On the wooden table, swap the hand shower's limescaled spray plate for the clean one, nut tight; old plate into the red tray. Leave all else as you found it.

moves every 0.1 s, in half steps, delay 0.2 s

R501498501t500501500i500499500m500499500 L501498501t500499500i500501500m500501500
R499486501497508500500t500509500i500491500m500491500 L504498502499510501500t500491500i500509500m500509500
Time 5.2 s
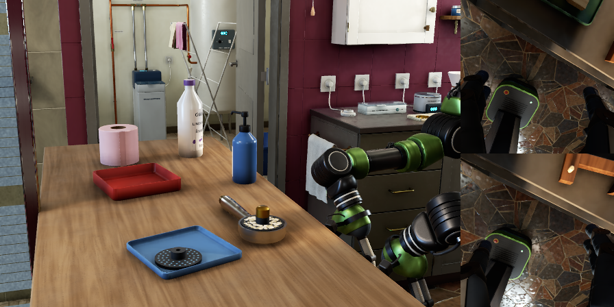C514 R565642543490599493428497570126t500425646i512574647m488574647e637574591 L578642497487599500437491577126t500575645i512426647m488426647e682580496

R492468500492522500500t500512500i500488500m500488500 L504500502496526504500t500488500i500512500m500512500
R487438501484542498500t500511500i500489500m500489500 L507502504493548507500t500489500i500511500m500511500
R487408504477562500500t500510499i500490499m500490499 L508502506488570511500t500489500i500511500m500511500
R490384507472576497500t500511500i500489500m500489500 L511502506486586514500t500489500i500511500m500511500
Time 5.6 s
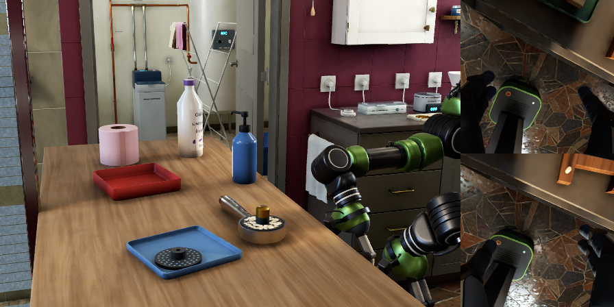C514 R563638543489599491435500576109t500436646i512562647m488562647e639575593 L579642497485599500446492584109t500564646i512437647m488437647e682580496

R493372510466584494500t500511500i500489500m500489500 L513500507483594514500t500489500i500511500m500511500
R484368507465588489500t500512500i500488500m500488500 L513500507480598514500t500489500i500511500m500511500
R472370502463588488500t500511500i500489500m500489500 L511500509478600515500t500489500i500511500m500511500
R451380495462588484500t500511500i500489500m500489500 L510498507476600515500t500489500i500511500m500511500
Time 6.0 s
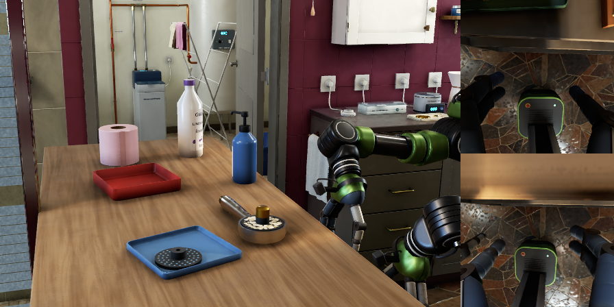C514 R561619544485597480474515595083t500449646i512550647m488550647e647578598 L580642498478597500492498600084t500551646i512450647m488450647e679579495

R427394487461588482500t500511500i500488500m500488500 L510496507474600514500t500489500i500511500m500511500
R410410484459586481500t500512500i500488500m500488500 L510496507471598514500t500489500i500512500m500512500
R400424480461582479500t500505499i500496499m500496499 L508494509469598513500t500488500i500512500m500512500
R410436481465570481500t500518496i500487498m500487498 L508492509467596515500t500494499i500505499m500505499
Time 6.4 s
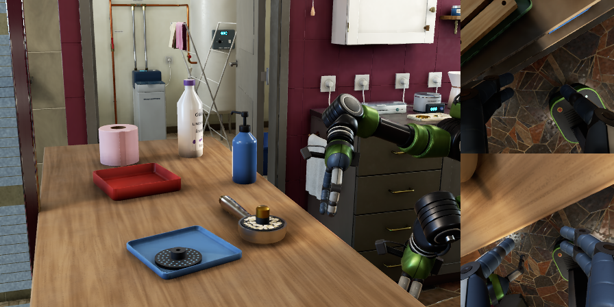C514 R551601543482593468523535591056t500462646i512536647m488536647e646578598 L581642499470595501545514588058t500538646i512463647m488463647e675578496

R431448486472556482500t500505499i500497499m500497499 L507488510466596513500t500481495i500514497m500514497
R458462491480536488500t500516496i500487498m500487498 L507484510463596513500t500494498i500505499m500505499
R479476495489520494500t500494502i500502501m500502501 L505480511462596512500t500484495i500513497m500513497
Rt500494502i500503501m500503501 L503476511459594512500t500507502i500496501m500496501
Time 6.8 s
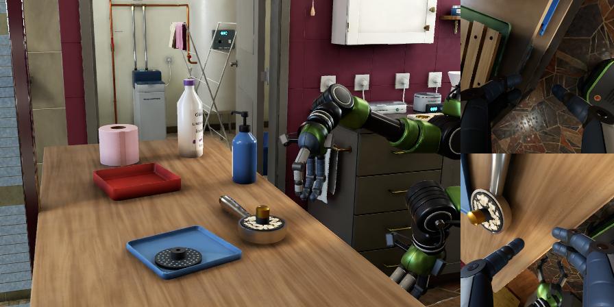C514 R537592540479589459556545569032t500477643i512526645m488526645e640576597 L582640500461592502584534543030t500523643i512475645m488475645e675578498

R500496500 L500472511459594512500
L495466513457594510500i500493502m500493502
L491460511456594509500
L486450514455594508500
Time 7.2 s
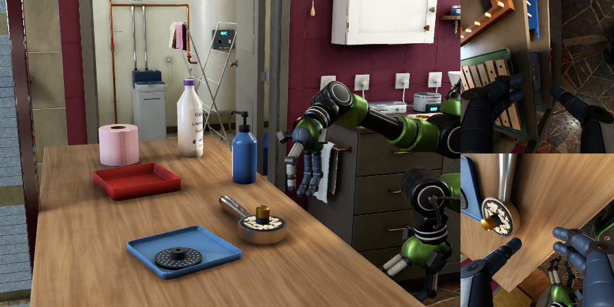C514 R537591540478588458558546568044t500469646i512530646m488530646e639575597 L581637502457590503590543494038t500528645i512472646m488472646e677579500

L478440515455592508500
L469428516453592506500
L461420518453592503500
L453414517453592500500
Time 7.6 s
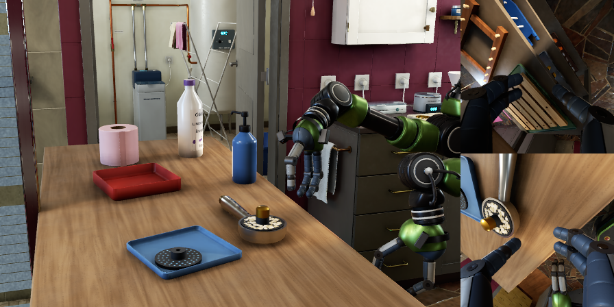C514 R537591540478588458558546568045t500468646i512530646m488530646e639575597 L578628504454589504571539441041t500529645i512472646m488472646e677579503

L447412520452592499500
L443414519453594498500
L443418519453594498500
L442424517455594499500
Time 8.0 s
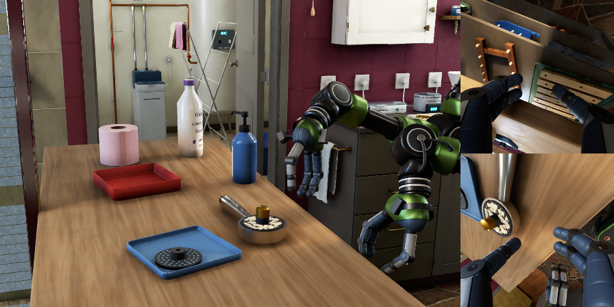C514 R537591540478588458558546568045t500468646i512530646m488530646e639575597 L570615507456590504530519407041t500530645i512472646m488472646e673577506

L444432517455594502500
L446438516455594502500
L450444515456594503500
L453450515456594503500
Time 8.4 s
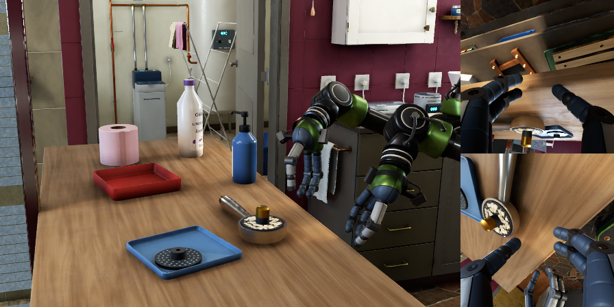C514 R537591540478588458558546568045t500468646i512530646m488530646e639575597 L560603510458591504479495402041t500530645i512472646m488472646e669576507

L454454513456594503500
L456458512457592505500
L459460509459590506500
L464468509465580506500
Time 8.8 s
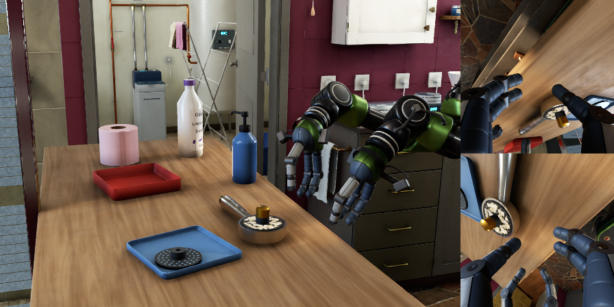C514 R537591540478588458558546568045t500468646i512530646m488530646e639575597 L552596513459591504434474430041t500530645i512472646m488472646e668575507

L473474507470564506500
L484482504480542505500
L493490501489524503500
hold
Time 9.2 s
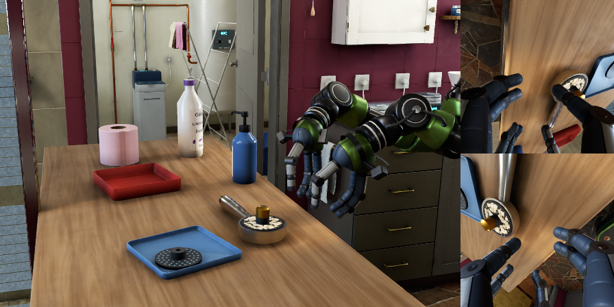C514 R537591540478588458558546568045t500468646i512530646m488530646e639575597 L547592514458591504414462465041t500530645i512472646m488472646e667575506

hold
hold
hold
hold
hold
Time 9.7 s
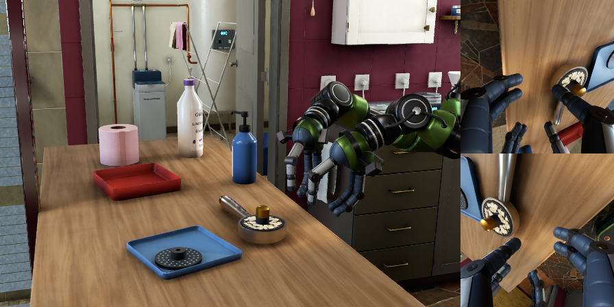C514 R537591540478588458558546568045t500468646i512530646m488530646e639575597 L546591514458591504413461470041t500530645i512472646m488472646e667575505

R504498499 L506498500
hold
L506498500
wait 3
R503494500 L503494500
R503484500e499486499 L503486500e497486500
R503476500e499478499 L503478500e497478500
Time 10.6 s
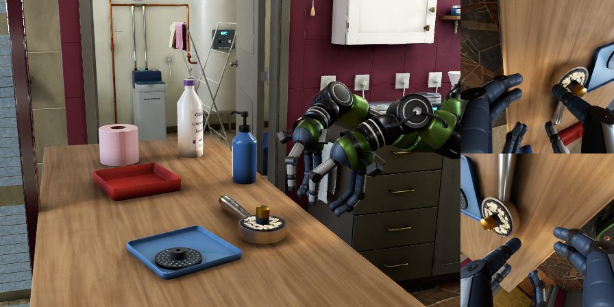C514 R537591540478588458558546568045t500468646i512530646m488530646e639575597 L547591514458591504413461470041t500530645i512472646m488472646e667575505

R503478500e499478499 L503478500e497476500
hold
hold
hold
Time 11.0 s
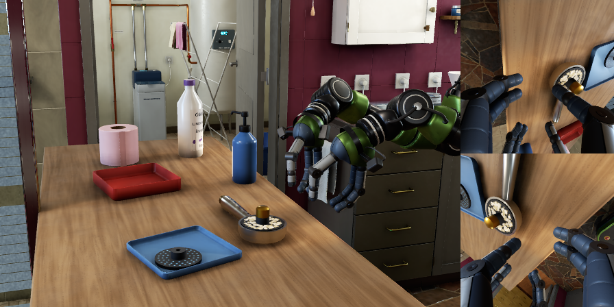C514 R537588540478588458558546568045t500468646i512530646m488530646e639573597 L547588514458591504413461470041t500530645i512472646m488472646e667572505

hold
B504499498
B514496493
B526493487
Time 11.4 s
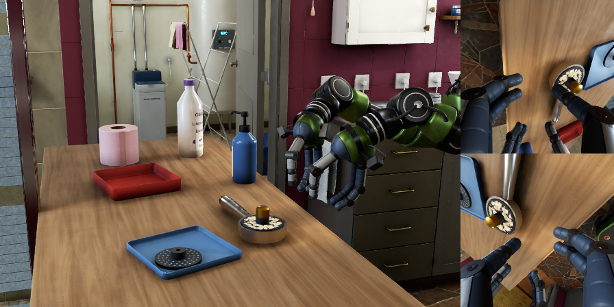C514 R537588540478588459558546567045t500468646i512530646m488530646e639572597 L546588515458591504413461470041t500530645i512472646m488472646e667572506

B533492484
R490506501 B531492485
B522494489
hold
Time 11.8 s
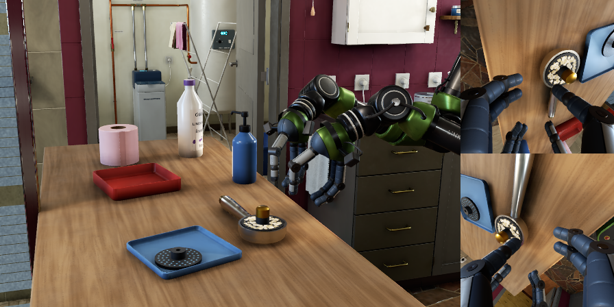C514 R523589547477588459560546565045t500468646i512530646m488530646e628572599 L532588521458591506412461474041t500530645i512472646m488472646e652572507

hold
hold
hold
hold
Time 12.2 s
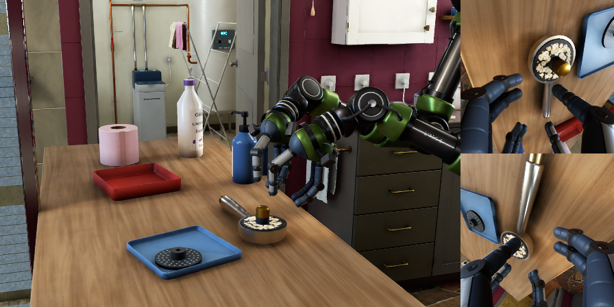C514 R522588549476588459561546565045t500468646i512530646m488530646e628573600 L531588523458591506412461474041t500530645i512472646m488472646e651572508

hold
hold
hold
hold
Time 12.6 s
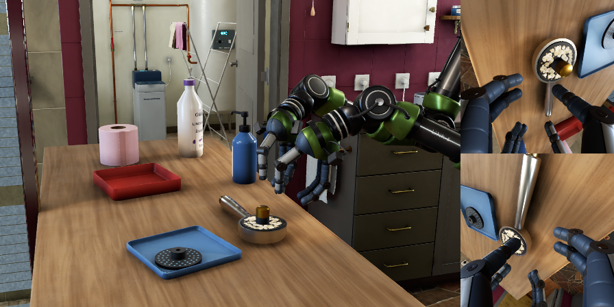C514 R521589548476588460561546565045t500468646i512530646m488530646e626572600 L529589522459591506411461474041t500530645i512472646m488472646e649572508

hold
hold
hold
hold
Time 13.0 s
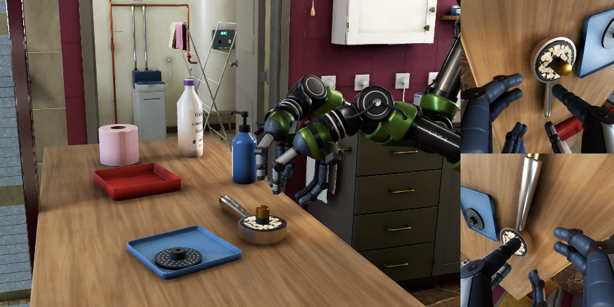C514 R522588548476588460561546565045t500468646i512530646m488530646e627573600 L531588523458591506412461474041t500530645i512472646m488472646e650572508

R483510486504500496500 L489496497508488500500
R472516471509498492500 L482488490520474500500
R460520447516490488500 L471474478534454504500
R455518433523478484500 L460464464544438505500
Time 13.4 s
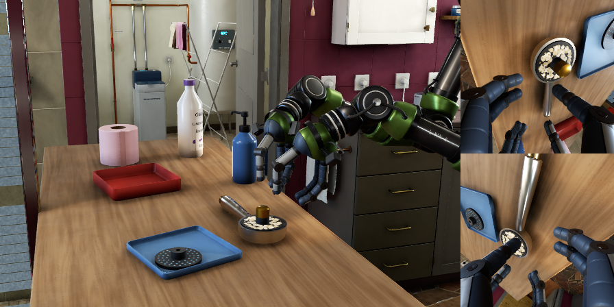C514 R520589547478589461562544565045t500468646i512530646m488530646e624571599 L529588522458590508413462469041t500530645i512472646m488472646e649571508

R467500437527464488500 L453454448551428507500
R487478454526452492500 L450448434555422505500
R510458482518444499500 L456446420555420503500
R527448505511442503500 L465446409555422500500
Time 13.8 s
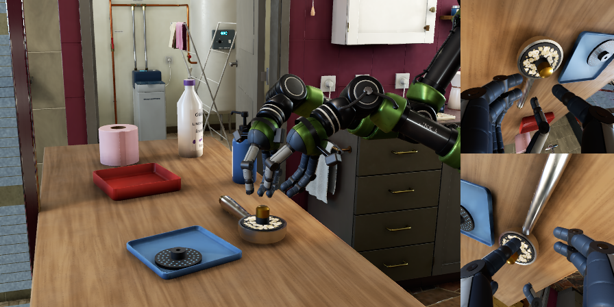C514 R514591538490595471553530580045t500468646i512530646m488530646e610563592 L522582516452587515432474432041t500530645i512472646m488472646e641568507

R533448526500452503500 L478450408557426493500
R530454535492468497500 L489454411558430488500
R515476530486498486500 L496460424564436483500
R494500517484526471500 L498464438568442479500
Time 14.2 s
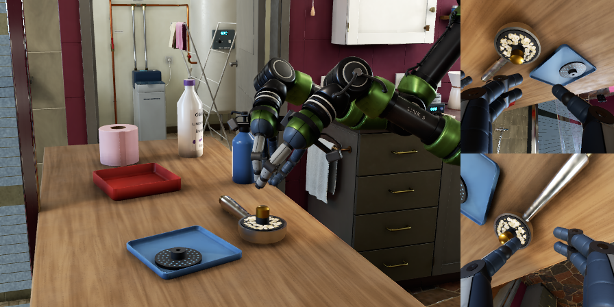C514 R518583540497596472529528592045t500468646i512530646m488530646e605559593 L516574502447582520466502406041t500530645i512472646m488472646e631562503

R476522501482550461500 L498468460573448477500
R461536488483566456500 L493468479575452478500
R452542479484572457500 L486468500575450478500
R448542475484572460500 L480468514574448479500
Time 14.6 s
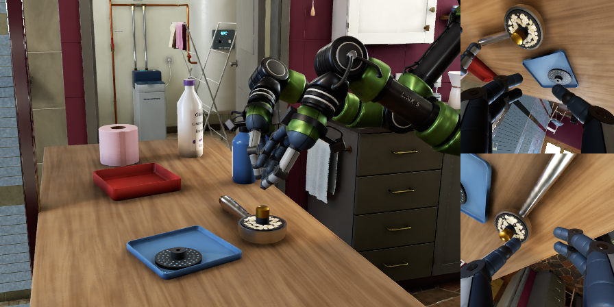C514 R516585541507592462551529581045t500468646i512530646m488530646e603558595 L515569494448578536498541409041t500530645i512472646m488472646e623555496

R455538476485562470500 L471472525571442479500
R464528482488550479500 L463478530567436477500
R479518490493532487500 L457486533561428474500
R490508496 L455496532553422471500
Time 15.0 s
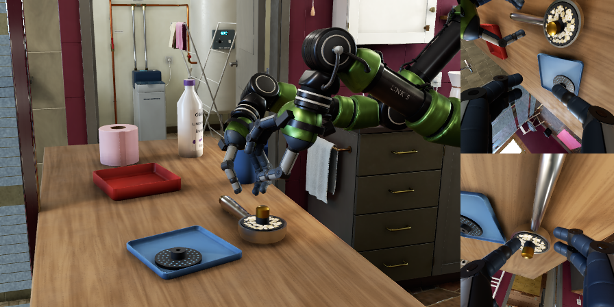C514 R508591537510587451581522555045t500468646i512530646m488530646e601556594 L510564498444567548530571436041t500530645i512472646m488472646e616548492

R499502499499506499500 L458508532546418467500
L463516530540416464500
L470524529533412462500
L478532529528412460500
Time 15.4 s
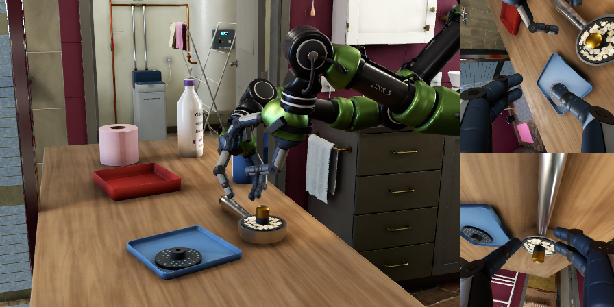C514 R506593536509586449585520548045t500468646i512530646m488530646e601556593 L503565503436565540562575478041t500530645i512472646m488472646e611541493

L490538527522414459500
L501538527516416459500
L512538524511420459500
L519538526506424461500
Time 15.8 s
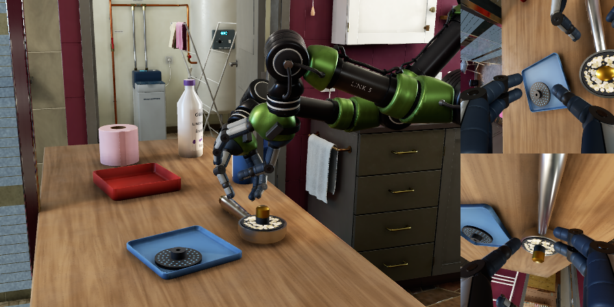C514 R506593536508586449585520548045t500468646i512530646m488530646e601556593 L500571507437576518578559521041t500530645i512472646m488472646e606535497

L528536526502430462500
L533534526501432463500
L540530528498434463500
L545528529496436465500
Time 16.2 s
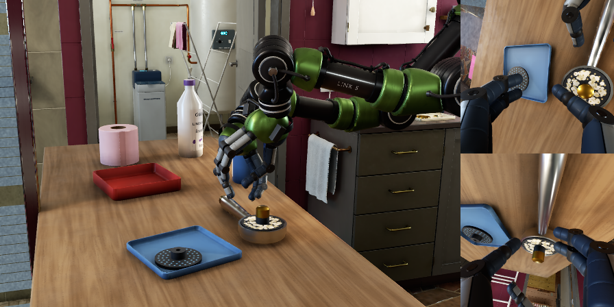C514 R506593536508586449585520548045t500468646i512530646m488530646e601556593 L504578511455589495572540557041t500530645i512472646m488472646e604530501

L549526531494440465500
L549522531494444467500
L545516526493452473500
L536510521495464480500
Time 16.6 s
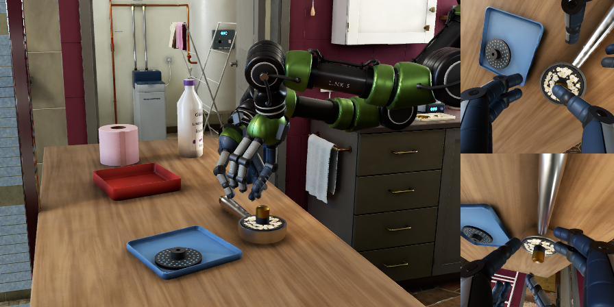C514 R506593537508586449585520548045t500468646i512530646m488530646e601556593 L510582515474595482558531575041t500530645i512472646m488472646e602526506

L525504512496478487500
hold
L510498502500496497500
L507498499
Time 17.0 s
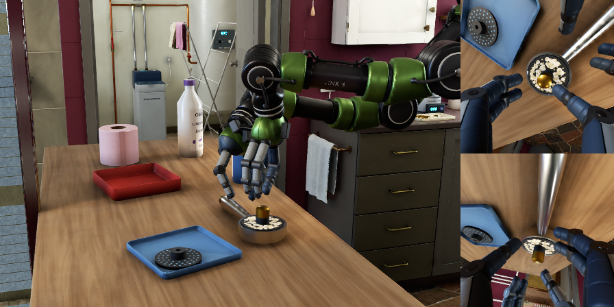C514 R506593537508586449585520548045t500468646i512530646m488530646e601556593 L514584517486596476548528583041t500530645i512472646m488472646e601524508

hold
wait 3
L507496499
hold
hold
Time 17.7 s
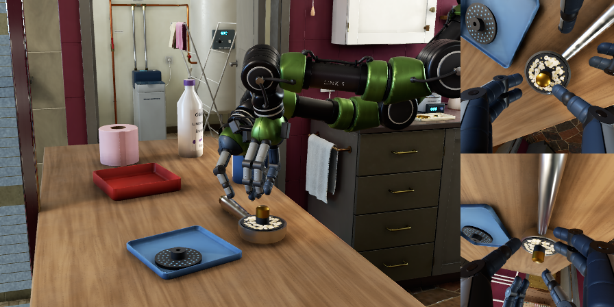C514 R506593537508586449585520548045t500468646i512530646m488530646e601556593 L515584517487596476548527583041t500530645i512472646m488472646e601524508

hold
R507516499 L509516497
R510534499 L511534497503500500500
R510548499 L514548497
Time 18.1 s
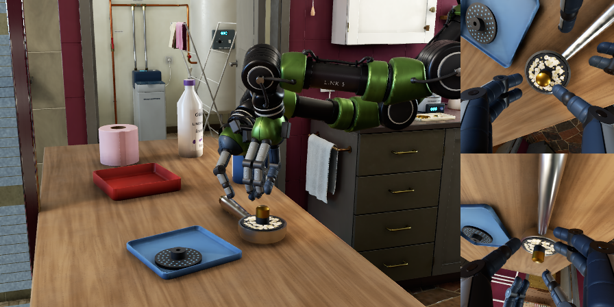C514 R506593537508586449585520548045t500468646i512530646m488530646e601556593 L515584517487596476548527583041t500530645i512472646m488472646e601524508

R507550499501500501500 L513550499
R504544499 L510546499
R504538499 L509538497
R506526500 L507524499
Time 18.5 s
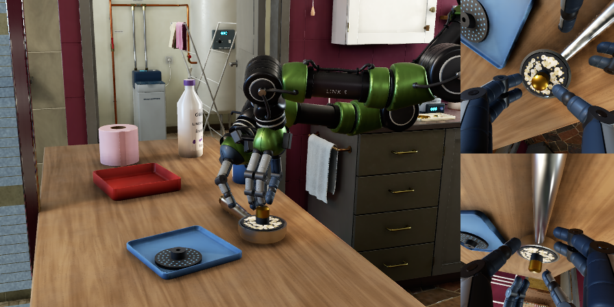C514 R507600536508586449585520549045t500468646i512530646m488530646e602557593 L516591517487596477548526584041t500530645i512472646m488472646e602526508

hold
hold
R503502500
Ri500502501
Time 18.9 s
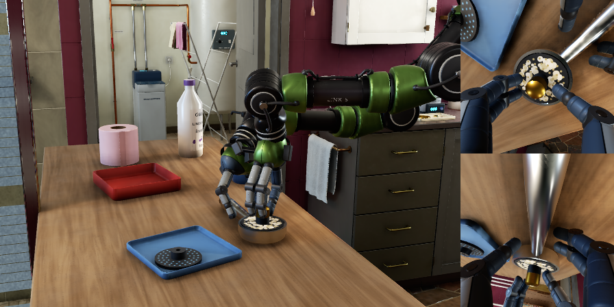C514 R507604536508586449585521549045t500468646i512530646m488530646e603557593 L516595517487596477548526584041t500530645i512472646m488472646e601525508

hold
Rt500505500i500496501m500495500 Lt500496500i500505500m500505500
hold
Rt500505500 Lt500496500
Rt500505500i500495500m500495500 Lt500496500i500505500m500505500
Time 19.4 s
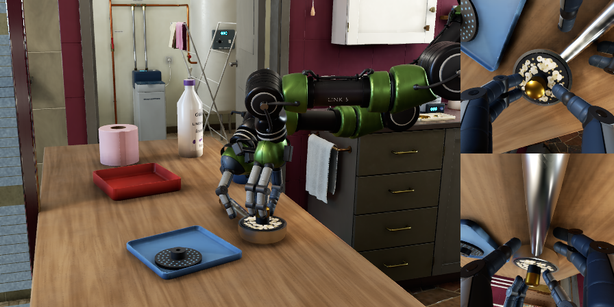C514 R507604536508586450585520549041t500470646i512529646m488529646e602557593 L516595517487596477548526584037t500528645i512473646m488473646e601525508

Rt500505500i500495500m500495500 Lt500496500i500505500m500505500
Rt500505500i500495500 Lt500496500
Rt500505500i500495500m500495500 Lt500496500i500505500m500505500
Rt500505500i500496500m500496500 Lt500496500i500505500m500505500
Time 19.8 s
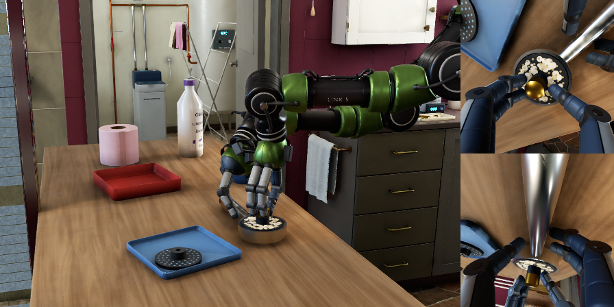C514 R507604536508586450585520549029t500476646i512523646m488523646e602557593 L516595517487596477548526584027t500523645i512479647m488479646e601525508

Rt500505500i500496500m500496500 Lt500496500i500499500m500505500
Rt500505500i500499500m500496500 Lt500495499i500505499m500504499
Rt500500499i500501500m500496500 Lt500482492i500516494m500514494
Rt500499499m500496500 Lt500476488i500522491m500519491
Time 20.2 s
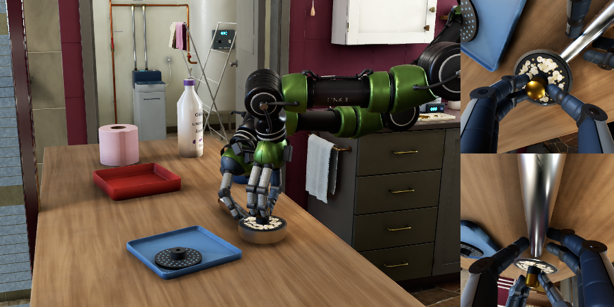C514 R507604536508586450585520549021t500481646i512520647m488518646e602557593 L516595517487596477548526584022t500520645i512480647m488483647e601525508

Rm500495500
Rm500498500 Lt500476488i500523490m500520491
Rt500513495i500491497m500492496 Lt500473487i500526489m500523490
Rt500526488i500481493m500482492 Lt500471484i500528487m500525488
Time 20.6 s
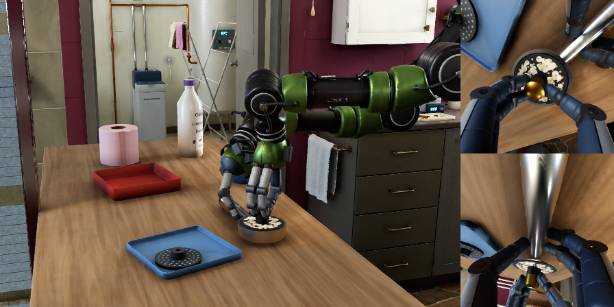C514 R507604536508586450585521549020t500480645i512521646m488515647e603557593 L516595517487597477548526584017t500517644i512482646m488484646e601525507

Rt500534480i500473488m500474486 Lt500469483i500529486m500527487
Rt500530483i500475489m500476488
Rt500529484i500474489 L507498499500494500500
R503500500t500530483i500473488m500475487 L507498499500484500500
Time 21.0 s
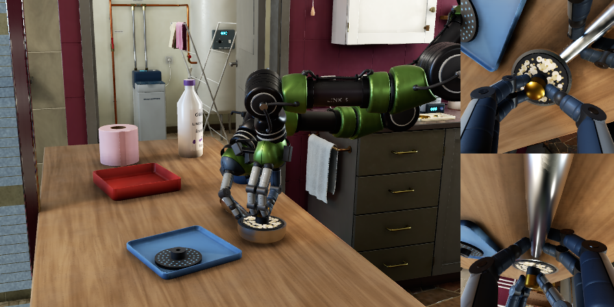C514 R507604536508586449585521548015t500484643i512519646m488514646e603557593 L516595517487597477548526584016t500517644i512483646m488484646e601525508

L504498499500456500500
R504502502 L503498500500420500500
L500498500500390500500
R504502502 L499498499500372500500
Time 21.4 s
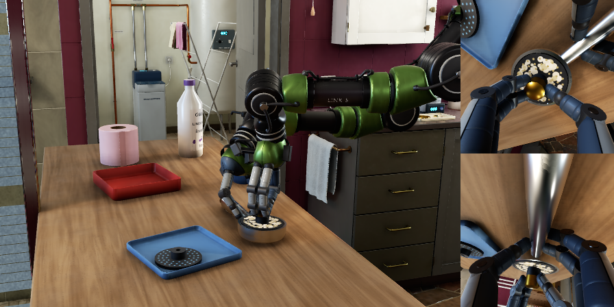C514 R507604536508586449585520548015t500484643i512519646m488513645e602557593 L516595517490597476537526589016t500517644i512483646m488484646e601525507

L499498499500364500500
L497498497500362500500
L497498497500360500500
L499498496500360500500
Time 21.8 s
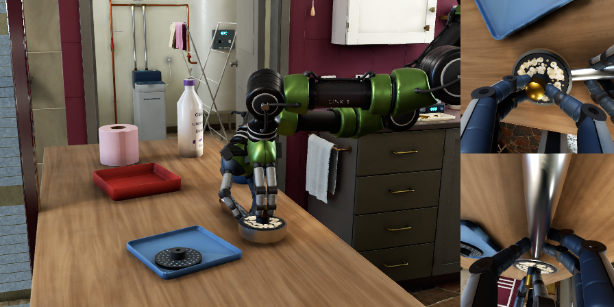C514 R507605536508586449585521549015t500484643i512519646m488513645e602557593 L515595517508597475473526593016t500517644i512483646m488484646e602528507

L499498496499372501500
L499498496497394500500
L500496497497424500500
L501496499497456500500
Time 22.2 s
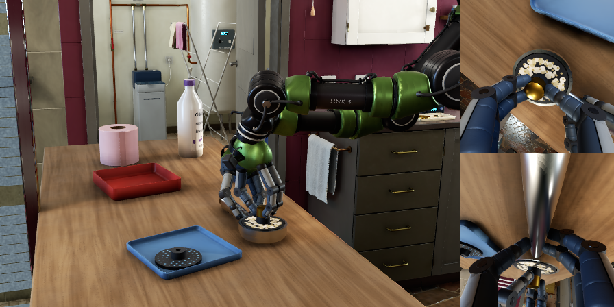C514 R507605536508586450585520549015t500484643i512519646m488513645e602557593 L515596517523596487418526551016t500517643i512483646m488484646e603529508

hold
hold
L506496500500498500500
hold
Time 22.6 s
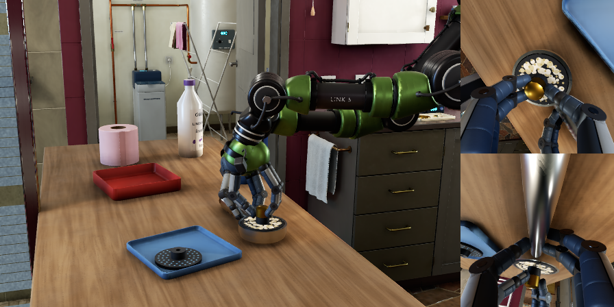C514 R507605536508586450585520549015t500484644i512519646m488513645e602557593 L514596517525596493408526528016t500517643i512483646m488484646e603529508

Lt500471484m500528486
hold
hold
hold
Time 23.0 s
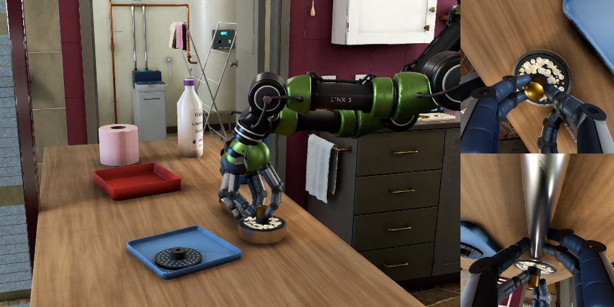C514 R507605536508586450585520549015t500484644i512519646m488513645e602557593 L514596517525597493407526527016t500517643i512483646m488484646e603529508

hold
hold
L507494499
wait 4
L506496500499504499500t500485494i500515494m500515494
L506496500499510499500t500499500i500501500m500501500
L506496500499522499500t500501500i500499500m500499500
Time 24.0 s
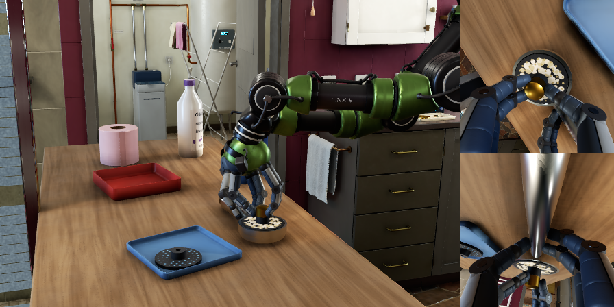C514 R507605537508586450585520549015t500484643i512519646m488513645e602557593 L515595517525597493407526527016t500517643i512483646m488484646e604530508

Rt500530484i500473487 L507496502501540499500t500502500i500498500m500497500
L507498502501574499500t500503499i500497499m500497499
L508498503500606500500t500505500i500494499m500493499
L508498503501628501500t500507501
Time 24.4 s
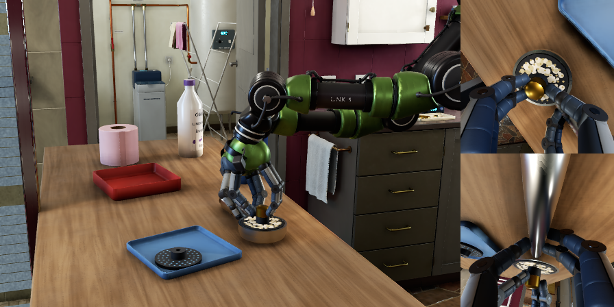C514 R507605537508586450585520549015t500484644i512519646m488513645e602557593 L515595517524596489412527540022t500520644i512480647m488481647e603529508

L510498504501638501500t500506502i500496500m500495500
L508498503501642501500t500502501
L508496503501644501500t500500501
L510496502503644500500
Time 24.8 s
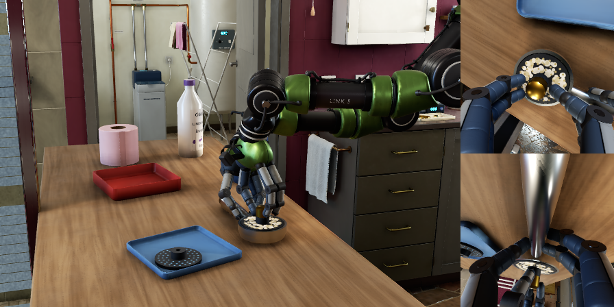C514 R507605537508586450585520549015t500484644i512519645m488513645e602557593 L515595517512596476457527586034t500527645i512475646m488475646e602527508

L511496500503644500500
L511496500503642500500
L513498499503642500500
L511496497501642499500
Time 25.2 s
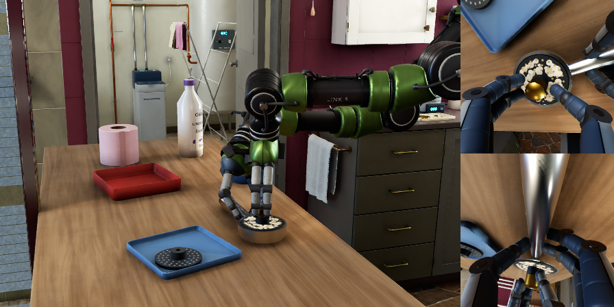C514 R507605537508586450585520548015t500484644i512519645m488513645e602557593 L515595517491596475531527591034t500526645i512475646m488475646e600523508

L513498496501644499500
L513496496500644500500e482444504
L514496495500644500500e487468504
L514494495500642500500e493482504
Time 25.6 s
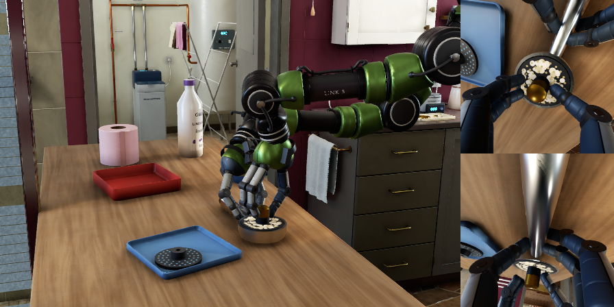C514 R507605537508586450585520548015t500484644i512519645m488513645e602557593 L515595517476596489587527542034t500526645i512475646m488475646e597514508

L513496493501642499500e501504504
L509494495500642500500e506524503
L507498493500644500500e511538503
L506496494500644500500
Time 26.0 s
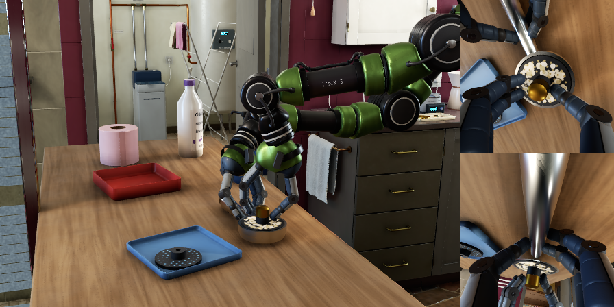C514 R507605537508586450585520548015t500484644i512519645m488513645e602557593 L515595517475596510591527469034t500526645i512475646m488475646e597513509

L506498494500644500500
L504496496499644501500
L504496496499644501500
L503498497499642501500
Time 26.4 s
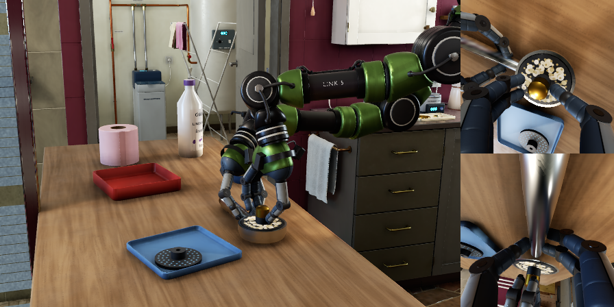C514 R507605537508586450585520548015t500484644i512519645m488513645e602557593 L515595516489596525542528413034t500526646i512475646m488475646e599520509

L501498499499642501500
L500498500499642501500
L500498500500644503500
L500498503500644503500
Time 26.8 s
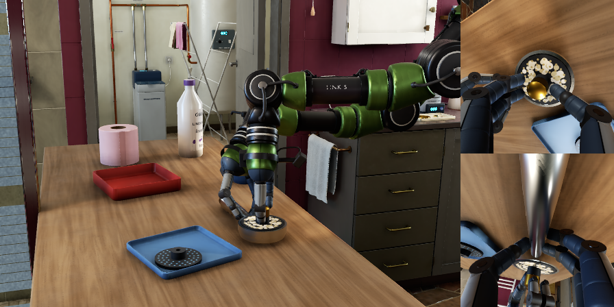C514 R507605537508586450585520548015t500484644i512519645m488513645e602557594 L515595516510596526468528409034t500526646i512475646m488475646e601525509

L501498501500640503500
L501498501500620503500
L500498500500596503500
L501498499500560503500
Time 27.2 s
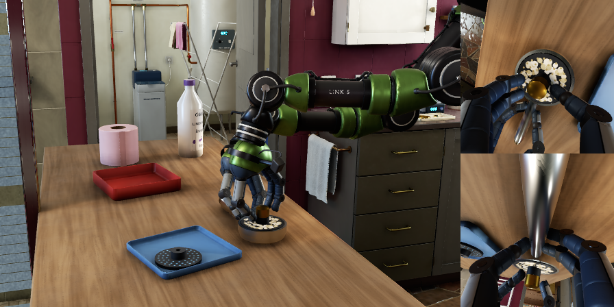C514 R507605537508586450585520548015t500484644i512519645m488513645e602557593 L515595517525596510410527466034t500526646i512475646m488475646e603528509

L501496499501532501500
L504498499
hold
L506498500500500500500
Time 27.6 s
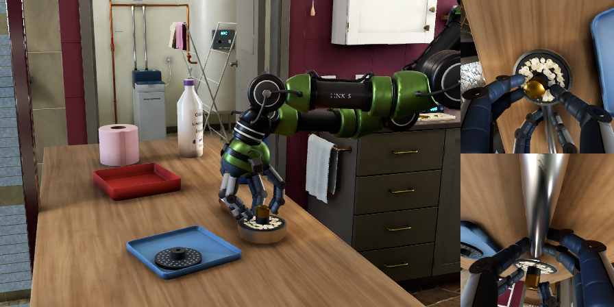C514 R507605537508586450585520548015t500484644i512519645m488513645e602557593 L514595517526596503404527491034t500526646i512475646m488475646e603529508

hold
L504498499500498500500t500495500i500504500m500504500
L504498499500494500500
L506498497500492500500t500495500i500504500
L506498497500490500500t500495500i500504500m500504500
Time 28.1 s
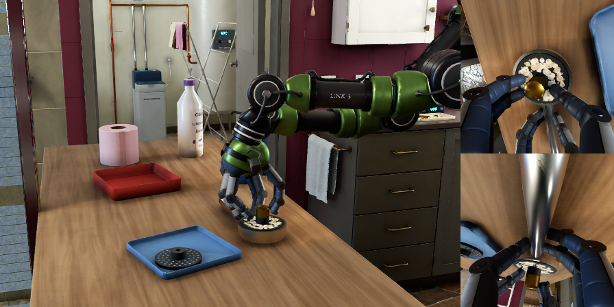C514 R507605537508586450585520548015t500484644i512519645m488513645e602557593 L514595517527596504404527489027t500522646i512478646m488478646e603528508

L506498497500482500500t500495500i500504500m500504500
L506496497500466500500t500499500i500504500m500504500
L507498496500438500500t500501500i500499500m500504500
L509498495500406500500t500492497i500505499m500505499
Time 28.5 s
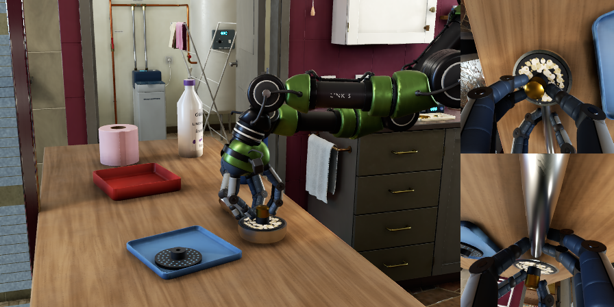C514 R507605537508586450585520548015t500484644i512519645m488513645e602557593 L514595516526596506406527481022t500520646i512480647m488480646e603528508

L509498495499380501500t500483493i500510496m500509496
L510498493499366501500t500482493i500512496m500509496
L510496493499360501500t500485494
L511496495499360501500t500486495m500509497
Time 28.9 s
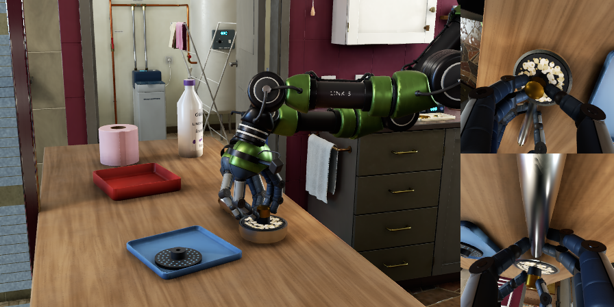C514 R507605536508586450585520549015t500484644i512518645m488513645e602557593 L515595516519596519431527433019t500518645i512481646m488482646e603529509

L510496496500358500500
L510496499500358500500i500512496
L511496500500358500500t500485495i500513496m500510497
Rt500530484i500473487m500476489 L513496502499358499500t500483493i500514495m500512496
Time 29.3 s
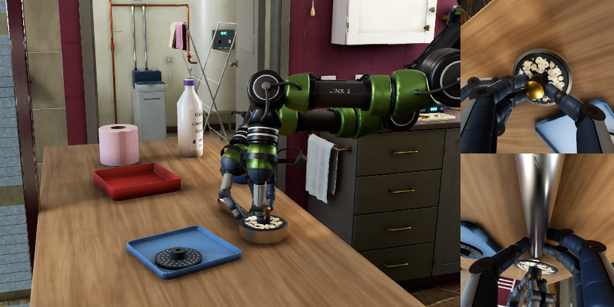C514 R507605537508586450585520549015t500484644i512518645m488513645e602557594 L515595516497596527508527404018t500517644i512481646m488482646e602527509

L513494505500358500500t500481492i500516494m500513495
L513494505500358500500i500517494m500513495
L511496506500358500500
L510496507500360500500t500481492
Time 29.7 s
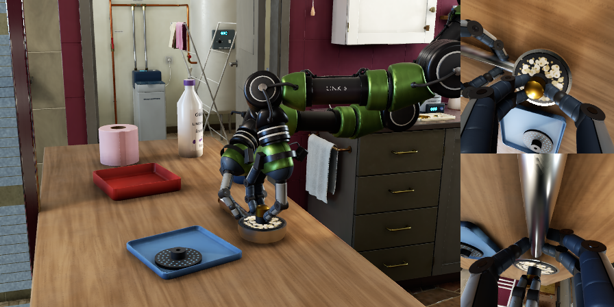C514 R507605537508586450585520549015t500484644i512518645m488513645e602557594 L516595516481596518567527430018t500517644i512481646m488483646e601524509

L508496509503358500500
L508494509501358501500
L508496509501358501500
L505496509501358501500
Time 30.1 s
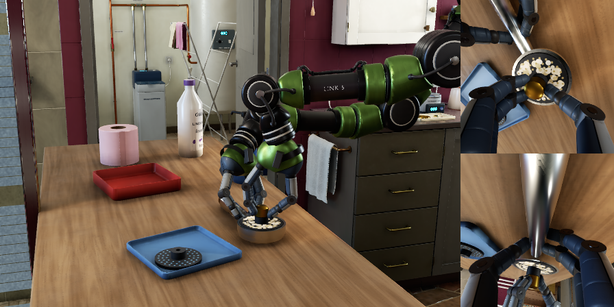C514 R507605537508586449585521548015t500484644i512518645m488513645e602557594 L516595516473596499596527497018t500517644i512481646m488483646e599519509

L504496507503358503500
L503496506503358503500t500483493i500515494m500512495
L501496504503358503500t500481492i500517494m500513495
L500496503501358501500t500483494i500515495m500511496
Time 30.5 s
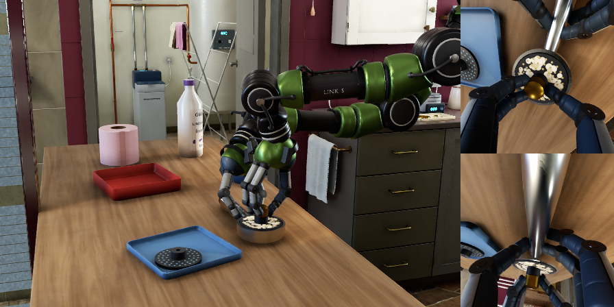C514 R507605537508586449585521548015t500484644i512518645m488513645e602557594 L516595517481596480571527565018t500517644i512481646m488483646e599520509

L500496503501358501500t500487496i500512496m500508497
L500496500501358501500
L500496500501358501500t500487495
L500496497500358503500
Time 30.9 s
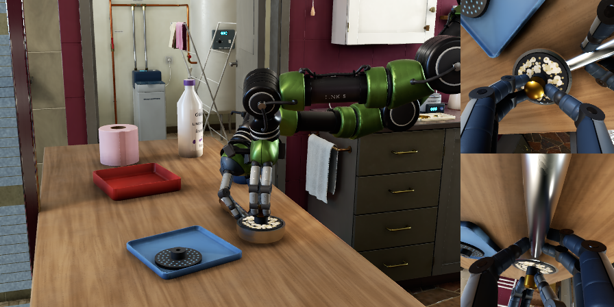C514 R507605537508586449585521548015t500484644i512518645m488513645e603557594 L515595517503596473494527596018t500517645i512481646m488483646e600523508

L499496496499358501500t500486494i500513495m500510496
L500496494499358501500t500483493i500515494m500511495
L500496494499370501500t500482492i500516493m500513495
L502496496500390503500t500481492i500517493
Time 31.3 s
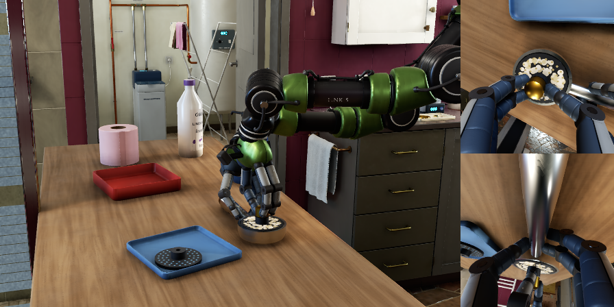C514 R507605536508586449585521548015t500483644i512518645m488513645e603557593 L515595517521596482428527564018t500517645i512481646m488483646e602526508

L503496497499422501500
L504496499499456501500t500484494i500515494m500511496
L506496497500480500500t500488496i500512496m500509497
Li500513495
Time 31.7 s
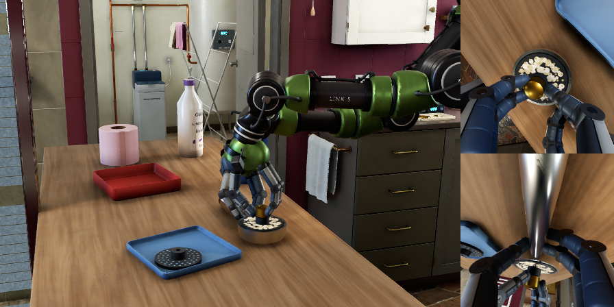C514 R507605536508586449585520548015t500483644i512518645m488513645e603557593 L514595517525596492408527530018t500517644i512481646m488483646e603528508

hold
hold
L506496500499504499500t500490497i500510497m500507498
L506496500499510499500t500497499i500503499m500502499
L506496500499524499500t500501500i500499500m500499500
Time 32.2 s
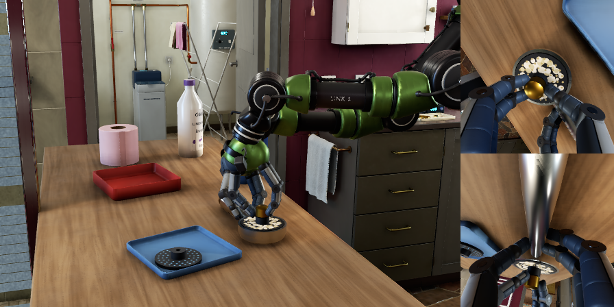C514 R507605536508586449585520548015t500483644i512518645m488513645e602557593 L514595517525596493408526528018t500517645i512481646m488483646e603529508

L507496502500540500500t500502500i500498500m500498500
L510498502500574500500t500503500i500497500m500497500
L511498503500606500500t500504500i500496500m500496500
L513498505501628499500t500506500m500495500
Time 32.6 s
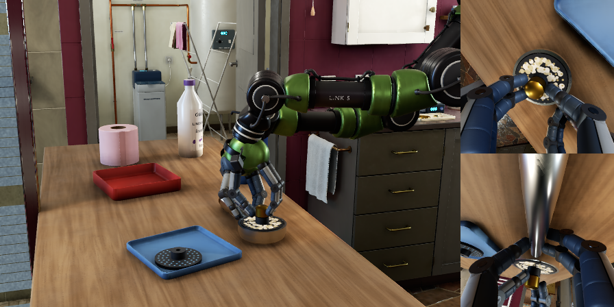C514 R507605536508586449585520548015t500483644i512518645m488513645e602557593 L514595517524596488415527545024t500520645i512478647m488480646e603528508

L511498503501638499500t500506500
L511498503501642499500t500504500
L510498502501642501500t500501500
L511496500503644500500
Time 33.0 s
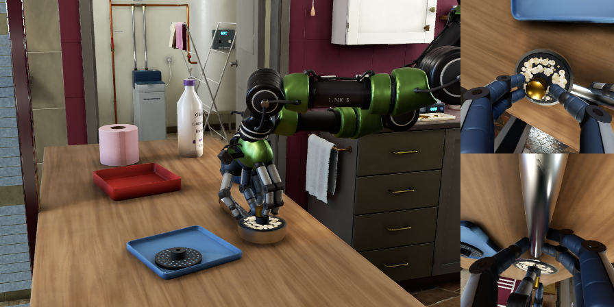C514 R507605536508586449585520548015t500483644i512518645m488513645e602557594 L515595517511596474466528590034t500526645i512475647m488475646e602526508

L513496499501644499500
L514496497501644499500
L514496497501642499500
L513496496501642499500
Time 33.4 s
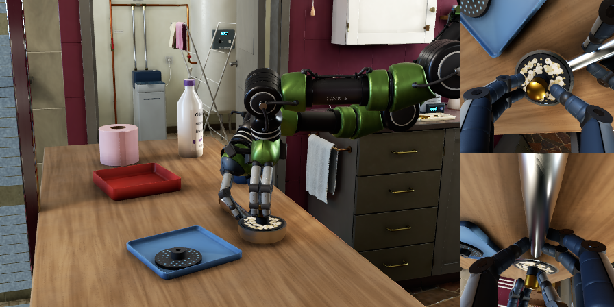C514 R507605536508586449585520548015t500483644i512518645m488513645e602557594 L516595517489596474541528587034t500526645i512475647m488475646e600523508

L511498495501642499500
L510498493501642499500
L511496492500642497500
L510496493499644499500
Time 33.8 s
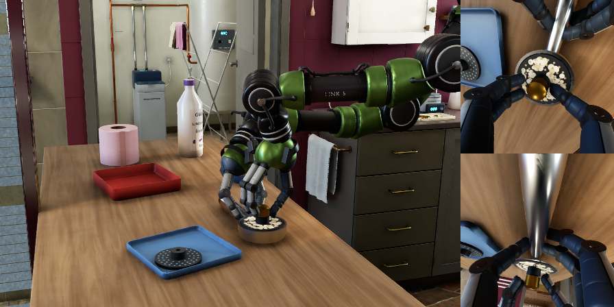C514 R507605537508586449585520548015t500483644i512518645m488513645e602557594 L516595516475596490590527533034t500526645i512475647m488475646e599520508

L510496493499644499500
L507498493500644500500
Ri500472486m500477489 L504496493501642499500
L503498494499642499500
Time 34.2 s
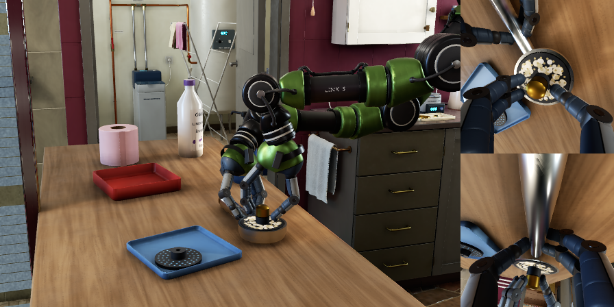C514 R507605537508586449585520548015t500483644i512518645m488513645e602557594 L515595516476596513583528451034t500526645i512475647m488475646e600522509

L502496496499642499500
L503498497499644499500
L501498499499644499500
L500498497500644500500
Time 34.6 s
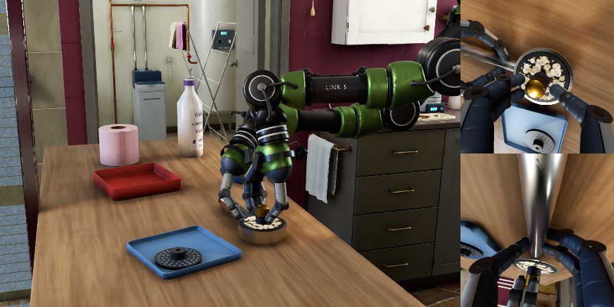C514 R507605537508586449585520548015t500483644i512518645m488513645e602557594 L515595516490596525533527410034t500526645i512475647m488475646e601523509

L500496500499644501500
L500498500499642501500
L500498503499642501500
L498498504500642500500
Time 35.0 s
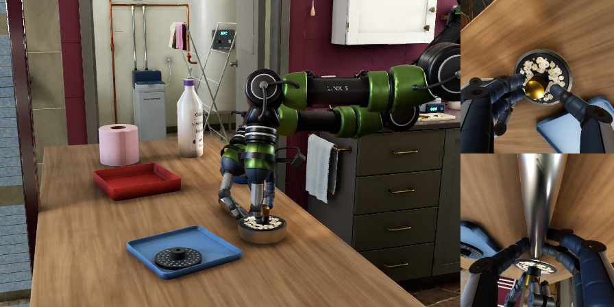C514 R507605537508586449585520548015t500483644i512518645m488513645e602557594 L515595516512596525459527413034t500526645i512475647m488475646e602526509

L500498503500640500500
L501498501499622501500
L501498501500596503500
L503498500500560503500
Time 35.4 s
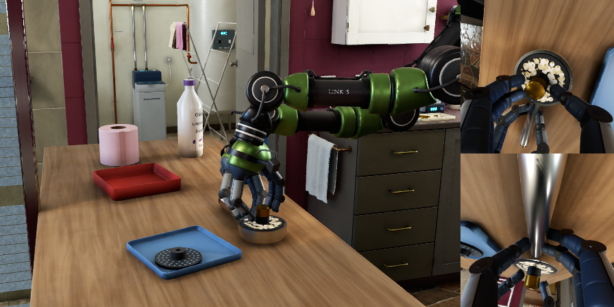C514 R507605537508586449585520548015t500483644i512518645m488513645e602557594 L514595516526596510410528465034t500526645i512475647m488475646e602527509

hold
L504498499500512500500
hold
hold
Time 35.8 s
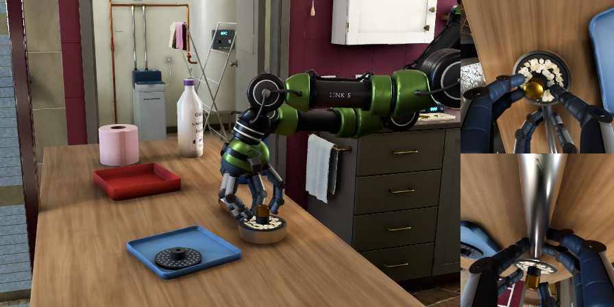C514 R507605537508586449585520548015t500483644i512518645m488513645e602557594 L514595516527596503404527490034t500526645i512475647m488475646e603528508

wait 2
L506496500501496501500t500496500i500506499m500504500
L508496500500492500500
L508498500500490500500t500496500i500505500m500504500
L508498500500488500500t500496500i500504500m500504500
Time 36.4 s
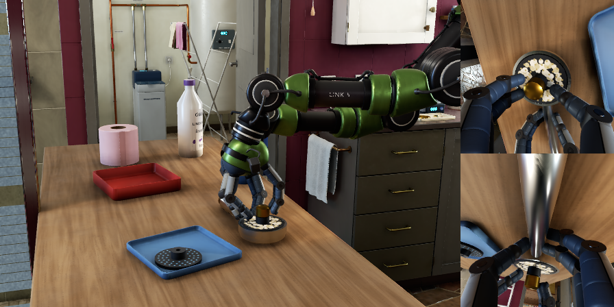C514 R507605537508586449585520548015t500483644i512518645m488513645e602557594 L514595516527596503404527490030t500525645i512477647m488477646e603528508

L507498499500474500500t500496500i500504500m500504500
L506498497500454500500t500496500i500505500m500504500
L506498494500422500500t500501500i500499500m500505500
L507498493500392500500t500499500i500501500m500501500
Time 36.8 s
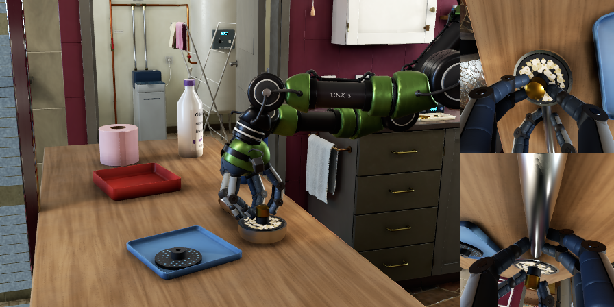C514 R507605537508586449585520548015t500483644i512518645m488513645e602557594 L515595517526596505406527480022t500521645i512481647m488481646e603529509

L510498493500372500500t500492497i500507497m500505498
L510498493500362500500t500483493i500514495m500510496
L511498495500360500500t500478491i500517494m500515494
L510496496499358499500m500515494
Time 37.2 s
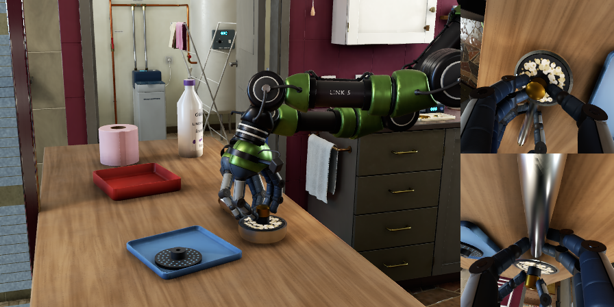C514 R507605537508586449585520549015t500483644i512518645m488513645e602557594 L515595516520596520431528433020t500520645i512483646m488482646e603528509

L511496497499358499500t500481492
L511494500499358499500i500516494
L511494500499358499500
L513496502500358500500
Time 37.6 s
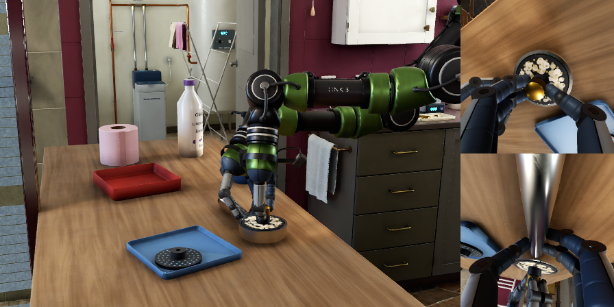C514 R507605537508586450585520549015t500483644i512518645m488513645e602557594 L515595516501596528499528404018t500518644i512483646m488483646e601525509

L513496502500358500500
L513496505500360500500
L511494506501360499500
L511494506501358499500
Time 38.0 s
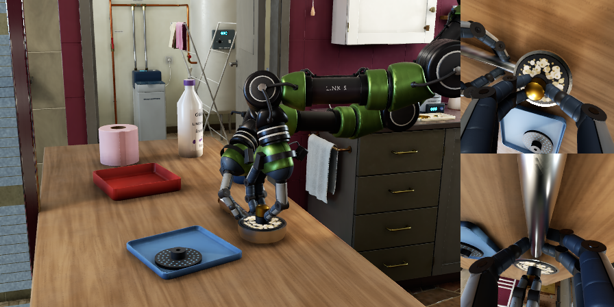C514 R507605537508586449585520548015t500483644i512518645m488513645e602557594 L516595516481596520567527431018t500518644i512483646m488483646e601523509

L508496506501358499500
L508496506501358499500
L506496506501358499500
L506496506501358499500
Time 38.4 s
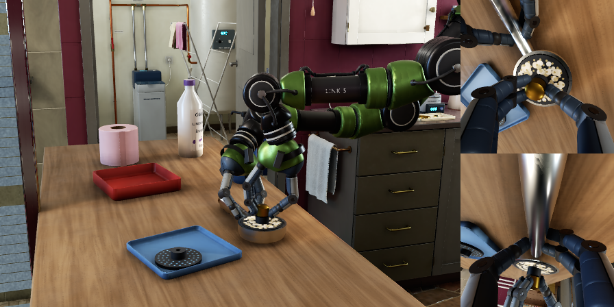C514 R507605537508586449585521548015t500483644i512518645m488513645e602557594 L516595517473596501596527498018t500518644i512483646m488483646e600522509

L504496504500358500500
L503496506500358500500
L501496504500358500500
L500496503501358501500
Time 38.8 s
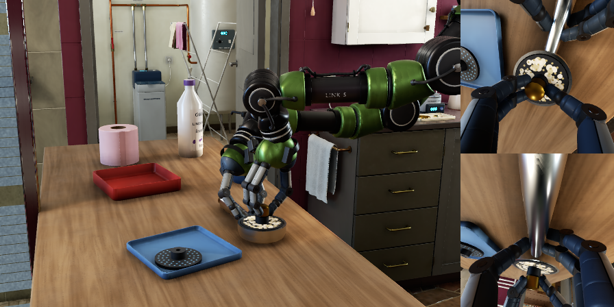C514 R507605537508586449585521548015t500483644i512518645m488513645e602557594 L516595517482596480563527572017t500518644i512483646m488483646e601524508

L500496500501358501500
L500496500501358501500
L499496499500358500500
L500496497500358500500
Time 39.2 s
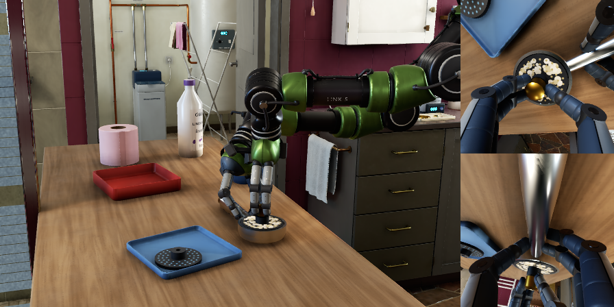C514 R507605537508586449585521548015t500483644i512518645m488513645e602557594 L515595518499596473503527596017t500518644i512483646m488483646e602527508

L499496496500358500500
L502498496501362501500t500483493i500516493m500516493
L502496496501380501500
L502496496500404503500
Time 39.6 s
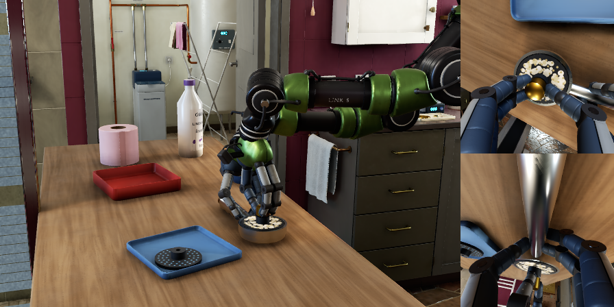C514 R507605536508586449585521548015t500483644i512518645m488513645e603557594 L515595517519596480435527571018t500518644i512483646m488483646e603528508

L501496499499440501500
hold
L504496502500488500500
hold
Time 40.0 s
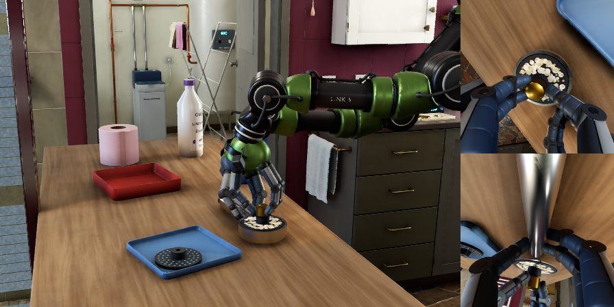C514 R507605536508586449585521549015t500483644i512518645m488513645e602557594 L514595517525596492408526530017t500518644i512483646m488483646e603529508

hold
hold
L506496500499504499500t500491497i500508497m500508497
L506496500499510499500t500499500i500501500m500501500
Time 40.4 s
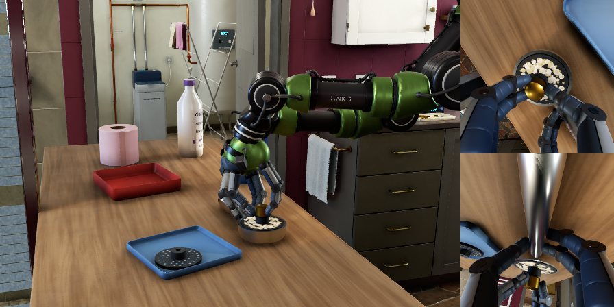C514 R507605537508586449585520548015t500483644i512518645m488513645e602557594 L514595517525596493407526527017t500518644i512483646m488483646e603529508

L507496502500524500500t500502500i500499500m500499500
L507496502500542500500t500503500i500498500m500498500
L508498503500574500500t500503500i500497500m500497500
L508498503500606500500t500505500i500494500m500494500
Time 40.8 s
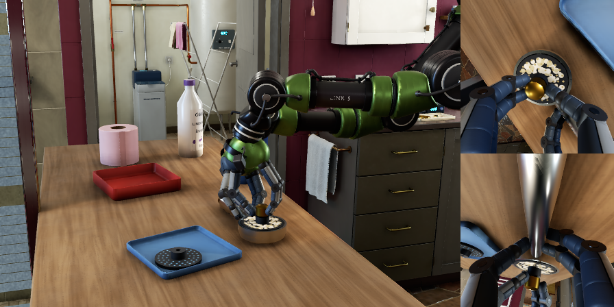C514 R507605537508586449585520548015t500483644i512518645m488513645e602557594 L515595517525596490411527537022t500521644i512481647m488481646e603529508

L510498504500628500500t500505501
L508498503501638501500t500503501
L508498503501642501500
L510498502503642500500
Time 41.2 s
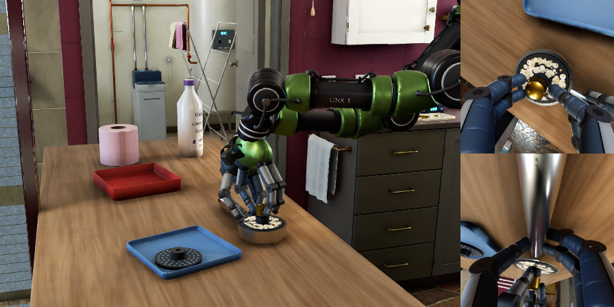C514 R507605537508586449585520548015t500483644i512518645m488513645e602557594 L515595517514596476449527582033t500526645i512475647m488476647e603528508

L511498500501644499500
L511496500501644499500t500501500
L513496499501644501500
L513496499501642501500
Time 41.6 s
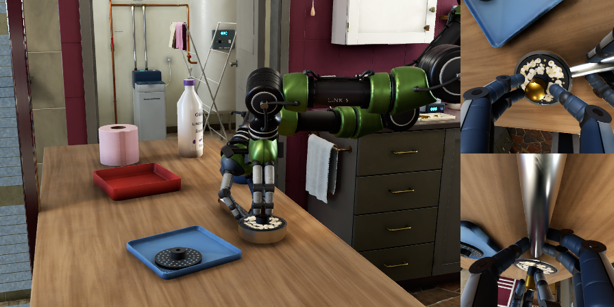C514 R507605537508586449585520548015t500483644i512518645m488513645e602557594 L515595517493596473522527594033t500526645i512475647m488475647e601525508

L514498497500642500500
L513496496500642500500
L511496495500642497500
L510496493501642499500
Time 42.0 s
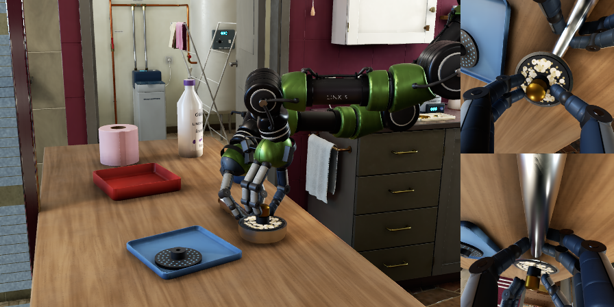C514 R507605537508586449585520548015t500483644i512518645m488513645e602557594 L516595517476596486582528550034t500527645i512475647m488475647e601524508

L509496495500644500500
L510498493500644500500
L509498495499644499500
L507496493499644499500
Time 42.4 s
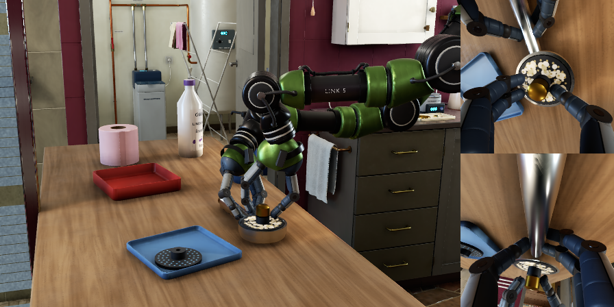C514 R507605537508586449585520548015t500483644i512518645m488513645e602557594 L515595517473596507593528478034t500527645i512475647m488475647e600522508

L504496493500644500500
L503496494499644501500
L503498494499642501500
L502498496499642501500
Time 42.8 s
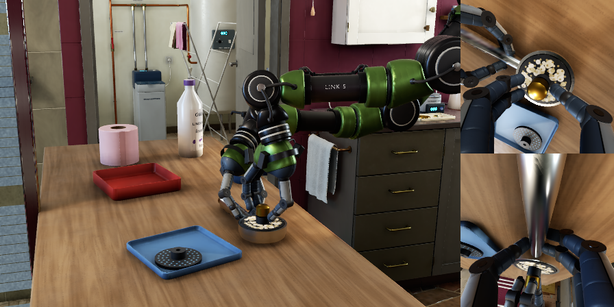C514 R507605537508586449585520548015t500483644i512518645m488513645e602557594 L515594516486596525550528418034t500527645i512475647m488475647e600523509

L500498497499642501500
L499498499499644501500
L500498500499644501500
L499498501499644501500
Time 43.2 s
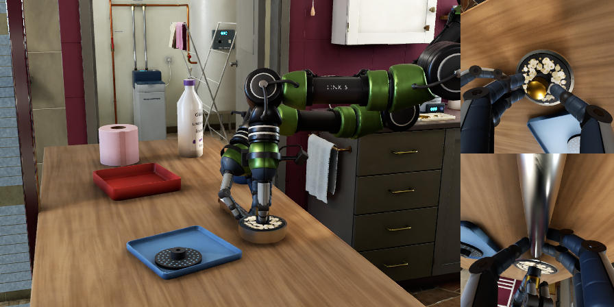C514 R507605537508586449585520548015t500483644i512518645m488513645e602557594 L515595516507596527477528407034t500527645i512475647m488475647e601525509

L500496503500642503500
L500496503500638503500
L501498501500620503500
L500498500500596503500
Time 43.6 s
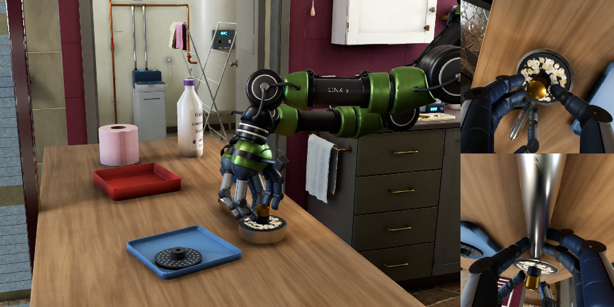C514 R507605537508586449585520548015t500483644i512518645m488513645e602557594 L515594517524596515418528451034t500527645i512475647m488475647e602527509

L501498499500562503500
hold
hold
hold
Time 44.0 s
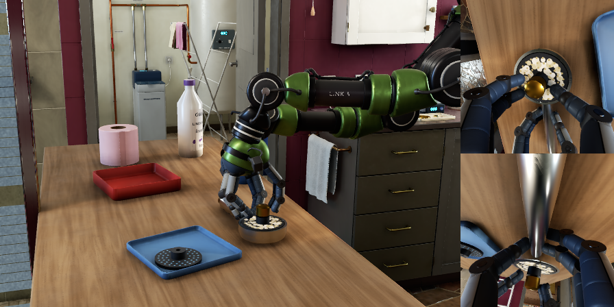C514 R507605537508586449585520548015t500483644i512518645m488513645e602557594 L514594517527596503404527489034t500527645i512475647m488475647e603528508

hold
L506498500
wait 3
L506500500
hold
hold
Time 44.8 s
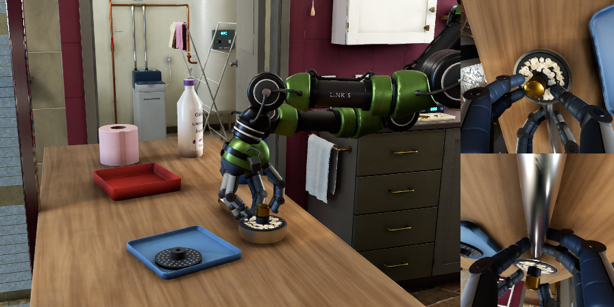C514 R507605537508586449585520548015t500483644i512518645m488513645e602557594 L514595517527596503404527491034t500527645i512475647m488475647e603528508

L504498499500496500500t500495500i500506500m500505500
L504498496500494500500
L504496496500490500500t500495500m500505500
L506498497500488500500t500495500i500506500m500505500
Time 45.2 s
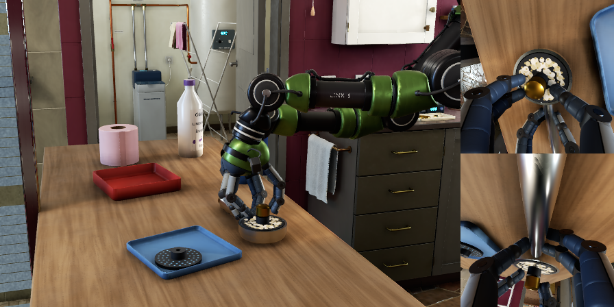C514 R507605537508586449585520548015t500483644i512518645m488513645e602557594 L514595517527596503404527489028t500523645i512478647m488478647e603528508

L506498497500474500500t500495500i500501500m500505500
L506498497500454500500t500495500m500505500
L507498496500422500500t500497499i500504499m500503499
L509498495500392500500t500491496i500510496m500507497
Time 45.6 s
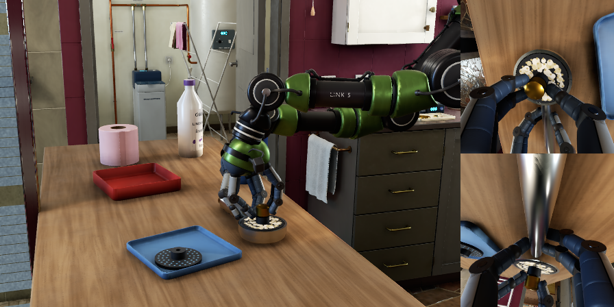C514 R507605537508586449585520548015t500483644i512518645m488513645e602557594 L514595517526596507406527477021t500520646i512480647m488482647e603528508

L510498493499372499500t500486493i500515494m500511495
Rt500529485i500472485 L510496493497362500500t500485493i500514495
L510496493497360500500t500485494m500511496
L511494495499358501500
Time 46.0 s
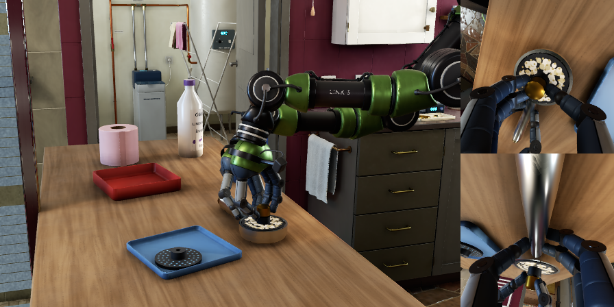C514 R507605537508586449585520549015t500483644i512518645m488513645e602557594 L515595516518596521438528427018t500518644i512482646m488483646e602527509

L511494497499358501500
L513494499499358501500
L513494499499358499500
L513496502499360499500
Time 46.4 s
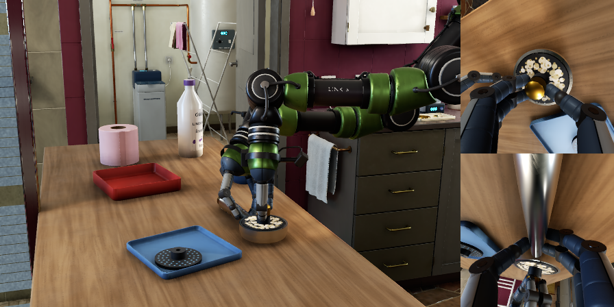C514 R507605537508586449585521549015t500483644i512518645m488513645e602557594 L515595516497596527508527404018t500518644i512482646m488484646e602526509

L511496503500360500500
L513496505500358500500
L511494506500358500500
L510496507500358500500
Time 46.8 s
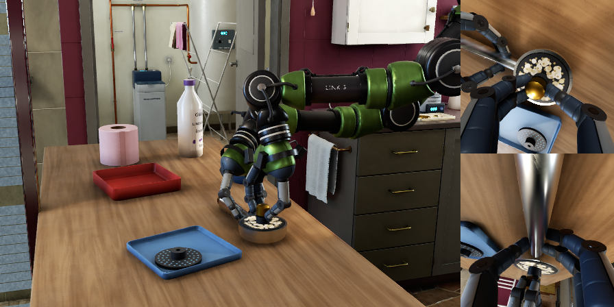C514 R507605537508586449585521549015t500483644i512518645m488513645e602557594 L516595516479596517573527437018t500518644i512482646m488484646e600523509

L510496507500358500500
L508496509501358501500
L505496509503358500500
L504496507503358500500
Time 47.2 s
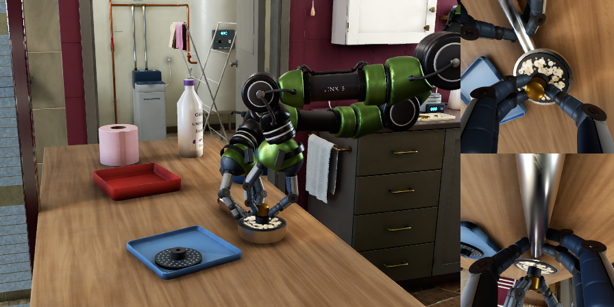C514 R507605537508586449585521548015t500483644i512518645m488513645e602557594 L516595517473596496596527506018t500518644i512482646m488484646e599520509

L501494507501358501500
L503496506501358501500
L501496504501358501500
L501496504501358501500
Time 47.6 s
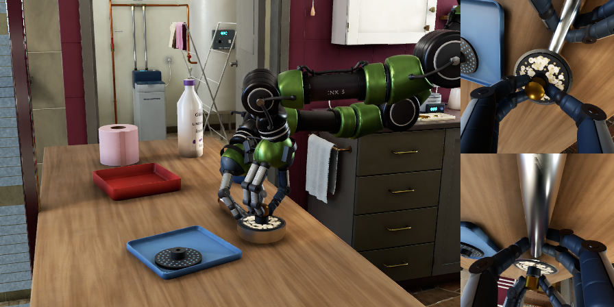C514 R507605537508586449585521548015t500483644i512518645m488512645e602557594 L516595517483596479564527572018t500518644i512482646m488483646e599520509

L500496503501358501500
L499496501499358501500
L499494499499358501500
L499494499499358501500
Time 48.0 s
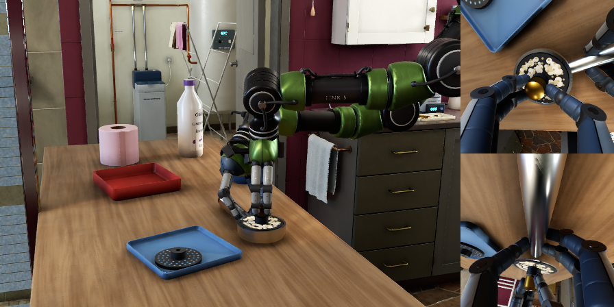C514 R507605537508586449585521548015t500483644i512518645m488512645e603557594 L515595517503596473495527596018t500518644i512482646m488484646e601524508

L500494497500358503500
L500492494500362503500
L502492496500380503500
L502492496500404503500
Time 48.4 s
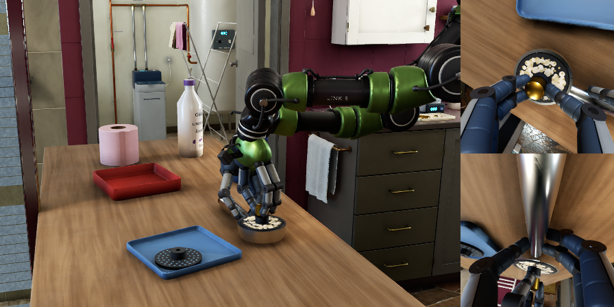C514 R507605536508586449585521548015t500483644i512518645m488512645e603557594 L515595517521596482429528564018t500518644i512482647m488484646e602527508

L503492497500440503500
hold
L503492500500488500500
hold
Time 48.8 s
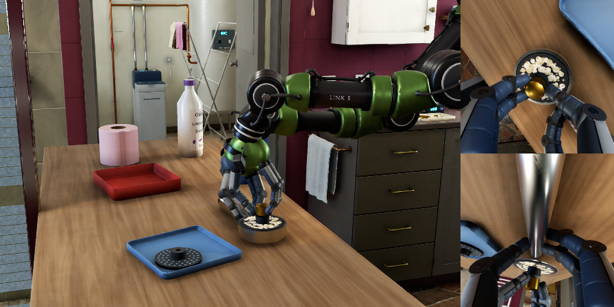C514 R507605536508586449585521548015t500483644i512518645m488512645e603557594 L514594517526596492408527529018t500518644i512482647m488484646e603529508

hold
hold
hold
L506494500500504500500t500493498i500507498m500506498
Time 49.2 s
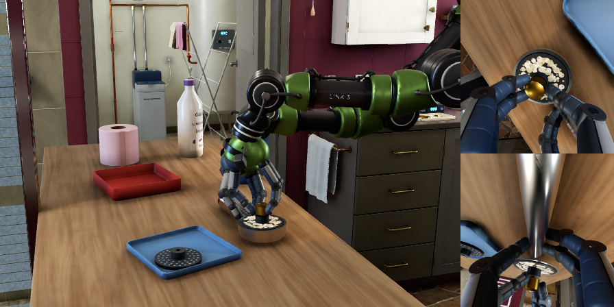C514 R507604536508586449585521548015t500483644i512518645m488512645e602557594 L514594517526596493408527528018t500518644i512482647m488483646e603528508

L506496500500510500500t500501500i500501500m500501500
L506496500500524500500t500502500i500499500m500499500
L507496502500542500500t500502500i500497500m500497500
L510496502500574500500t500503499i500497499m500496499
L511498503500604500500t500505500i500495499m500494499
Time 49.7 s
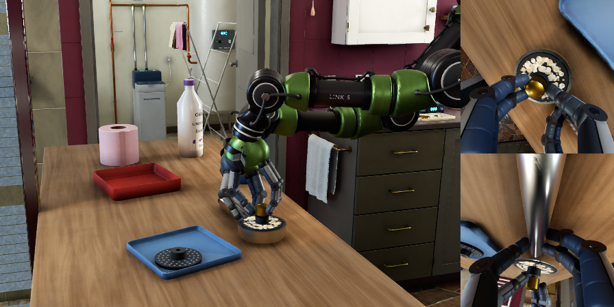C514 R507605537508586449585521548015t500483644i512518645m488512645e603557594 L514594517525596489413527541024t500521645i512479647m488481647e603528508

L511500503500628500500m500494500
L511498503500638500500t500503501m500496500
L510498502501642499500t500502501i500499500
L511498500501642499500
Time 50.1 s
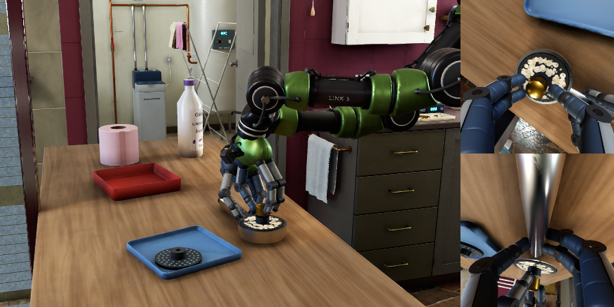C514 R507605537508586449585521548015t500483644i512518645m488512645e603557594 L515594517515596477450528582032t500525645i512475646m488475646e602527508

L511498500503644500500
L513498499503644500500
L513500496503644500500
L511498495501642499500
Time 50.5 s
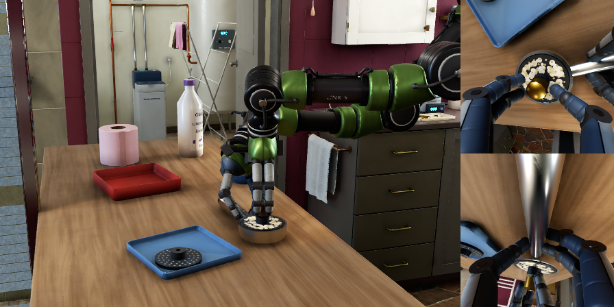C514 R507605537508586449585521548015t500483644i512518645m488512645e603557594 L515594517494596473523528593034t500526645i512475646m488475646e601525508

L511496495501642499500
L511496495501642499500
L511498495501642499500
L510498493501644499500
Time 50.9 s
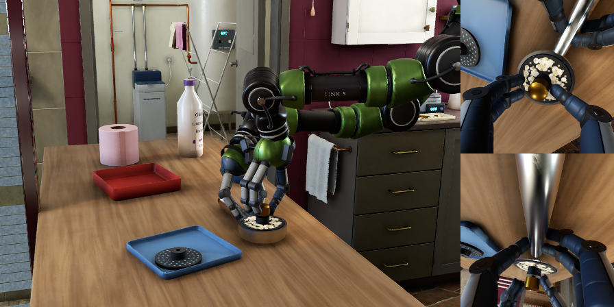C514 R507605537508586449585521548015t500483644i512518645m488512645e603557594 L515594516477596485582527550034t500526645i512475646m488475646e600521508

L509496495500644500500
L509496495499644499500
L509498495499642499500
Rt500530484m500478490 L506498494499642499500
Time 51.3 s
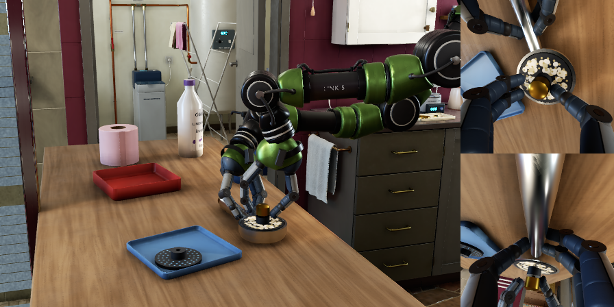C514 R507605537508586449585521548015t500483644i512518645m488512645e603557594 L515594516473596506593527477034t500526645i512475646m488475646e599520509

L506498494499642499500
L503498494500644500500
L502496496500644500500
L500498497500644500500
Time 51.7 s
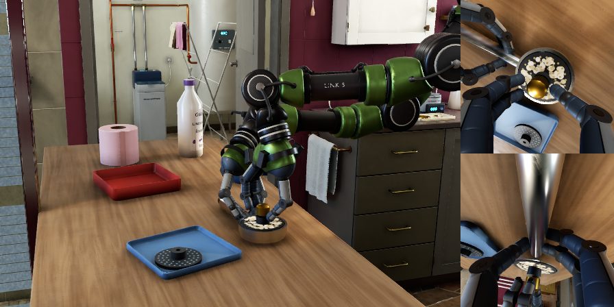C514 R507605537508586449585521548015t500483644i512518645m488512645e603557594 L515594516486596523550527418034t500526645i512475646m488475646e600522509

L501498499499644499500
L500498500500642500500
L500498500500642500500
L501498501500642500500
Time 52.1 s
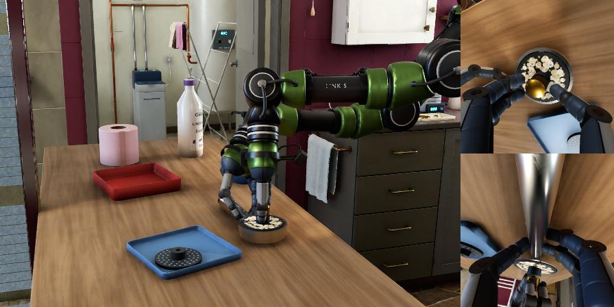C514 R507605537508586449585521548015t500483644i512518645m488512645e603557594 L515594516510596526468528410034t500526645i512475646m488475646e601524509

L500498503500644503500
L501498504500640503500
L501500501500622503500
L501498501500596503500
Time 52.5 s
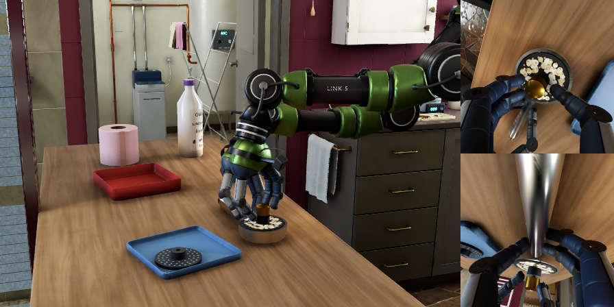C514 R507605537508586449585521548015t500483644i512518645m488512645e603557594 L515594517524596514418528451034t500526645i512475646m488475646e602526509

L503498500501560501500
L504498499
L506498497500512500500
hold
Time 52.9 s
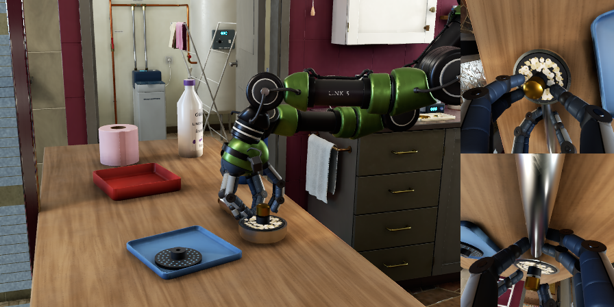C514 R507605537508586449585521548015t500483644i512518645m488512645e603557594 L514594517527596503404527489034t500526645i512475646m488475646e602527508

hold
hold
L506498500500496500500t500495500i500505500m500504500
L508498500500492500500
L508496500500490500500t500495500
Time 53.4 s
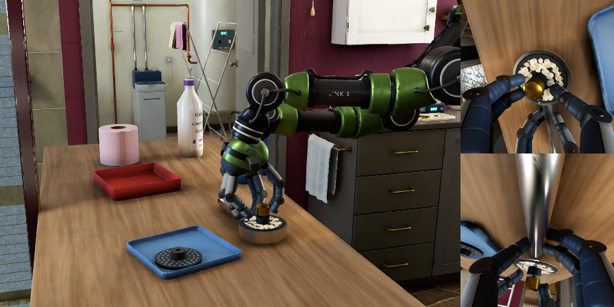C514 R507605537508586449585521548015t500483644i512518645m488512645e603557594 L514595516527596503404528491033t500525645i512476646m488475646e602527508

L508496500500486500500t500495500i500505500m500504500
L507498499500474500500t500495500i500505500
L507498496500454500500t500495500i500499500m500504501
L507498496500420500500t500501500i500499500m500504501
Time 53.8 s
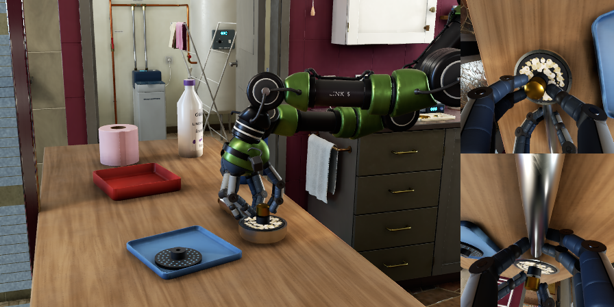C514 R507605537508586449585521548015t500483644i512518645m488512645e603557594 L515594517527596505405528483022t500520646i512480647m488480646e603528509

L509498492500390500500t500498499i500502499m500499500
L510498493500368500500t500492497i500509498m500504498
L511498492499358501500t500486495i500511497m500507497
L511498495499352501500t500485495i500510497m500510497
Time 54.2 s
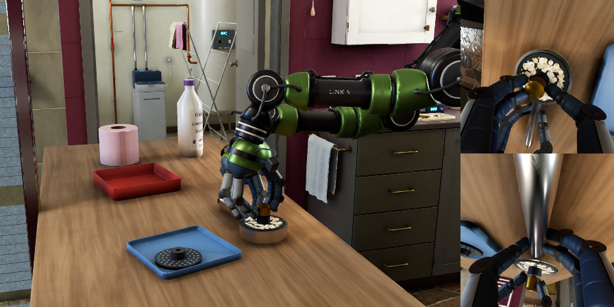C514 R507605537508586449585521549015t500483644i512518645m488513645e603557594 L515594516522596518426528439022t500520646i512481647m488481647e603528509

L511498497499352501500t500485494i500511496m500510496
L511498497500352500500t500484494i500512496m500511496
L511498500500352500500
L511496503500352500500
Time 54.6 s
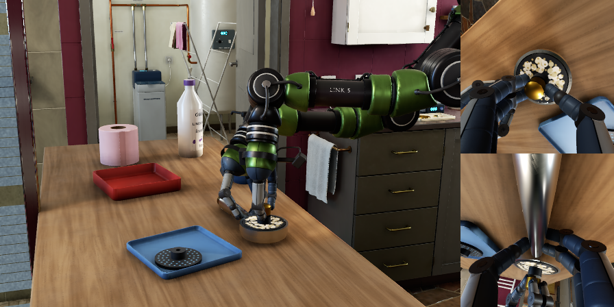C514 R507605537508586449585521549015t500483644i512518645m488513645e602557594 L516595516501596528493528404018t500518645i512481646m488482646e603528509

L511496503500352497500
L511494506501352499500
L511494506501356499500
L511492506501376499500
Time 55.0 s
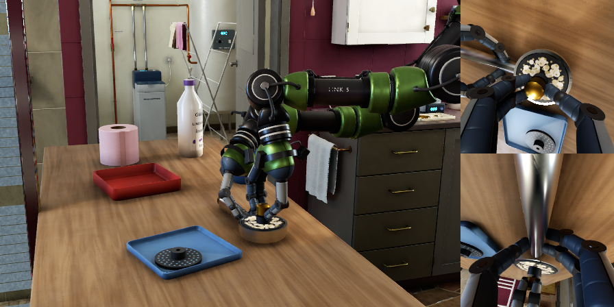C514 R507605537508586449585521549015t500483644i512518645m488512645e602557594 L516594516479596518572528436018t500517645i512482646m488482646e601525509

L508492506501402499500
L508492503501438499500
hold
L506494500501486501500
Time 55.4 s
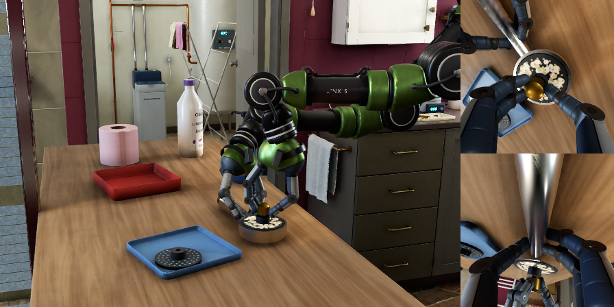C514 R507605537508586449585521548015t500483644i512518645m488513645e603557594 L517594517474596506594527478018t500517645i512481646m488482646e601524509

L504494499
hold
hold
hold
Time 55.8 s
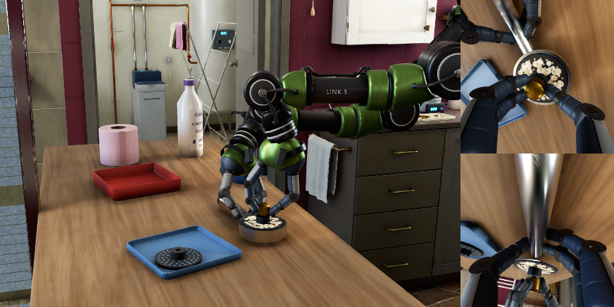C514 R507605537508586449585521548015t500483644i512518645m488513645e603557594 L517594517473596504595527484018t500517645i512481647m488482646e601525509

Ri500473487 L506494500500504500500t500492497i500506498m500505498
L506494500500510500500t500499500i500501500m500501500
L504494499500524500500t500502500i500499500m500499500
L504496499500542503500t500502500i500497500m500497500
L504496496500570503500t500503500i500496500m500496500
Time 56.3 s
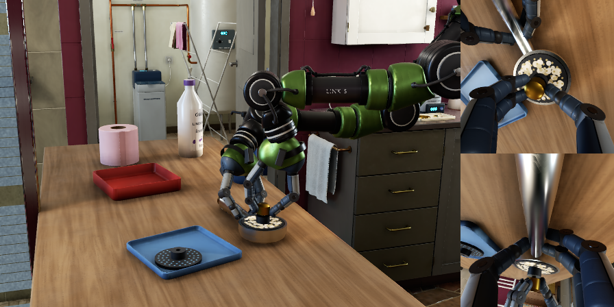C514 R507605537508586449585521548015t500483644i512518645m488513645e603557594 L517594517474596506594527480021t500519645i512480647m488481647e601524509

L504498493500598500500t500505500i500495500m500494500
L503500492500616500500t500506500
L502500493499626499500m500497500
L503500494499630499500t500502500
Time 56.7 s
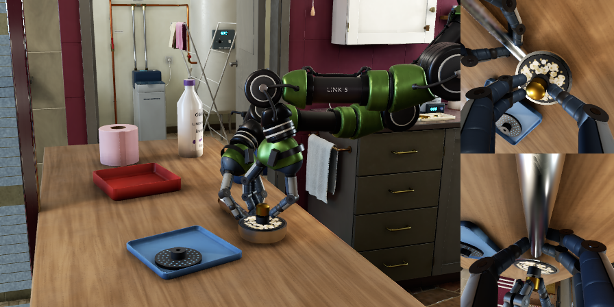C514 R507605537508586449585521548015t500483644i512518645m488512645e603557594 L516593516478596517575528440031t500525645i512476647m488476647e601524509

L503498494497630500500
L502498496499630501500
L500498497499630501500
L499498499500630500500
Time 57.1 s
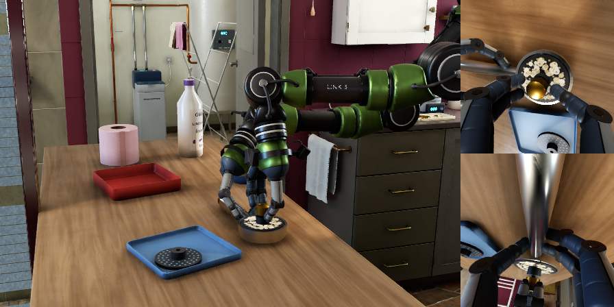C514 R507605536508586449585521548015t500483644i512518645m488512645e602557594 L516594516495596527518528406034t500527645i512475647m488475647e602526509

L499498499499630501500
L499498501499630501500
L499498501499630501500
L500498503499630501500
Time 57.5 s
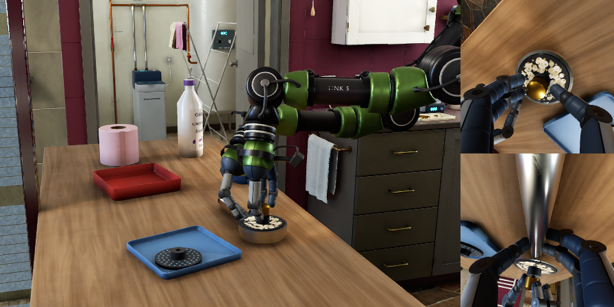C514 R507605536508586449585521548015t500483644i512518645m488512645e603557594 L515594516514596524451528417034t500527645i512475647m488475647e602527509

L500500503499626501500
L500500503500610503500
L501498501500588503500
L503498500501556501500
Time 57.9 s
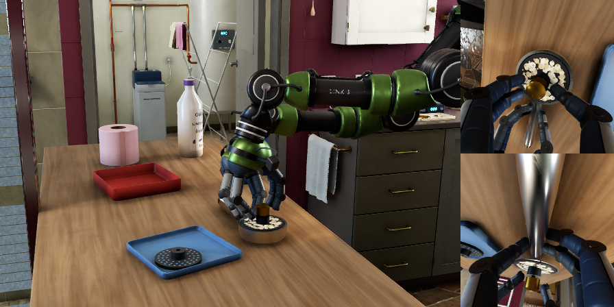C514 R507605536508586449585521548015t500483644i512518645m488512645e603557594 L515594517526596507408527473034t500527645i512475647m488475647e603528509

hold
hold
hold
hold
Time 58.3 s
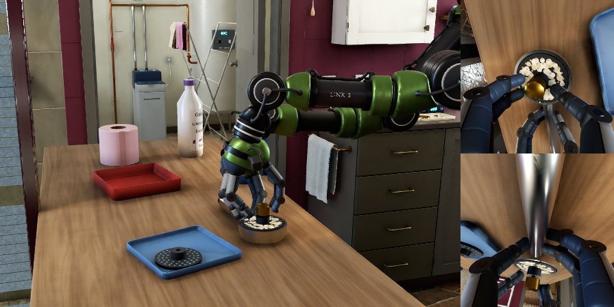C514 R507605536508586449585521548015t500483644i512518645m488512645e603557594 L514594517527596503404527491034t500527645i512475647m488475647e603529508

hold
L504496499500496500500t500495500i500506500m500505500
L504496499500494500500
L504496499500490500500t500495500i500506500m500505500
L504498499500488500500t500495500i500506500m500505500
L504498499500474500500t500495500i500501500m500505500
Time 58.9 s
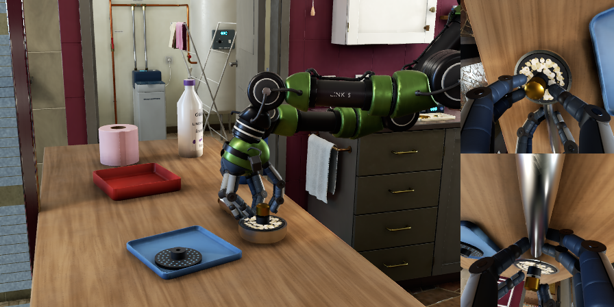C514 R507605536508586449585521548015t500483644i512518645m488512645e603557594 L514594516527596504404527489027t500523645i512479647m488478647e603528508

L506498497499454501500t500498500m500505500
L507498496499422501500t500497499i500505498m500502499
L509498495500392500500t500491496i500511496m500507497
L510498493500372500500t500488495i500512496m500508496
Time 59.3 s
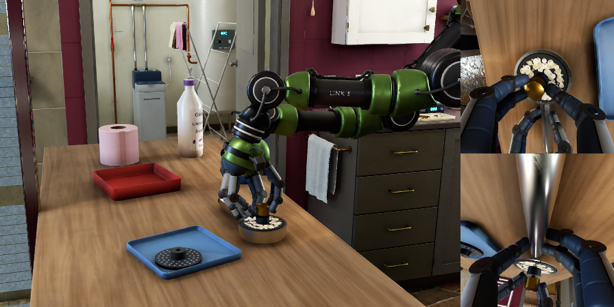C514 R507605536508586449585521548015t500483644i512518645m488512645e603557594 L514594516526596508408527473022t500520646i512480647m488481647e603529509

L510496493500362500500t500489496m500508497
L509496495499360501500
L510496496499358501500
L511496497499358501500
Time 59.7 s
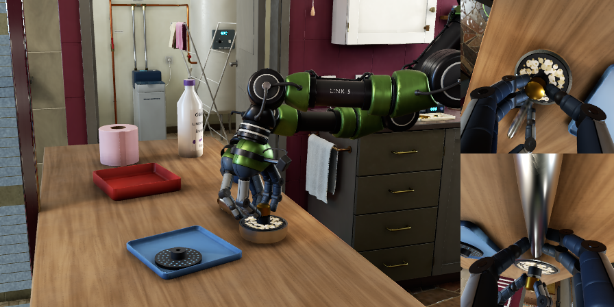C514 R507605536508586449585521549015t500483644i512518645m488513645e603557594 L515594516515596523445528421019t500518645i512482647m488482646e603528509

L513496499500358500500t500488496i500512496m500509497
L511496500500358500500t500487495i500513496m500510497
L513496502500358500500t500485494i500514495m500511496
L511496503501358499500
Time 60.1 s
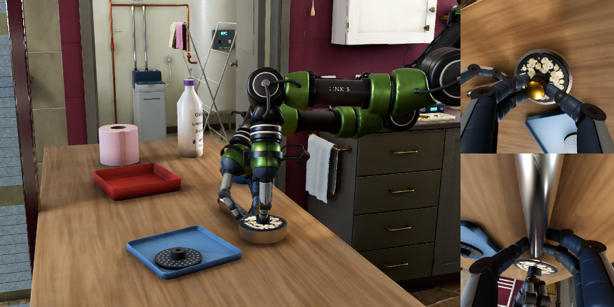C514 R507605537508586449585521548015t500483644i512518645m488512645e602557594 L516594516491596526526527407019t500518645i512482647m488483646e602527509

L511496506501358499500
L511496506501360499500
L510496507501360499500
L510496507501358499500
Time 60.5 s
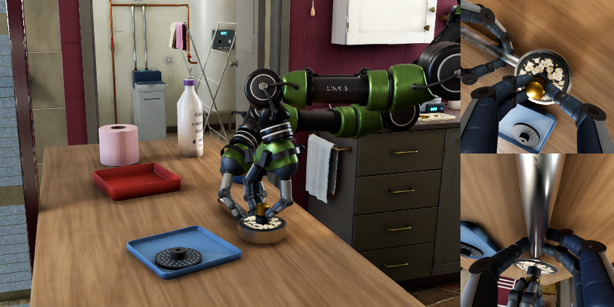C514 R507605537508586449585521548015t500483644i512518645m488512645e602557594 L516594516477596515579527445018t500518645i512483647m488483646e601524509

L507496507501358499500
L507496507501358501500
L504496507501358501500
L504496507501358501500
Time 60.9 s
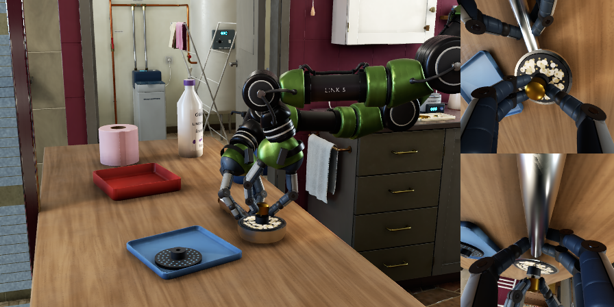C514 R507605537508586449585521548015t500483644i512518645m488512645e602557594 L516594517473596494595527516018t500518645i512483646m488483646e600521509

L503496506503358500500
L501498504501358501500
L500498503501358501500
L501498501501358501500
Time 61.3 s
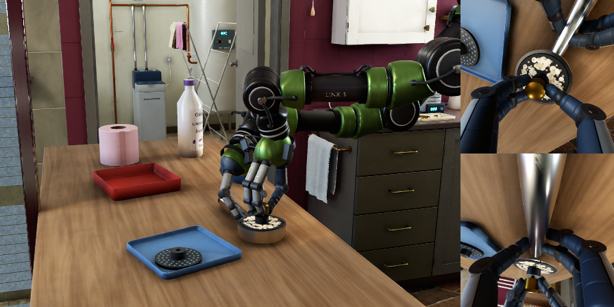C514 R507605537508586449585521548015t500483644i512518645m488512645e602557594 L515594517487596476548528583018t500518645i512483646m488483646e601524508

L500496500501358501500
L499496499501358501500
L499496496501358501500
L499496496501358501500
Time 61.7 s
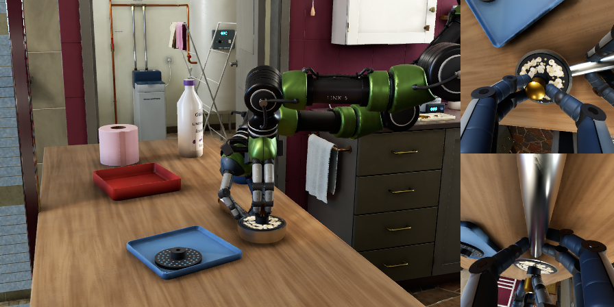C514 R507605537508586449585521548015t500483644i512518645m488512645e603557594 L515594517507596473476528593018t500518645i512483646m488483646e602526508

L500496494501362501500
L500494497500380503500
L502494496500406503500
L503496497500440503500
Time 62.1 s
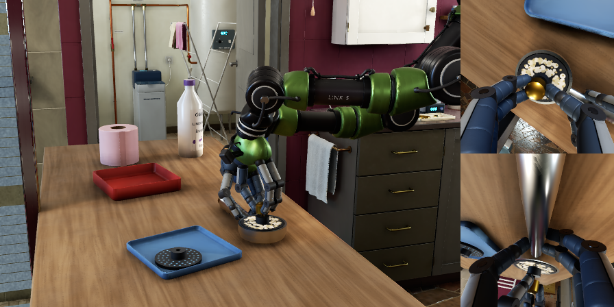C514 R507605537508586449585521548015t500483644i512518645m488512645e603557594 L515593517523596484423528557018t500518645i512483646m488483646e602528508

L504496499t500488496i500511497m500508498
L506496500500488500500t500490497i500509497m500506498
hold
hold
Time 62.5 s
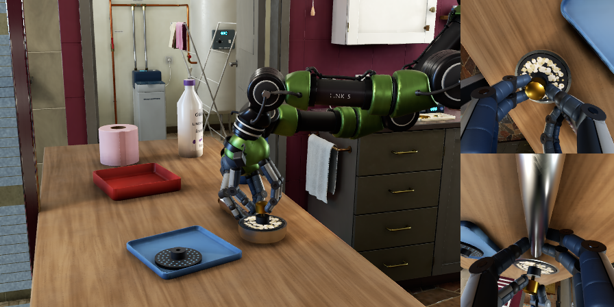C514 R507605537508586449585521548015t500483644i512518645m488512645e603557594 L514593517526596492408527528018t500518645i512483647m488483646e603529508

L504498499
hold
hold
Rt500531483
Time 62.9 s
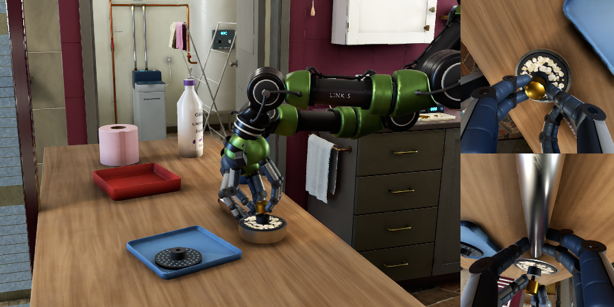C514 R507605537508586449585521548015t500483644i512518645m488512645e603557594 L514593517526596492408527528018t500519645i512483647m488483646e603528508

L504492499
L504480499
L510474485501500504500
L519474459503500509500
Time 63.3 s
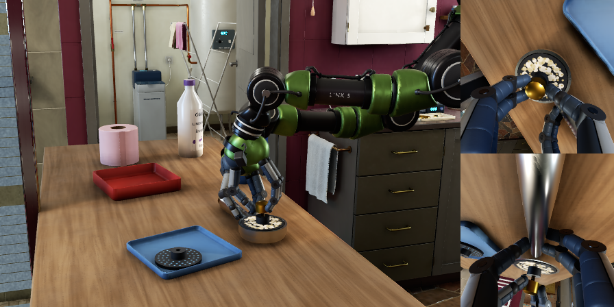C514 R507605537508586449585521548015t500483644i512518645m488512645e603557594 L514592517526596492408527528018t500519645i512483647m488483646e603528508

L531490426504502516500
L540512398507502521500
L545540388507502524500t500489496i500510497m500507498
L542564393508500526500t500487495i500511496m500508497
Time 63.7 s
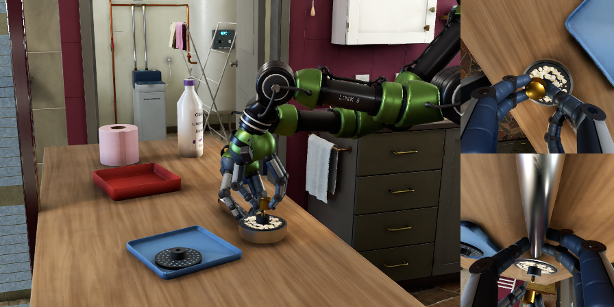C514 R507605537508586449585521548015t500483644i512518645m488512645e603557594 L517590508519598494406520529018t500519645i512483647m488483646e610540503

L533574419505500523500t500489496i500510497m500507498
L522570448505500517500t500490496m500506498
L512556475503502511500
L507540490
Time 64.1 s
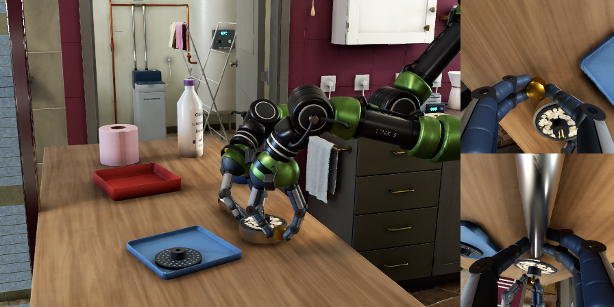C514 R507605536508586449585521548015t500483644i512518645m488512645e602557594 L522601493506600498405507529018t500518645i512483647m488483646e621554496

L503526497
L503514500
hold
hold
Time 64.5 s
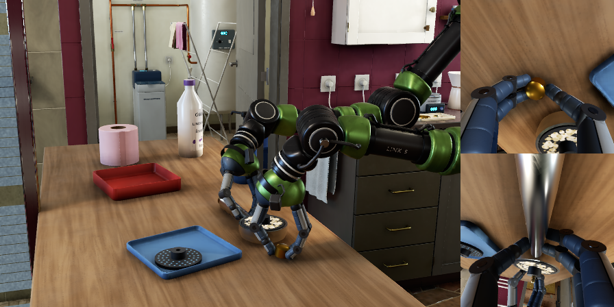C514 R507605536508586449585521548015t500483644i512518645m488512645e602557594 L522606492504600499405504530018t500518645i512483647m488483646e624555495

hold
L503500500500502500500t500495498i500505498m500503499
L503500500500504500500t500499500i500501500m500501500
Lt500502500i500498500m500499500
L503496500t500503500i500497500m500497500
L501482501500498500500t500504500i500497500m500496500
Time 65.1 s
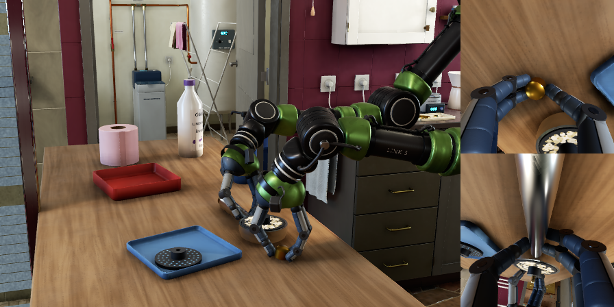C514 R507605536508586449585521548015t500483644i512518645m488512645e602557594 L522607492504600499405504531020t500519645i512481647m488482646e624556495

L501464504t500509501i500491500m500492500
R503502500 L497440517501498501500
R506504500 L491428537500502503500i500494499m500494500
R506506500 L483426563501506504500
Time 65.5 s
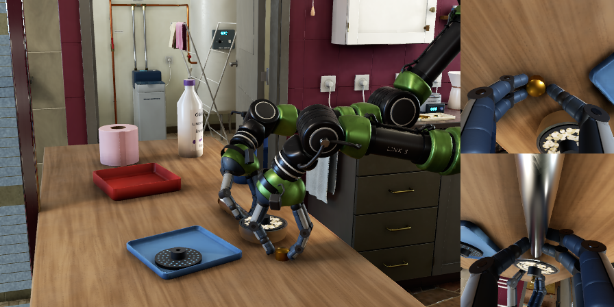C514 R507605536508586449585520549015t500483644i512518645m488513645e602557594 L522604492504600499405504531032t500525645i512476647m488477646e623555495

R507508502 L476434587501508504500
L472448598501508504500
R507510502 L471462600501508504500
R507512502 L476480584
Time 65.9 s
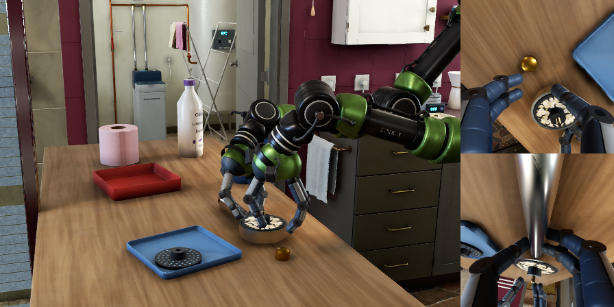C514 R507605536508586449585521548015t500483644i512518645m488512645e603557594 L519593502501600499406502534039t500528645i512472646m488472646e620552500

R507514502 L483492563501504501500
L491500537
hold
hold
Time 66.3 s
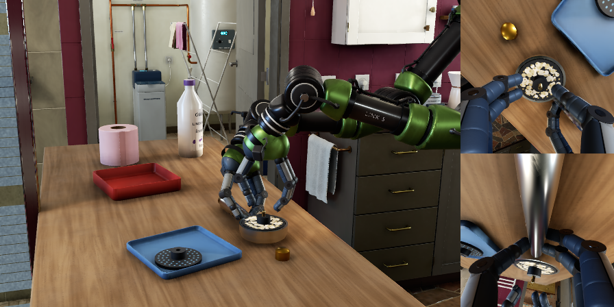C514 R508605536508586449585521548015t500483644i512518645m488512645e603557594 L516589515500600500407500537039t500528645i512472646m488472646e617549505

hold
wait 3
L497500500
hold
L497500500
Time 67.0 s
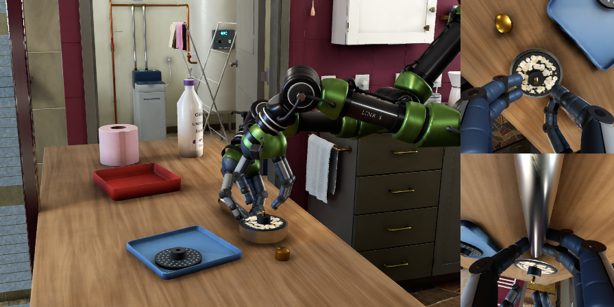C514 R508605537508586449585521548015t500483644i512518645m488512645e603557594 L515590517500600500407500537039t500528645i512472646m488472646e617549505

hold
hold
L503512500
L503526500
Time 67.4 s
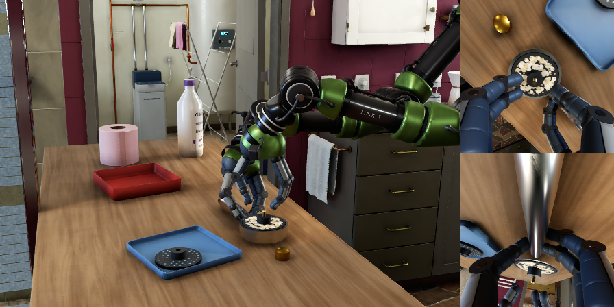C514 R508605537508586449585521548015t500483644i512518645m488512645e603557594 L515590517500600500407500537039t500528645i512472646m488472646e616548505

L504538502
L504538502
L504536502
L503530500
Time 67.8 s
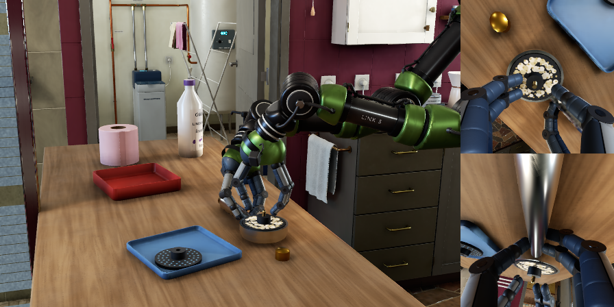C514 R508605537508586449585521548015t500483644i512518645m488513645e603557594 L515595517500600500407500537039t500528645i512472646m488472646e617549505

L503520500
hold
hold
Lt500501500
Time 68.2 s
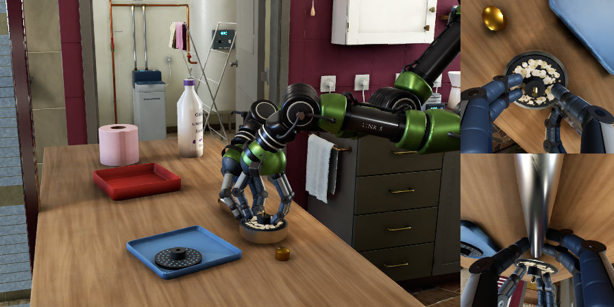C514 R508605537508586449585521548015t500483644i512518645m488512645e603557594 L515598517500600500407500537039t500528645i512472646m488472646e618550505

hold
hold
Lt500496500i500504500m500504500
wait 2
L501504499t500496500i500504500m500504500
Lt500496500i500504500m500504500
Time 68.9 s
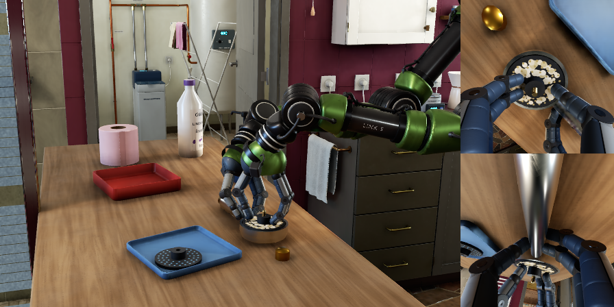C514 R508605537508586449585521548015t500483644i512518645m488513645e603557594 L515598517500600500407500537034t500527645i512475646m488475646e618550505

Lt500496500
Lt500496500i500504500m500504500
Lt500496500i500504500m500504500
Lt500496500m500499500
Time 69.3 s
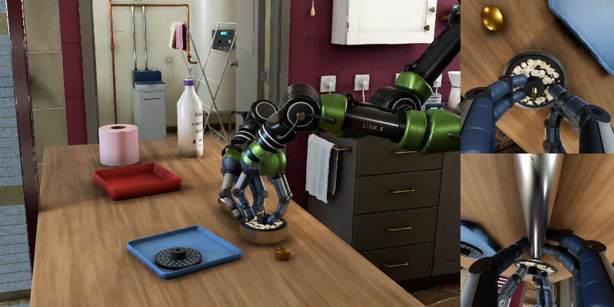C514 R508605537508586449585521548015t500483644i512518645m488512645e603557594 L515598517500600500407500537027t500523645i512479646m488479646e618550505

Lt500496500i500499500
Lt500496500
Lt500496500
Lt500496500
Lt500495500
hold
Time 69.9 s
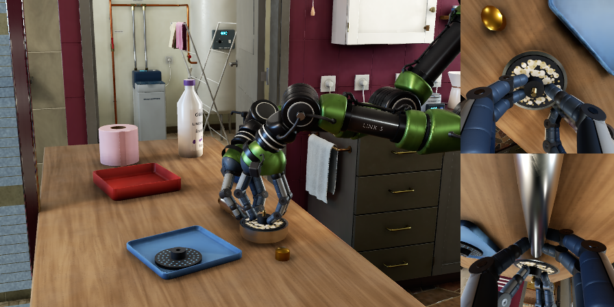C514 R508605537508586449585521548015t500483644i512518645m488513645e603557594 L515598517499600500407499537022t500517645i512478646m488478646e618550505

Lt500499500
Lt500488495i500510497m500510497
Lt500475487i500521493m500520493
Lt500467479i500528488m500527488
Lm500525489
R507516502 L503498500m500525490
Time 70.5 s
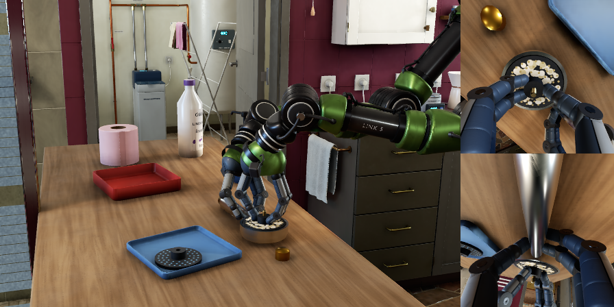C514 R508605537508586449585521548015t500483644i512518645m488513645e603557594 L515598517500600500407500537016t500514644i512481646m488480646e618550505

R507518502 L503490500t500469481m500525489
R508522503 L503480500
R508526503 L501472499
R511526503t500532481i500476490m500476488 L501468499
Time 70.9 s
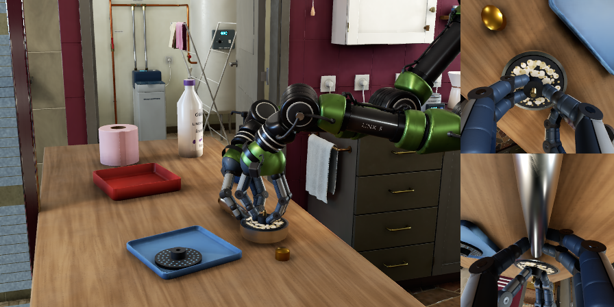C514 R508605537508586449585521548015t500483644i512518645m488513645e603558594 L515598517500600500407500537016t500514644i512481646m488480645e618550505

L501468499
L501468499
R508526503 L501468499
L501468499
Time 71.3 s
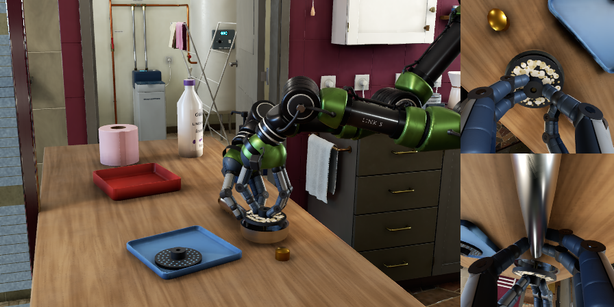C514 R508605537507585449585522548015t500483644i512517645m488512645e603558594 L515594517500600500407500537016t500514644i512481646m488480645e617550505

L500464497
R507522502 L501466499
R506518500 L500470500
R503512500 L500480500
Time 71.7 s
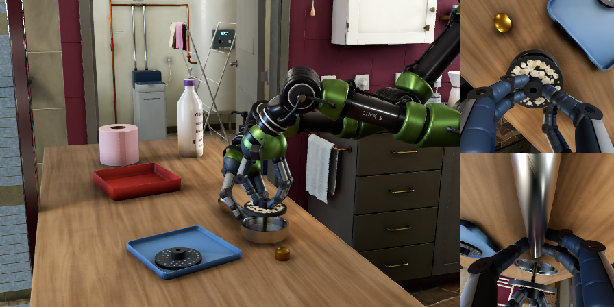C514 R508605537507586449585522548015t500482644i512517645m488512644e603558594 L515588517500600500407500537016t500513644i512481646m488480645e617549505

R500504497 L499486501
R499502499
hold
R501502499
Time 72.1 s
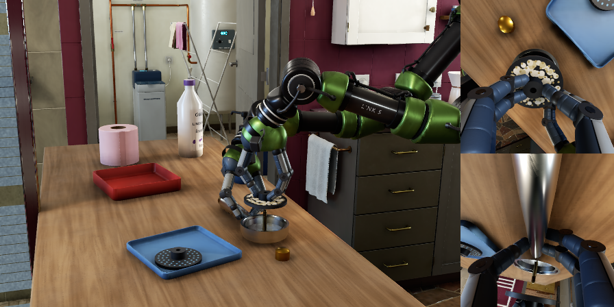C514 R508605537508586449585521549015t500483644i512517645m488512645e603557594 L515586517500600500407500537016t500513644i512481646m488480645e616548505

Lt500470482i500527488m500526489
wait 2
R504502499500498500500t500517492i500487495m500488495
R504502499500494500500t500501500i500499500m500499500
Rt500499500i500501500m500501500
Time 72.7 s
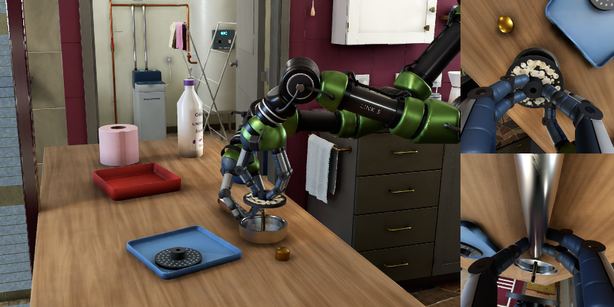C514 R507605537508586449585521549015t500483644i512517645m488512645e602557594 L515586517500600500407500537016t500513644i512481646m488480646e616548505

Rt500498500i500503500m500503500
Rt500497500i500504500m500504500
R503498500t500492500i500509501m500512501 L503496497
R503480500500502500500t500487501i500515502m500515502 L497484486500496500500
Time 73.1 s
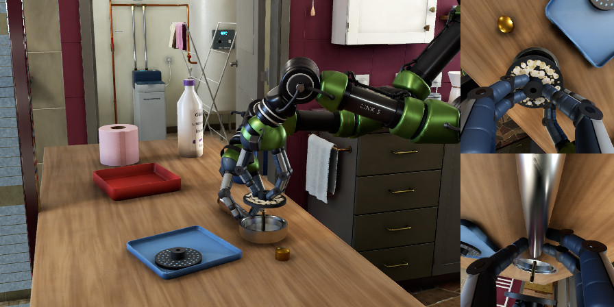C514 R508605536509586450584521551020t500479644i512519645m488514645e602557594 L515586517500600500407500537016t500513644i512481646m488480646e616548505

R504454502501504501500t500490501i500518502m500513501 L488472470500492500500
R503420506505502511500t500495501i500515501 L472474439501486501500
R504392510509496521500i500502500 L458492410501480501500
R504372516515490530500i500497500m500502500 L450520393500478500500
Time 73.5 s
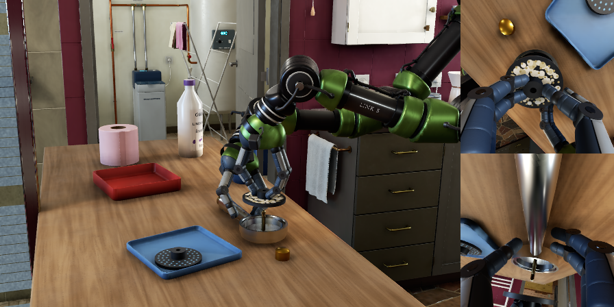C514 R508601537509586450584521550045t500468645i512533646m488528646e603557594 L514583514500600500406500535016t500513644i512481646m488480646e614546503

R504360521519486534500i500495500 L450540390500476500500
R502352526522486537500 L461550413499480501500
R501350527523484536500 L476550443500484503500
R502354528523484536500 L489536471
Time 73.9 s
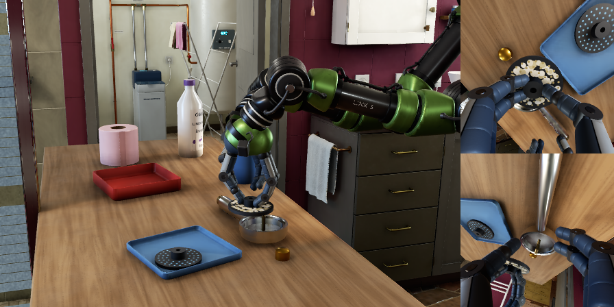C514 R507582540497590457578529556046t500468645i512532647m488531646e604559593 L505587499501600500403501523016t500514644i512481646m488480646e608538497

R504360527523484533500 Lt500471483
R504382524521486527500 L503504497499498501500
R504408518517490520500
R503444511510494513500
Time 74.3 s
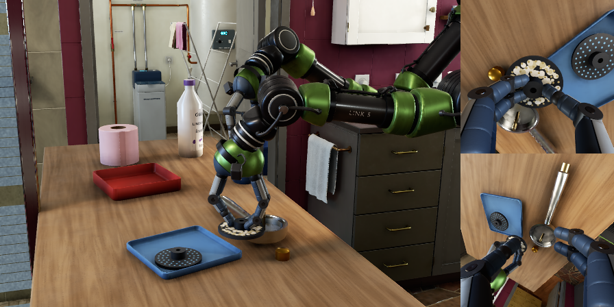C514 R507557545480593470565535568046t500468645i512531646m488531646e601556592 L502592493500600500402500518016t500514644i512481646m488480646e607536495

hold
hold
hold
hold
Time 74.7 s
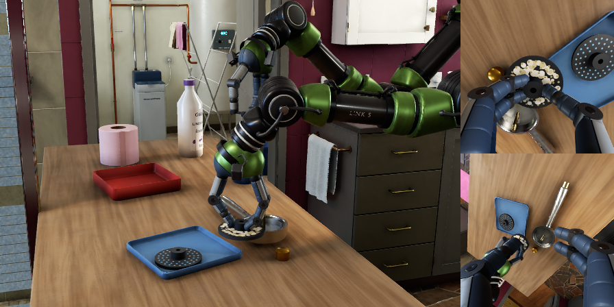C514 R507550546476593473561536571046t500468645i512531646m488531646e599554591 L502592493500600500402500518016t500514644i512481646m488480646e607536496

hold
hold
hold
L506496500
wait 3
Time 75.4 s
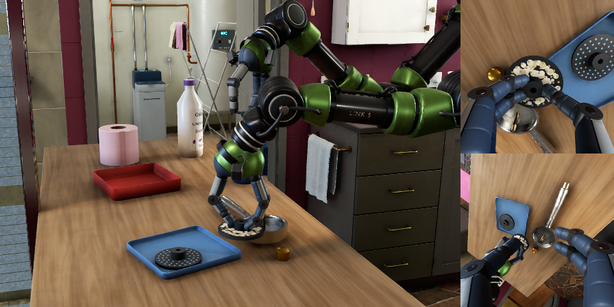C514 R507550546476593473561536571046t500468645i512531646m488531646e599554591 L503592493500600500402500518016t500514644i512481646m488480646e607537496

hold
B504499495
B511496487
B519493478
L496502504 B526491469
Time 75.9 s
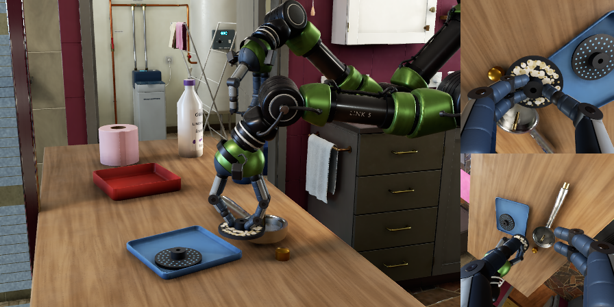C514 R506549548476593474562536570046t500468645i512531646m488531646e598554593 L502592495499600500402499518016t500514644i512481646m488480646e604537497

B533488461
R496502507500500500500 B539486454
B543484450
B545483446
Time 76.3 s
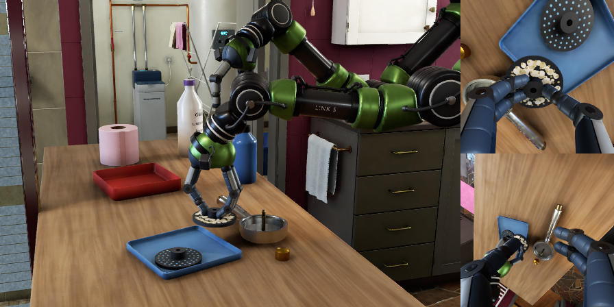C514 R493550567473593476568536564046t500468645i512531646m488531646e588554605 L484592515499600500404499528016t500514644i512481646m488480646e584536509

B546482444
B546482444
Lt500471484i500528487m500527488 B545483445
B543484448
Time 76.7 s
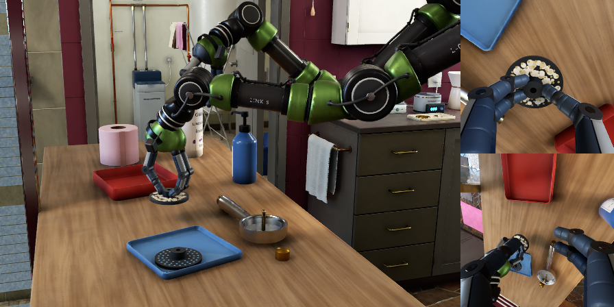C514 R477550602470593481577536553046t500468645i512531646m488531646e577554625 L459592552500600500410500543016t500514644i512481646m488480646e558537530

B539486453
B534488460
B527490467
B520493476
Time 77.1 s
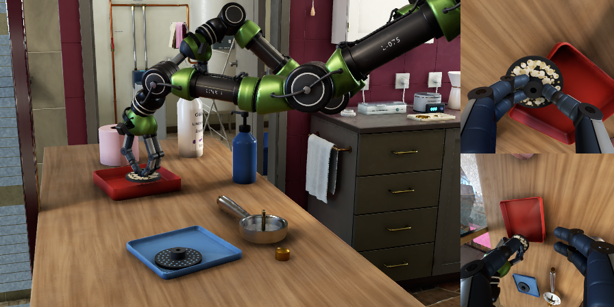C514 R467550637467593485584536541046t500468645i512531646m488531646e570554643 L442593590500600500417500555016t500514644i512481646m488480646e538537552

B512496485
hold
hold
hold
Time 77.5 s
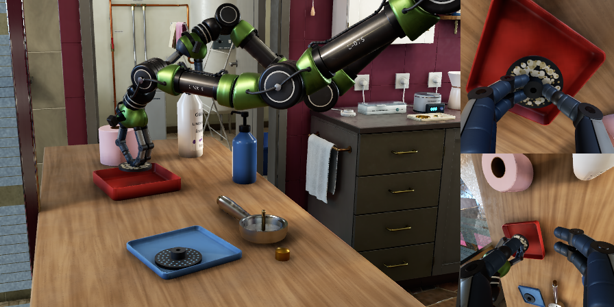C514 R465550653466593487586536535046t500468645i512531646m488531646e569554650 L437592607500600500420500560016t500514644i512481646m488480646e532537561

hold
hold
R497502503
hold
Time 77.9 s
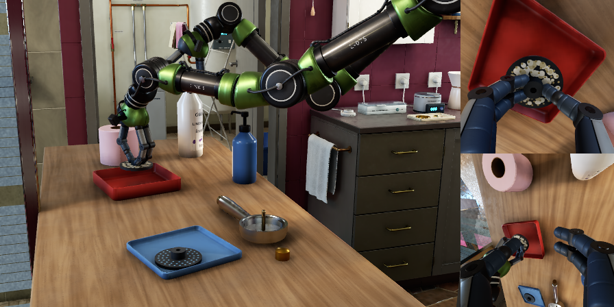C514 R466549651466593488586536536046t500468645i512531646m488531646e568554649 L438592606500600500420500560016t500514644i512481646m488480646e532537560

hold
hold
L507500496
L506520497
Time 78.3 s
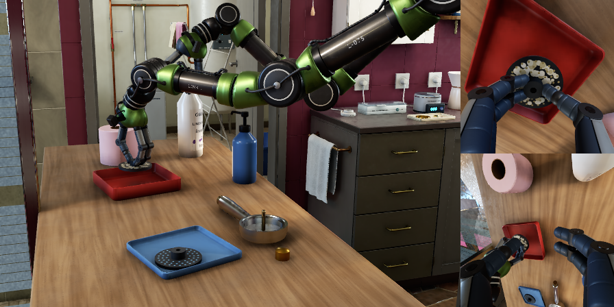C514 R465550652466593487586536535046t500468645i512531646m488531646e568554649 L437592606500600500420500560016t500514644i512481646m488480646e532537561

L503544497
L501554499
L501552499
L504542499
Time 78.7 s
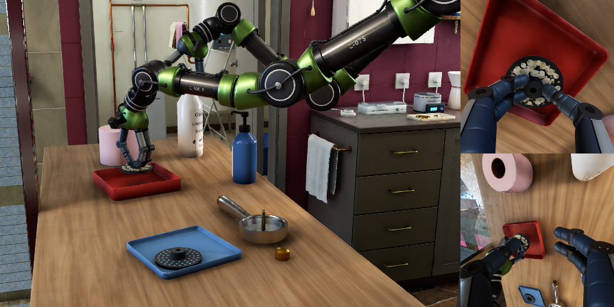C514 R465550651466593488586536535046t500468645i512531646m488531646e568554649 L438596606500600500420500560016t500514644i512481646m488480646e532536561

L506534497
L506522497
L506510497t500472485
hold
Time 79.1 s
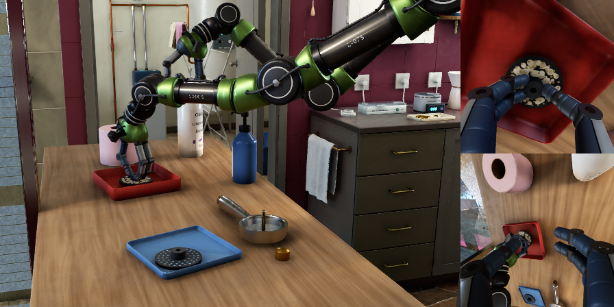C514 R465550651466593487586536535046t500468645i512531646m488531646e568554649 L437604606500600500420500560016t500514644i512481646m488480645e531535561

hold
hold
L504500499500502500500t500485494i500514495m500514495
L504500499500506500500t500501500i500501500m500501500
Lt500501500i500499500m500499500
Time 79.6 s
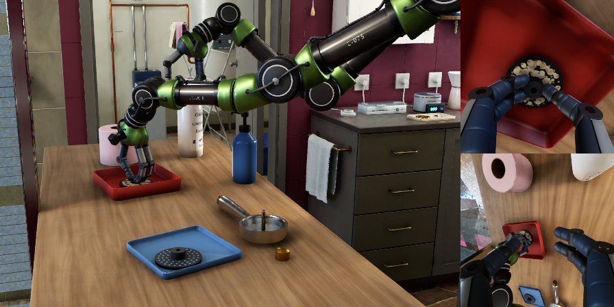C514 R465550651466593487586536535046t500468645i512531646m488531646e568554649 L437604606500600500420500560016t500514644i512481645m488481645e531534561

Lt500502500i500497500m500497500
Lt500503500i500496500m500496500
L506498497t500511500i500492500m500492500
L506480497500498500500t500514501i500490501m500490501
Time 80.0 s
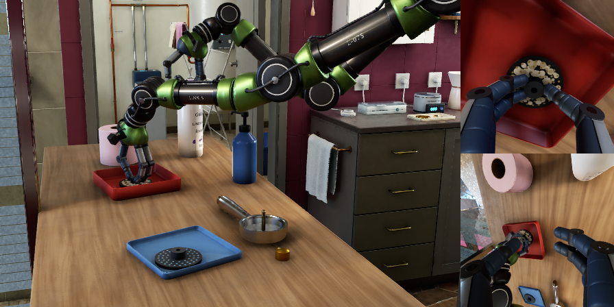C514 R465550651466593487586536535046t500468645i512531646m488531646e568554649 L437604606500600500422500562021t500517644i512479646m488478646e530534561

L507458496500494500500t500514501i500490501m500490501
L509442489501492501500t500507501i500496501m500496501
L513440473501492504500t500501500i500501500m500502500
L522450445503488514500t500498500i500503500
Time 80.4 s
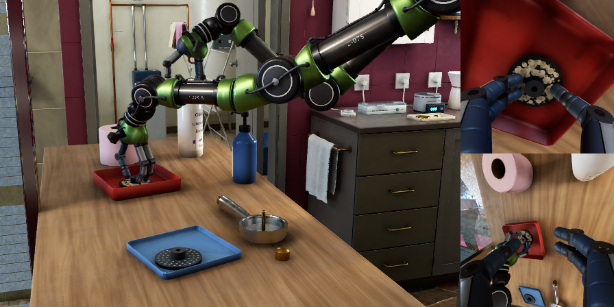C514 R465550651466593487586536535046t500468645i512531646m488531646e568554649 L437601606500600500421500561044t500530645i512469646m488469646e532537560

L533458413504484521500m500503500
L543470386505482531500
L551474368506480535500
L554482360508478537500
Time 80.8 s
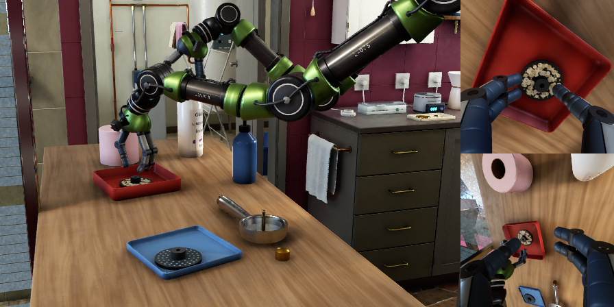C514 R465550651466593487586536535046t500468645i512531646m488531646e568554649 L440593598492600502417492556041t500530645i512471647m488471646e542552553

L554484357508478537500
L554488357511478534500
L553490355509478530500
L551494357509478524500
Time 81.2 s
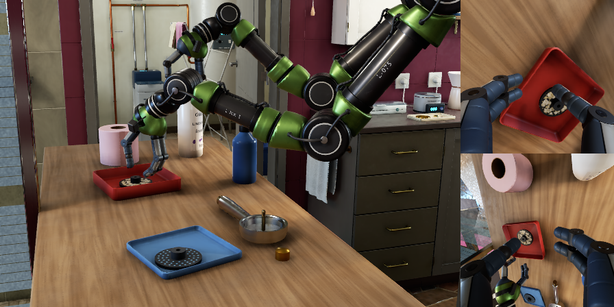C514 R465550651466593487586536535046t500468645i512531646m488531646e568554649 L447590576472596504415473545040t500529645i512472647m488472646e560568541

L550494358510478516500
L550496358510478507500
L550496358509478497500
L547498358507478490500
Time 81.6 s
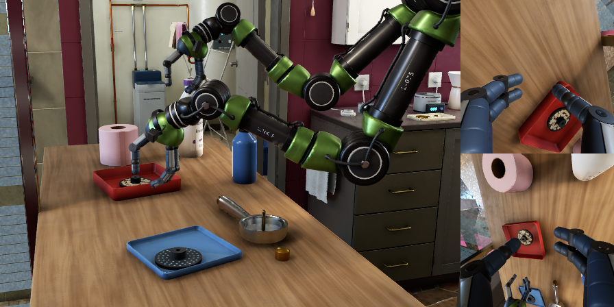C514 R465550651466593487586536535046t500468645i512531646m488531646e568554649 L454589553459591506415460533040t500529645i512472647m488472646e574575532

L545498359505478482500
L545500359503478475500
L545502359502478468500
L545502359501478463500
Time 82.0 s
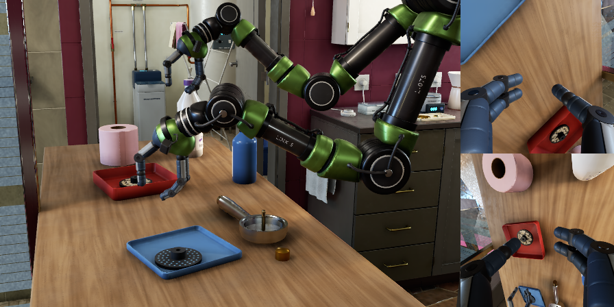C514 R465550651466593487586536535046t500468645i512531646m488531646e568554649 L461589530464593505409463520040t500529645i512472647m488472646e577576527

L545504359501478460500
L542508362499478459500
L542512368499478462500
L536518390498482469500
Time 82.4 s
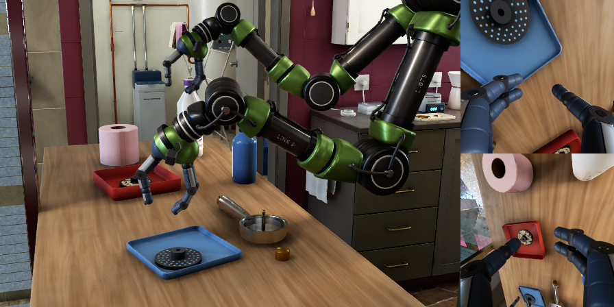C514 R465550651466593487586536535046t500468645i512531646m488531646e568554649 L468590507482598503402482509040t500529645i512472647m488472646e571573521

L529520417496486479500
L518516452497490489500
L512508478
L504500493499498499500
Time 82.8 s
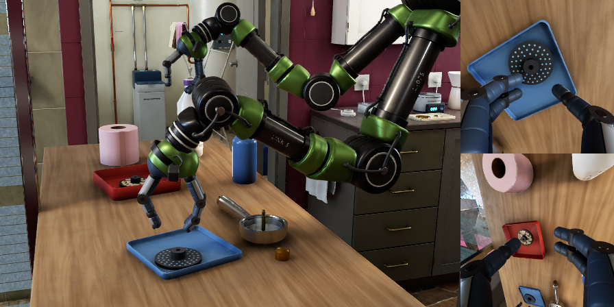C514 R465550651466593488586536535046t500468645i512531646m488531646e568554649 L473593490498600501400498499040t500529645i512472647m488472646e567571516

L503498500
hold
hold
L503498500
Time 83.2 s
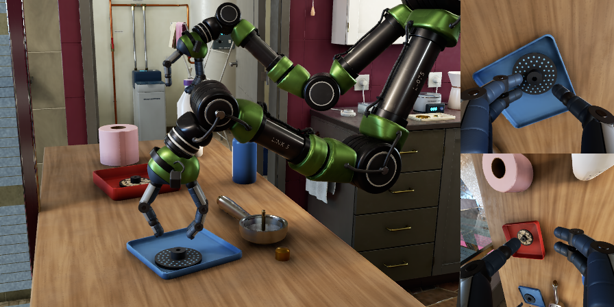C514 R465550651466593488586536535046t500468645i512531646m488531646e568554649 L474594488500600500400500498040t500529645i512472647m488472646e567571515

hold
L501498501
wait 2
L506514506
L507532507
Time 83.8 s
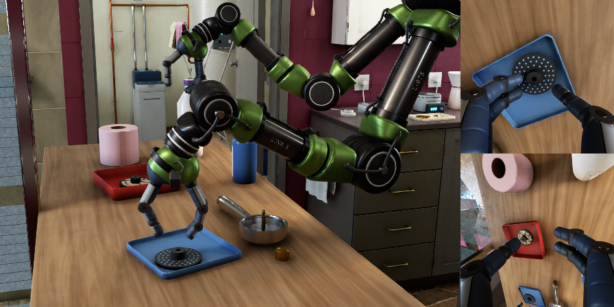C514 R465550651466593488586536535046t500468645i512531646m488531646e568554649 L473594488500600500400500498040t500529645i512472647m488472646e567571515

L507544507
L506546506
L504542504
L503536503500500500500
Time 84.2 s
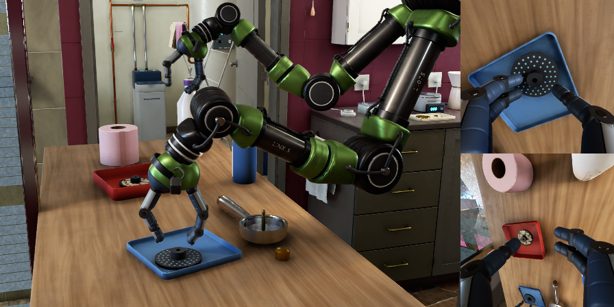C514 R465550651466593488586536535046t500468645i512531646m488531646e568554649 L474599489500600500400500498040t500529645i512472647m488472646e569572516

hold
L504510502
L504502502
hold
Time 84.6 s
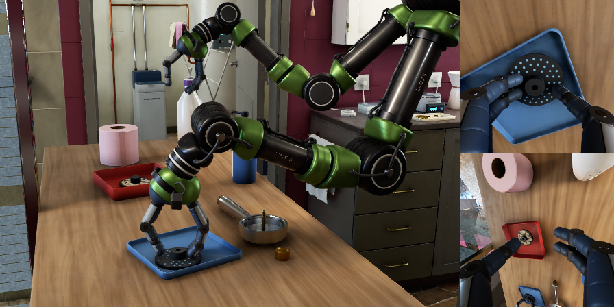C514 R465550651466593488586536535046t500468645i512531646m488531646e568554649 L474604489500600500400500498040t500529645i512472646m488472646e570573517

hold
Lt500495500i500505500m500505500
hold
hold
Lt500496500i500504500m500504500
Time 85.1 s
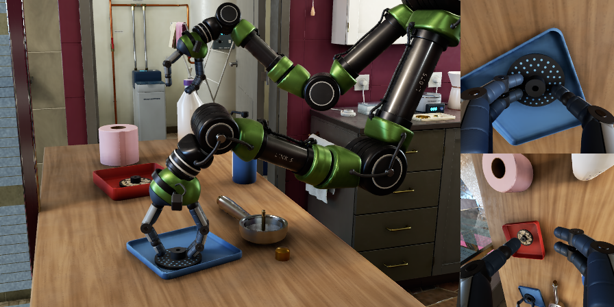C514 R465550651466593488586536535046t500468645i512531646m488531646e568554649 L474604489500600500400500498035t500527645i512475646m488475646e570573517

Lt500496500i500504500m500504500
Lt500496500i500504500m500504500
Lt500496500i500504500m500504500
Lt500495500i500499500m500504500
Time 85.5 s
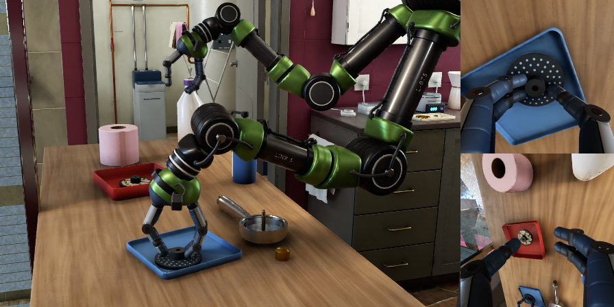C514 R465550651466593488586536535046t500468645i512531646m488531646e568554649 L474604489500600500400500498027t500523645i512478646m488479646e570573517

Lt500495500i500499500m500504500
Lt500495500m500504500
Lt500495500m500499500
Lt500499500m500501500
Lt500493497i500506498m500506498
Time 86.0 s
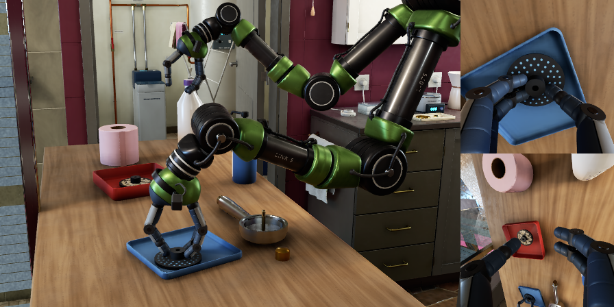C514 R465550651466593488586536535046t500468645i512531646m488531646e568554649 L474604489500600500400500498021t500517646i512477647m488482647e570573517

Lt500487494i500512496m500513495
Lt500482492i500516495m500516494
hold
L503490500t500484493
L503470500i500514496
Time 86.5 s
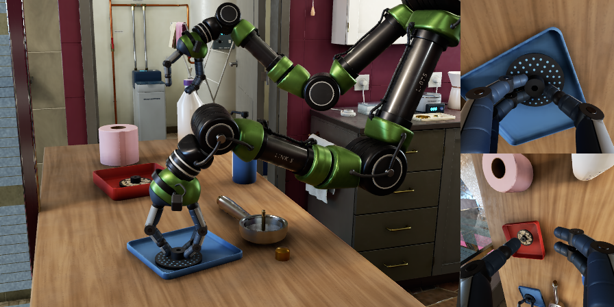C514 R465550651466593488586536535046t500468645i512531646m488531646e568554649 L474604489500600500400500498016t500516644i512479646m488484646e570573517

L503452506500502500500
L501442516500504500500
L496442542500508500500
L494448578500516500500
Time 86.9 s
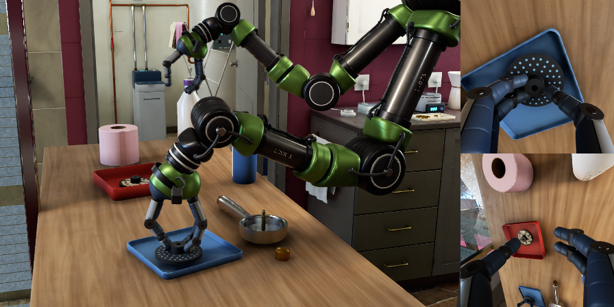C514 R465550651466593488586536535046t500468645i512531646m488531646e568554649 L474599490500600500400500498016t500516644i512479646m488484646e569572517

L491454612500522500500
L487462634500526500500
L487466645500526500500
L486470650500528500500
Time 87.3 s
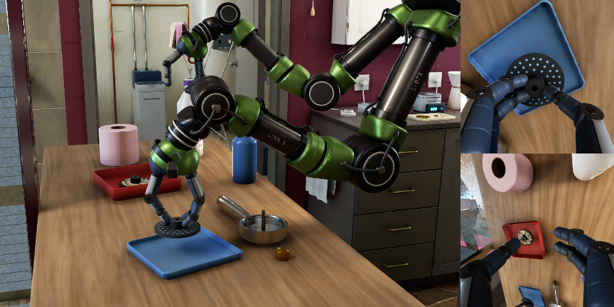C514 R465550651466593488586536535046t500468645i512531646m488531646e568554649 L472592504500600500400500508016t500516644i512479646m488484646e567572520

L487474651501528499500
L487476651501528499500
L487478651503528500500
L487480651501528501500
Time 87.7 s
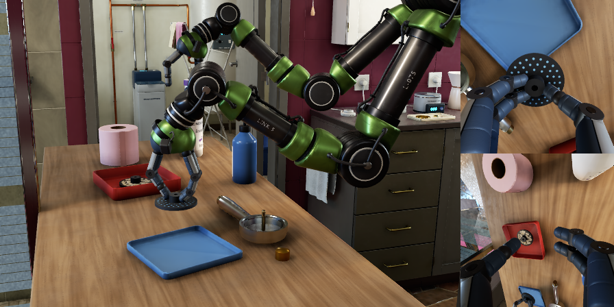C514 R465550651466593488586536535046t500468645i512531646m488531646e568554649 L470587528500600500403501524016t500516644i512479646m488484646e564571527

L487482651501528501500
L486482652500528500500
L486484652500528500500
L486486652501528499500
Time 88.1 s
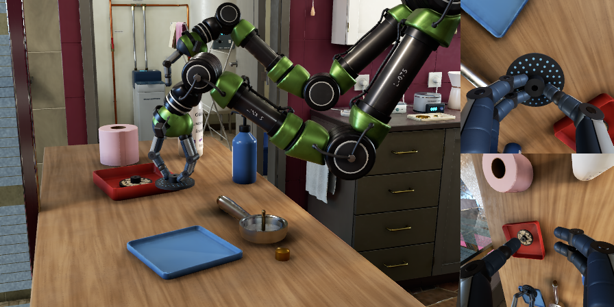C514 R465550651466593488586536535046t500468645i512531646m488531646e568554649 L468585552500600500408500538016t500516644i512479646m488484646e560569535

L486488652503528500500
R503498500 L486488652501528501500
L487490651501526501500
L488494647501526501500
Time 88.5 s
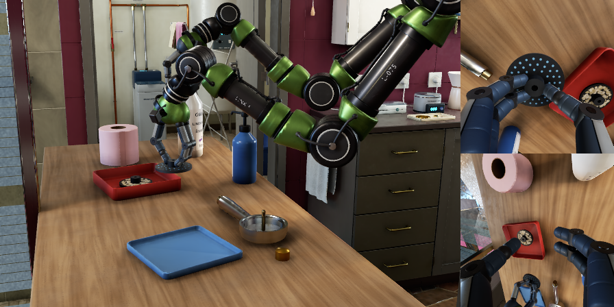C514 R465550651466593488586536535046t500468645i512531646m488531646e568554649 L465583577501600500415501552016t500516644i512479646m488484646e555564544

L490498631501524501500
L492506605501520501500
L496508571501514501500
L498506538
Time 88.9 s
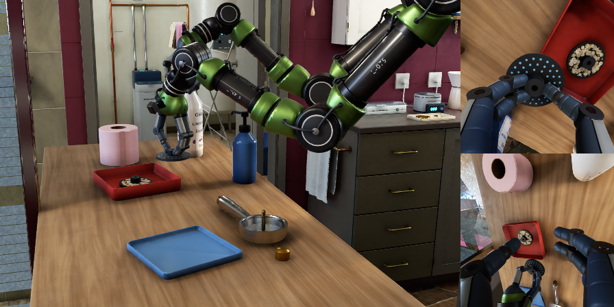C514 R465550651466593488586536535046t500468645i512531646m488531646e568554649 L463583599500600499422501563016t500516644i512479646m488484646e550559554

hold
L503500503
hold
hold
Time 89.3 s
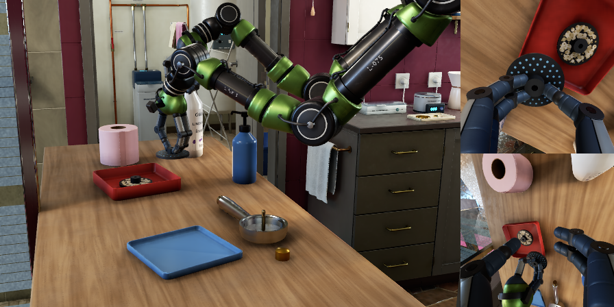C514 R465550651466593487586536535046t500468645i512531646m488531646e568554649 L463584604500600500425500566016t500516644i512479646m488484646e550557556

hold
hold
B497501503
B488504513
B476508528
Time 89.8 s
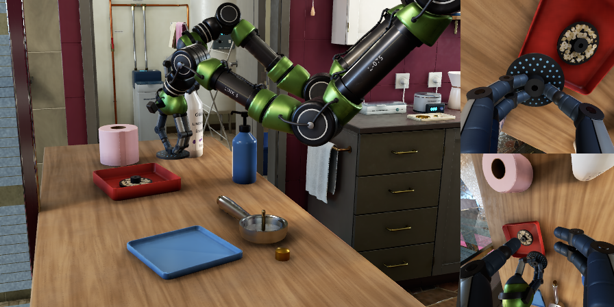C514 R465550650467593487586536536046t500468645i512531646m488531646e568554649 L463584603500600500424500565016t500516644i512479646m488484646e550557555

B463511542
B452514554
B443516563
B438517569
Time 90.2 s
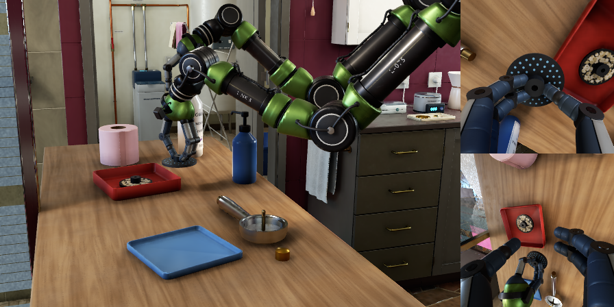C514 R470550625468593483582536545046t500468645i512531646m488531646e574554634 L473584577500600500418500557016t500516644i512479646m488484646e566558538

B437517570
B439517569
B444515564
B451513556
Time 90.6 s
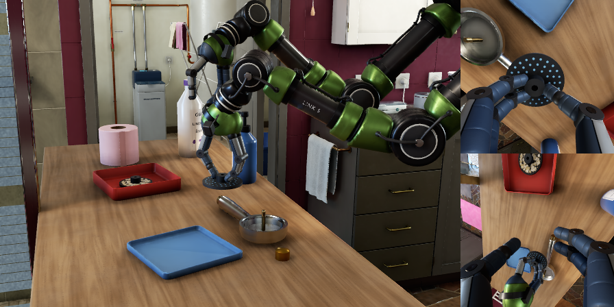C514 R489549576472593478571536561046t500468645i512531646m488531646e587554607 L502583530500600500408500539016t500516644i512479646m488484646e599558513

B461511545
Lt500485494i500515495 B472509532
B486505517
hold
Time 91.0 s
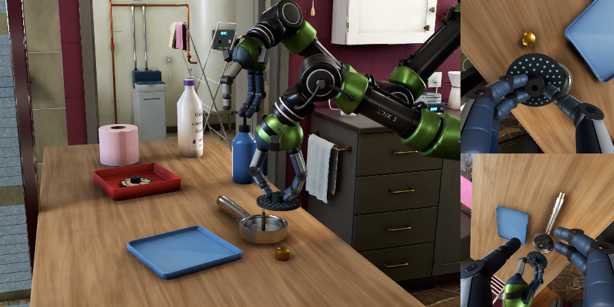C514 R507549548475593474562536570046t500468645i512531646m488531646e599554592 L526583504500600500403500526016t500516644i512479646m488484646e623557499

hold
hold
hold
hold
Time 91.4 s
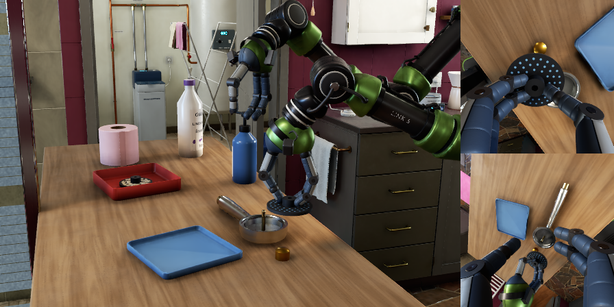C514 R505551547476593474562536570046t500468645i512531646m488531646e599554591 L525584503500600500403500525016t500516644i512479646m488484646e625557498

hold
hold
hold
hold
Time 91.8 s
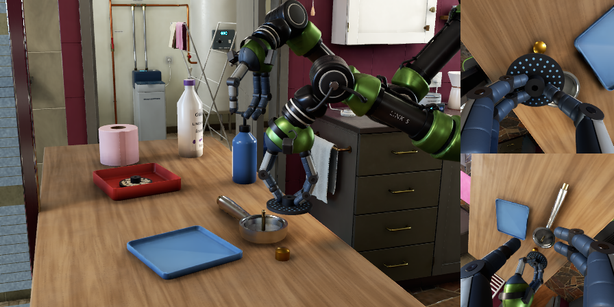C514 R507549546475593474562536570046t500468645i512531646m488531646e600554591 L527583503500600500403500525016t500516644i512479646m488484646e625558499

hold
hold
hold
hold
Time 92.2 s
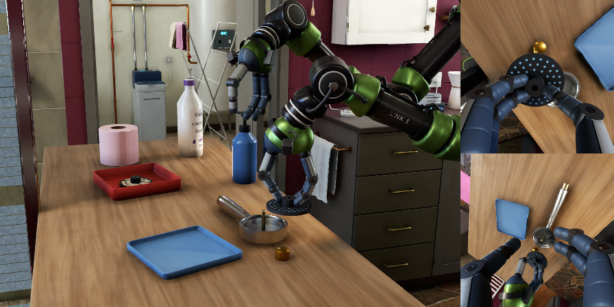C514 R506550547476593474562536570046t500468645i512531646m488531646e600554591 L526584503500600500403500525016t500516644i512479646m488484646e625557499

R506518494494502494500 L495500518500504500500
R504546490490506487500 L481506538500508500500
R502584484484510477500 L462512564500514500500
R502610479479514470500 L453516581500518500500
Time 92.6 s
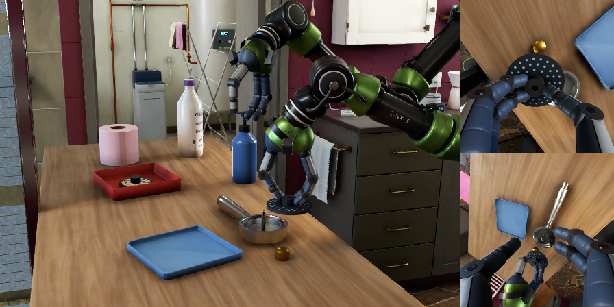C514 R507552546478593472563536569046t500468645i512531646m488531646e600555591 L525584505500600500404500527016t500516644i512479646m488484646e624557499

R503628475474516464500 L454514580500518500500
R505636473474516461500 L466512566500514500500
R508636473474516461500 L481506541
R508630473477516461500
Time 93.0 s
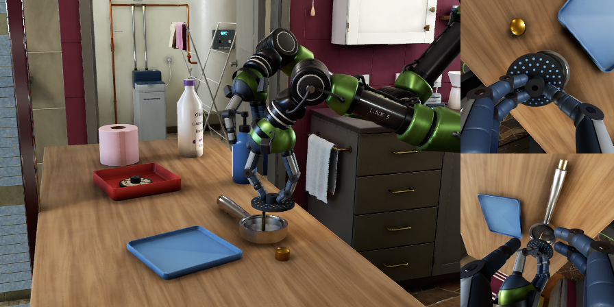C514 R507571542492592461574531559046t500468645i512531646m488531646e603557592 L518587517501600500407501536016t500516644i512479646m488485646e619551504

R508610476481514468500
R506582480486510474500
R506550489492506486500 L503498500501500501500
hold
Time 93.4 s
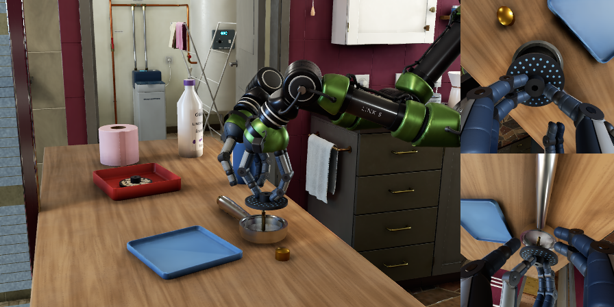C514 R508590538506587451584522550046t500468645i512531646m488531646e603558593 L517587520500600500407500537016t500516644i512479646m488484646e618550505

hold
R503500500
hold
R503498500500500500500
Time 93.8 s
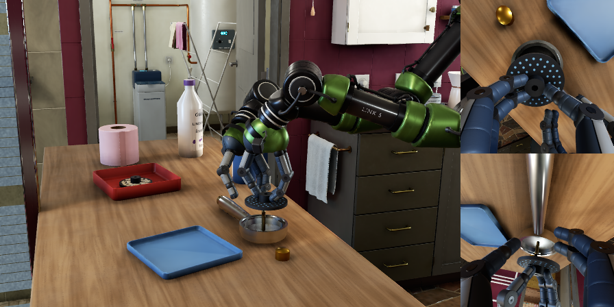C514 R508593537508586449585521548046t500468645i512531646m488531646e603558593 L517587520500600500407500537016t500516644i512479646m488484646e618550505

hold
hold
L503498497
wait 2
L500502492499500501500
L496506487496500501500
L495512486
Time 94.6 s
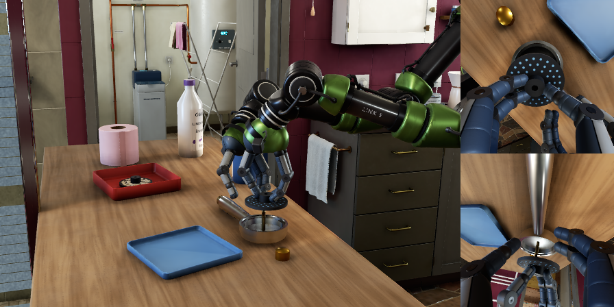C514 R508593537508586449585521548046t500468645i512531646m488531646e603557593 L517587519500600500407500537016t500516644i512479646m488484646e618550505

L496512490
L499514493
L502512496
L503514497
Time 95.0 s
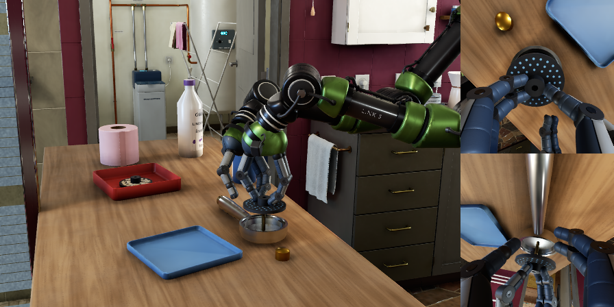C514 R508593537508586449585521548046t500468645i512531646m488531646e603557593 L515589518500600499407500537016t500516644i512479646m488484646e617550505

L504514499
hold
hold
hold
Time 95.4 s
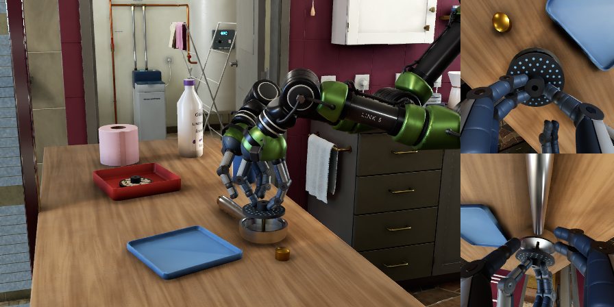C514 R508593537508586449585521548046t500468645i512531646m488531646e603557593 L515592517500600498407500537016t500516644i512479646m488485646e618550504

hold
L503506500
L503516500
L503524500
L503526500i500516494m500512496
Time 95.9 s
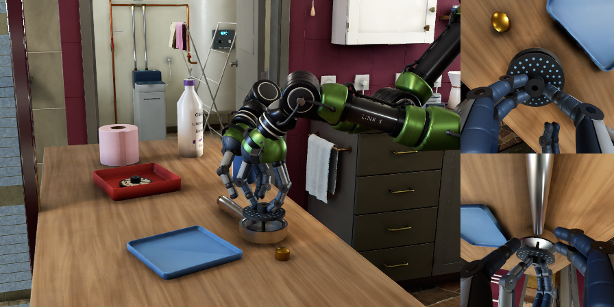C514 R508593537508586449585521548046t500468645i512531646m488531646e603557593 L515593517500600498407500537016t500516644i512479646m488485646e618550504

L503526500
L504524499
hold
L504508499
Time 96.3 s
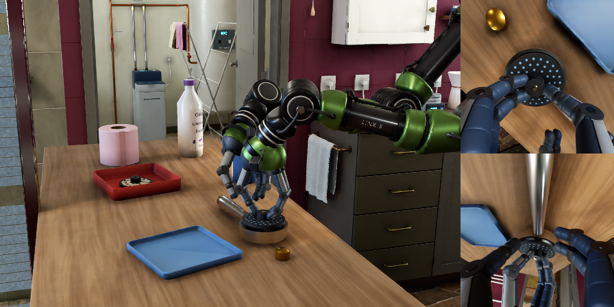C514 R508593537508586449585521548046t500468645i512531646m488531646e603557593 L515597517500600498407500537016t500516644i512480646m488484646e618551504

hold
hold
R501498499 L503502500500504500500t500489496i500512496m500509497
L503502500500506500500t500496499i500504499m500503499
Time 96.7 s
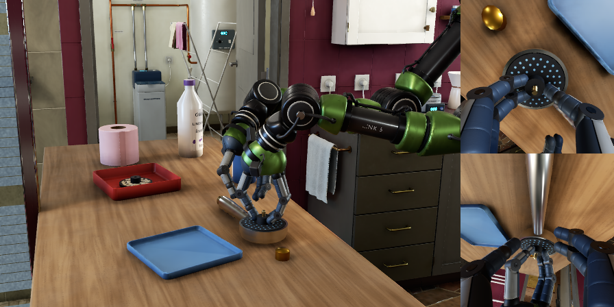C514 R508593537508586449585521548046t500468645i512531646m488531646e603557593 L515598517499600499407500537016t500516644i512480646m488485646e618551504

Lt500501500i500499500m500499500
Lt500502500i500498500m500498500
Lt500503500i500497500m500497500
R501500499 L503500497t500504500i500496500m500496500
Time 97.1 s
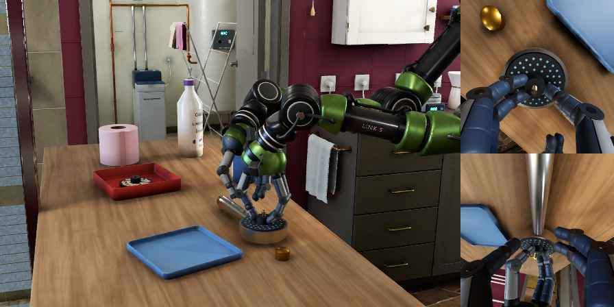C514 R508593537508586449585521548046t500468645i512531646m488531646e603557593 L515598517499600499408500539020t500518645i512478646m488483646e618551504

R497516497500498500500 L504482499500498500500t500512500i500491500m500488500
R494532494500494500500 L504462496500496500500t500514501i500489501m500487501
R494544494500494500500 L506448492500494500500t500510501i500493501m500491501
R497546497500494500500 L508452479t500503501i500501501m500497501
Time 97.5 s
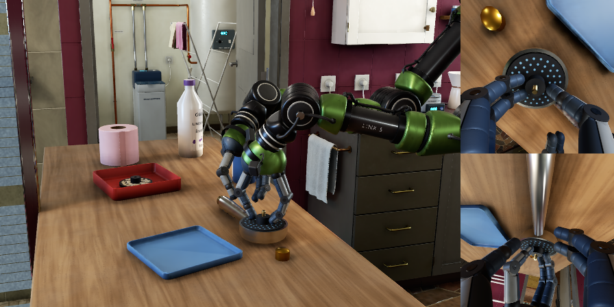C514 R507595537509586449585521549046t500468645i512531646m488531646e602557593 L515597517500600499408500539037t500527645i512471646m488474646e618551504

R500544500 L517470451500494500500t500499500i500504500m500501500
R503538500 L524490421500494500500
R503526500 L532510395501492499500
L535524383501492499500
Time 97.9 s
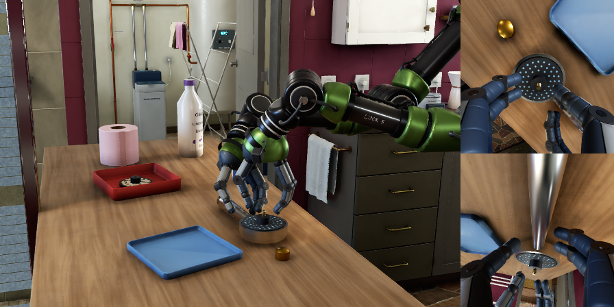C514 R507603537510586449583520551046t500468645i512531646m488531646e601555593 L517591511499600499407500536041t500530645i512471647m488472647e619552502

L530530399501492499500
L523532423
Ri500500501 L512522455500496500500
hold
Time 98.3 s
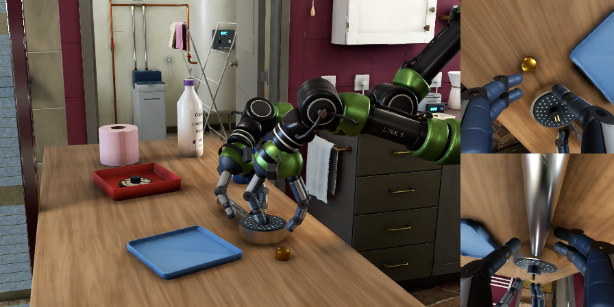C514 R507604537510586450583520551046t500468645i512531646m488531646e600555593 L521595495500600500405500532040t500529645i512472647m488472646e623556495

L504504493
hold
hold
Ri500500501
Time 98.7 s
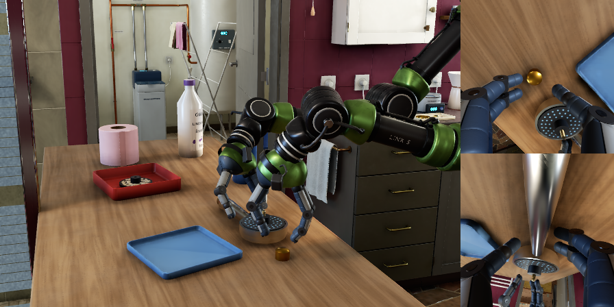C514 R507604537510586450583520551046t500468645i512531646m488531646e600555593 L522597492500600500405500531040t500529645i512472647m488472646e624556494

L503508500
L504524502
L504538502
Ri500500501 L504544502
L503542500501500501500
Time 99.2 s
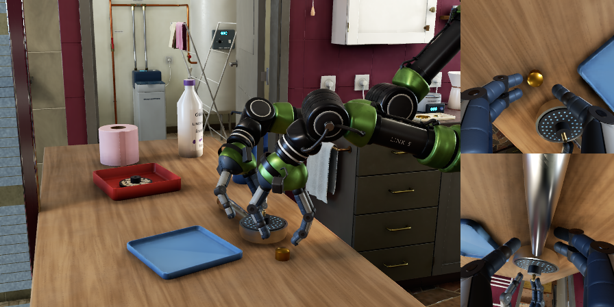C514 R507604537510586450583520551046t500468645i512531646m488531646e600555593 L522601492500600499405500531040t500529645i512472647m488472646e625557494

L503538500
L501528499
hold
hold
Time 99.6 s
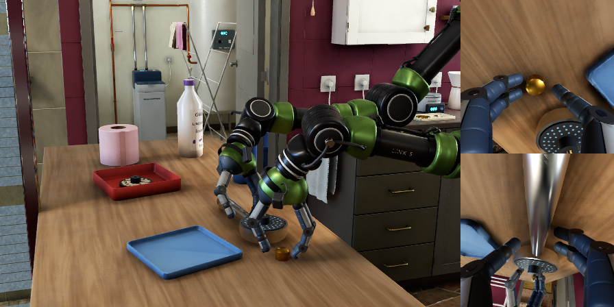C514 R507604537510586450583520551046t500468645i512531647m488531646e600555593 L522606492500600500405500531040t500529645i512472647m488472646e625558494

Ri500500501
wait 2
Rt500505500i500495500m500496500 Lt500496500i500505500m500504500
hold
Rt500505500m500496500 Lt500496500m500504500
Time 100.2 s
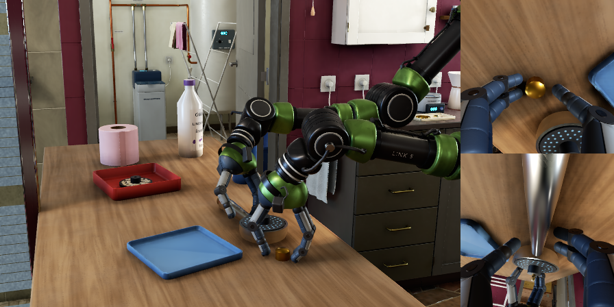C514 R507604537510586450583520551045t500468645i512531647m488531646e600555593 L522607492500600500405500531040t500529645i512472646m488472646e625558494

Rt500505500i500495500m500496500 Lt500496500i500505500m500504500
Rt500505500i500495500m500496500 Lt500496500i500505500m500504500
Rt500505500m500496500 Lt500496500m500504500
Rt500505500i500496500m500496500 Lt500496500i500505500m500504500
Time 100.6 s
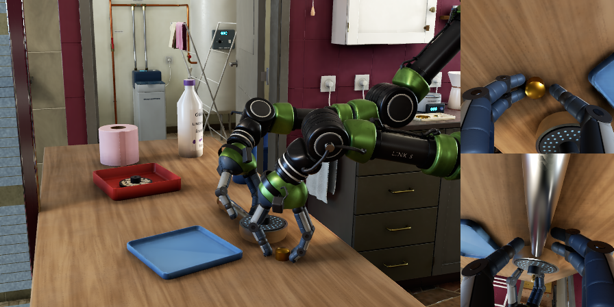C514 R507604537510586450583520551034t500475645i512525646m488526646e600555593 L522607492500600500405500531031t500524645i512476646m488477646e625558494

Rt500505500i500496500m500496500 Lt500496500m500504500
Rt500505500i500496500m500496500 Lt500496500i500504500m500504500
Rt500505500i500496500m500496500 Lt500496500i500504500m500504500
Rt500499500i500501501m500496501 Lt500501500i500505500m500501500
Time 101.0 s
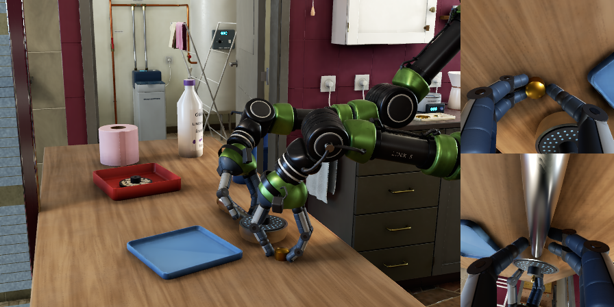C514 R507604537510586450583520551023t500481646i512521646m488521646e600555593 L522607492500600500405500531022t500520645i512481646m488481646e626558494

Rt500499500m500496501 Lt500498499i500501499m500502499
Ri500501500m500496500 Lt500492497i500505498m500506498
Rm500494500 Lt500486495i500509497m500509497
Rm500494500 L504502502t500485495i500510497m500510497
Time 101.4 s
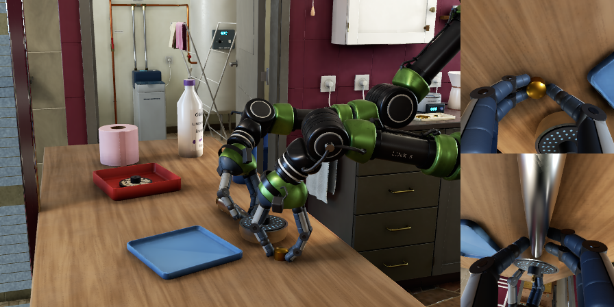C514 R507604537510586450583520551021t500480646i512521646m488517647e600555593 L522607492500600500405500531021t500520645i512482646m488482646e626558494

Rt500502499i500500501m500499499 Lm500511497
Rt500515494i500490497m500491496 Li500511496
Rt500528486i500480492m500481490 Lm500511496
Rt500534480i500473488m500473486
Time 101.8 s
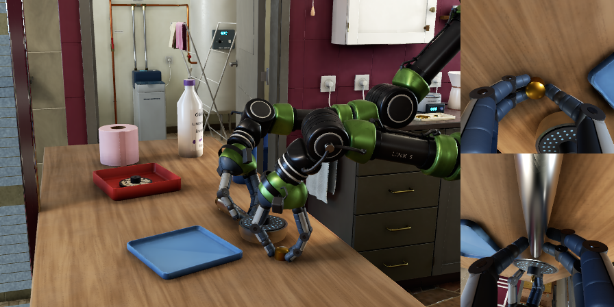C514 R507604537510586450583520551020t500480646i512520646m488514647e600555593 L522607492500600500405500531017t500517644i512482646m488483646e626558494

Rt500528485i500477491m500477489
Rt500522490i500481493m500481492 L503492500
R504500502t500525487i500479491m500479490 L503476500
Rt500528485i500476490m500476489 L500454508
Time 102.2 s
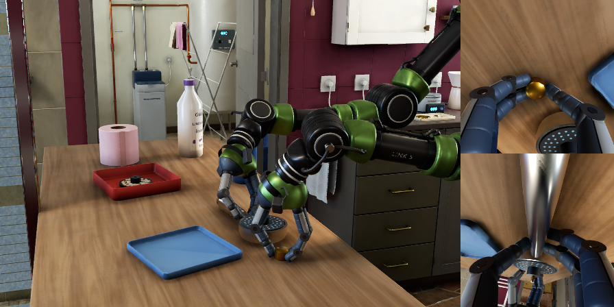C514 R507605536510586450583520551015t500484644i512519646m488514646e600555593 L522607492500600500405500531017t500517644i512482646m488483646e626558494

R504502502t500531482i500474488m500474487 L495430521
L491420545
L482422573
R504502502 L474434594500502500500
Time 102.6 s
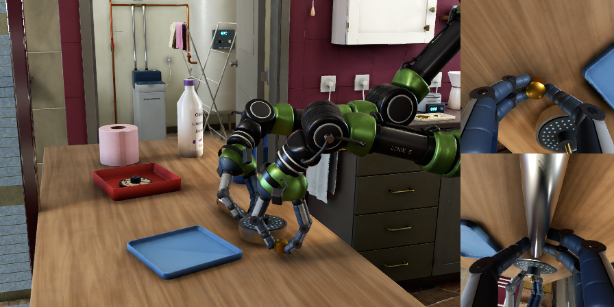C514 R507605536510586449583520551015t500484644i512519646m488513646e601555593 L522600494500600500405500531017t500517644i512482646m488483646e624557495

L469454607
L471474600
L477494580
L488504553
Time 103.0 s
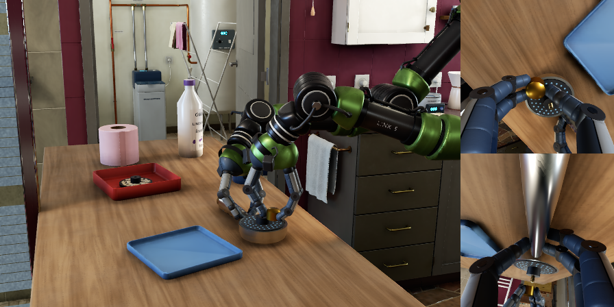C514 R507605537510586449583520551015t500484644i512519646m488513646e601555593 L518590508500600500405500532017t500517644i512482646m488483646e619552501

L495506527
hold
hold
hold
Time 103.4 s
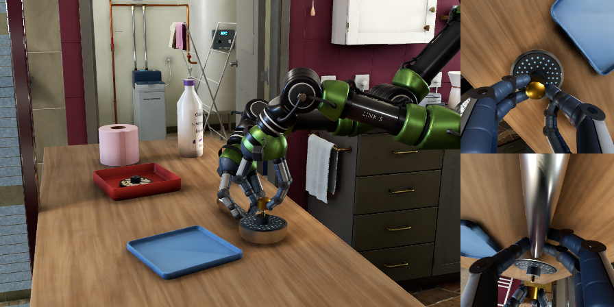C514 R507605537510586449583520551015t500484644i512519646m488513646e601555593 L515590517500600500405500532017t500517644i512482646m488483646e617550504

L503502500
L503506500
L503510500
L501514499
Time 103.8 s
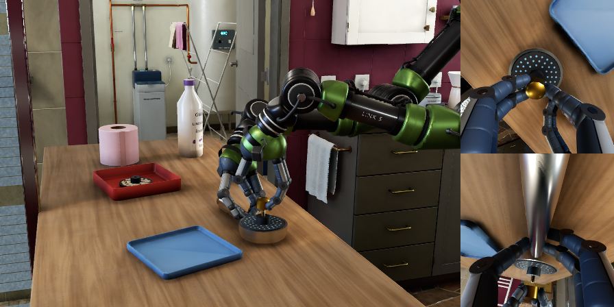C514 R507605537510586449583520551015t500484644i512519646m488513646e601555593 L515591517500600500405500532017t500517644i512482646m488483646e617550504

L501516499
L501514499
L503510500
Rt500530483i500473487
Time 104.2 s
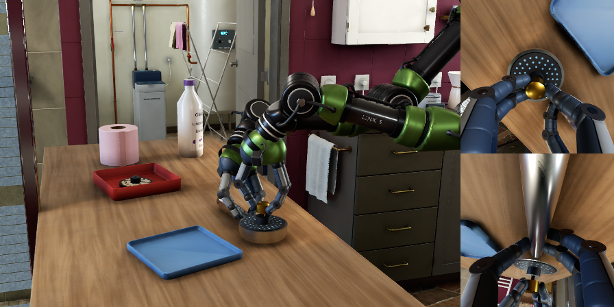C514 R507605537510586449583520551015t500484644i512519646m488513646e601555593 L515593517500600500405500532017t500517644i512482646m488483646e618550504

R504502499
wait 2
L503502500500518500500
L503502500500540500500
L503502500500570500500
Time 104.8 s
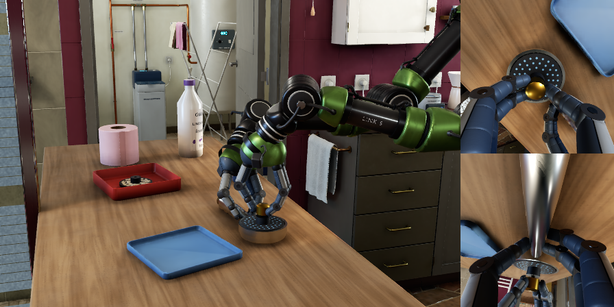C514 R507605537510586449583520551015t500484644i512519646m488513646e601555593 L515594517500600500406500533017t500517645i512482646m488483646e618550504

L503502500500594500500
L504502502500610500500
L504502502503618500500
L504502502503620500500
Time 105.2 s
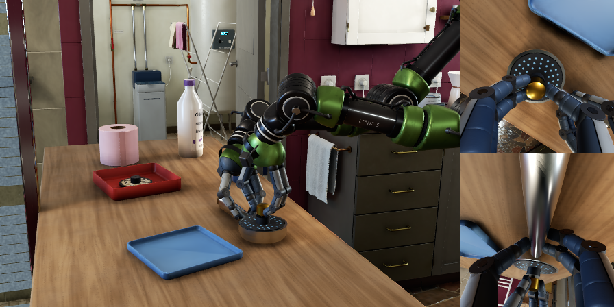C514 R507605537510586449583520551015t500484644i512519646m488513646e601555593 L515594517500600499429501570017t500517645i512483646m488483646e614547502

L504502502503618500500
L504502502503602500500
L504502502503582500500
L504502502503552500500
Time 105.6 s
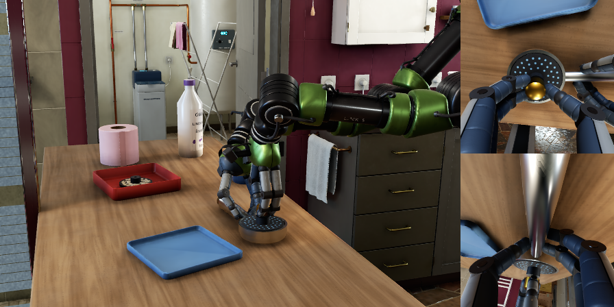C514 R507605537510586449583520551015t500484644i512519646m488513646e601555593 L515594517500600499483501599017t500517645i512483646m488483646e605534499

hold
hold
hold
hold
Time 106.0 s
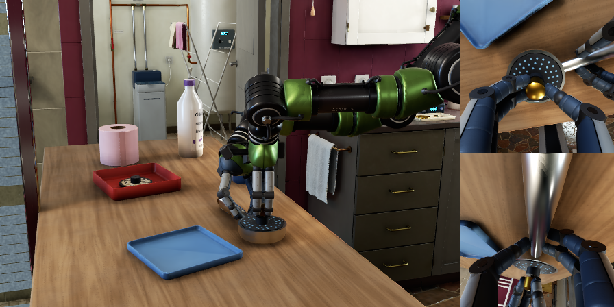C514 R507605537510586449584520551015t500484644i512519646m488513646e601555593 L515594517500600500506500600017t500517645i512483646m488483646e600524499

hold
L506502500500498500500t500494498i500505499m500506499
L506502500500492500500t500501500i500501500m500501500
L504502502500478500500t500502500i500499500m500499500
L504502502501460501500t500503500i500497500m500497500
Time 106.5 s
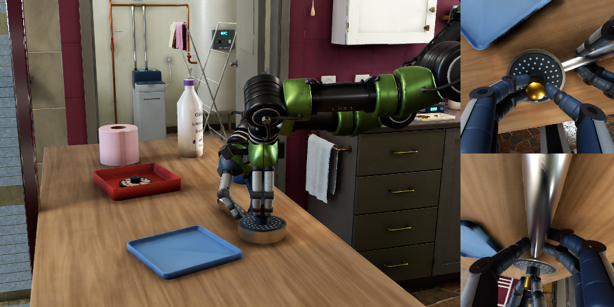C514 R507605537510586449584520551015t500484644i512519646m488513646e601555593 L515594517500600500505500600018t500518645i512482646m488482646e600525499

L504500502501432501500t500503500i500496500m500496500
Rt500530484i500472486m500474486 L506500500500408500500t500505500i500494500m500495500
L506498500500392500500t500505500i500496500m500495500
L503498500500384500500i500497500m500497500
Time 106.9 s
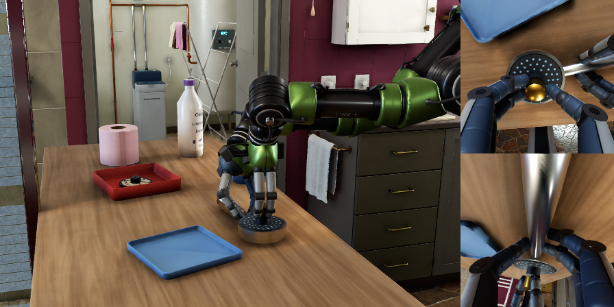C514 R506605537510586449584520551015t500484644i512519646m488513646e601555593 L515595517500600500481500598025t500521645i512479646m488478646e607537499

L501498501501382501500
L501498501500384503500
L501498501500400503500t500501500
L500498500500420500500
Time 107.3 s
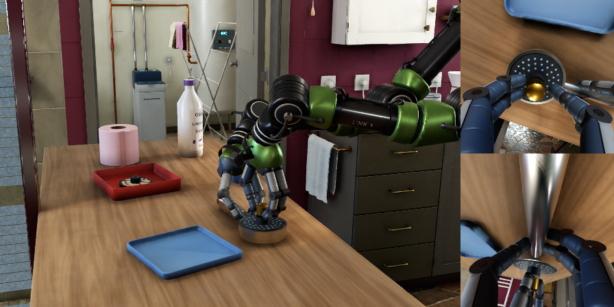C514 R507605537510586449583520551015t500484644i512519646m488513645e601555593 L515595517501600500427501568033t500525645i512476646m488475646e615547502

L500496500497450494500
L500498500495474486500
L499500501491490473500
L499500501489498466500
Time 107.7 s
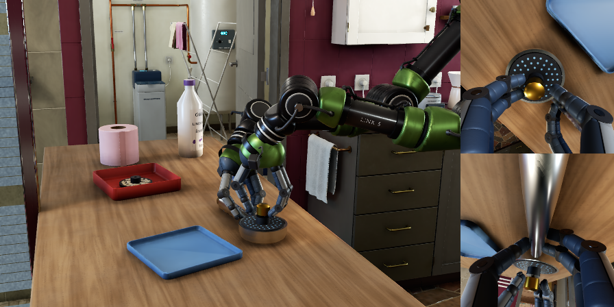C514 R507605537510586449583520551015t500484644i512518645m488513645e601555593 L515594517502600500405502532034t500526645i512475646m488475646e616548505

L499498501489500466500
L501496501492500472500
L503496500493500481500
hold
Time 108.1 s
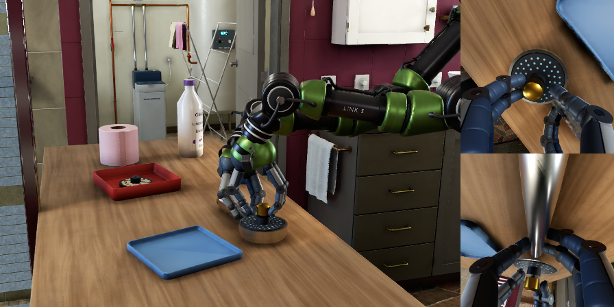C514 R507605537510586449583520551015t500484644i512518645m488513645e601555593 L514595517519598494407520529034t500526645i512475646m488475646e606535507

hold
L506498497500500500500
hold
hold
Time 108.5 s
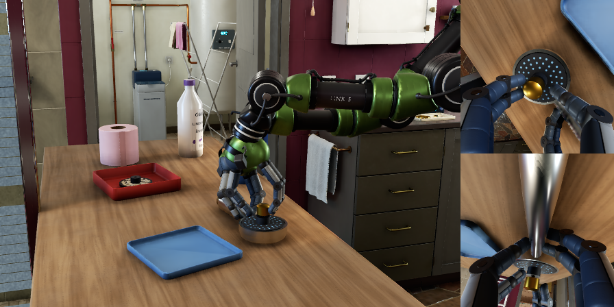C514 R507605537510586449583520551015t500484644i512518645m488513645e601555593 L514594517525596492408526529034t500526645i512475646m488475646e603530507

L504498499
hold
Lt500497500i500503500m500504500
L506498500500504500500i500504500
L507498499500506500500t500497500m500504500
L507498499500510500500t500497500i500504500m500504500
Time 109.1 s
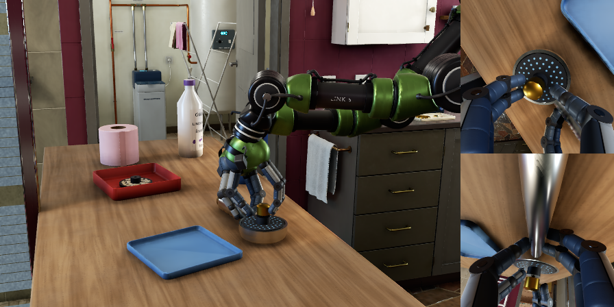C514 R507605537510586449583520551015t500484644i512518645m488513645e601555593 L514594517525597492408526529031t500525645i512476646m488476646e603530507

L506498500500512500500t500497500i500499500m500504500
L506498500500526500500t500497500m500504500
L504498502500546500500t500497501m500501500
L507498502500580500500t500497501m500499500
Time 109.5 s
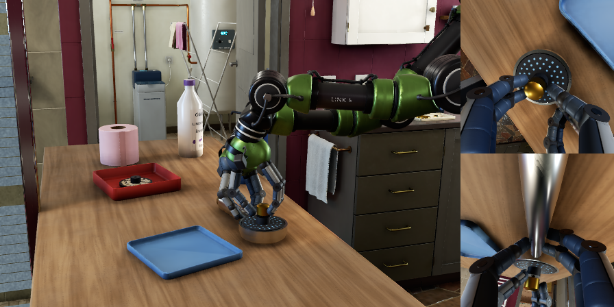C514 R507605537510586449583520551015t500484644i512518645m488513645e601555593 L515595517524596490410526536024t500521645i512478646m488481647e604531507

L508498503500610500500t500496500
L508498503503632500500t500498499i500502500m500503499
Rt500529485m500474487 L511500503503644500500t500492497i500507499m500508498
L511498503503648500500t500486494i500511497m500513496
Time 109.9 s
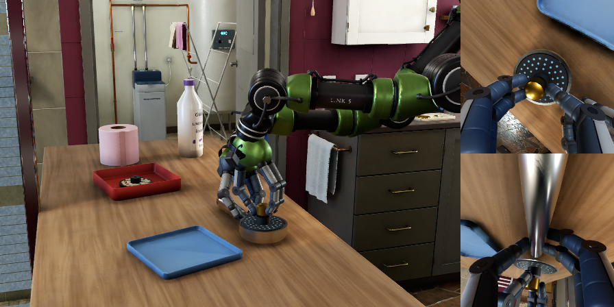C514 R507605537510586449583520551015t500484644i512518645m488513645e601555593 L515594517518596481433527569024t500519646i512477646m488480647e603530507

L511498500501648501500t500481491i500514495m500516494
L510498499501648501500t500480491m500516494
L511498497501648501500i500513496m500517494
L511496497501648499500
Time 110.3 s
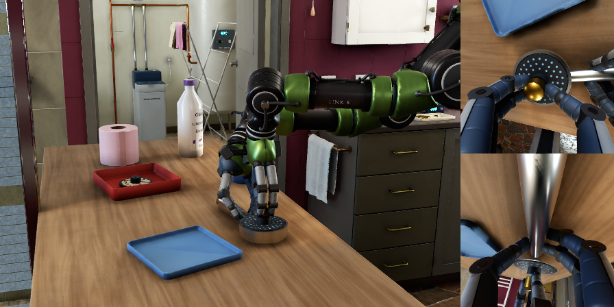C514 R507605537510586449583521551015t500483644i512518645m488513645e601555593 L516595517499596474503526596018t500517644i512481646m488482646e602528507

L511496495501648499500
L511496495499648499500
L510496493500644500500
L511496495500624500500
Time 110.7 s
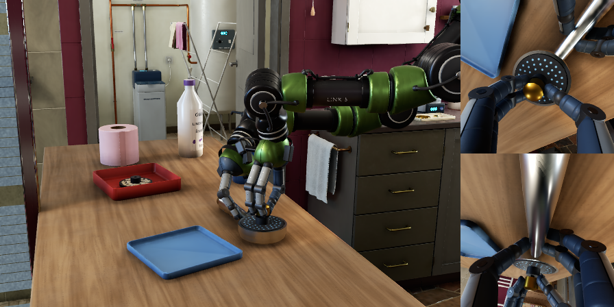C514 R507605537510586449584521551015t500483644i512518645m488512645e601555593 L516595517478597485578526556018t500517644i512482646m488482646e600524507

L510496496499600499500
L509496497499564499500
hold
hold
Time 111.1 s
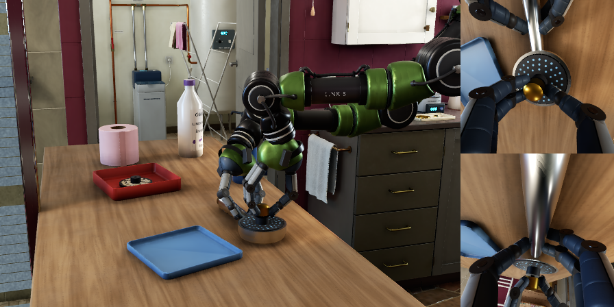C514 R507605537510586449584521551015t500483644i512518645m488513645e601555593 L516595517474597499596526506018t500517644i512482646m488482646e599522507

hold
Ri500472485m500475487
hold
L506496500500498503500t500491497i500506498m500509497
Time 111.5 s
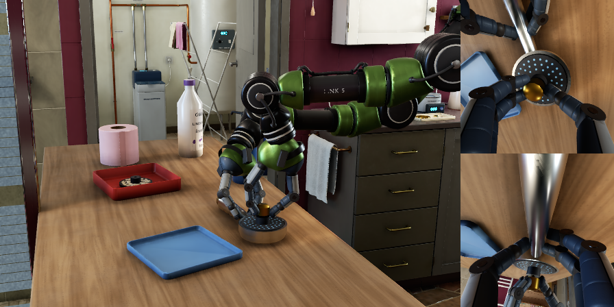C514 R507605537510586449583521551015t500483644i512518645m488513645e601555593 L517595517475597501597525497018t500517644i512482646m488482646e599521508

L506496500500494503500t500499500i500501500m500501500
L506496500499484501500t500501500i500498500m500499500
L506498500500470500500t500502500i500497500m500497500
L504498502500446500500t500503500i500496500m500496500
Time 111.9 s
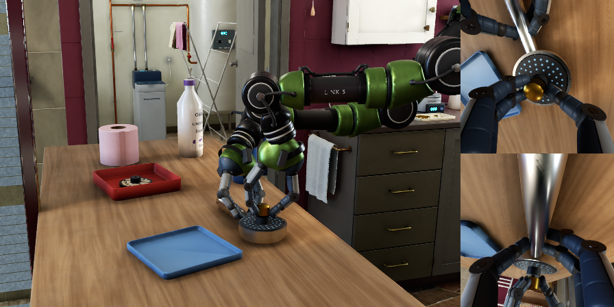C514 R507605537510586449583521551015t500483644i512518645m488513645e601555593 L516595517474597501597526499021t500519645i512481646m488481647e600522508

L504498502500416500500t500503500i500496500m500496500
L504496504500390500500i500498500
L504496504500376500500
L504496504500372500500
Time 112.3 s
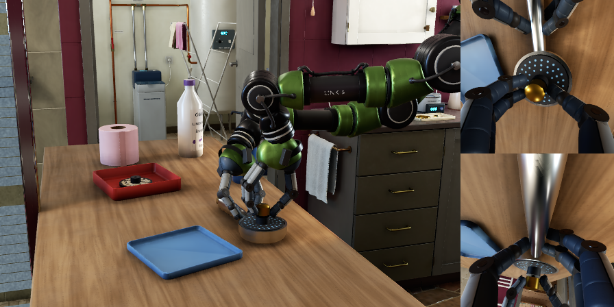C514 R507605537510586449583521551015t500483644i512518645m488513645e601555593 L516595517476597490590526536028t500522645i512477646m488477647e599521507

L503496503500370500500t500501500i500499500m500499500
L503498503501370499500t500502500
L501496501503370500500t500503501
L501498501501370501500i500499501
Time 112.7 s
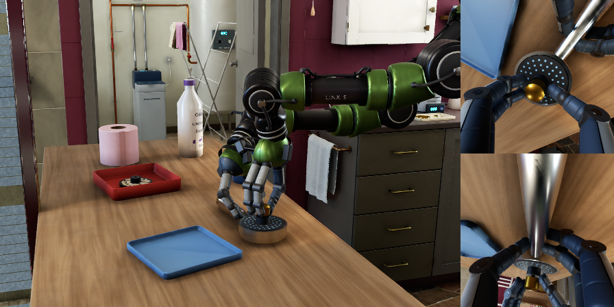C514 R507605537510586449583521551015t500483644i512518645m488513645e601555593 L516595517490596475537526589031t500524645i512476646m488476647e600524507

L500498500501370501500
L499496499501370501500t500501500i500499500
L500496497501370501500
L500498497500370500500
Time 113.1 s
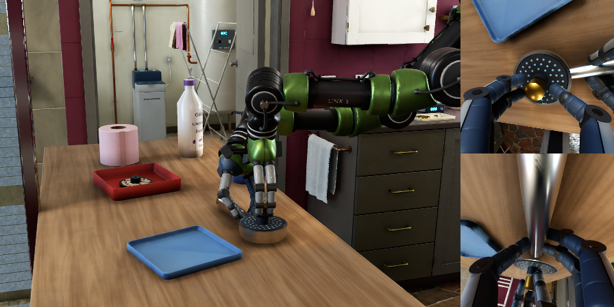C514 R507605537510586449583521551015t500483644i512518645m488513645e601555593 L515594517509597475469526591033t500526646i512475647m488475647e602528507

L499496496500370500500
L500498497501380501500
L500496497501400501500
L501498499500428503500
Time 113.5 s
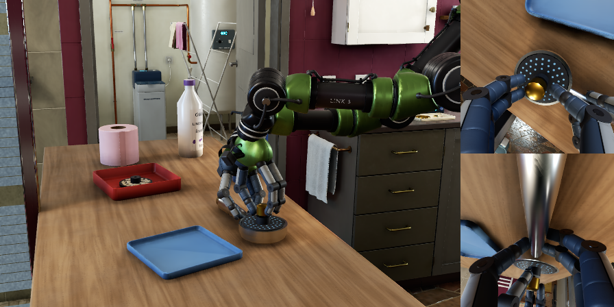C514 R507605537510586449583521551015t500483644i512518645m488513645e601555593 L515594517522596485422527556034t500526645i512475646m488475647e603530507

hold
L504498499
L504498499500494500500
hold
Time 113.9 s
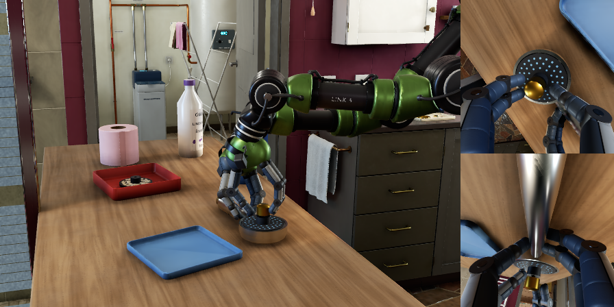C514 R507605537510586449583521551015t500483644i512518645m488513645e601555593 L515594517524597492408526530034t500526645i512475646m488475647e604531507

hold
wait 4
L507498499
hold
hold
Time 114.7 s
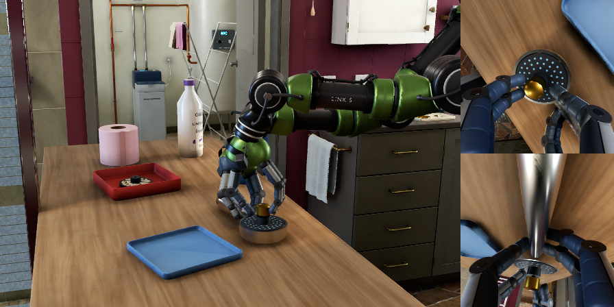C514 R507605537510586449583521551015t500483644i512518645m488513645e601555593 L515594517525597493408526529034t500526645i512475646m488475647e604531507

hold
hold
L504498499500504500500t500495500i500504500m500505500
L504498499500506500500
L504498499500510500500t500495500i500504500m500505500
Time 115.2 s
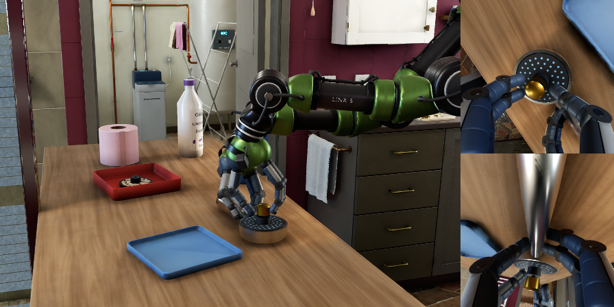C514 R507605537510586449583521551015t500483644i512518645m488513645e601555593 L515594517525597493408526529032t500525645i512475646m488476647e604532507

L504498499500512500500t500495500i500504500m500506500
L503498500500526500500t500495500i500504500m500506500
L504498502500546500500t500499500i500504500m500506500
Ri500471485m500475488 L506498503500578500500t500496499i500502500m500504499
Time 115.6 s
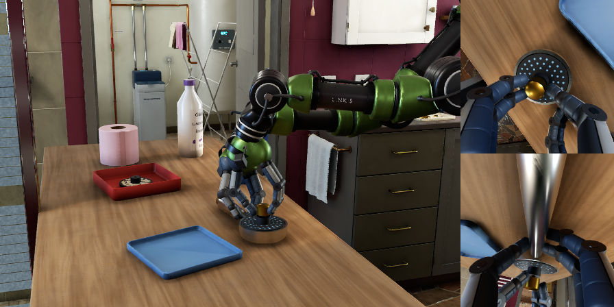C514 R507605537510586449583521551015t500483644i512518645m488513645e601555593 L515594517524597490411526538021t500520646i512480647m488482647e604531507

L508498503500608500500t500489495i500508497m500509496
L508498503500628500500t500481492i500513495m500515494
L510498502503638500500m500514494
L510496502503640500500t500481492i500514495m500516494
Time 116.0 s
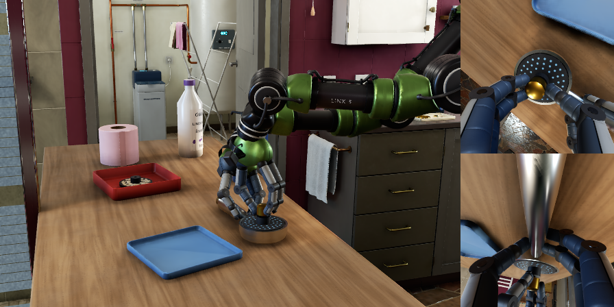C514 R507605537510585449583521551015t500483644i512518645m488513645e601555593 L515594517517596479439527574019t500518645i512482646m488483647e603530507

L511496500503642500500t500480492m500516493
L511496500500642500500
L513496499500642500500
L513496499501642499500
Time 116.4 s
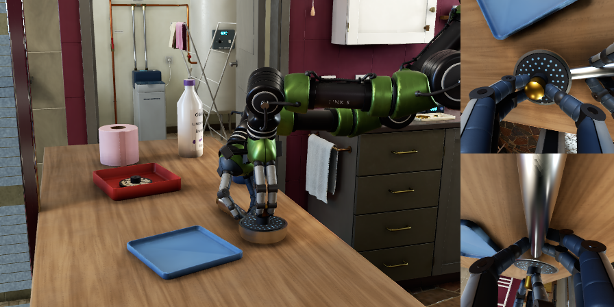C514 R507605537510585449583521551015t500483644i512518645m488513645e601555593 L516595517498597474508526596018t500518645i512482646m488483647e602528507

L511496497501642499500
L510496496501642499500
L511496495500642500500
L511496495499642499500
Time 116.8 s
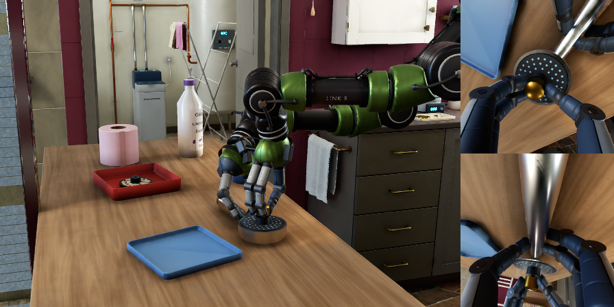C514 R507605537510586449584521551015t500483644i512518645m488512645e601555593 L516595517480597484574526563018t500517644i512482646m488483647e600523507

L510496493499642499500
L509496495499642499500
L507496493497642500500
L506496494499644501500
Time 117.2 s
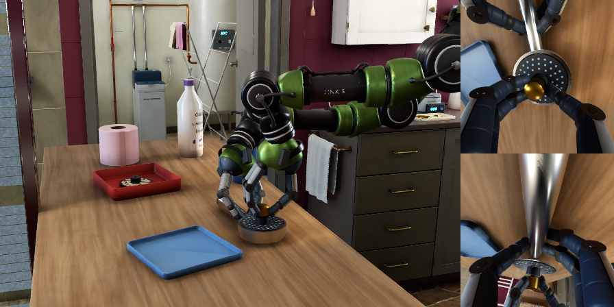C514 R506605537510586449584521551015t500483644i512518645m488512645e601555593 L516595516475597502596526493018t500517644i512482646m488483647e599520508

L504496493499644501500
L502496493499644501500
L500496494499642501500
L499496496499642501500
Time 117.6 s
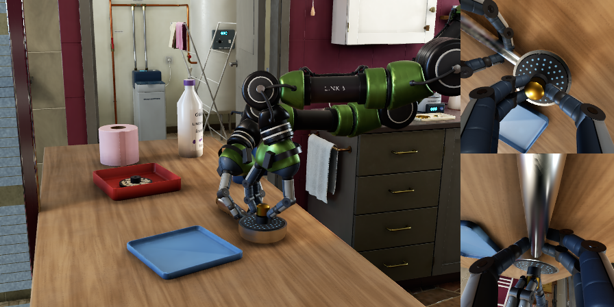C514 R507605537510586449583521551015t500483644i512518645m488513645e601555593 L516595516483596520563526427018t500517645i512482646m488483647e600524508

L497496497499642501500
L497498497497644503500
L496496498498644504500
L494496500500644503500t500482492i500515494m500517493
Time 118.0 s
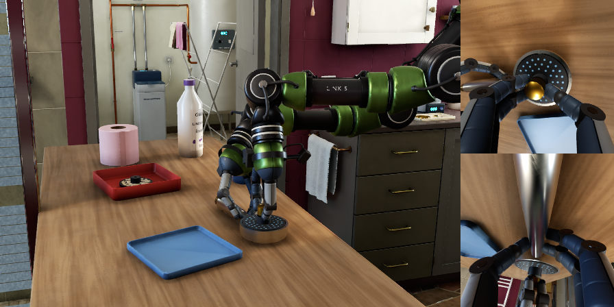C514 R507605537510586449583521551015t500483644i512518645m488513645e601555593 L516595516505596526484526405018t500517644i512482646m488483647e602527508

L496496501500642503500
L496496501500642503500
L497496503501638504500
L497496503501620504500
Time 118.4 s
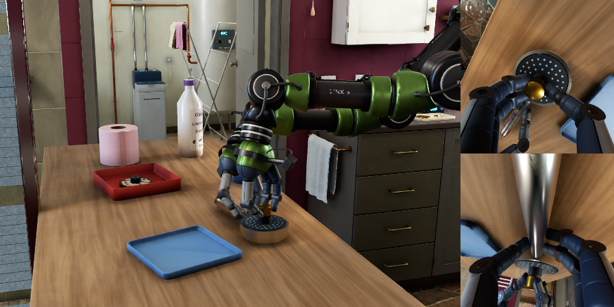C514 R507605537510586449583521552015t500483644i512518645m488513645e601555593 L516595516521596517428527436018t500517644i512482646m488483647e603530508

L499496501501596504500
L500496500500562503500
hold
hold
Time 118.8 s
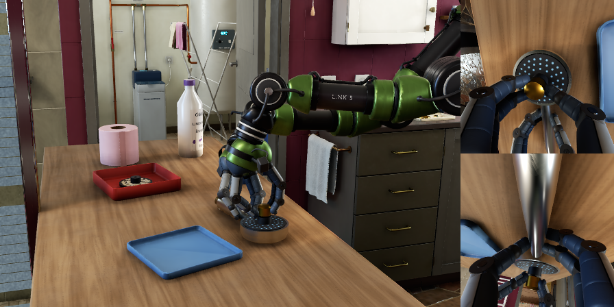C514 R507605537510586449583521551015t500483644i512518645m488513645e601555593 L515595517526597503404526487018t500517644i512482646m488483647e604532508

hold
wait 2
L504496499500496500500t500491497i500508498m500509497
Rt500529486i500471484m500476488 L504496499500490500500t500500499i500501500m500501500
L504496499500478500500t500501500i500498500m500499500
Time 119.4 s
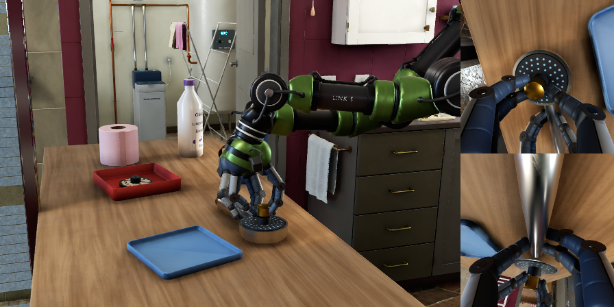C514 R507605537510585449583521551015t500483644i512518645m488513645e601555593 L515595516525597502404525492018t500517644i512482646m488483647e604532508

L504498496501460499500t500502500i500497500m500497500
L506498494501426499500t500503500i500496500m500497500
L507498493500394500500t500506500i500495499m500493499
L507498493499372501500t500507501i500497500
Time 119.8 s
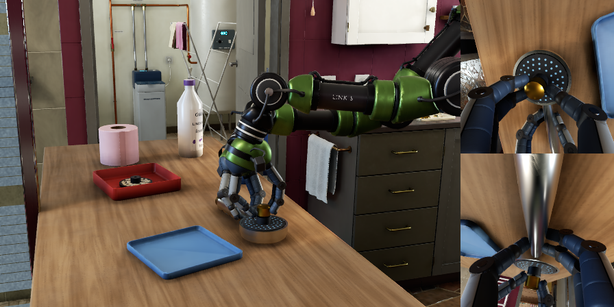C514 R507605537510585449583521551015t500483645i512518645m488512645e601555593 L515595516525597506406526478023t500520645i512479646m488480647e604531508

L509498495499362501500t500504501i500498500m500496500
L509498495499358501500
L510498496499356501500
L510498496499356501500
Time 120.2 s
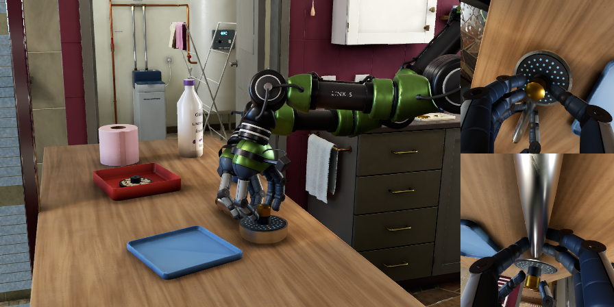C514 R507605537510585449583521551015t500483645i512518645m488512645e601555593 L515595516516596521441526424034t500526645i512476646m488475647e603530508

L510498499497356500500
L510496499499358499500
L511496500499358499500
L511496500500358500500
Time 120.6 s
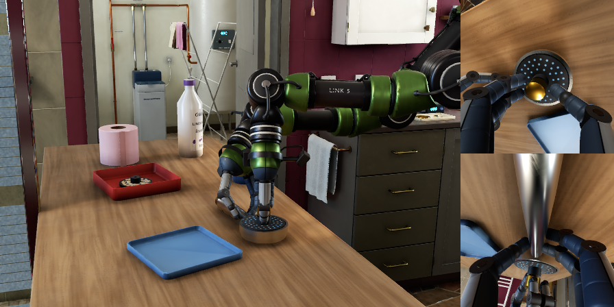C514 R507605537510585449583521551015t500483645i512518645m488512645e601555593 L516595516496597526512526404034t500526646i512475646m488475647e601526509

L513498502500358500500
L511496503500356500500
L511496503499356499500
L511496503500356497500
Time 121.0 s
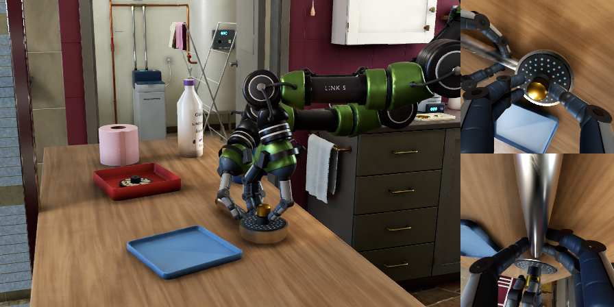C514 R507605537510585449583521551015t500483645i512518645m488512645e601555593 L516595516479596516576526441034t500526646i512475646m488475647e600523508

L510498504500358497500
L508496503500358500500
L506496503500358500500
L506498503500356500500
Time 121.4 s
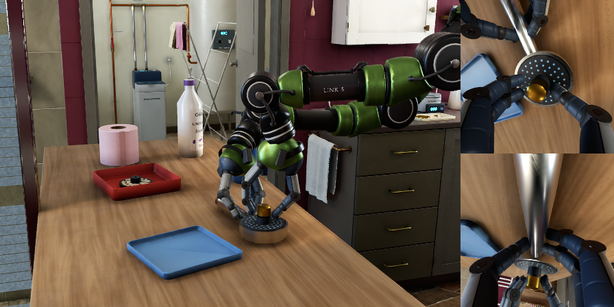C514 R507605537510585449583521551015t500483645i512518645m488512645e601555593 L516595517475597496596526512034t500526646i512475646m488475647e599520508

L503498503501356499500
L503498503503356500500
L503498503501356501500
L501498501501356501500
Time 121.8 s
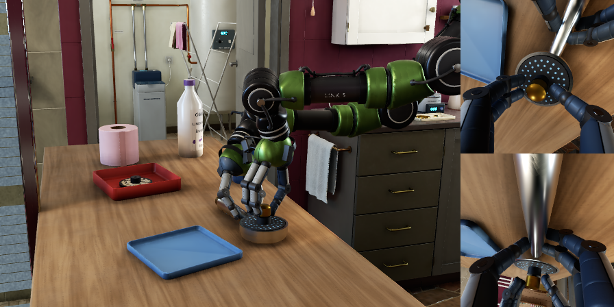C514 R507605537510585449583521551015t500483645i512518645m488512645e601555593 L516595517487597477551526582034t500526646i512475646m488475647e600523507

L500498500500358500500
L499498499501358501500
L499498499501358501500
L499498499501358501500
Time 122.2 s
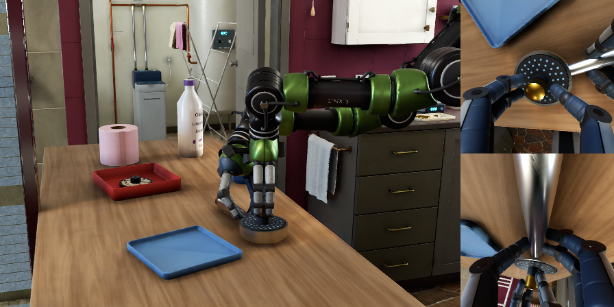C514 R507605537510585449583521551015t500483645i512518645m488512645e601555593 L516594517504596474487526596034t500526646i512475646m488475647e602528507

L499496499501360501500
L500498497501378501500
L500498497500404503500
L501498499500440503500
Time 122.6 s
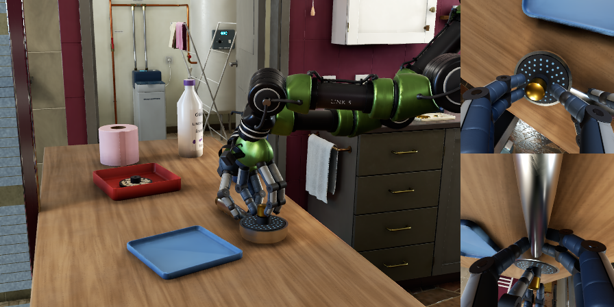C514 R507605537510585449583521551015t500483645i512518645m488512645e601555593 L515594517521597484423526559034t500526646i512475646m488475647e604531507

hold
L504498499500488500500
L504498499
hold
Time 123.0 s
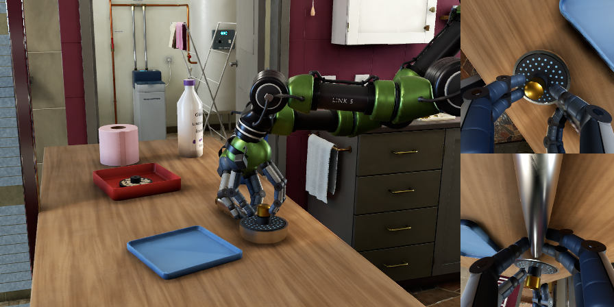C514 R507605537510585449583521551015t500483645i512518645m488512645e601555593 L515594517524597492408525530034t500526646i512475646m488475647e604532507

hold
L506498500500504500500t500495500i500504501m500506500
L506498500500506500500
L506498500500510500500t500495500i500505500m500506500
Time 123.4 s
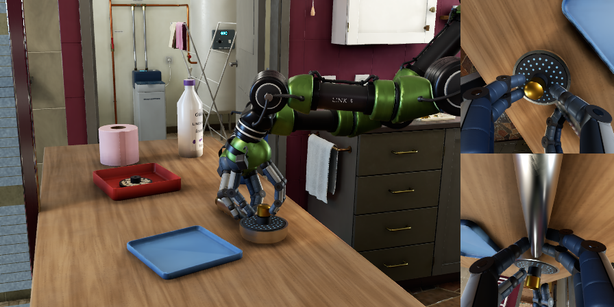C514 R507605537510585449583521551015t500483645i512518645m488512645e601555593 L515594517524597493408525529032t500525646i512476646m488475647e604532507

L506498500500514500500t500495500i500506500m500506500
L506498500500526500500t500495500i500506500m500506500
L506498500500546500500t500495500i500501500m500501500
L507498502500578500500t500495498i500504498m500504498
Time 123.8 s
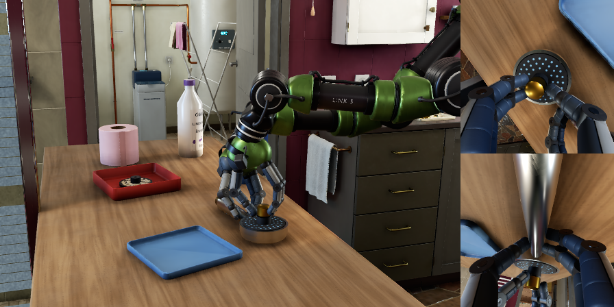C514 R507605537510585449583521551015t500483645i512518645m488512645e601555593 L515594517524597491410526536021t500520646i512481647m488481647e604532507

L508500503500608500500t500488495i500510496m500510496
L510500504500628500500t500481490i500517493m500517493
L508498503501636499500t500479490i500517493m500517493
L510496502501640499500
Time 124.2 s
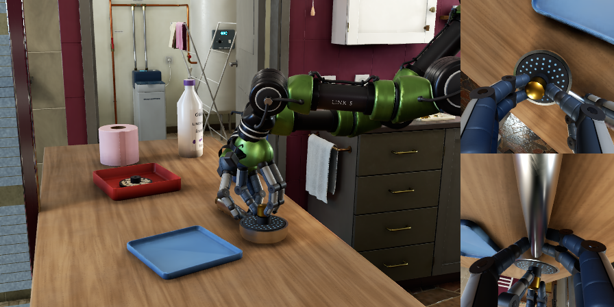C514 R507605537510585449583521551015t500483645i512518645m488512645e601555593 L516595517517596480439526575018t500518645i512482647m488483647e604531507

L511496500501642499500t500481492
L511496500503642500500i500517494
L513496499503642500500
L511496497501642499500
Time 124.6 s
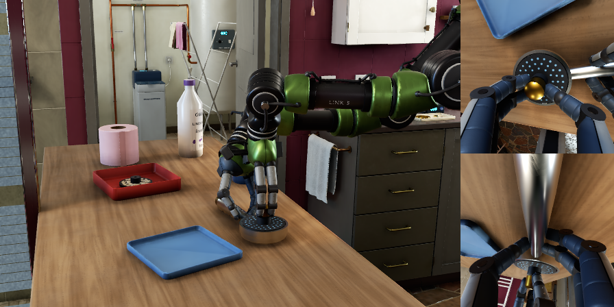C514 R507605536510585449583521551015t500483645i512518645m488512645e601555593 L516595517498597474509526596017t500517644i512482646m488483646e602528507

L511496497501642499500
Rt500530485m500477489 L510496496500642497500
L511496495500642500500
L511496495500642500500
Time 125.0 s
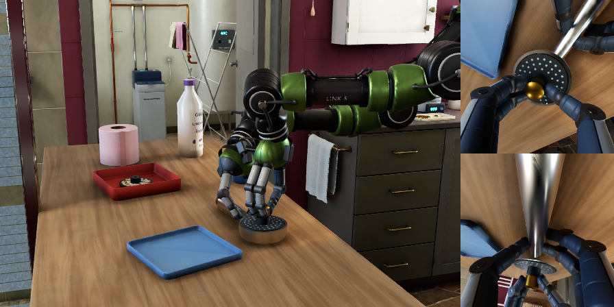C514 R507605537510586449583521551015t500483645i512518645m488512645e601555593 L516595517479597485579525555017t500517644i512482646m488483646e600523507

L511496495500642500500
L510496493499642499500
L507496493499642499500
L504496493497644500500
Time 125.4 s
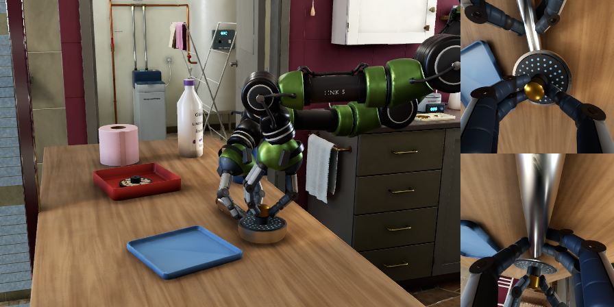C514 R506605537510586449584521551015t500483645i512518645m488512645e601555593 L516595516475597502596526493017t500517644i512482647m488483646e599521508

L504496493499644501500
L503496494499644501500
L500496494499642501500
L499496496499642501500
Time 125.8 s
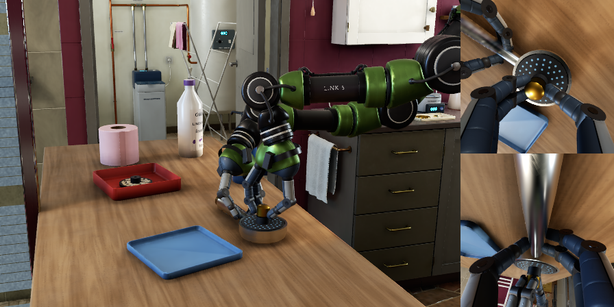C514 R507605537510586449583521551015t500483645i512517645m488512645e601555593 L516595516484597520563526427017t500517644i512482647m488483646e600523508

L497496497499642501500
L497496497499644501500
L496496498500644503500
L497496500500644503500
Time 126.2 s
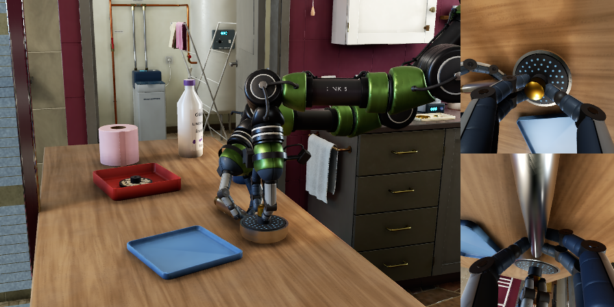C514 R507605537510586449583521551015t500483645i512517645m488512645e601555593 L516595516503597526494526404017t500517644i512482647m488483646e602527509

L496496501500642503500
L497496503500642503500
L497496503501638504500
L497496503501620504500
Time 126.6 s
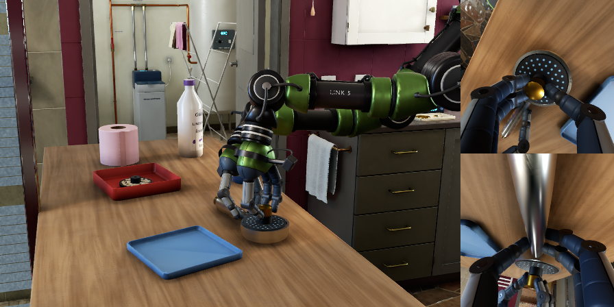C514 R507605537510585449583521551015t500483645i512517645m488512645e601555593 L516595516522596515422527444017t500517644i512482647m488483646e603530508

L499496501501596504500
L497496500501562504500
L499498499501532501500
L501496499
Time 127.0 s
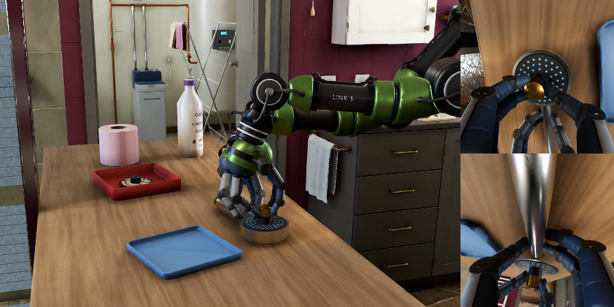C514 R507605537510585449583521551015t500483645i512517645m488512645e601555593 L515595517525597503404526487017t500517644i512482647m488483646e605532508

hold
hold
hold
Lt500482493i500518493
hold
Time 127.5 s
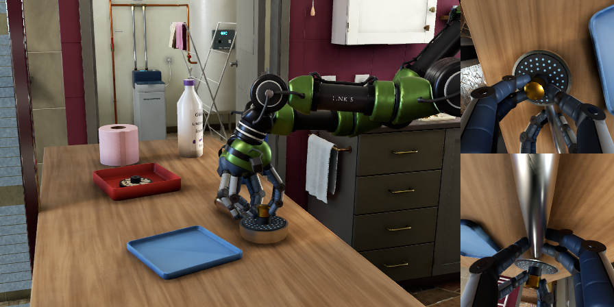C514 R507605537510585449583521551015t500483645i512517645m488512645e601555593 L515595517525597502404526492017t500517644i512482647m488483646e604532507

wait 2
L504496499500496500500t500490497i500509497m500509497
L504496499500492500500t500499500i500501500m500501500
L504496499500478500500t500501500i500498500m500498500
L506496497500460500500t500502500i500497500m500497500
L506496494500426500500t500504499i500497499m500497499
L507498493500394500500t500506500i500494500m500495500
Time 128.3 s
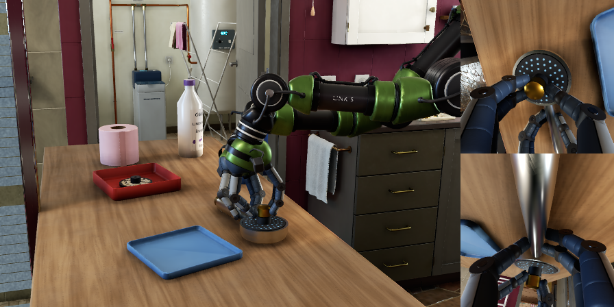C514 R507605537510585449583521551015t500483645i512517645m488512645e601555593 L515595516525597504404525485021t500519645i512480647m488481647e604532508

L507498493500372500500t500507501i500495500m500495500
L509498495499362501500t500504501i500497500
L509498495499358501500
L509498497497356500500
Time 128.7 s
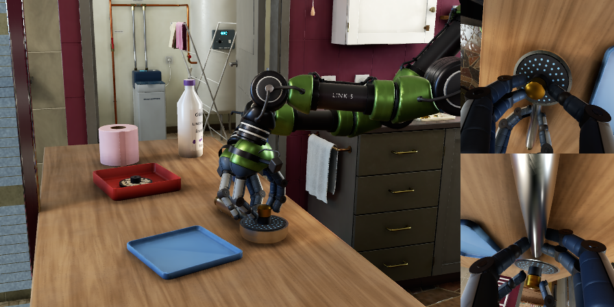C514 R507605537510585449583521551015t500483645i512517645m488512645e601555593 L516595516520596517427526437033t500526645i512475647m488476647e604531508

Rt500531484m500478490 L510498496497356500500
L511498497497356500500
L511496500497358500500
L511498500500358500500
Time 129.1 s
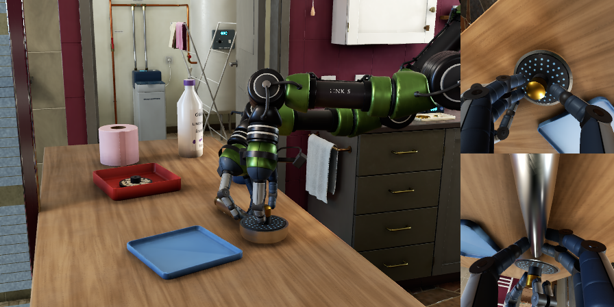C514 R507605537510585449583521551015t500483645i512517645m488512645e601555593 L516595516502597526494526404034t500526645i512475647m488475647e602528509

L511496500500358500500
L511496500500358500500
L511496503499358499500
L511496503499356499500
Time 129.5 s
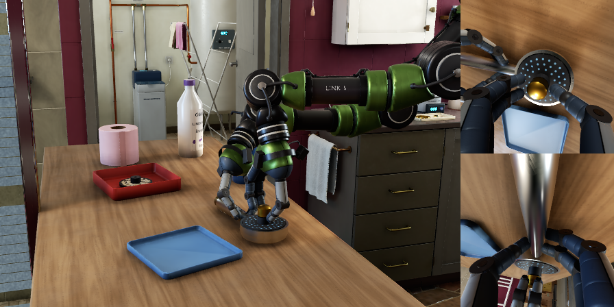C514 R507605537510585449583521551015t500483645i512517645m488512645e601555593 L516595516481597518570526434034t500526645i512475647m488475647e600523509

L511498503499356499500
L510496504500356500500
L508496503500356500500
L507496504501356499500
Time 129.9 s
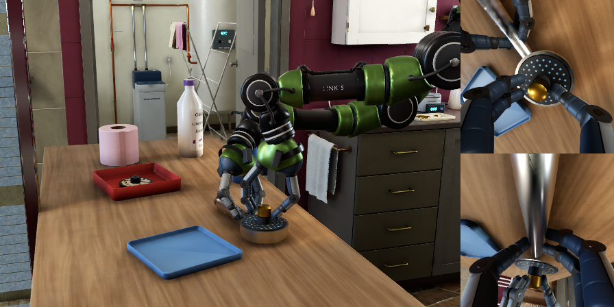C514 R507605537510585449583521551015t500483645i512517645m488512645e601555593 L516595517474597501596526494034t500526645i512475647m488475647e599520508

L506498503501358499500
L503498503501358499500
L503498503500358500500
L501498501500356500500
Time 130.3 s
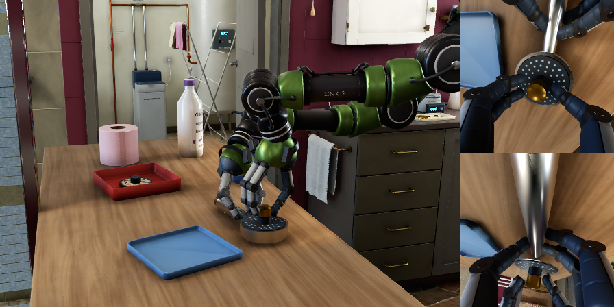C514 R507605537510585449583521551015t500483645i512517645m488512645e601555593 L516595517481597483573526564034t500526645i512475647m488475647e599522507

L501498501501356501500
L500496500501356501500
L500498500501358501500
L499498499500358503500
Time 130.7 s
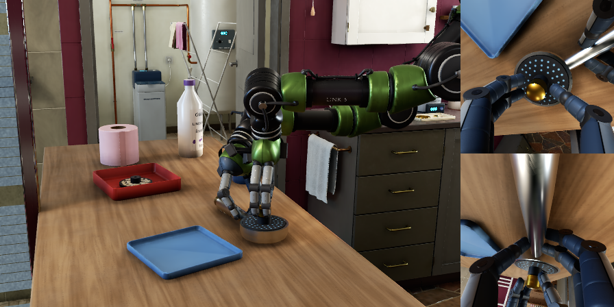C514 R507605537510585449583521551015t500483645i512517645m488512645e601555593 L516595517499597474506526596034t500526645i512475647m488475647e602527507

L499498499500358503500
L499498499500360503500
L500498497501378501500
L500498497501404501500
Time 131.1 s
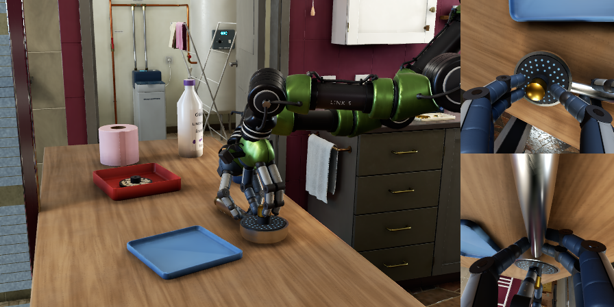C514 R507605537510585449583521551015t500483645i512517645m488512645e601555593 L515595517517597481436526572034t500526645i512475647m488475647e604531507

L501498499501440501500
L503498500500468500500
hold
L504498499
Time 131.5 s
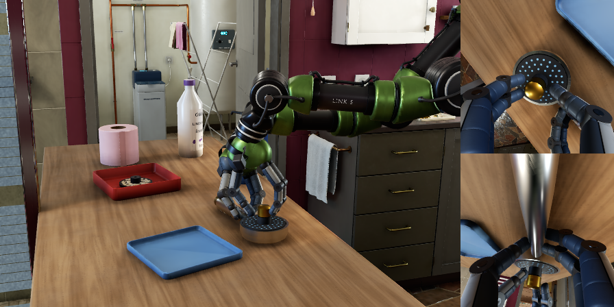C514 R507605537510585449583521551015t500483645i512517645m488512645e601555593 L515595517524597492409525532034t500526645i512475647m488475647e604532507

hold
hold
L506498497499504501500t500495500i500505500m500505500
L507498499499508501500
L507498499500510500500t500495500i500505500m500505500
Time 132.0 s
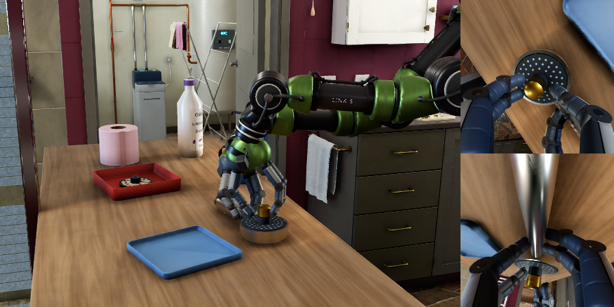C514 R507605537510585449583521551015t500483645i512517645m488512645e601555593 L515595517525597493408526529033t500525645i512476647m488475647e604532507

L506498500500514500500t500495500i500505500m500505500
L506498500500526500500t500495500i500505500m500505500
L504498502500546500500t500495500i500505500m500505500
L506498503500578500500t500496498i500504498m500504498
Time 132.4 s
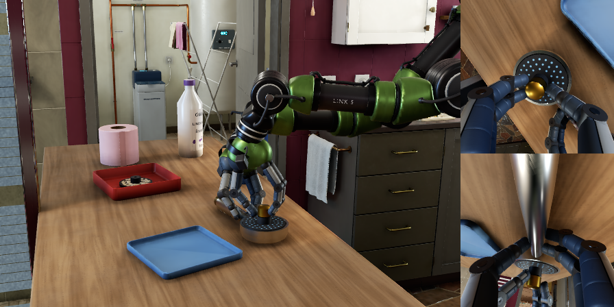C514 R507605537510585449583521551015t500483645i512517645m488512645e601555593 L515595517524597491410526534022t500520646i512480647m488480647e605532507

L508500503500606500500t500488495i500509496m500509496
L510500504500626500500t500481491i500515494m500515494
L510498504501636499500t500479491i500515494m500515494
L510498502501640499500i500516494m500516494
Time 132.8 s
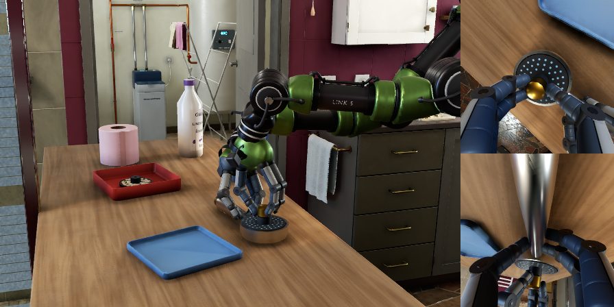C514 R507605537510585449583521551015t500483645i512517645m488512645e601555593 L516595517518597481432526568019t500519645i512483646m488482646e604532507

L511496500501642499500
L511496500500642500500
L513496499500642500500
L511496497500642500500
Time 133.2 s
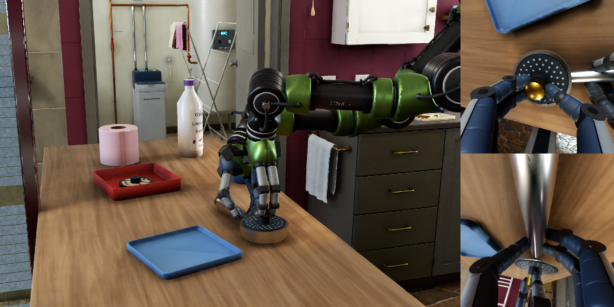C514 R507605536510585449583521551015t500483645i512517645m488512645e601555593 L516595517498596474508526596018t500518644i512483646m488483646e603529507

L510498496500640497500
L511498495500640497500
L511496495499636499500
L511498495499620499500
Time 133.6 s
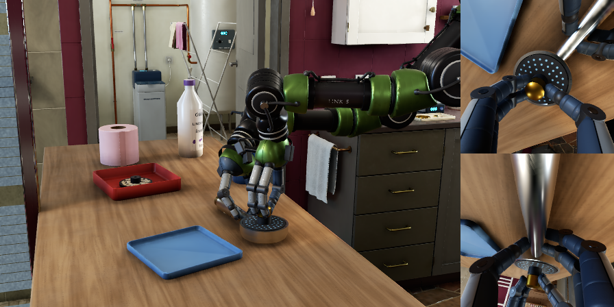C514 R507605536510585449583521551015t500483645i512517645m488512645e601555593 L516595517480596483573526563018t500518644i512483646m488483646e601525507

L510496496499596499500
L509496497499560499500
L507496499500532500500
hold
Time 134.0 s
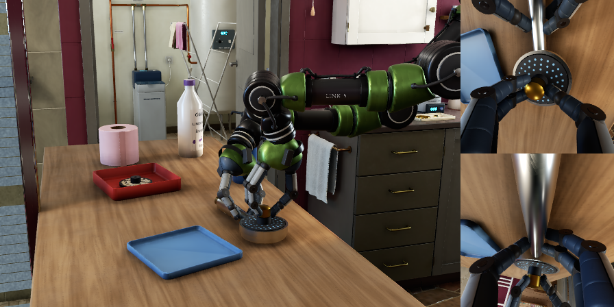C514 R507605536510585449583521551015t500483645i512517645m488512645e601555593 L517595517475597495595526516018t500517644i512483646m488482646e600523508

hold
Rt500531483i500473485
hold
L506496500500498500500t500490496i500508497m500508497
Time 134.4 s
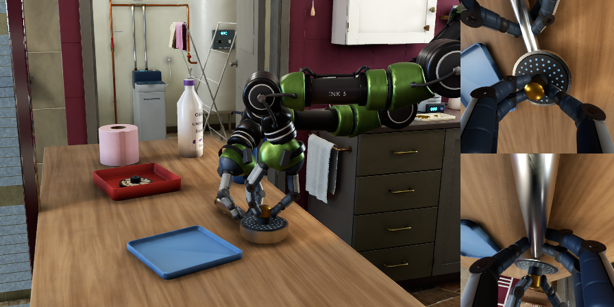C514 R507605537510585449583521551015t500483645i512517645m488512645e601555593 L517595517474597497596526508018t500517644i512483646m488482646e600524508

L506496500500494500500t500499500i500501500m500501500
L506498500500484500500t500501500i500499500m500499500
L506498500499470501500t500502500i500497500m500497500
L504498502500442503500t500503500i500496500m500496500
L503498503500410503500t500505500i500494500m500495500
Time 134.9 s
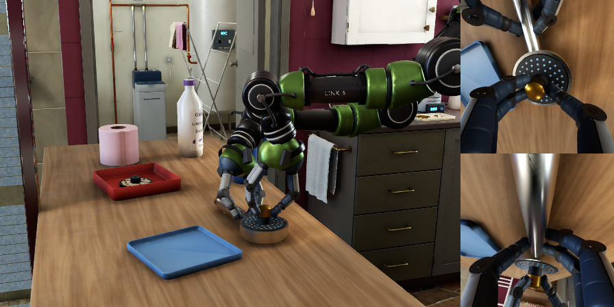C514 R507605537510585449583521551015t500483645i512517645m488512645e601555593 L517595517475597495596525514022t500520645i512481647m488480647e600523508

L504498504501382501500t500506500
L501498504503366500500t500505500m500497500
L503498503503358500500t500502501
L500498503503356500500
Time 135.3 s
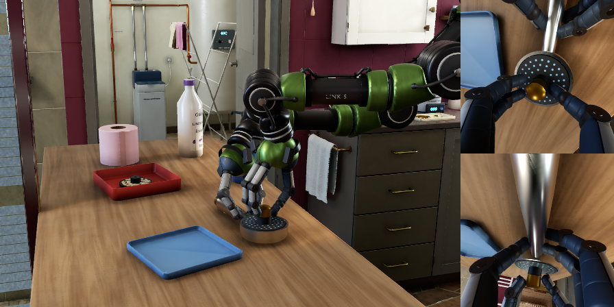C514 R507605537510585449583521551015t500483645i512517645m488512645e601555593 L516595517480596482573527563033t500526645i512476647m488476647e601525507

L501498501503356500500
L500498503501356501500
L500498500501356501500
L500498500501356501500
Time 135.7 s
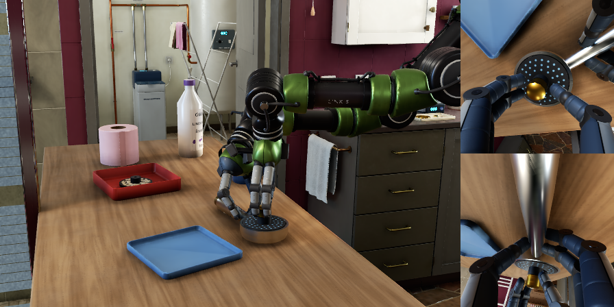C514 R507605537510585449583521551015t500483645i512517645m488512645e601555593 L516595517498597474507526596034t500526646i512475647m488475647e602528507

L499496499501356501500
L499498496501356501500
L497498497501370501500
L499498499503390503500
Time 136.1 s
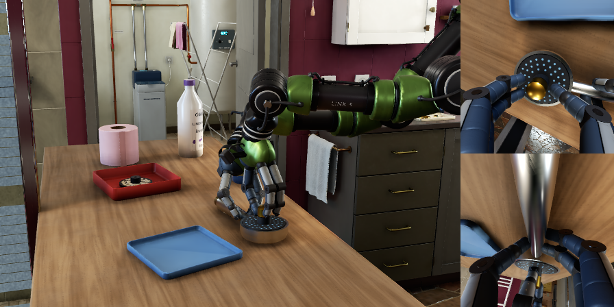C514 R507605537510585449583521551015t500483645i512517645m488512645e601555593 L516595517518596480436526572034t500526646i512475647m488475647e604532507

L501498499501422501500
L504498499500454503500
hold
hold
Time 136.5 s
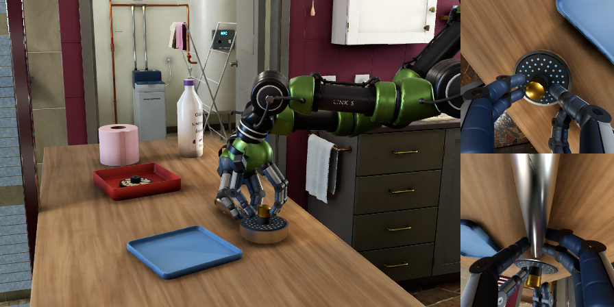C514 R507605537510585449583521551015t500483645i512517645m488512645e601555593 L515595517524597492409525532034t500526646i512475647m488475647e605533507

hold
L503498500
hold
hold
L504498499500504500500t500495500i500504500m500504500
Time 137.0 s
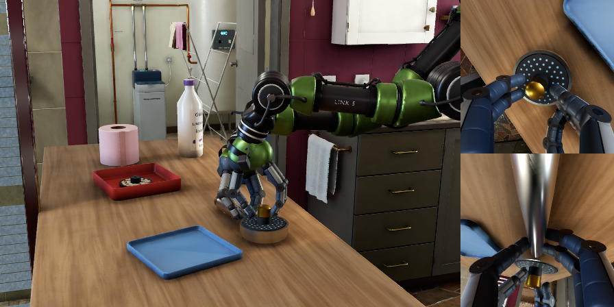C514 R507605537510585449583521551015t500483645i512517645m488512645e601555593 L515595517523597492408525529034t500526646i512475647m488475647e605534507

L503498500500508500500t500494500i500505500m500505500
L503498500500510500500t500494500i500505500m500505500
L503498500501512499500t500494500i500505500m500505500
L506500500501526499500t500494500i500505500m500505500
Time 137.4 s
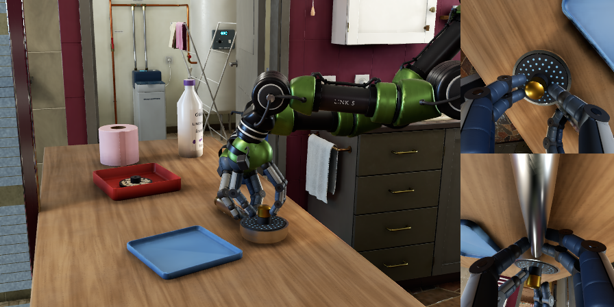C514 R507605537510585449583521551015t500483645i512517645m488512645e601555593 L515595517523597492408525531026t500522646i512478647m488478647e605533507

L506498500500544500500t500494500i500500499m500501500
L507500502500578500500t500492497i500506498m500506498
L508500503500606500500t500484492i500512495m500512495
L510500504500626500500t500479489i500518494m500517493
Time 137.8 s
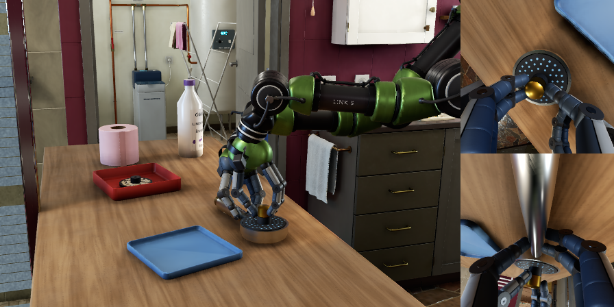C514 R507605537510585449583521551015t500483645i512517645m488512645e601555593 L515595517522597488415525546021t500518647i512480647m488480647e605533507

L510498502503634500500
L510496502503638500500
L511496500503640500500
L510496499501640499500m500516494
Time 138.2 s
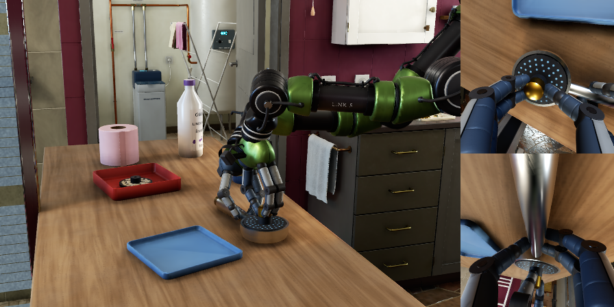C514 R507605536510585449583521551015t500483645i512517645m488512645e601555593 L516595518510597477461525589018t500516645i512482646m488482646e604531506

L511496497501640499500
L511496497501640499500
L513496496501640499500
L513496496501640499500
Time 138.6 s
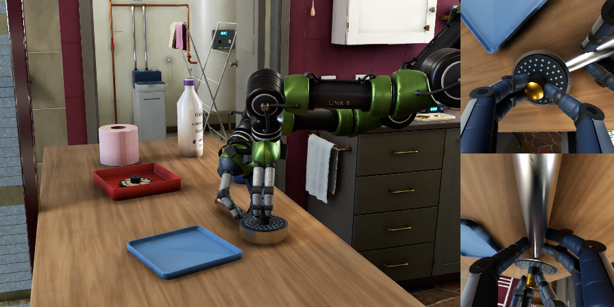C514 R507605536510585449583521551015t500483645i512517645m488512645e601555593 L516595517491597477534525591017t500516644i512482646m488481646e601525506

L511496495501638499500
L511496495500638500500
L510496493500640500500e484448507
L510496493500640500500e487460507
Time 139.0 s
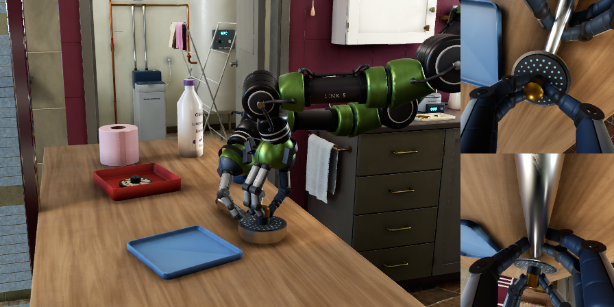C514 R506605537510585449584521551015t500483645i512517645m488512645e601555593 L516595517478597490587524543017t500516644i512482646m488481646e598518507

L510496493500640500500e490476507
L509496495499640499500e506506506
L506496494499640501500e511536509
L504496496499640501500e517544506
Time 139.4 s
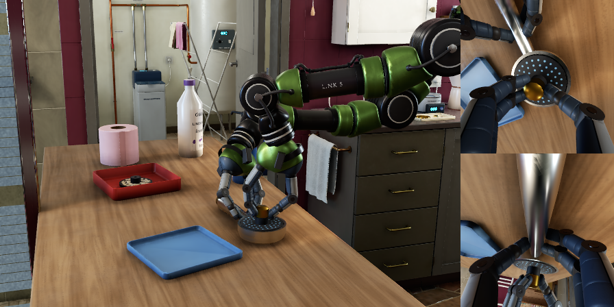C514 R506605537510586449584521551015t500483644i512518645m488512645e601555593 L516596516477597509592525471017t500516644i512482646m488482646e597514508

L504496496499640501500
L502496496499640501500
L500496497499640501500
L499496499500640503500
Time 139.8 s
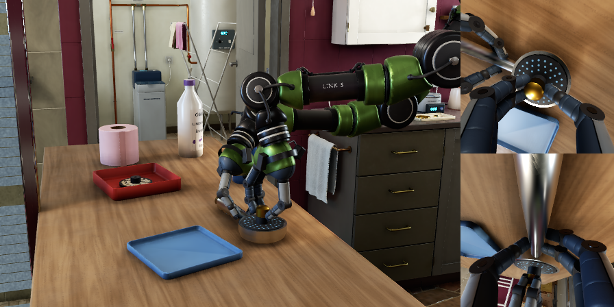C514 R506605537510586449584521551015t500483644i512517645m488512645e601555593 L516596516489597523547525415017t500516644i512482646m488482646e600522509

L497496500500638503500t500482492
L497496500500620503500
L497496500500596503500
L500496500500560503500
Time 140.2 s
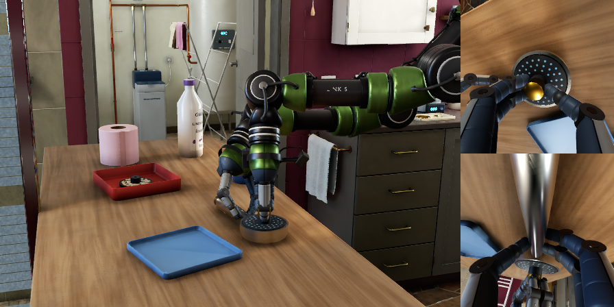C514 R507605537510586449583521551015t500483644i512517645m488512645e601555593 L516596516508597524475526407017t500516644i512482646m488482646e602528509

L501496499
hold
hold
hold
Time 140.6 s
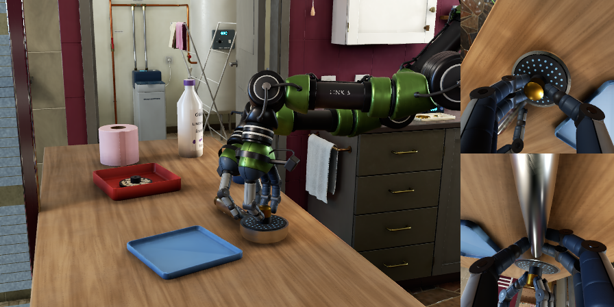C514 R507605537510585449583521551015t500483644i512517645m488512645e601555593 L516596516515597520446525420017t500516644i512482646m488482646e603530509

hold
L504496499500498500500t500491497i500508497m500509497
Rt500532482i500473486 L506496500500492500500t500501500i500501500m500501500
L506496500500478500500t500501500i500498500m500499500
L507498499500458500500t500502500i500497500m500497500
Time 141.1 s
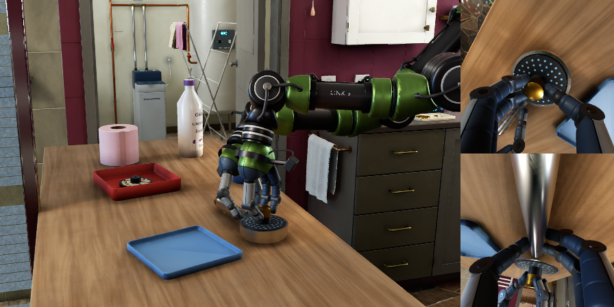C514 R507605537510585449583521551015t500483644i512517645m488512645e601555593 L515596516515597520445525420018t500517645i512482646m488481646e603530509

L509498497500426500500t500503500i500496500m500496500
L511498497500396500500t500505500i500495500m500495500
L511498497500374500500t500507500
L513498499500364500500
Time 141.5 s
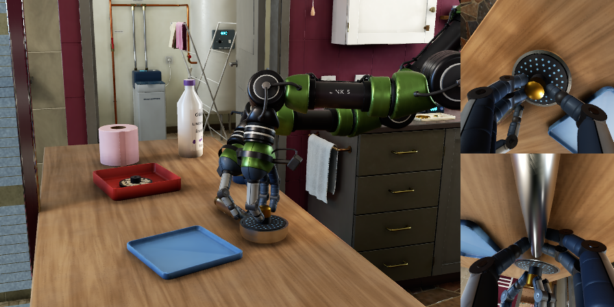C514 R507605537510585449583521551015t500483644i512517645m488512645e601555593 L516595516509597523468525409025t500521645i512478647m488478647e602528509

L513498499499360499500t500503501
L513496499499358499500
L513496499499358499500
L514496500499358499500e476438495
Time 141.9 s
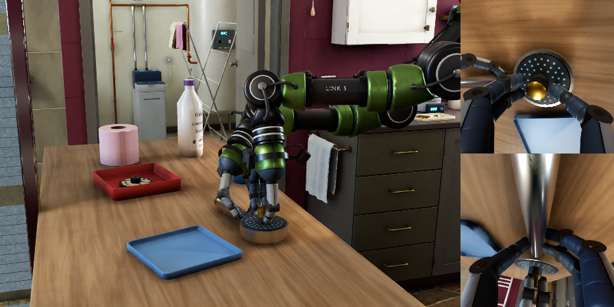C514 R507605537510585449583521551015t500483644i512517645m488512645e601555593 L516596517491597524538525411035t500527645i512475647m488475647e599521509

L514496500499358499500e486456494
L514494503499362499500e490472493
L514494500499380499500e492486494
L513496502499404499500e492476494
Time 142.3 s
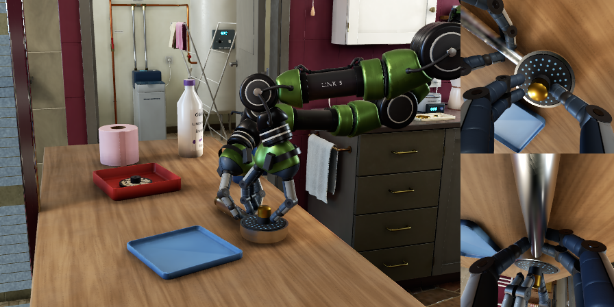C514 R507605537510585449583521551015t500483644i512517645m488512645e601555593 L516596517477597510590525464035t500527646i512475647m488475647e597514508

L513496499499440499500e493476496
L510496499500468500500e494482497
Le497494497
hold
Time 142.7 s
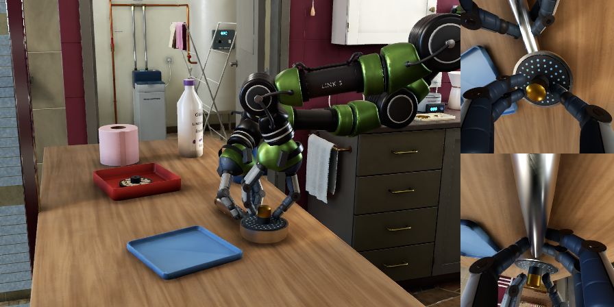C514 R507605537510585449583521551015t500483644i512517645m488512645e601555593 L517595517476597497596524511035t500527646i512475647m488475647e596510508

hold
hold
hold
Lt500495500i500505500m500504500e511538497
L511498497t500494500m500505500
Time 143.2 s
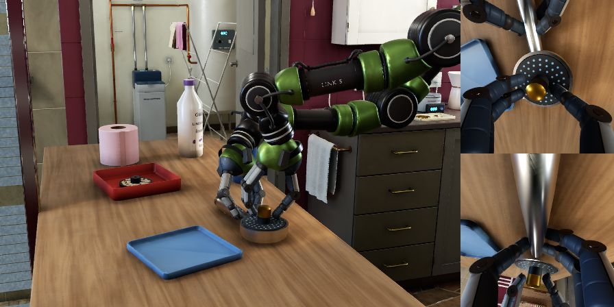C514 R507605537510585449583521551015t500483644i512517645m488512645e601555593 L516595517476597496596524515035t500527646i512475647m488475647e595510508

L514498497t500494500i500506500m500505500
Lt500494500i500506500m500505500
Lt500499500i500506500m500505500
Li500501500m500505500
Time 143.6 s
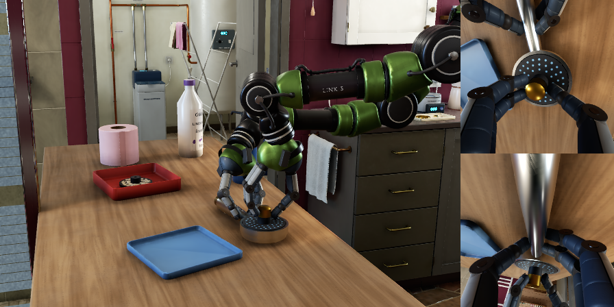C514 R507605537510585449583521551015t500483644i512517645m488512645e601555593 L517595517476597496596524514023t500521646i512480647m488480647e598519508

Lt500486494i500510496m500510496
Lt500472486i500520491m500519492
Lt500464479i500528486m500526487
L507496499t500471485i500524489m500522490
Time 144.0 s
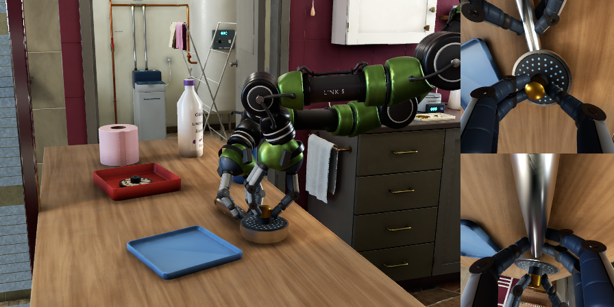C514 R507605537510585449583521551015t500483644i512517645m488512645e601555593 L517596517476597496596524514018t500518645i512482647m488483646e599520508

L507496499500502500500t500478490i500521491m500518492
L507496499501504501500
L507496499501506501500
L507496499501508501500
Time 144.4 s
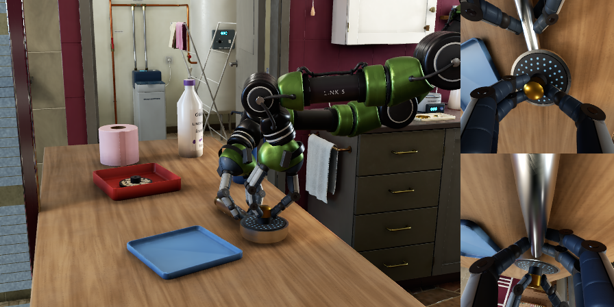C514 R507605537510585449583521551015t500483644i512517645m488512645e601555593 L517596517476597497596524513016t500516644i512482647m488483646e599520508

L507496499500506500500
hold
hold
hold
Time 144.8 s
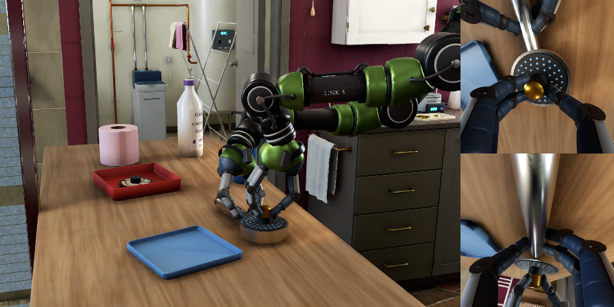C514 R507605537510585449583521551015t500483644i512517645m488512645e601555593 L517596517477597498597524511016t500516644i512482647m488483646e599520507

hold
hold
hold
L508496500
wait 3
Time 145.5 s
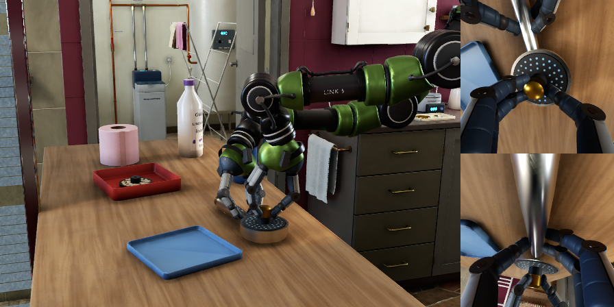C514 R507605537510585449583521551015t500483644i512517645m488512645e601555593 L517596517477597498597524510016t500516644i512482647m488483646e599520507

hold
L509498497500518500500
L509498497500536500500t500479491i500522490
L509498497500550500500
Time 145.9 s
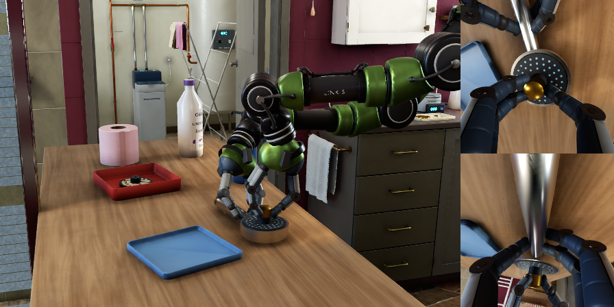C514 R507605537510585449583521551015t500483644i512517645m488512645e601555593 L518596517477597498597524509016t500516644i512482647m488483646e599520508

L509498497500552503500t500477490i500524489m500519491
L509498497500538503500t500474488i500526488m500522490
Lt500471485i500529486m500524488
L507496499500510500500t500470484i500530485m500525488
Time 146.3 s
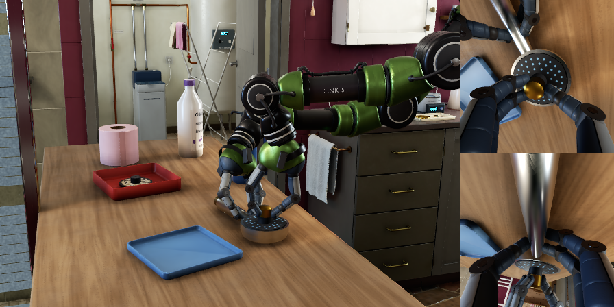C514 R507605537510585449583521551015t500483644i512517645m488512645e601555593 L518596516476597505596524484016t500516644i512482647m488484646e599522508

hold
Ri500474487
hold
hold
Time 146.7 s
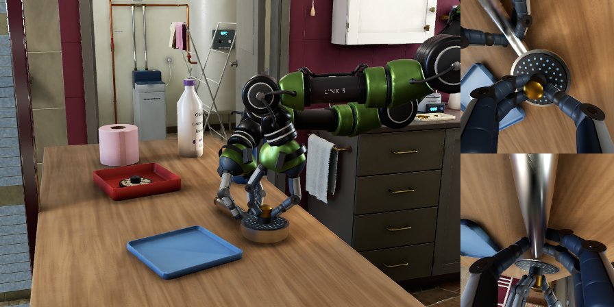C514 R507605537510585449583521551015t500483644i512517645m488513645e601555593 L518596516477597505595524480016t500516644i512482647m488484646e599521508

L506498497499516501500
L506498497500534503500
L506498497501550501500
L506498497501552501500
L504498499500540500500
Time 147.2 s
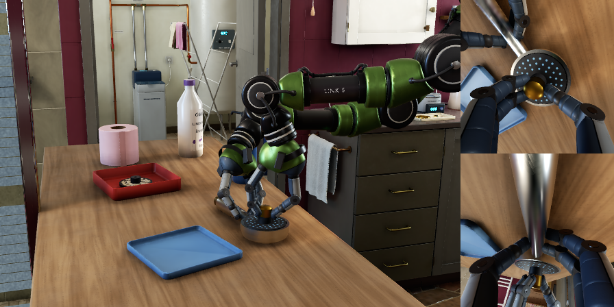C514 R507604537510585449583521552015t500483644i512517645m488513645e601555593 L518596516477597507592524470016t500516644i512482647m488484646e600522508

L506498500t500471485i500531484
hold
hold
hold
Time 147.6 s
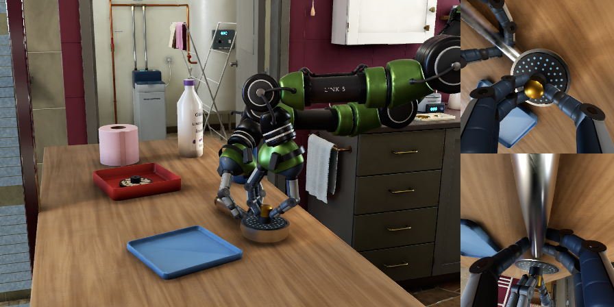C514 R507604537510585449583521551015t500483644i512518645m488513645e601555593 L518595516479597512585524453015t500516644i512481647m488485645e599522508

hold
L506498500501520501500i500532483
L506500500501536501500
L504500499501552501500
L504500499500554500500
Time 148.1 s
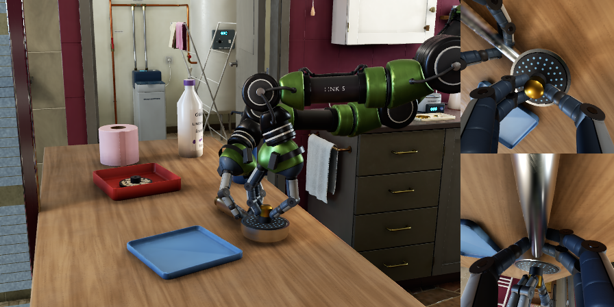C514 R507604537510585449583521551015t500484644i512518645m488513646e601555593 L518595516480597513583524449015t500516644i512481647m488485645e600522508

L504498502500542500500t500472486i500535482m500516492
Li500536481m500511495
hold
Rt500530483i500473487m500475489 Li500537480m500507497
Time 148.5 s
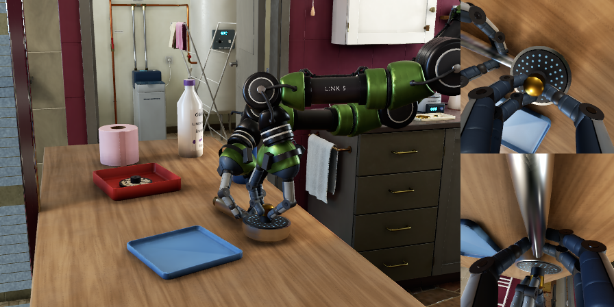C514 R507604537510586449583521552015t500484644i512518645m488513646e601555593 L517595516484597517567524430010t500514643i512479647m488495642e600522509

L506500503501502501500
hold
Lt500486494i500521492m500503498
L506500503501500501500t500501500i500501500m500500499
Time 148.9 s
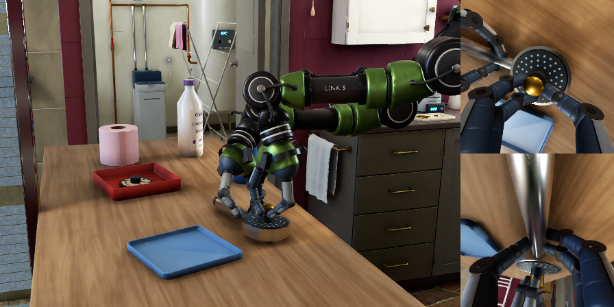C514 R507604537510586449583521552015t500484644i512518645m488513646e601555593 L517595516484597518565524428010t500514643i512479647m488495642e600523509

Lt500502500i500499500m500498500
L508498503501496501500t500503500i500498500m500497500
L508498503500494500500t500503500i500497500m500496501
L508498503500492500500t500507500i500495499m500487502
L510498504t500508501m500482504
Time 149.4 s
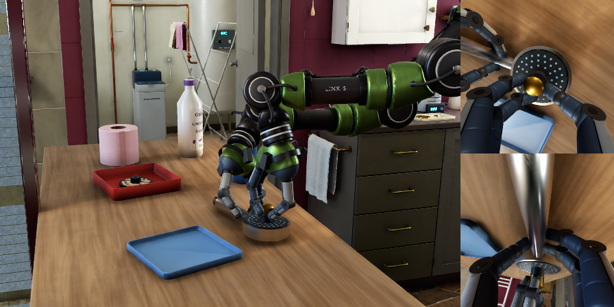C514 R507604537510586449583521552015t500484644i512518645m488513646e601555593 L517596516484597518566524429015t500517644i512476648m488494642e601524509

L513496505i500500499m500479504
Lt500503501m500483503
L511496500501498501500m500493502
Lt500501501m500501500
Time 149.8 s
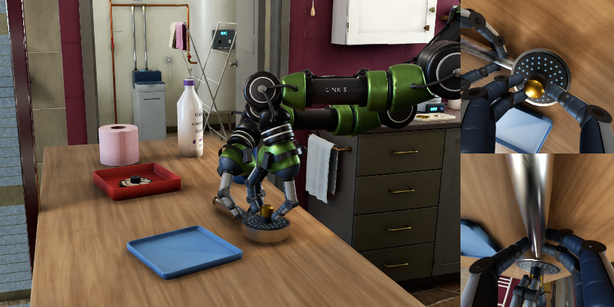C514 R507604537511586449583520552015t500484644i512517645m488513645e600555593 L518595517483597517568524431034t500525644i512473647m488475646e602526509

Li500501500m500505500
hold
hold
hold
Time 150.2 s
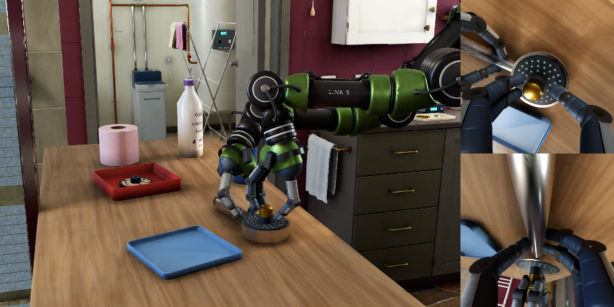C514 R507604537511586449583520552015t500484644i512517645m488513645e600555593 L519595517483597518568525431035t500526645i512474646m488473647e602528509

L504498499
L501498499t500495500i500505500m500505500
L499498499
L497498497t500495500m500505500
Lt500495500i500505500m500506500
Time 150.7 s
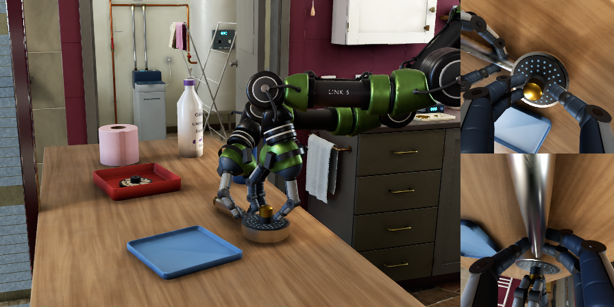C514 R507604537511586449583520552015t500484644i512517645m488513645e600555593 L518595517483597518568525431028t500523645i512478646m488477647e602527509

L500498497t500495500i500505500m500506500
Lt500495500i500499500m500506500
L504498499t500493497i500505498m500505498
Lt500480491i500516494m500515494
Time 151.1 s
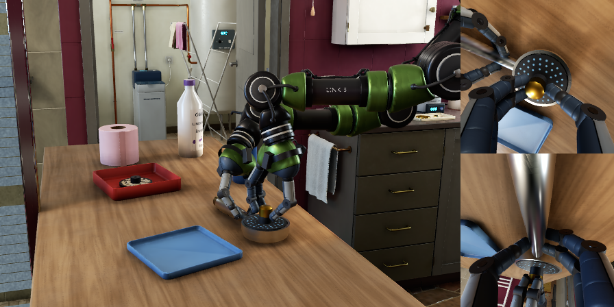C514 R507604537511586449583520552015t500483644i512517645m488513645e600555593 L517595516483597518568525431021t500520646i512480647m488481647e601524509

Lt500470483i500525489m500523489
L506496500500500500500t500477488i500520492m500519492
L504496499500506500500t500475487i500523491m500521491
L504496499500516500500t500473485i500525489m500524489
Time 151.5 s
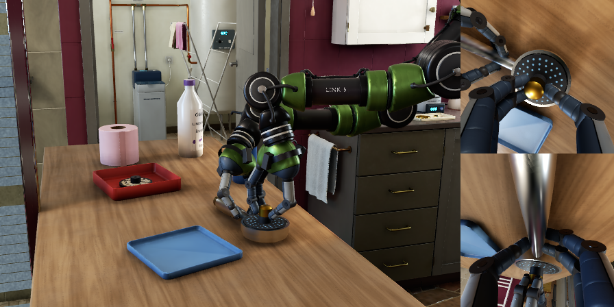C514 R507604537510586449583520552014t500484644i512517645m488513645e600555593 L517596516483597518568524431017t500516644i512481646m488483646e601524509

L504496499500530500500t500470482i500528487m500526487
L504496499500540500500t500470483
L504496499500542500500t500471484
L503498500501538501500i500529486
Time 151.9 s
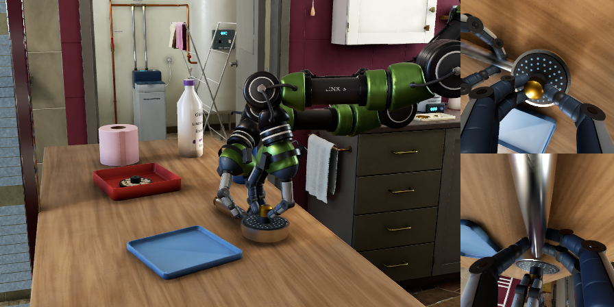C514 R507604537510586449583520552014t500484644i512518645m488513646e601555593 L517595516486597519559524423015t500515643i512481646m488484646e600524509

L504498499501528501500
Li500531485m500523489
hold
hold
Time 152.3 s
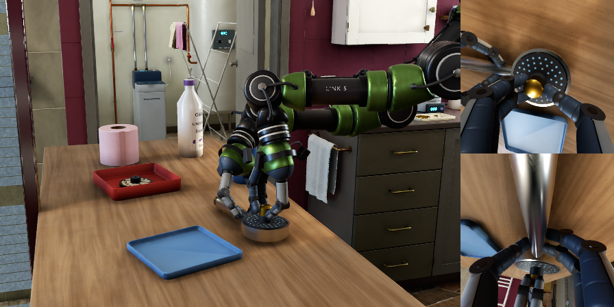C514 R507604537510586449583521551014t500484644i512518645m488513646e601555593 L517595516489597521546524414015t500515643i512479647m488485645e601525509

hold
R503504497501496501500t500523489i500479491m500481492 L507498502500500500500t500479490i500525490m500517493
R503504497501494501500t500508497i500493498m500493498 L507498502500496500500t500493497i500509497m500504498
Rt500499500i500501500m500501500 Lt500502501i500500499m500495502
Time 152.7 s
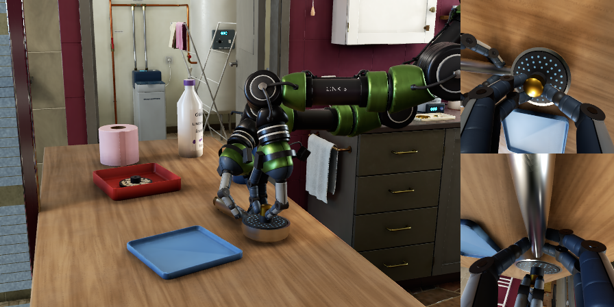C514 R507604537511586449583521552015t500483644i512517645m488513646e601555593 L517595516489597521544524414012t500514642i512479647m488491644e601525509

Rt500499500i500503500m500502500 Lt500503500i500499499m500493501
Rt500498500i500504500m500503500 Lt500504500i500498499m500493501
R504498499t500497500i500504500m500504500 L506496500501502501500t500504500i500497500m500493501
R504480499500504500500t500487500i500515501m500517500 L507480499498510504500t500515502i500489500m500484501
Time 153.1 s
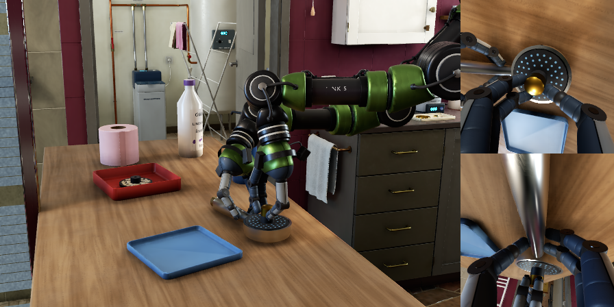C514 R507605537511586450582521554020t500480645i512520645m488516646e600554593 L517595516489597521546524415020t500518643i512476647m488485645e601525509

R506460500501504504500t500478500i500526501m500525500 L511460497496522510500t500519502i500488500m500482501
R510444504503502511500t500483500i500523501m500520500 L520440495488536517500t500515502
R515438507505498520500t500490500i500509500m500510500 L531430489484546524500m500491500
R522436515507494527500t500497501i500499501 L541424485478556529500m500496500
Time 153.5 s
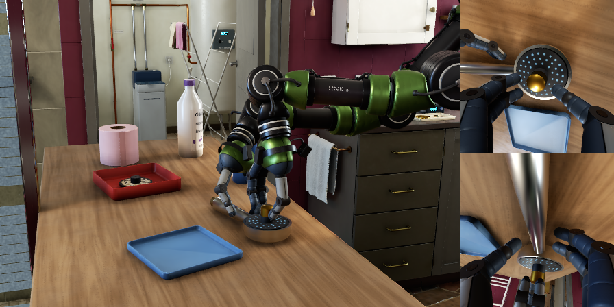C514 R507601537509586450582522553058t500463645i512540646m488536646e602556593 L517591516487597521537524410050t500534645i512466647m488468646e605533509

R529430522509490536500 L553416480471566533500
R536426529510488540500 L564408474464574535500
R545424535512486544500i500499500 L570406472460576536500
R547426538515486544500 L569412470457572533500
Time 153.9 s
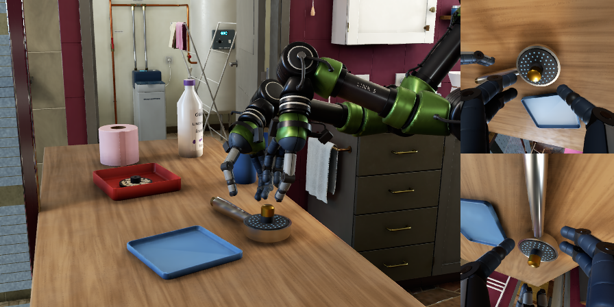C514 R510590540496589454575533557063t500459646i512540647m488539646e609562594 L524578513476596514501515401055t500537645i512464647m488465646e618550510

R550428541515486544500 L559428474463560528500
R547434538515488538500 L544448480471544519500
R539448532512490533500 L527470488483526511500
R528462523509492524500 L513486493
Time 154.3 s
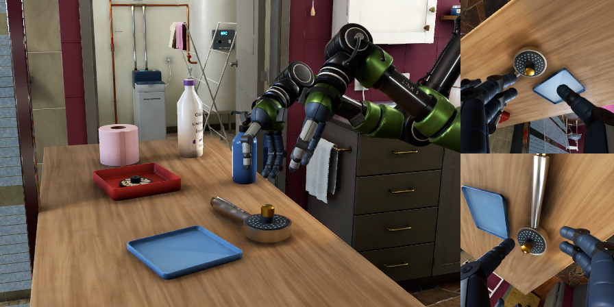C514 R517578546477589461561545566062t500459646i512539647m488539646e619569597 L533566509463593505466492406055t500537645i512464647m488465646e631562509

R517480514
hold
hold
L503498500
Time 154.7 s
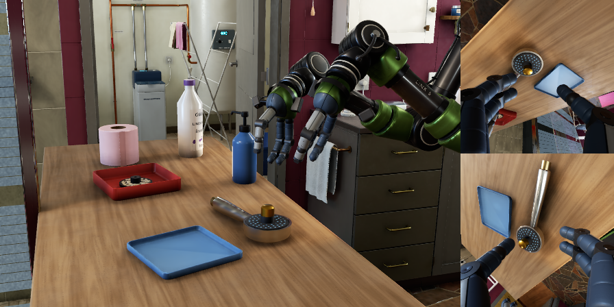C514 R520574549469588464554548570062t500459646i512539647m488539646e624571598 L534564508462592504461488409055t500537645i512464647m488465646e633563509

hold
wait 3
L497502500
hold
hold
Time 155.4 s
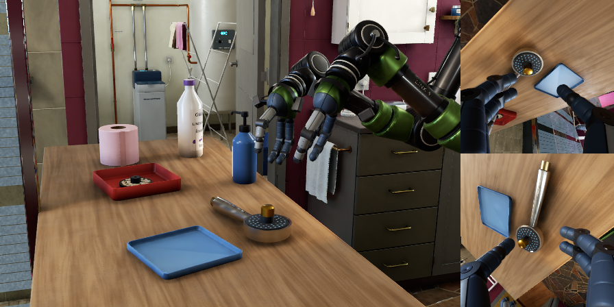C514 R520574549469588464554548570062t500459646i512539647m488539646e624571598 L534564508462592504461488409055t500537645i512464647m488465646e633563509

hold
hold
hold
hold
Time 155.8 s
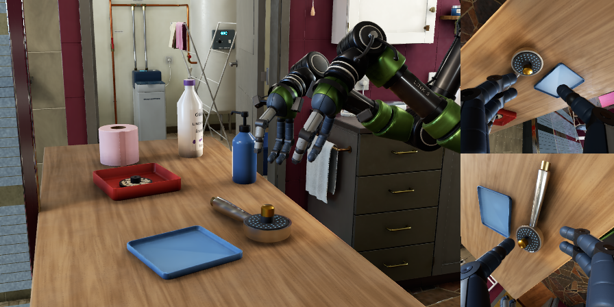C514 R520574549469588464554548570062t500459646i512539647m488539646e624571598 L534564508462592504461488409055t500537645i512464647m488465646e633563509

hold
hold
hold
hold
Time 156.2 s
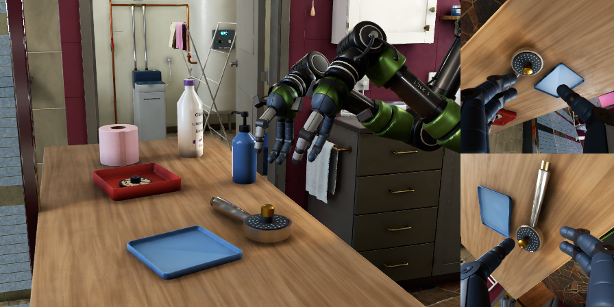C514 R520574549469588464554548570062t500459646i512539647m488539646e624571598 L534564508462592504461488409055t500537645i512464647m488465646e633563509

hold
hold
hold
hold
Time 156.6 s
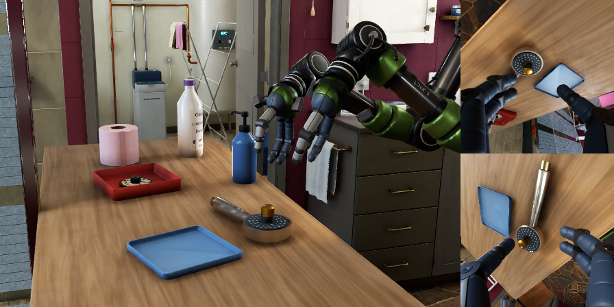C514 R520574549469588464554548570062t500459646i512539647m488539646e624571598 L534564508462592504461488409055t500537645i512464647m488465646e633563509

done
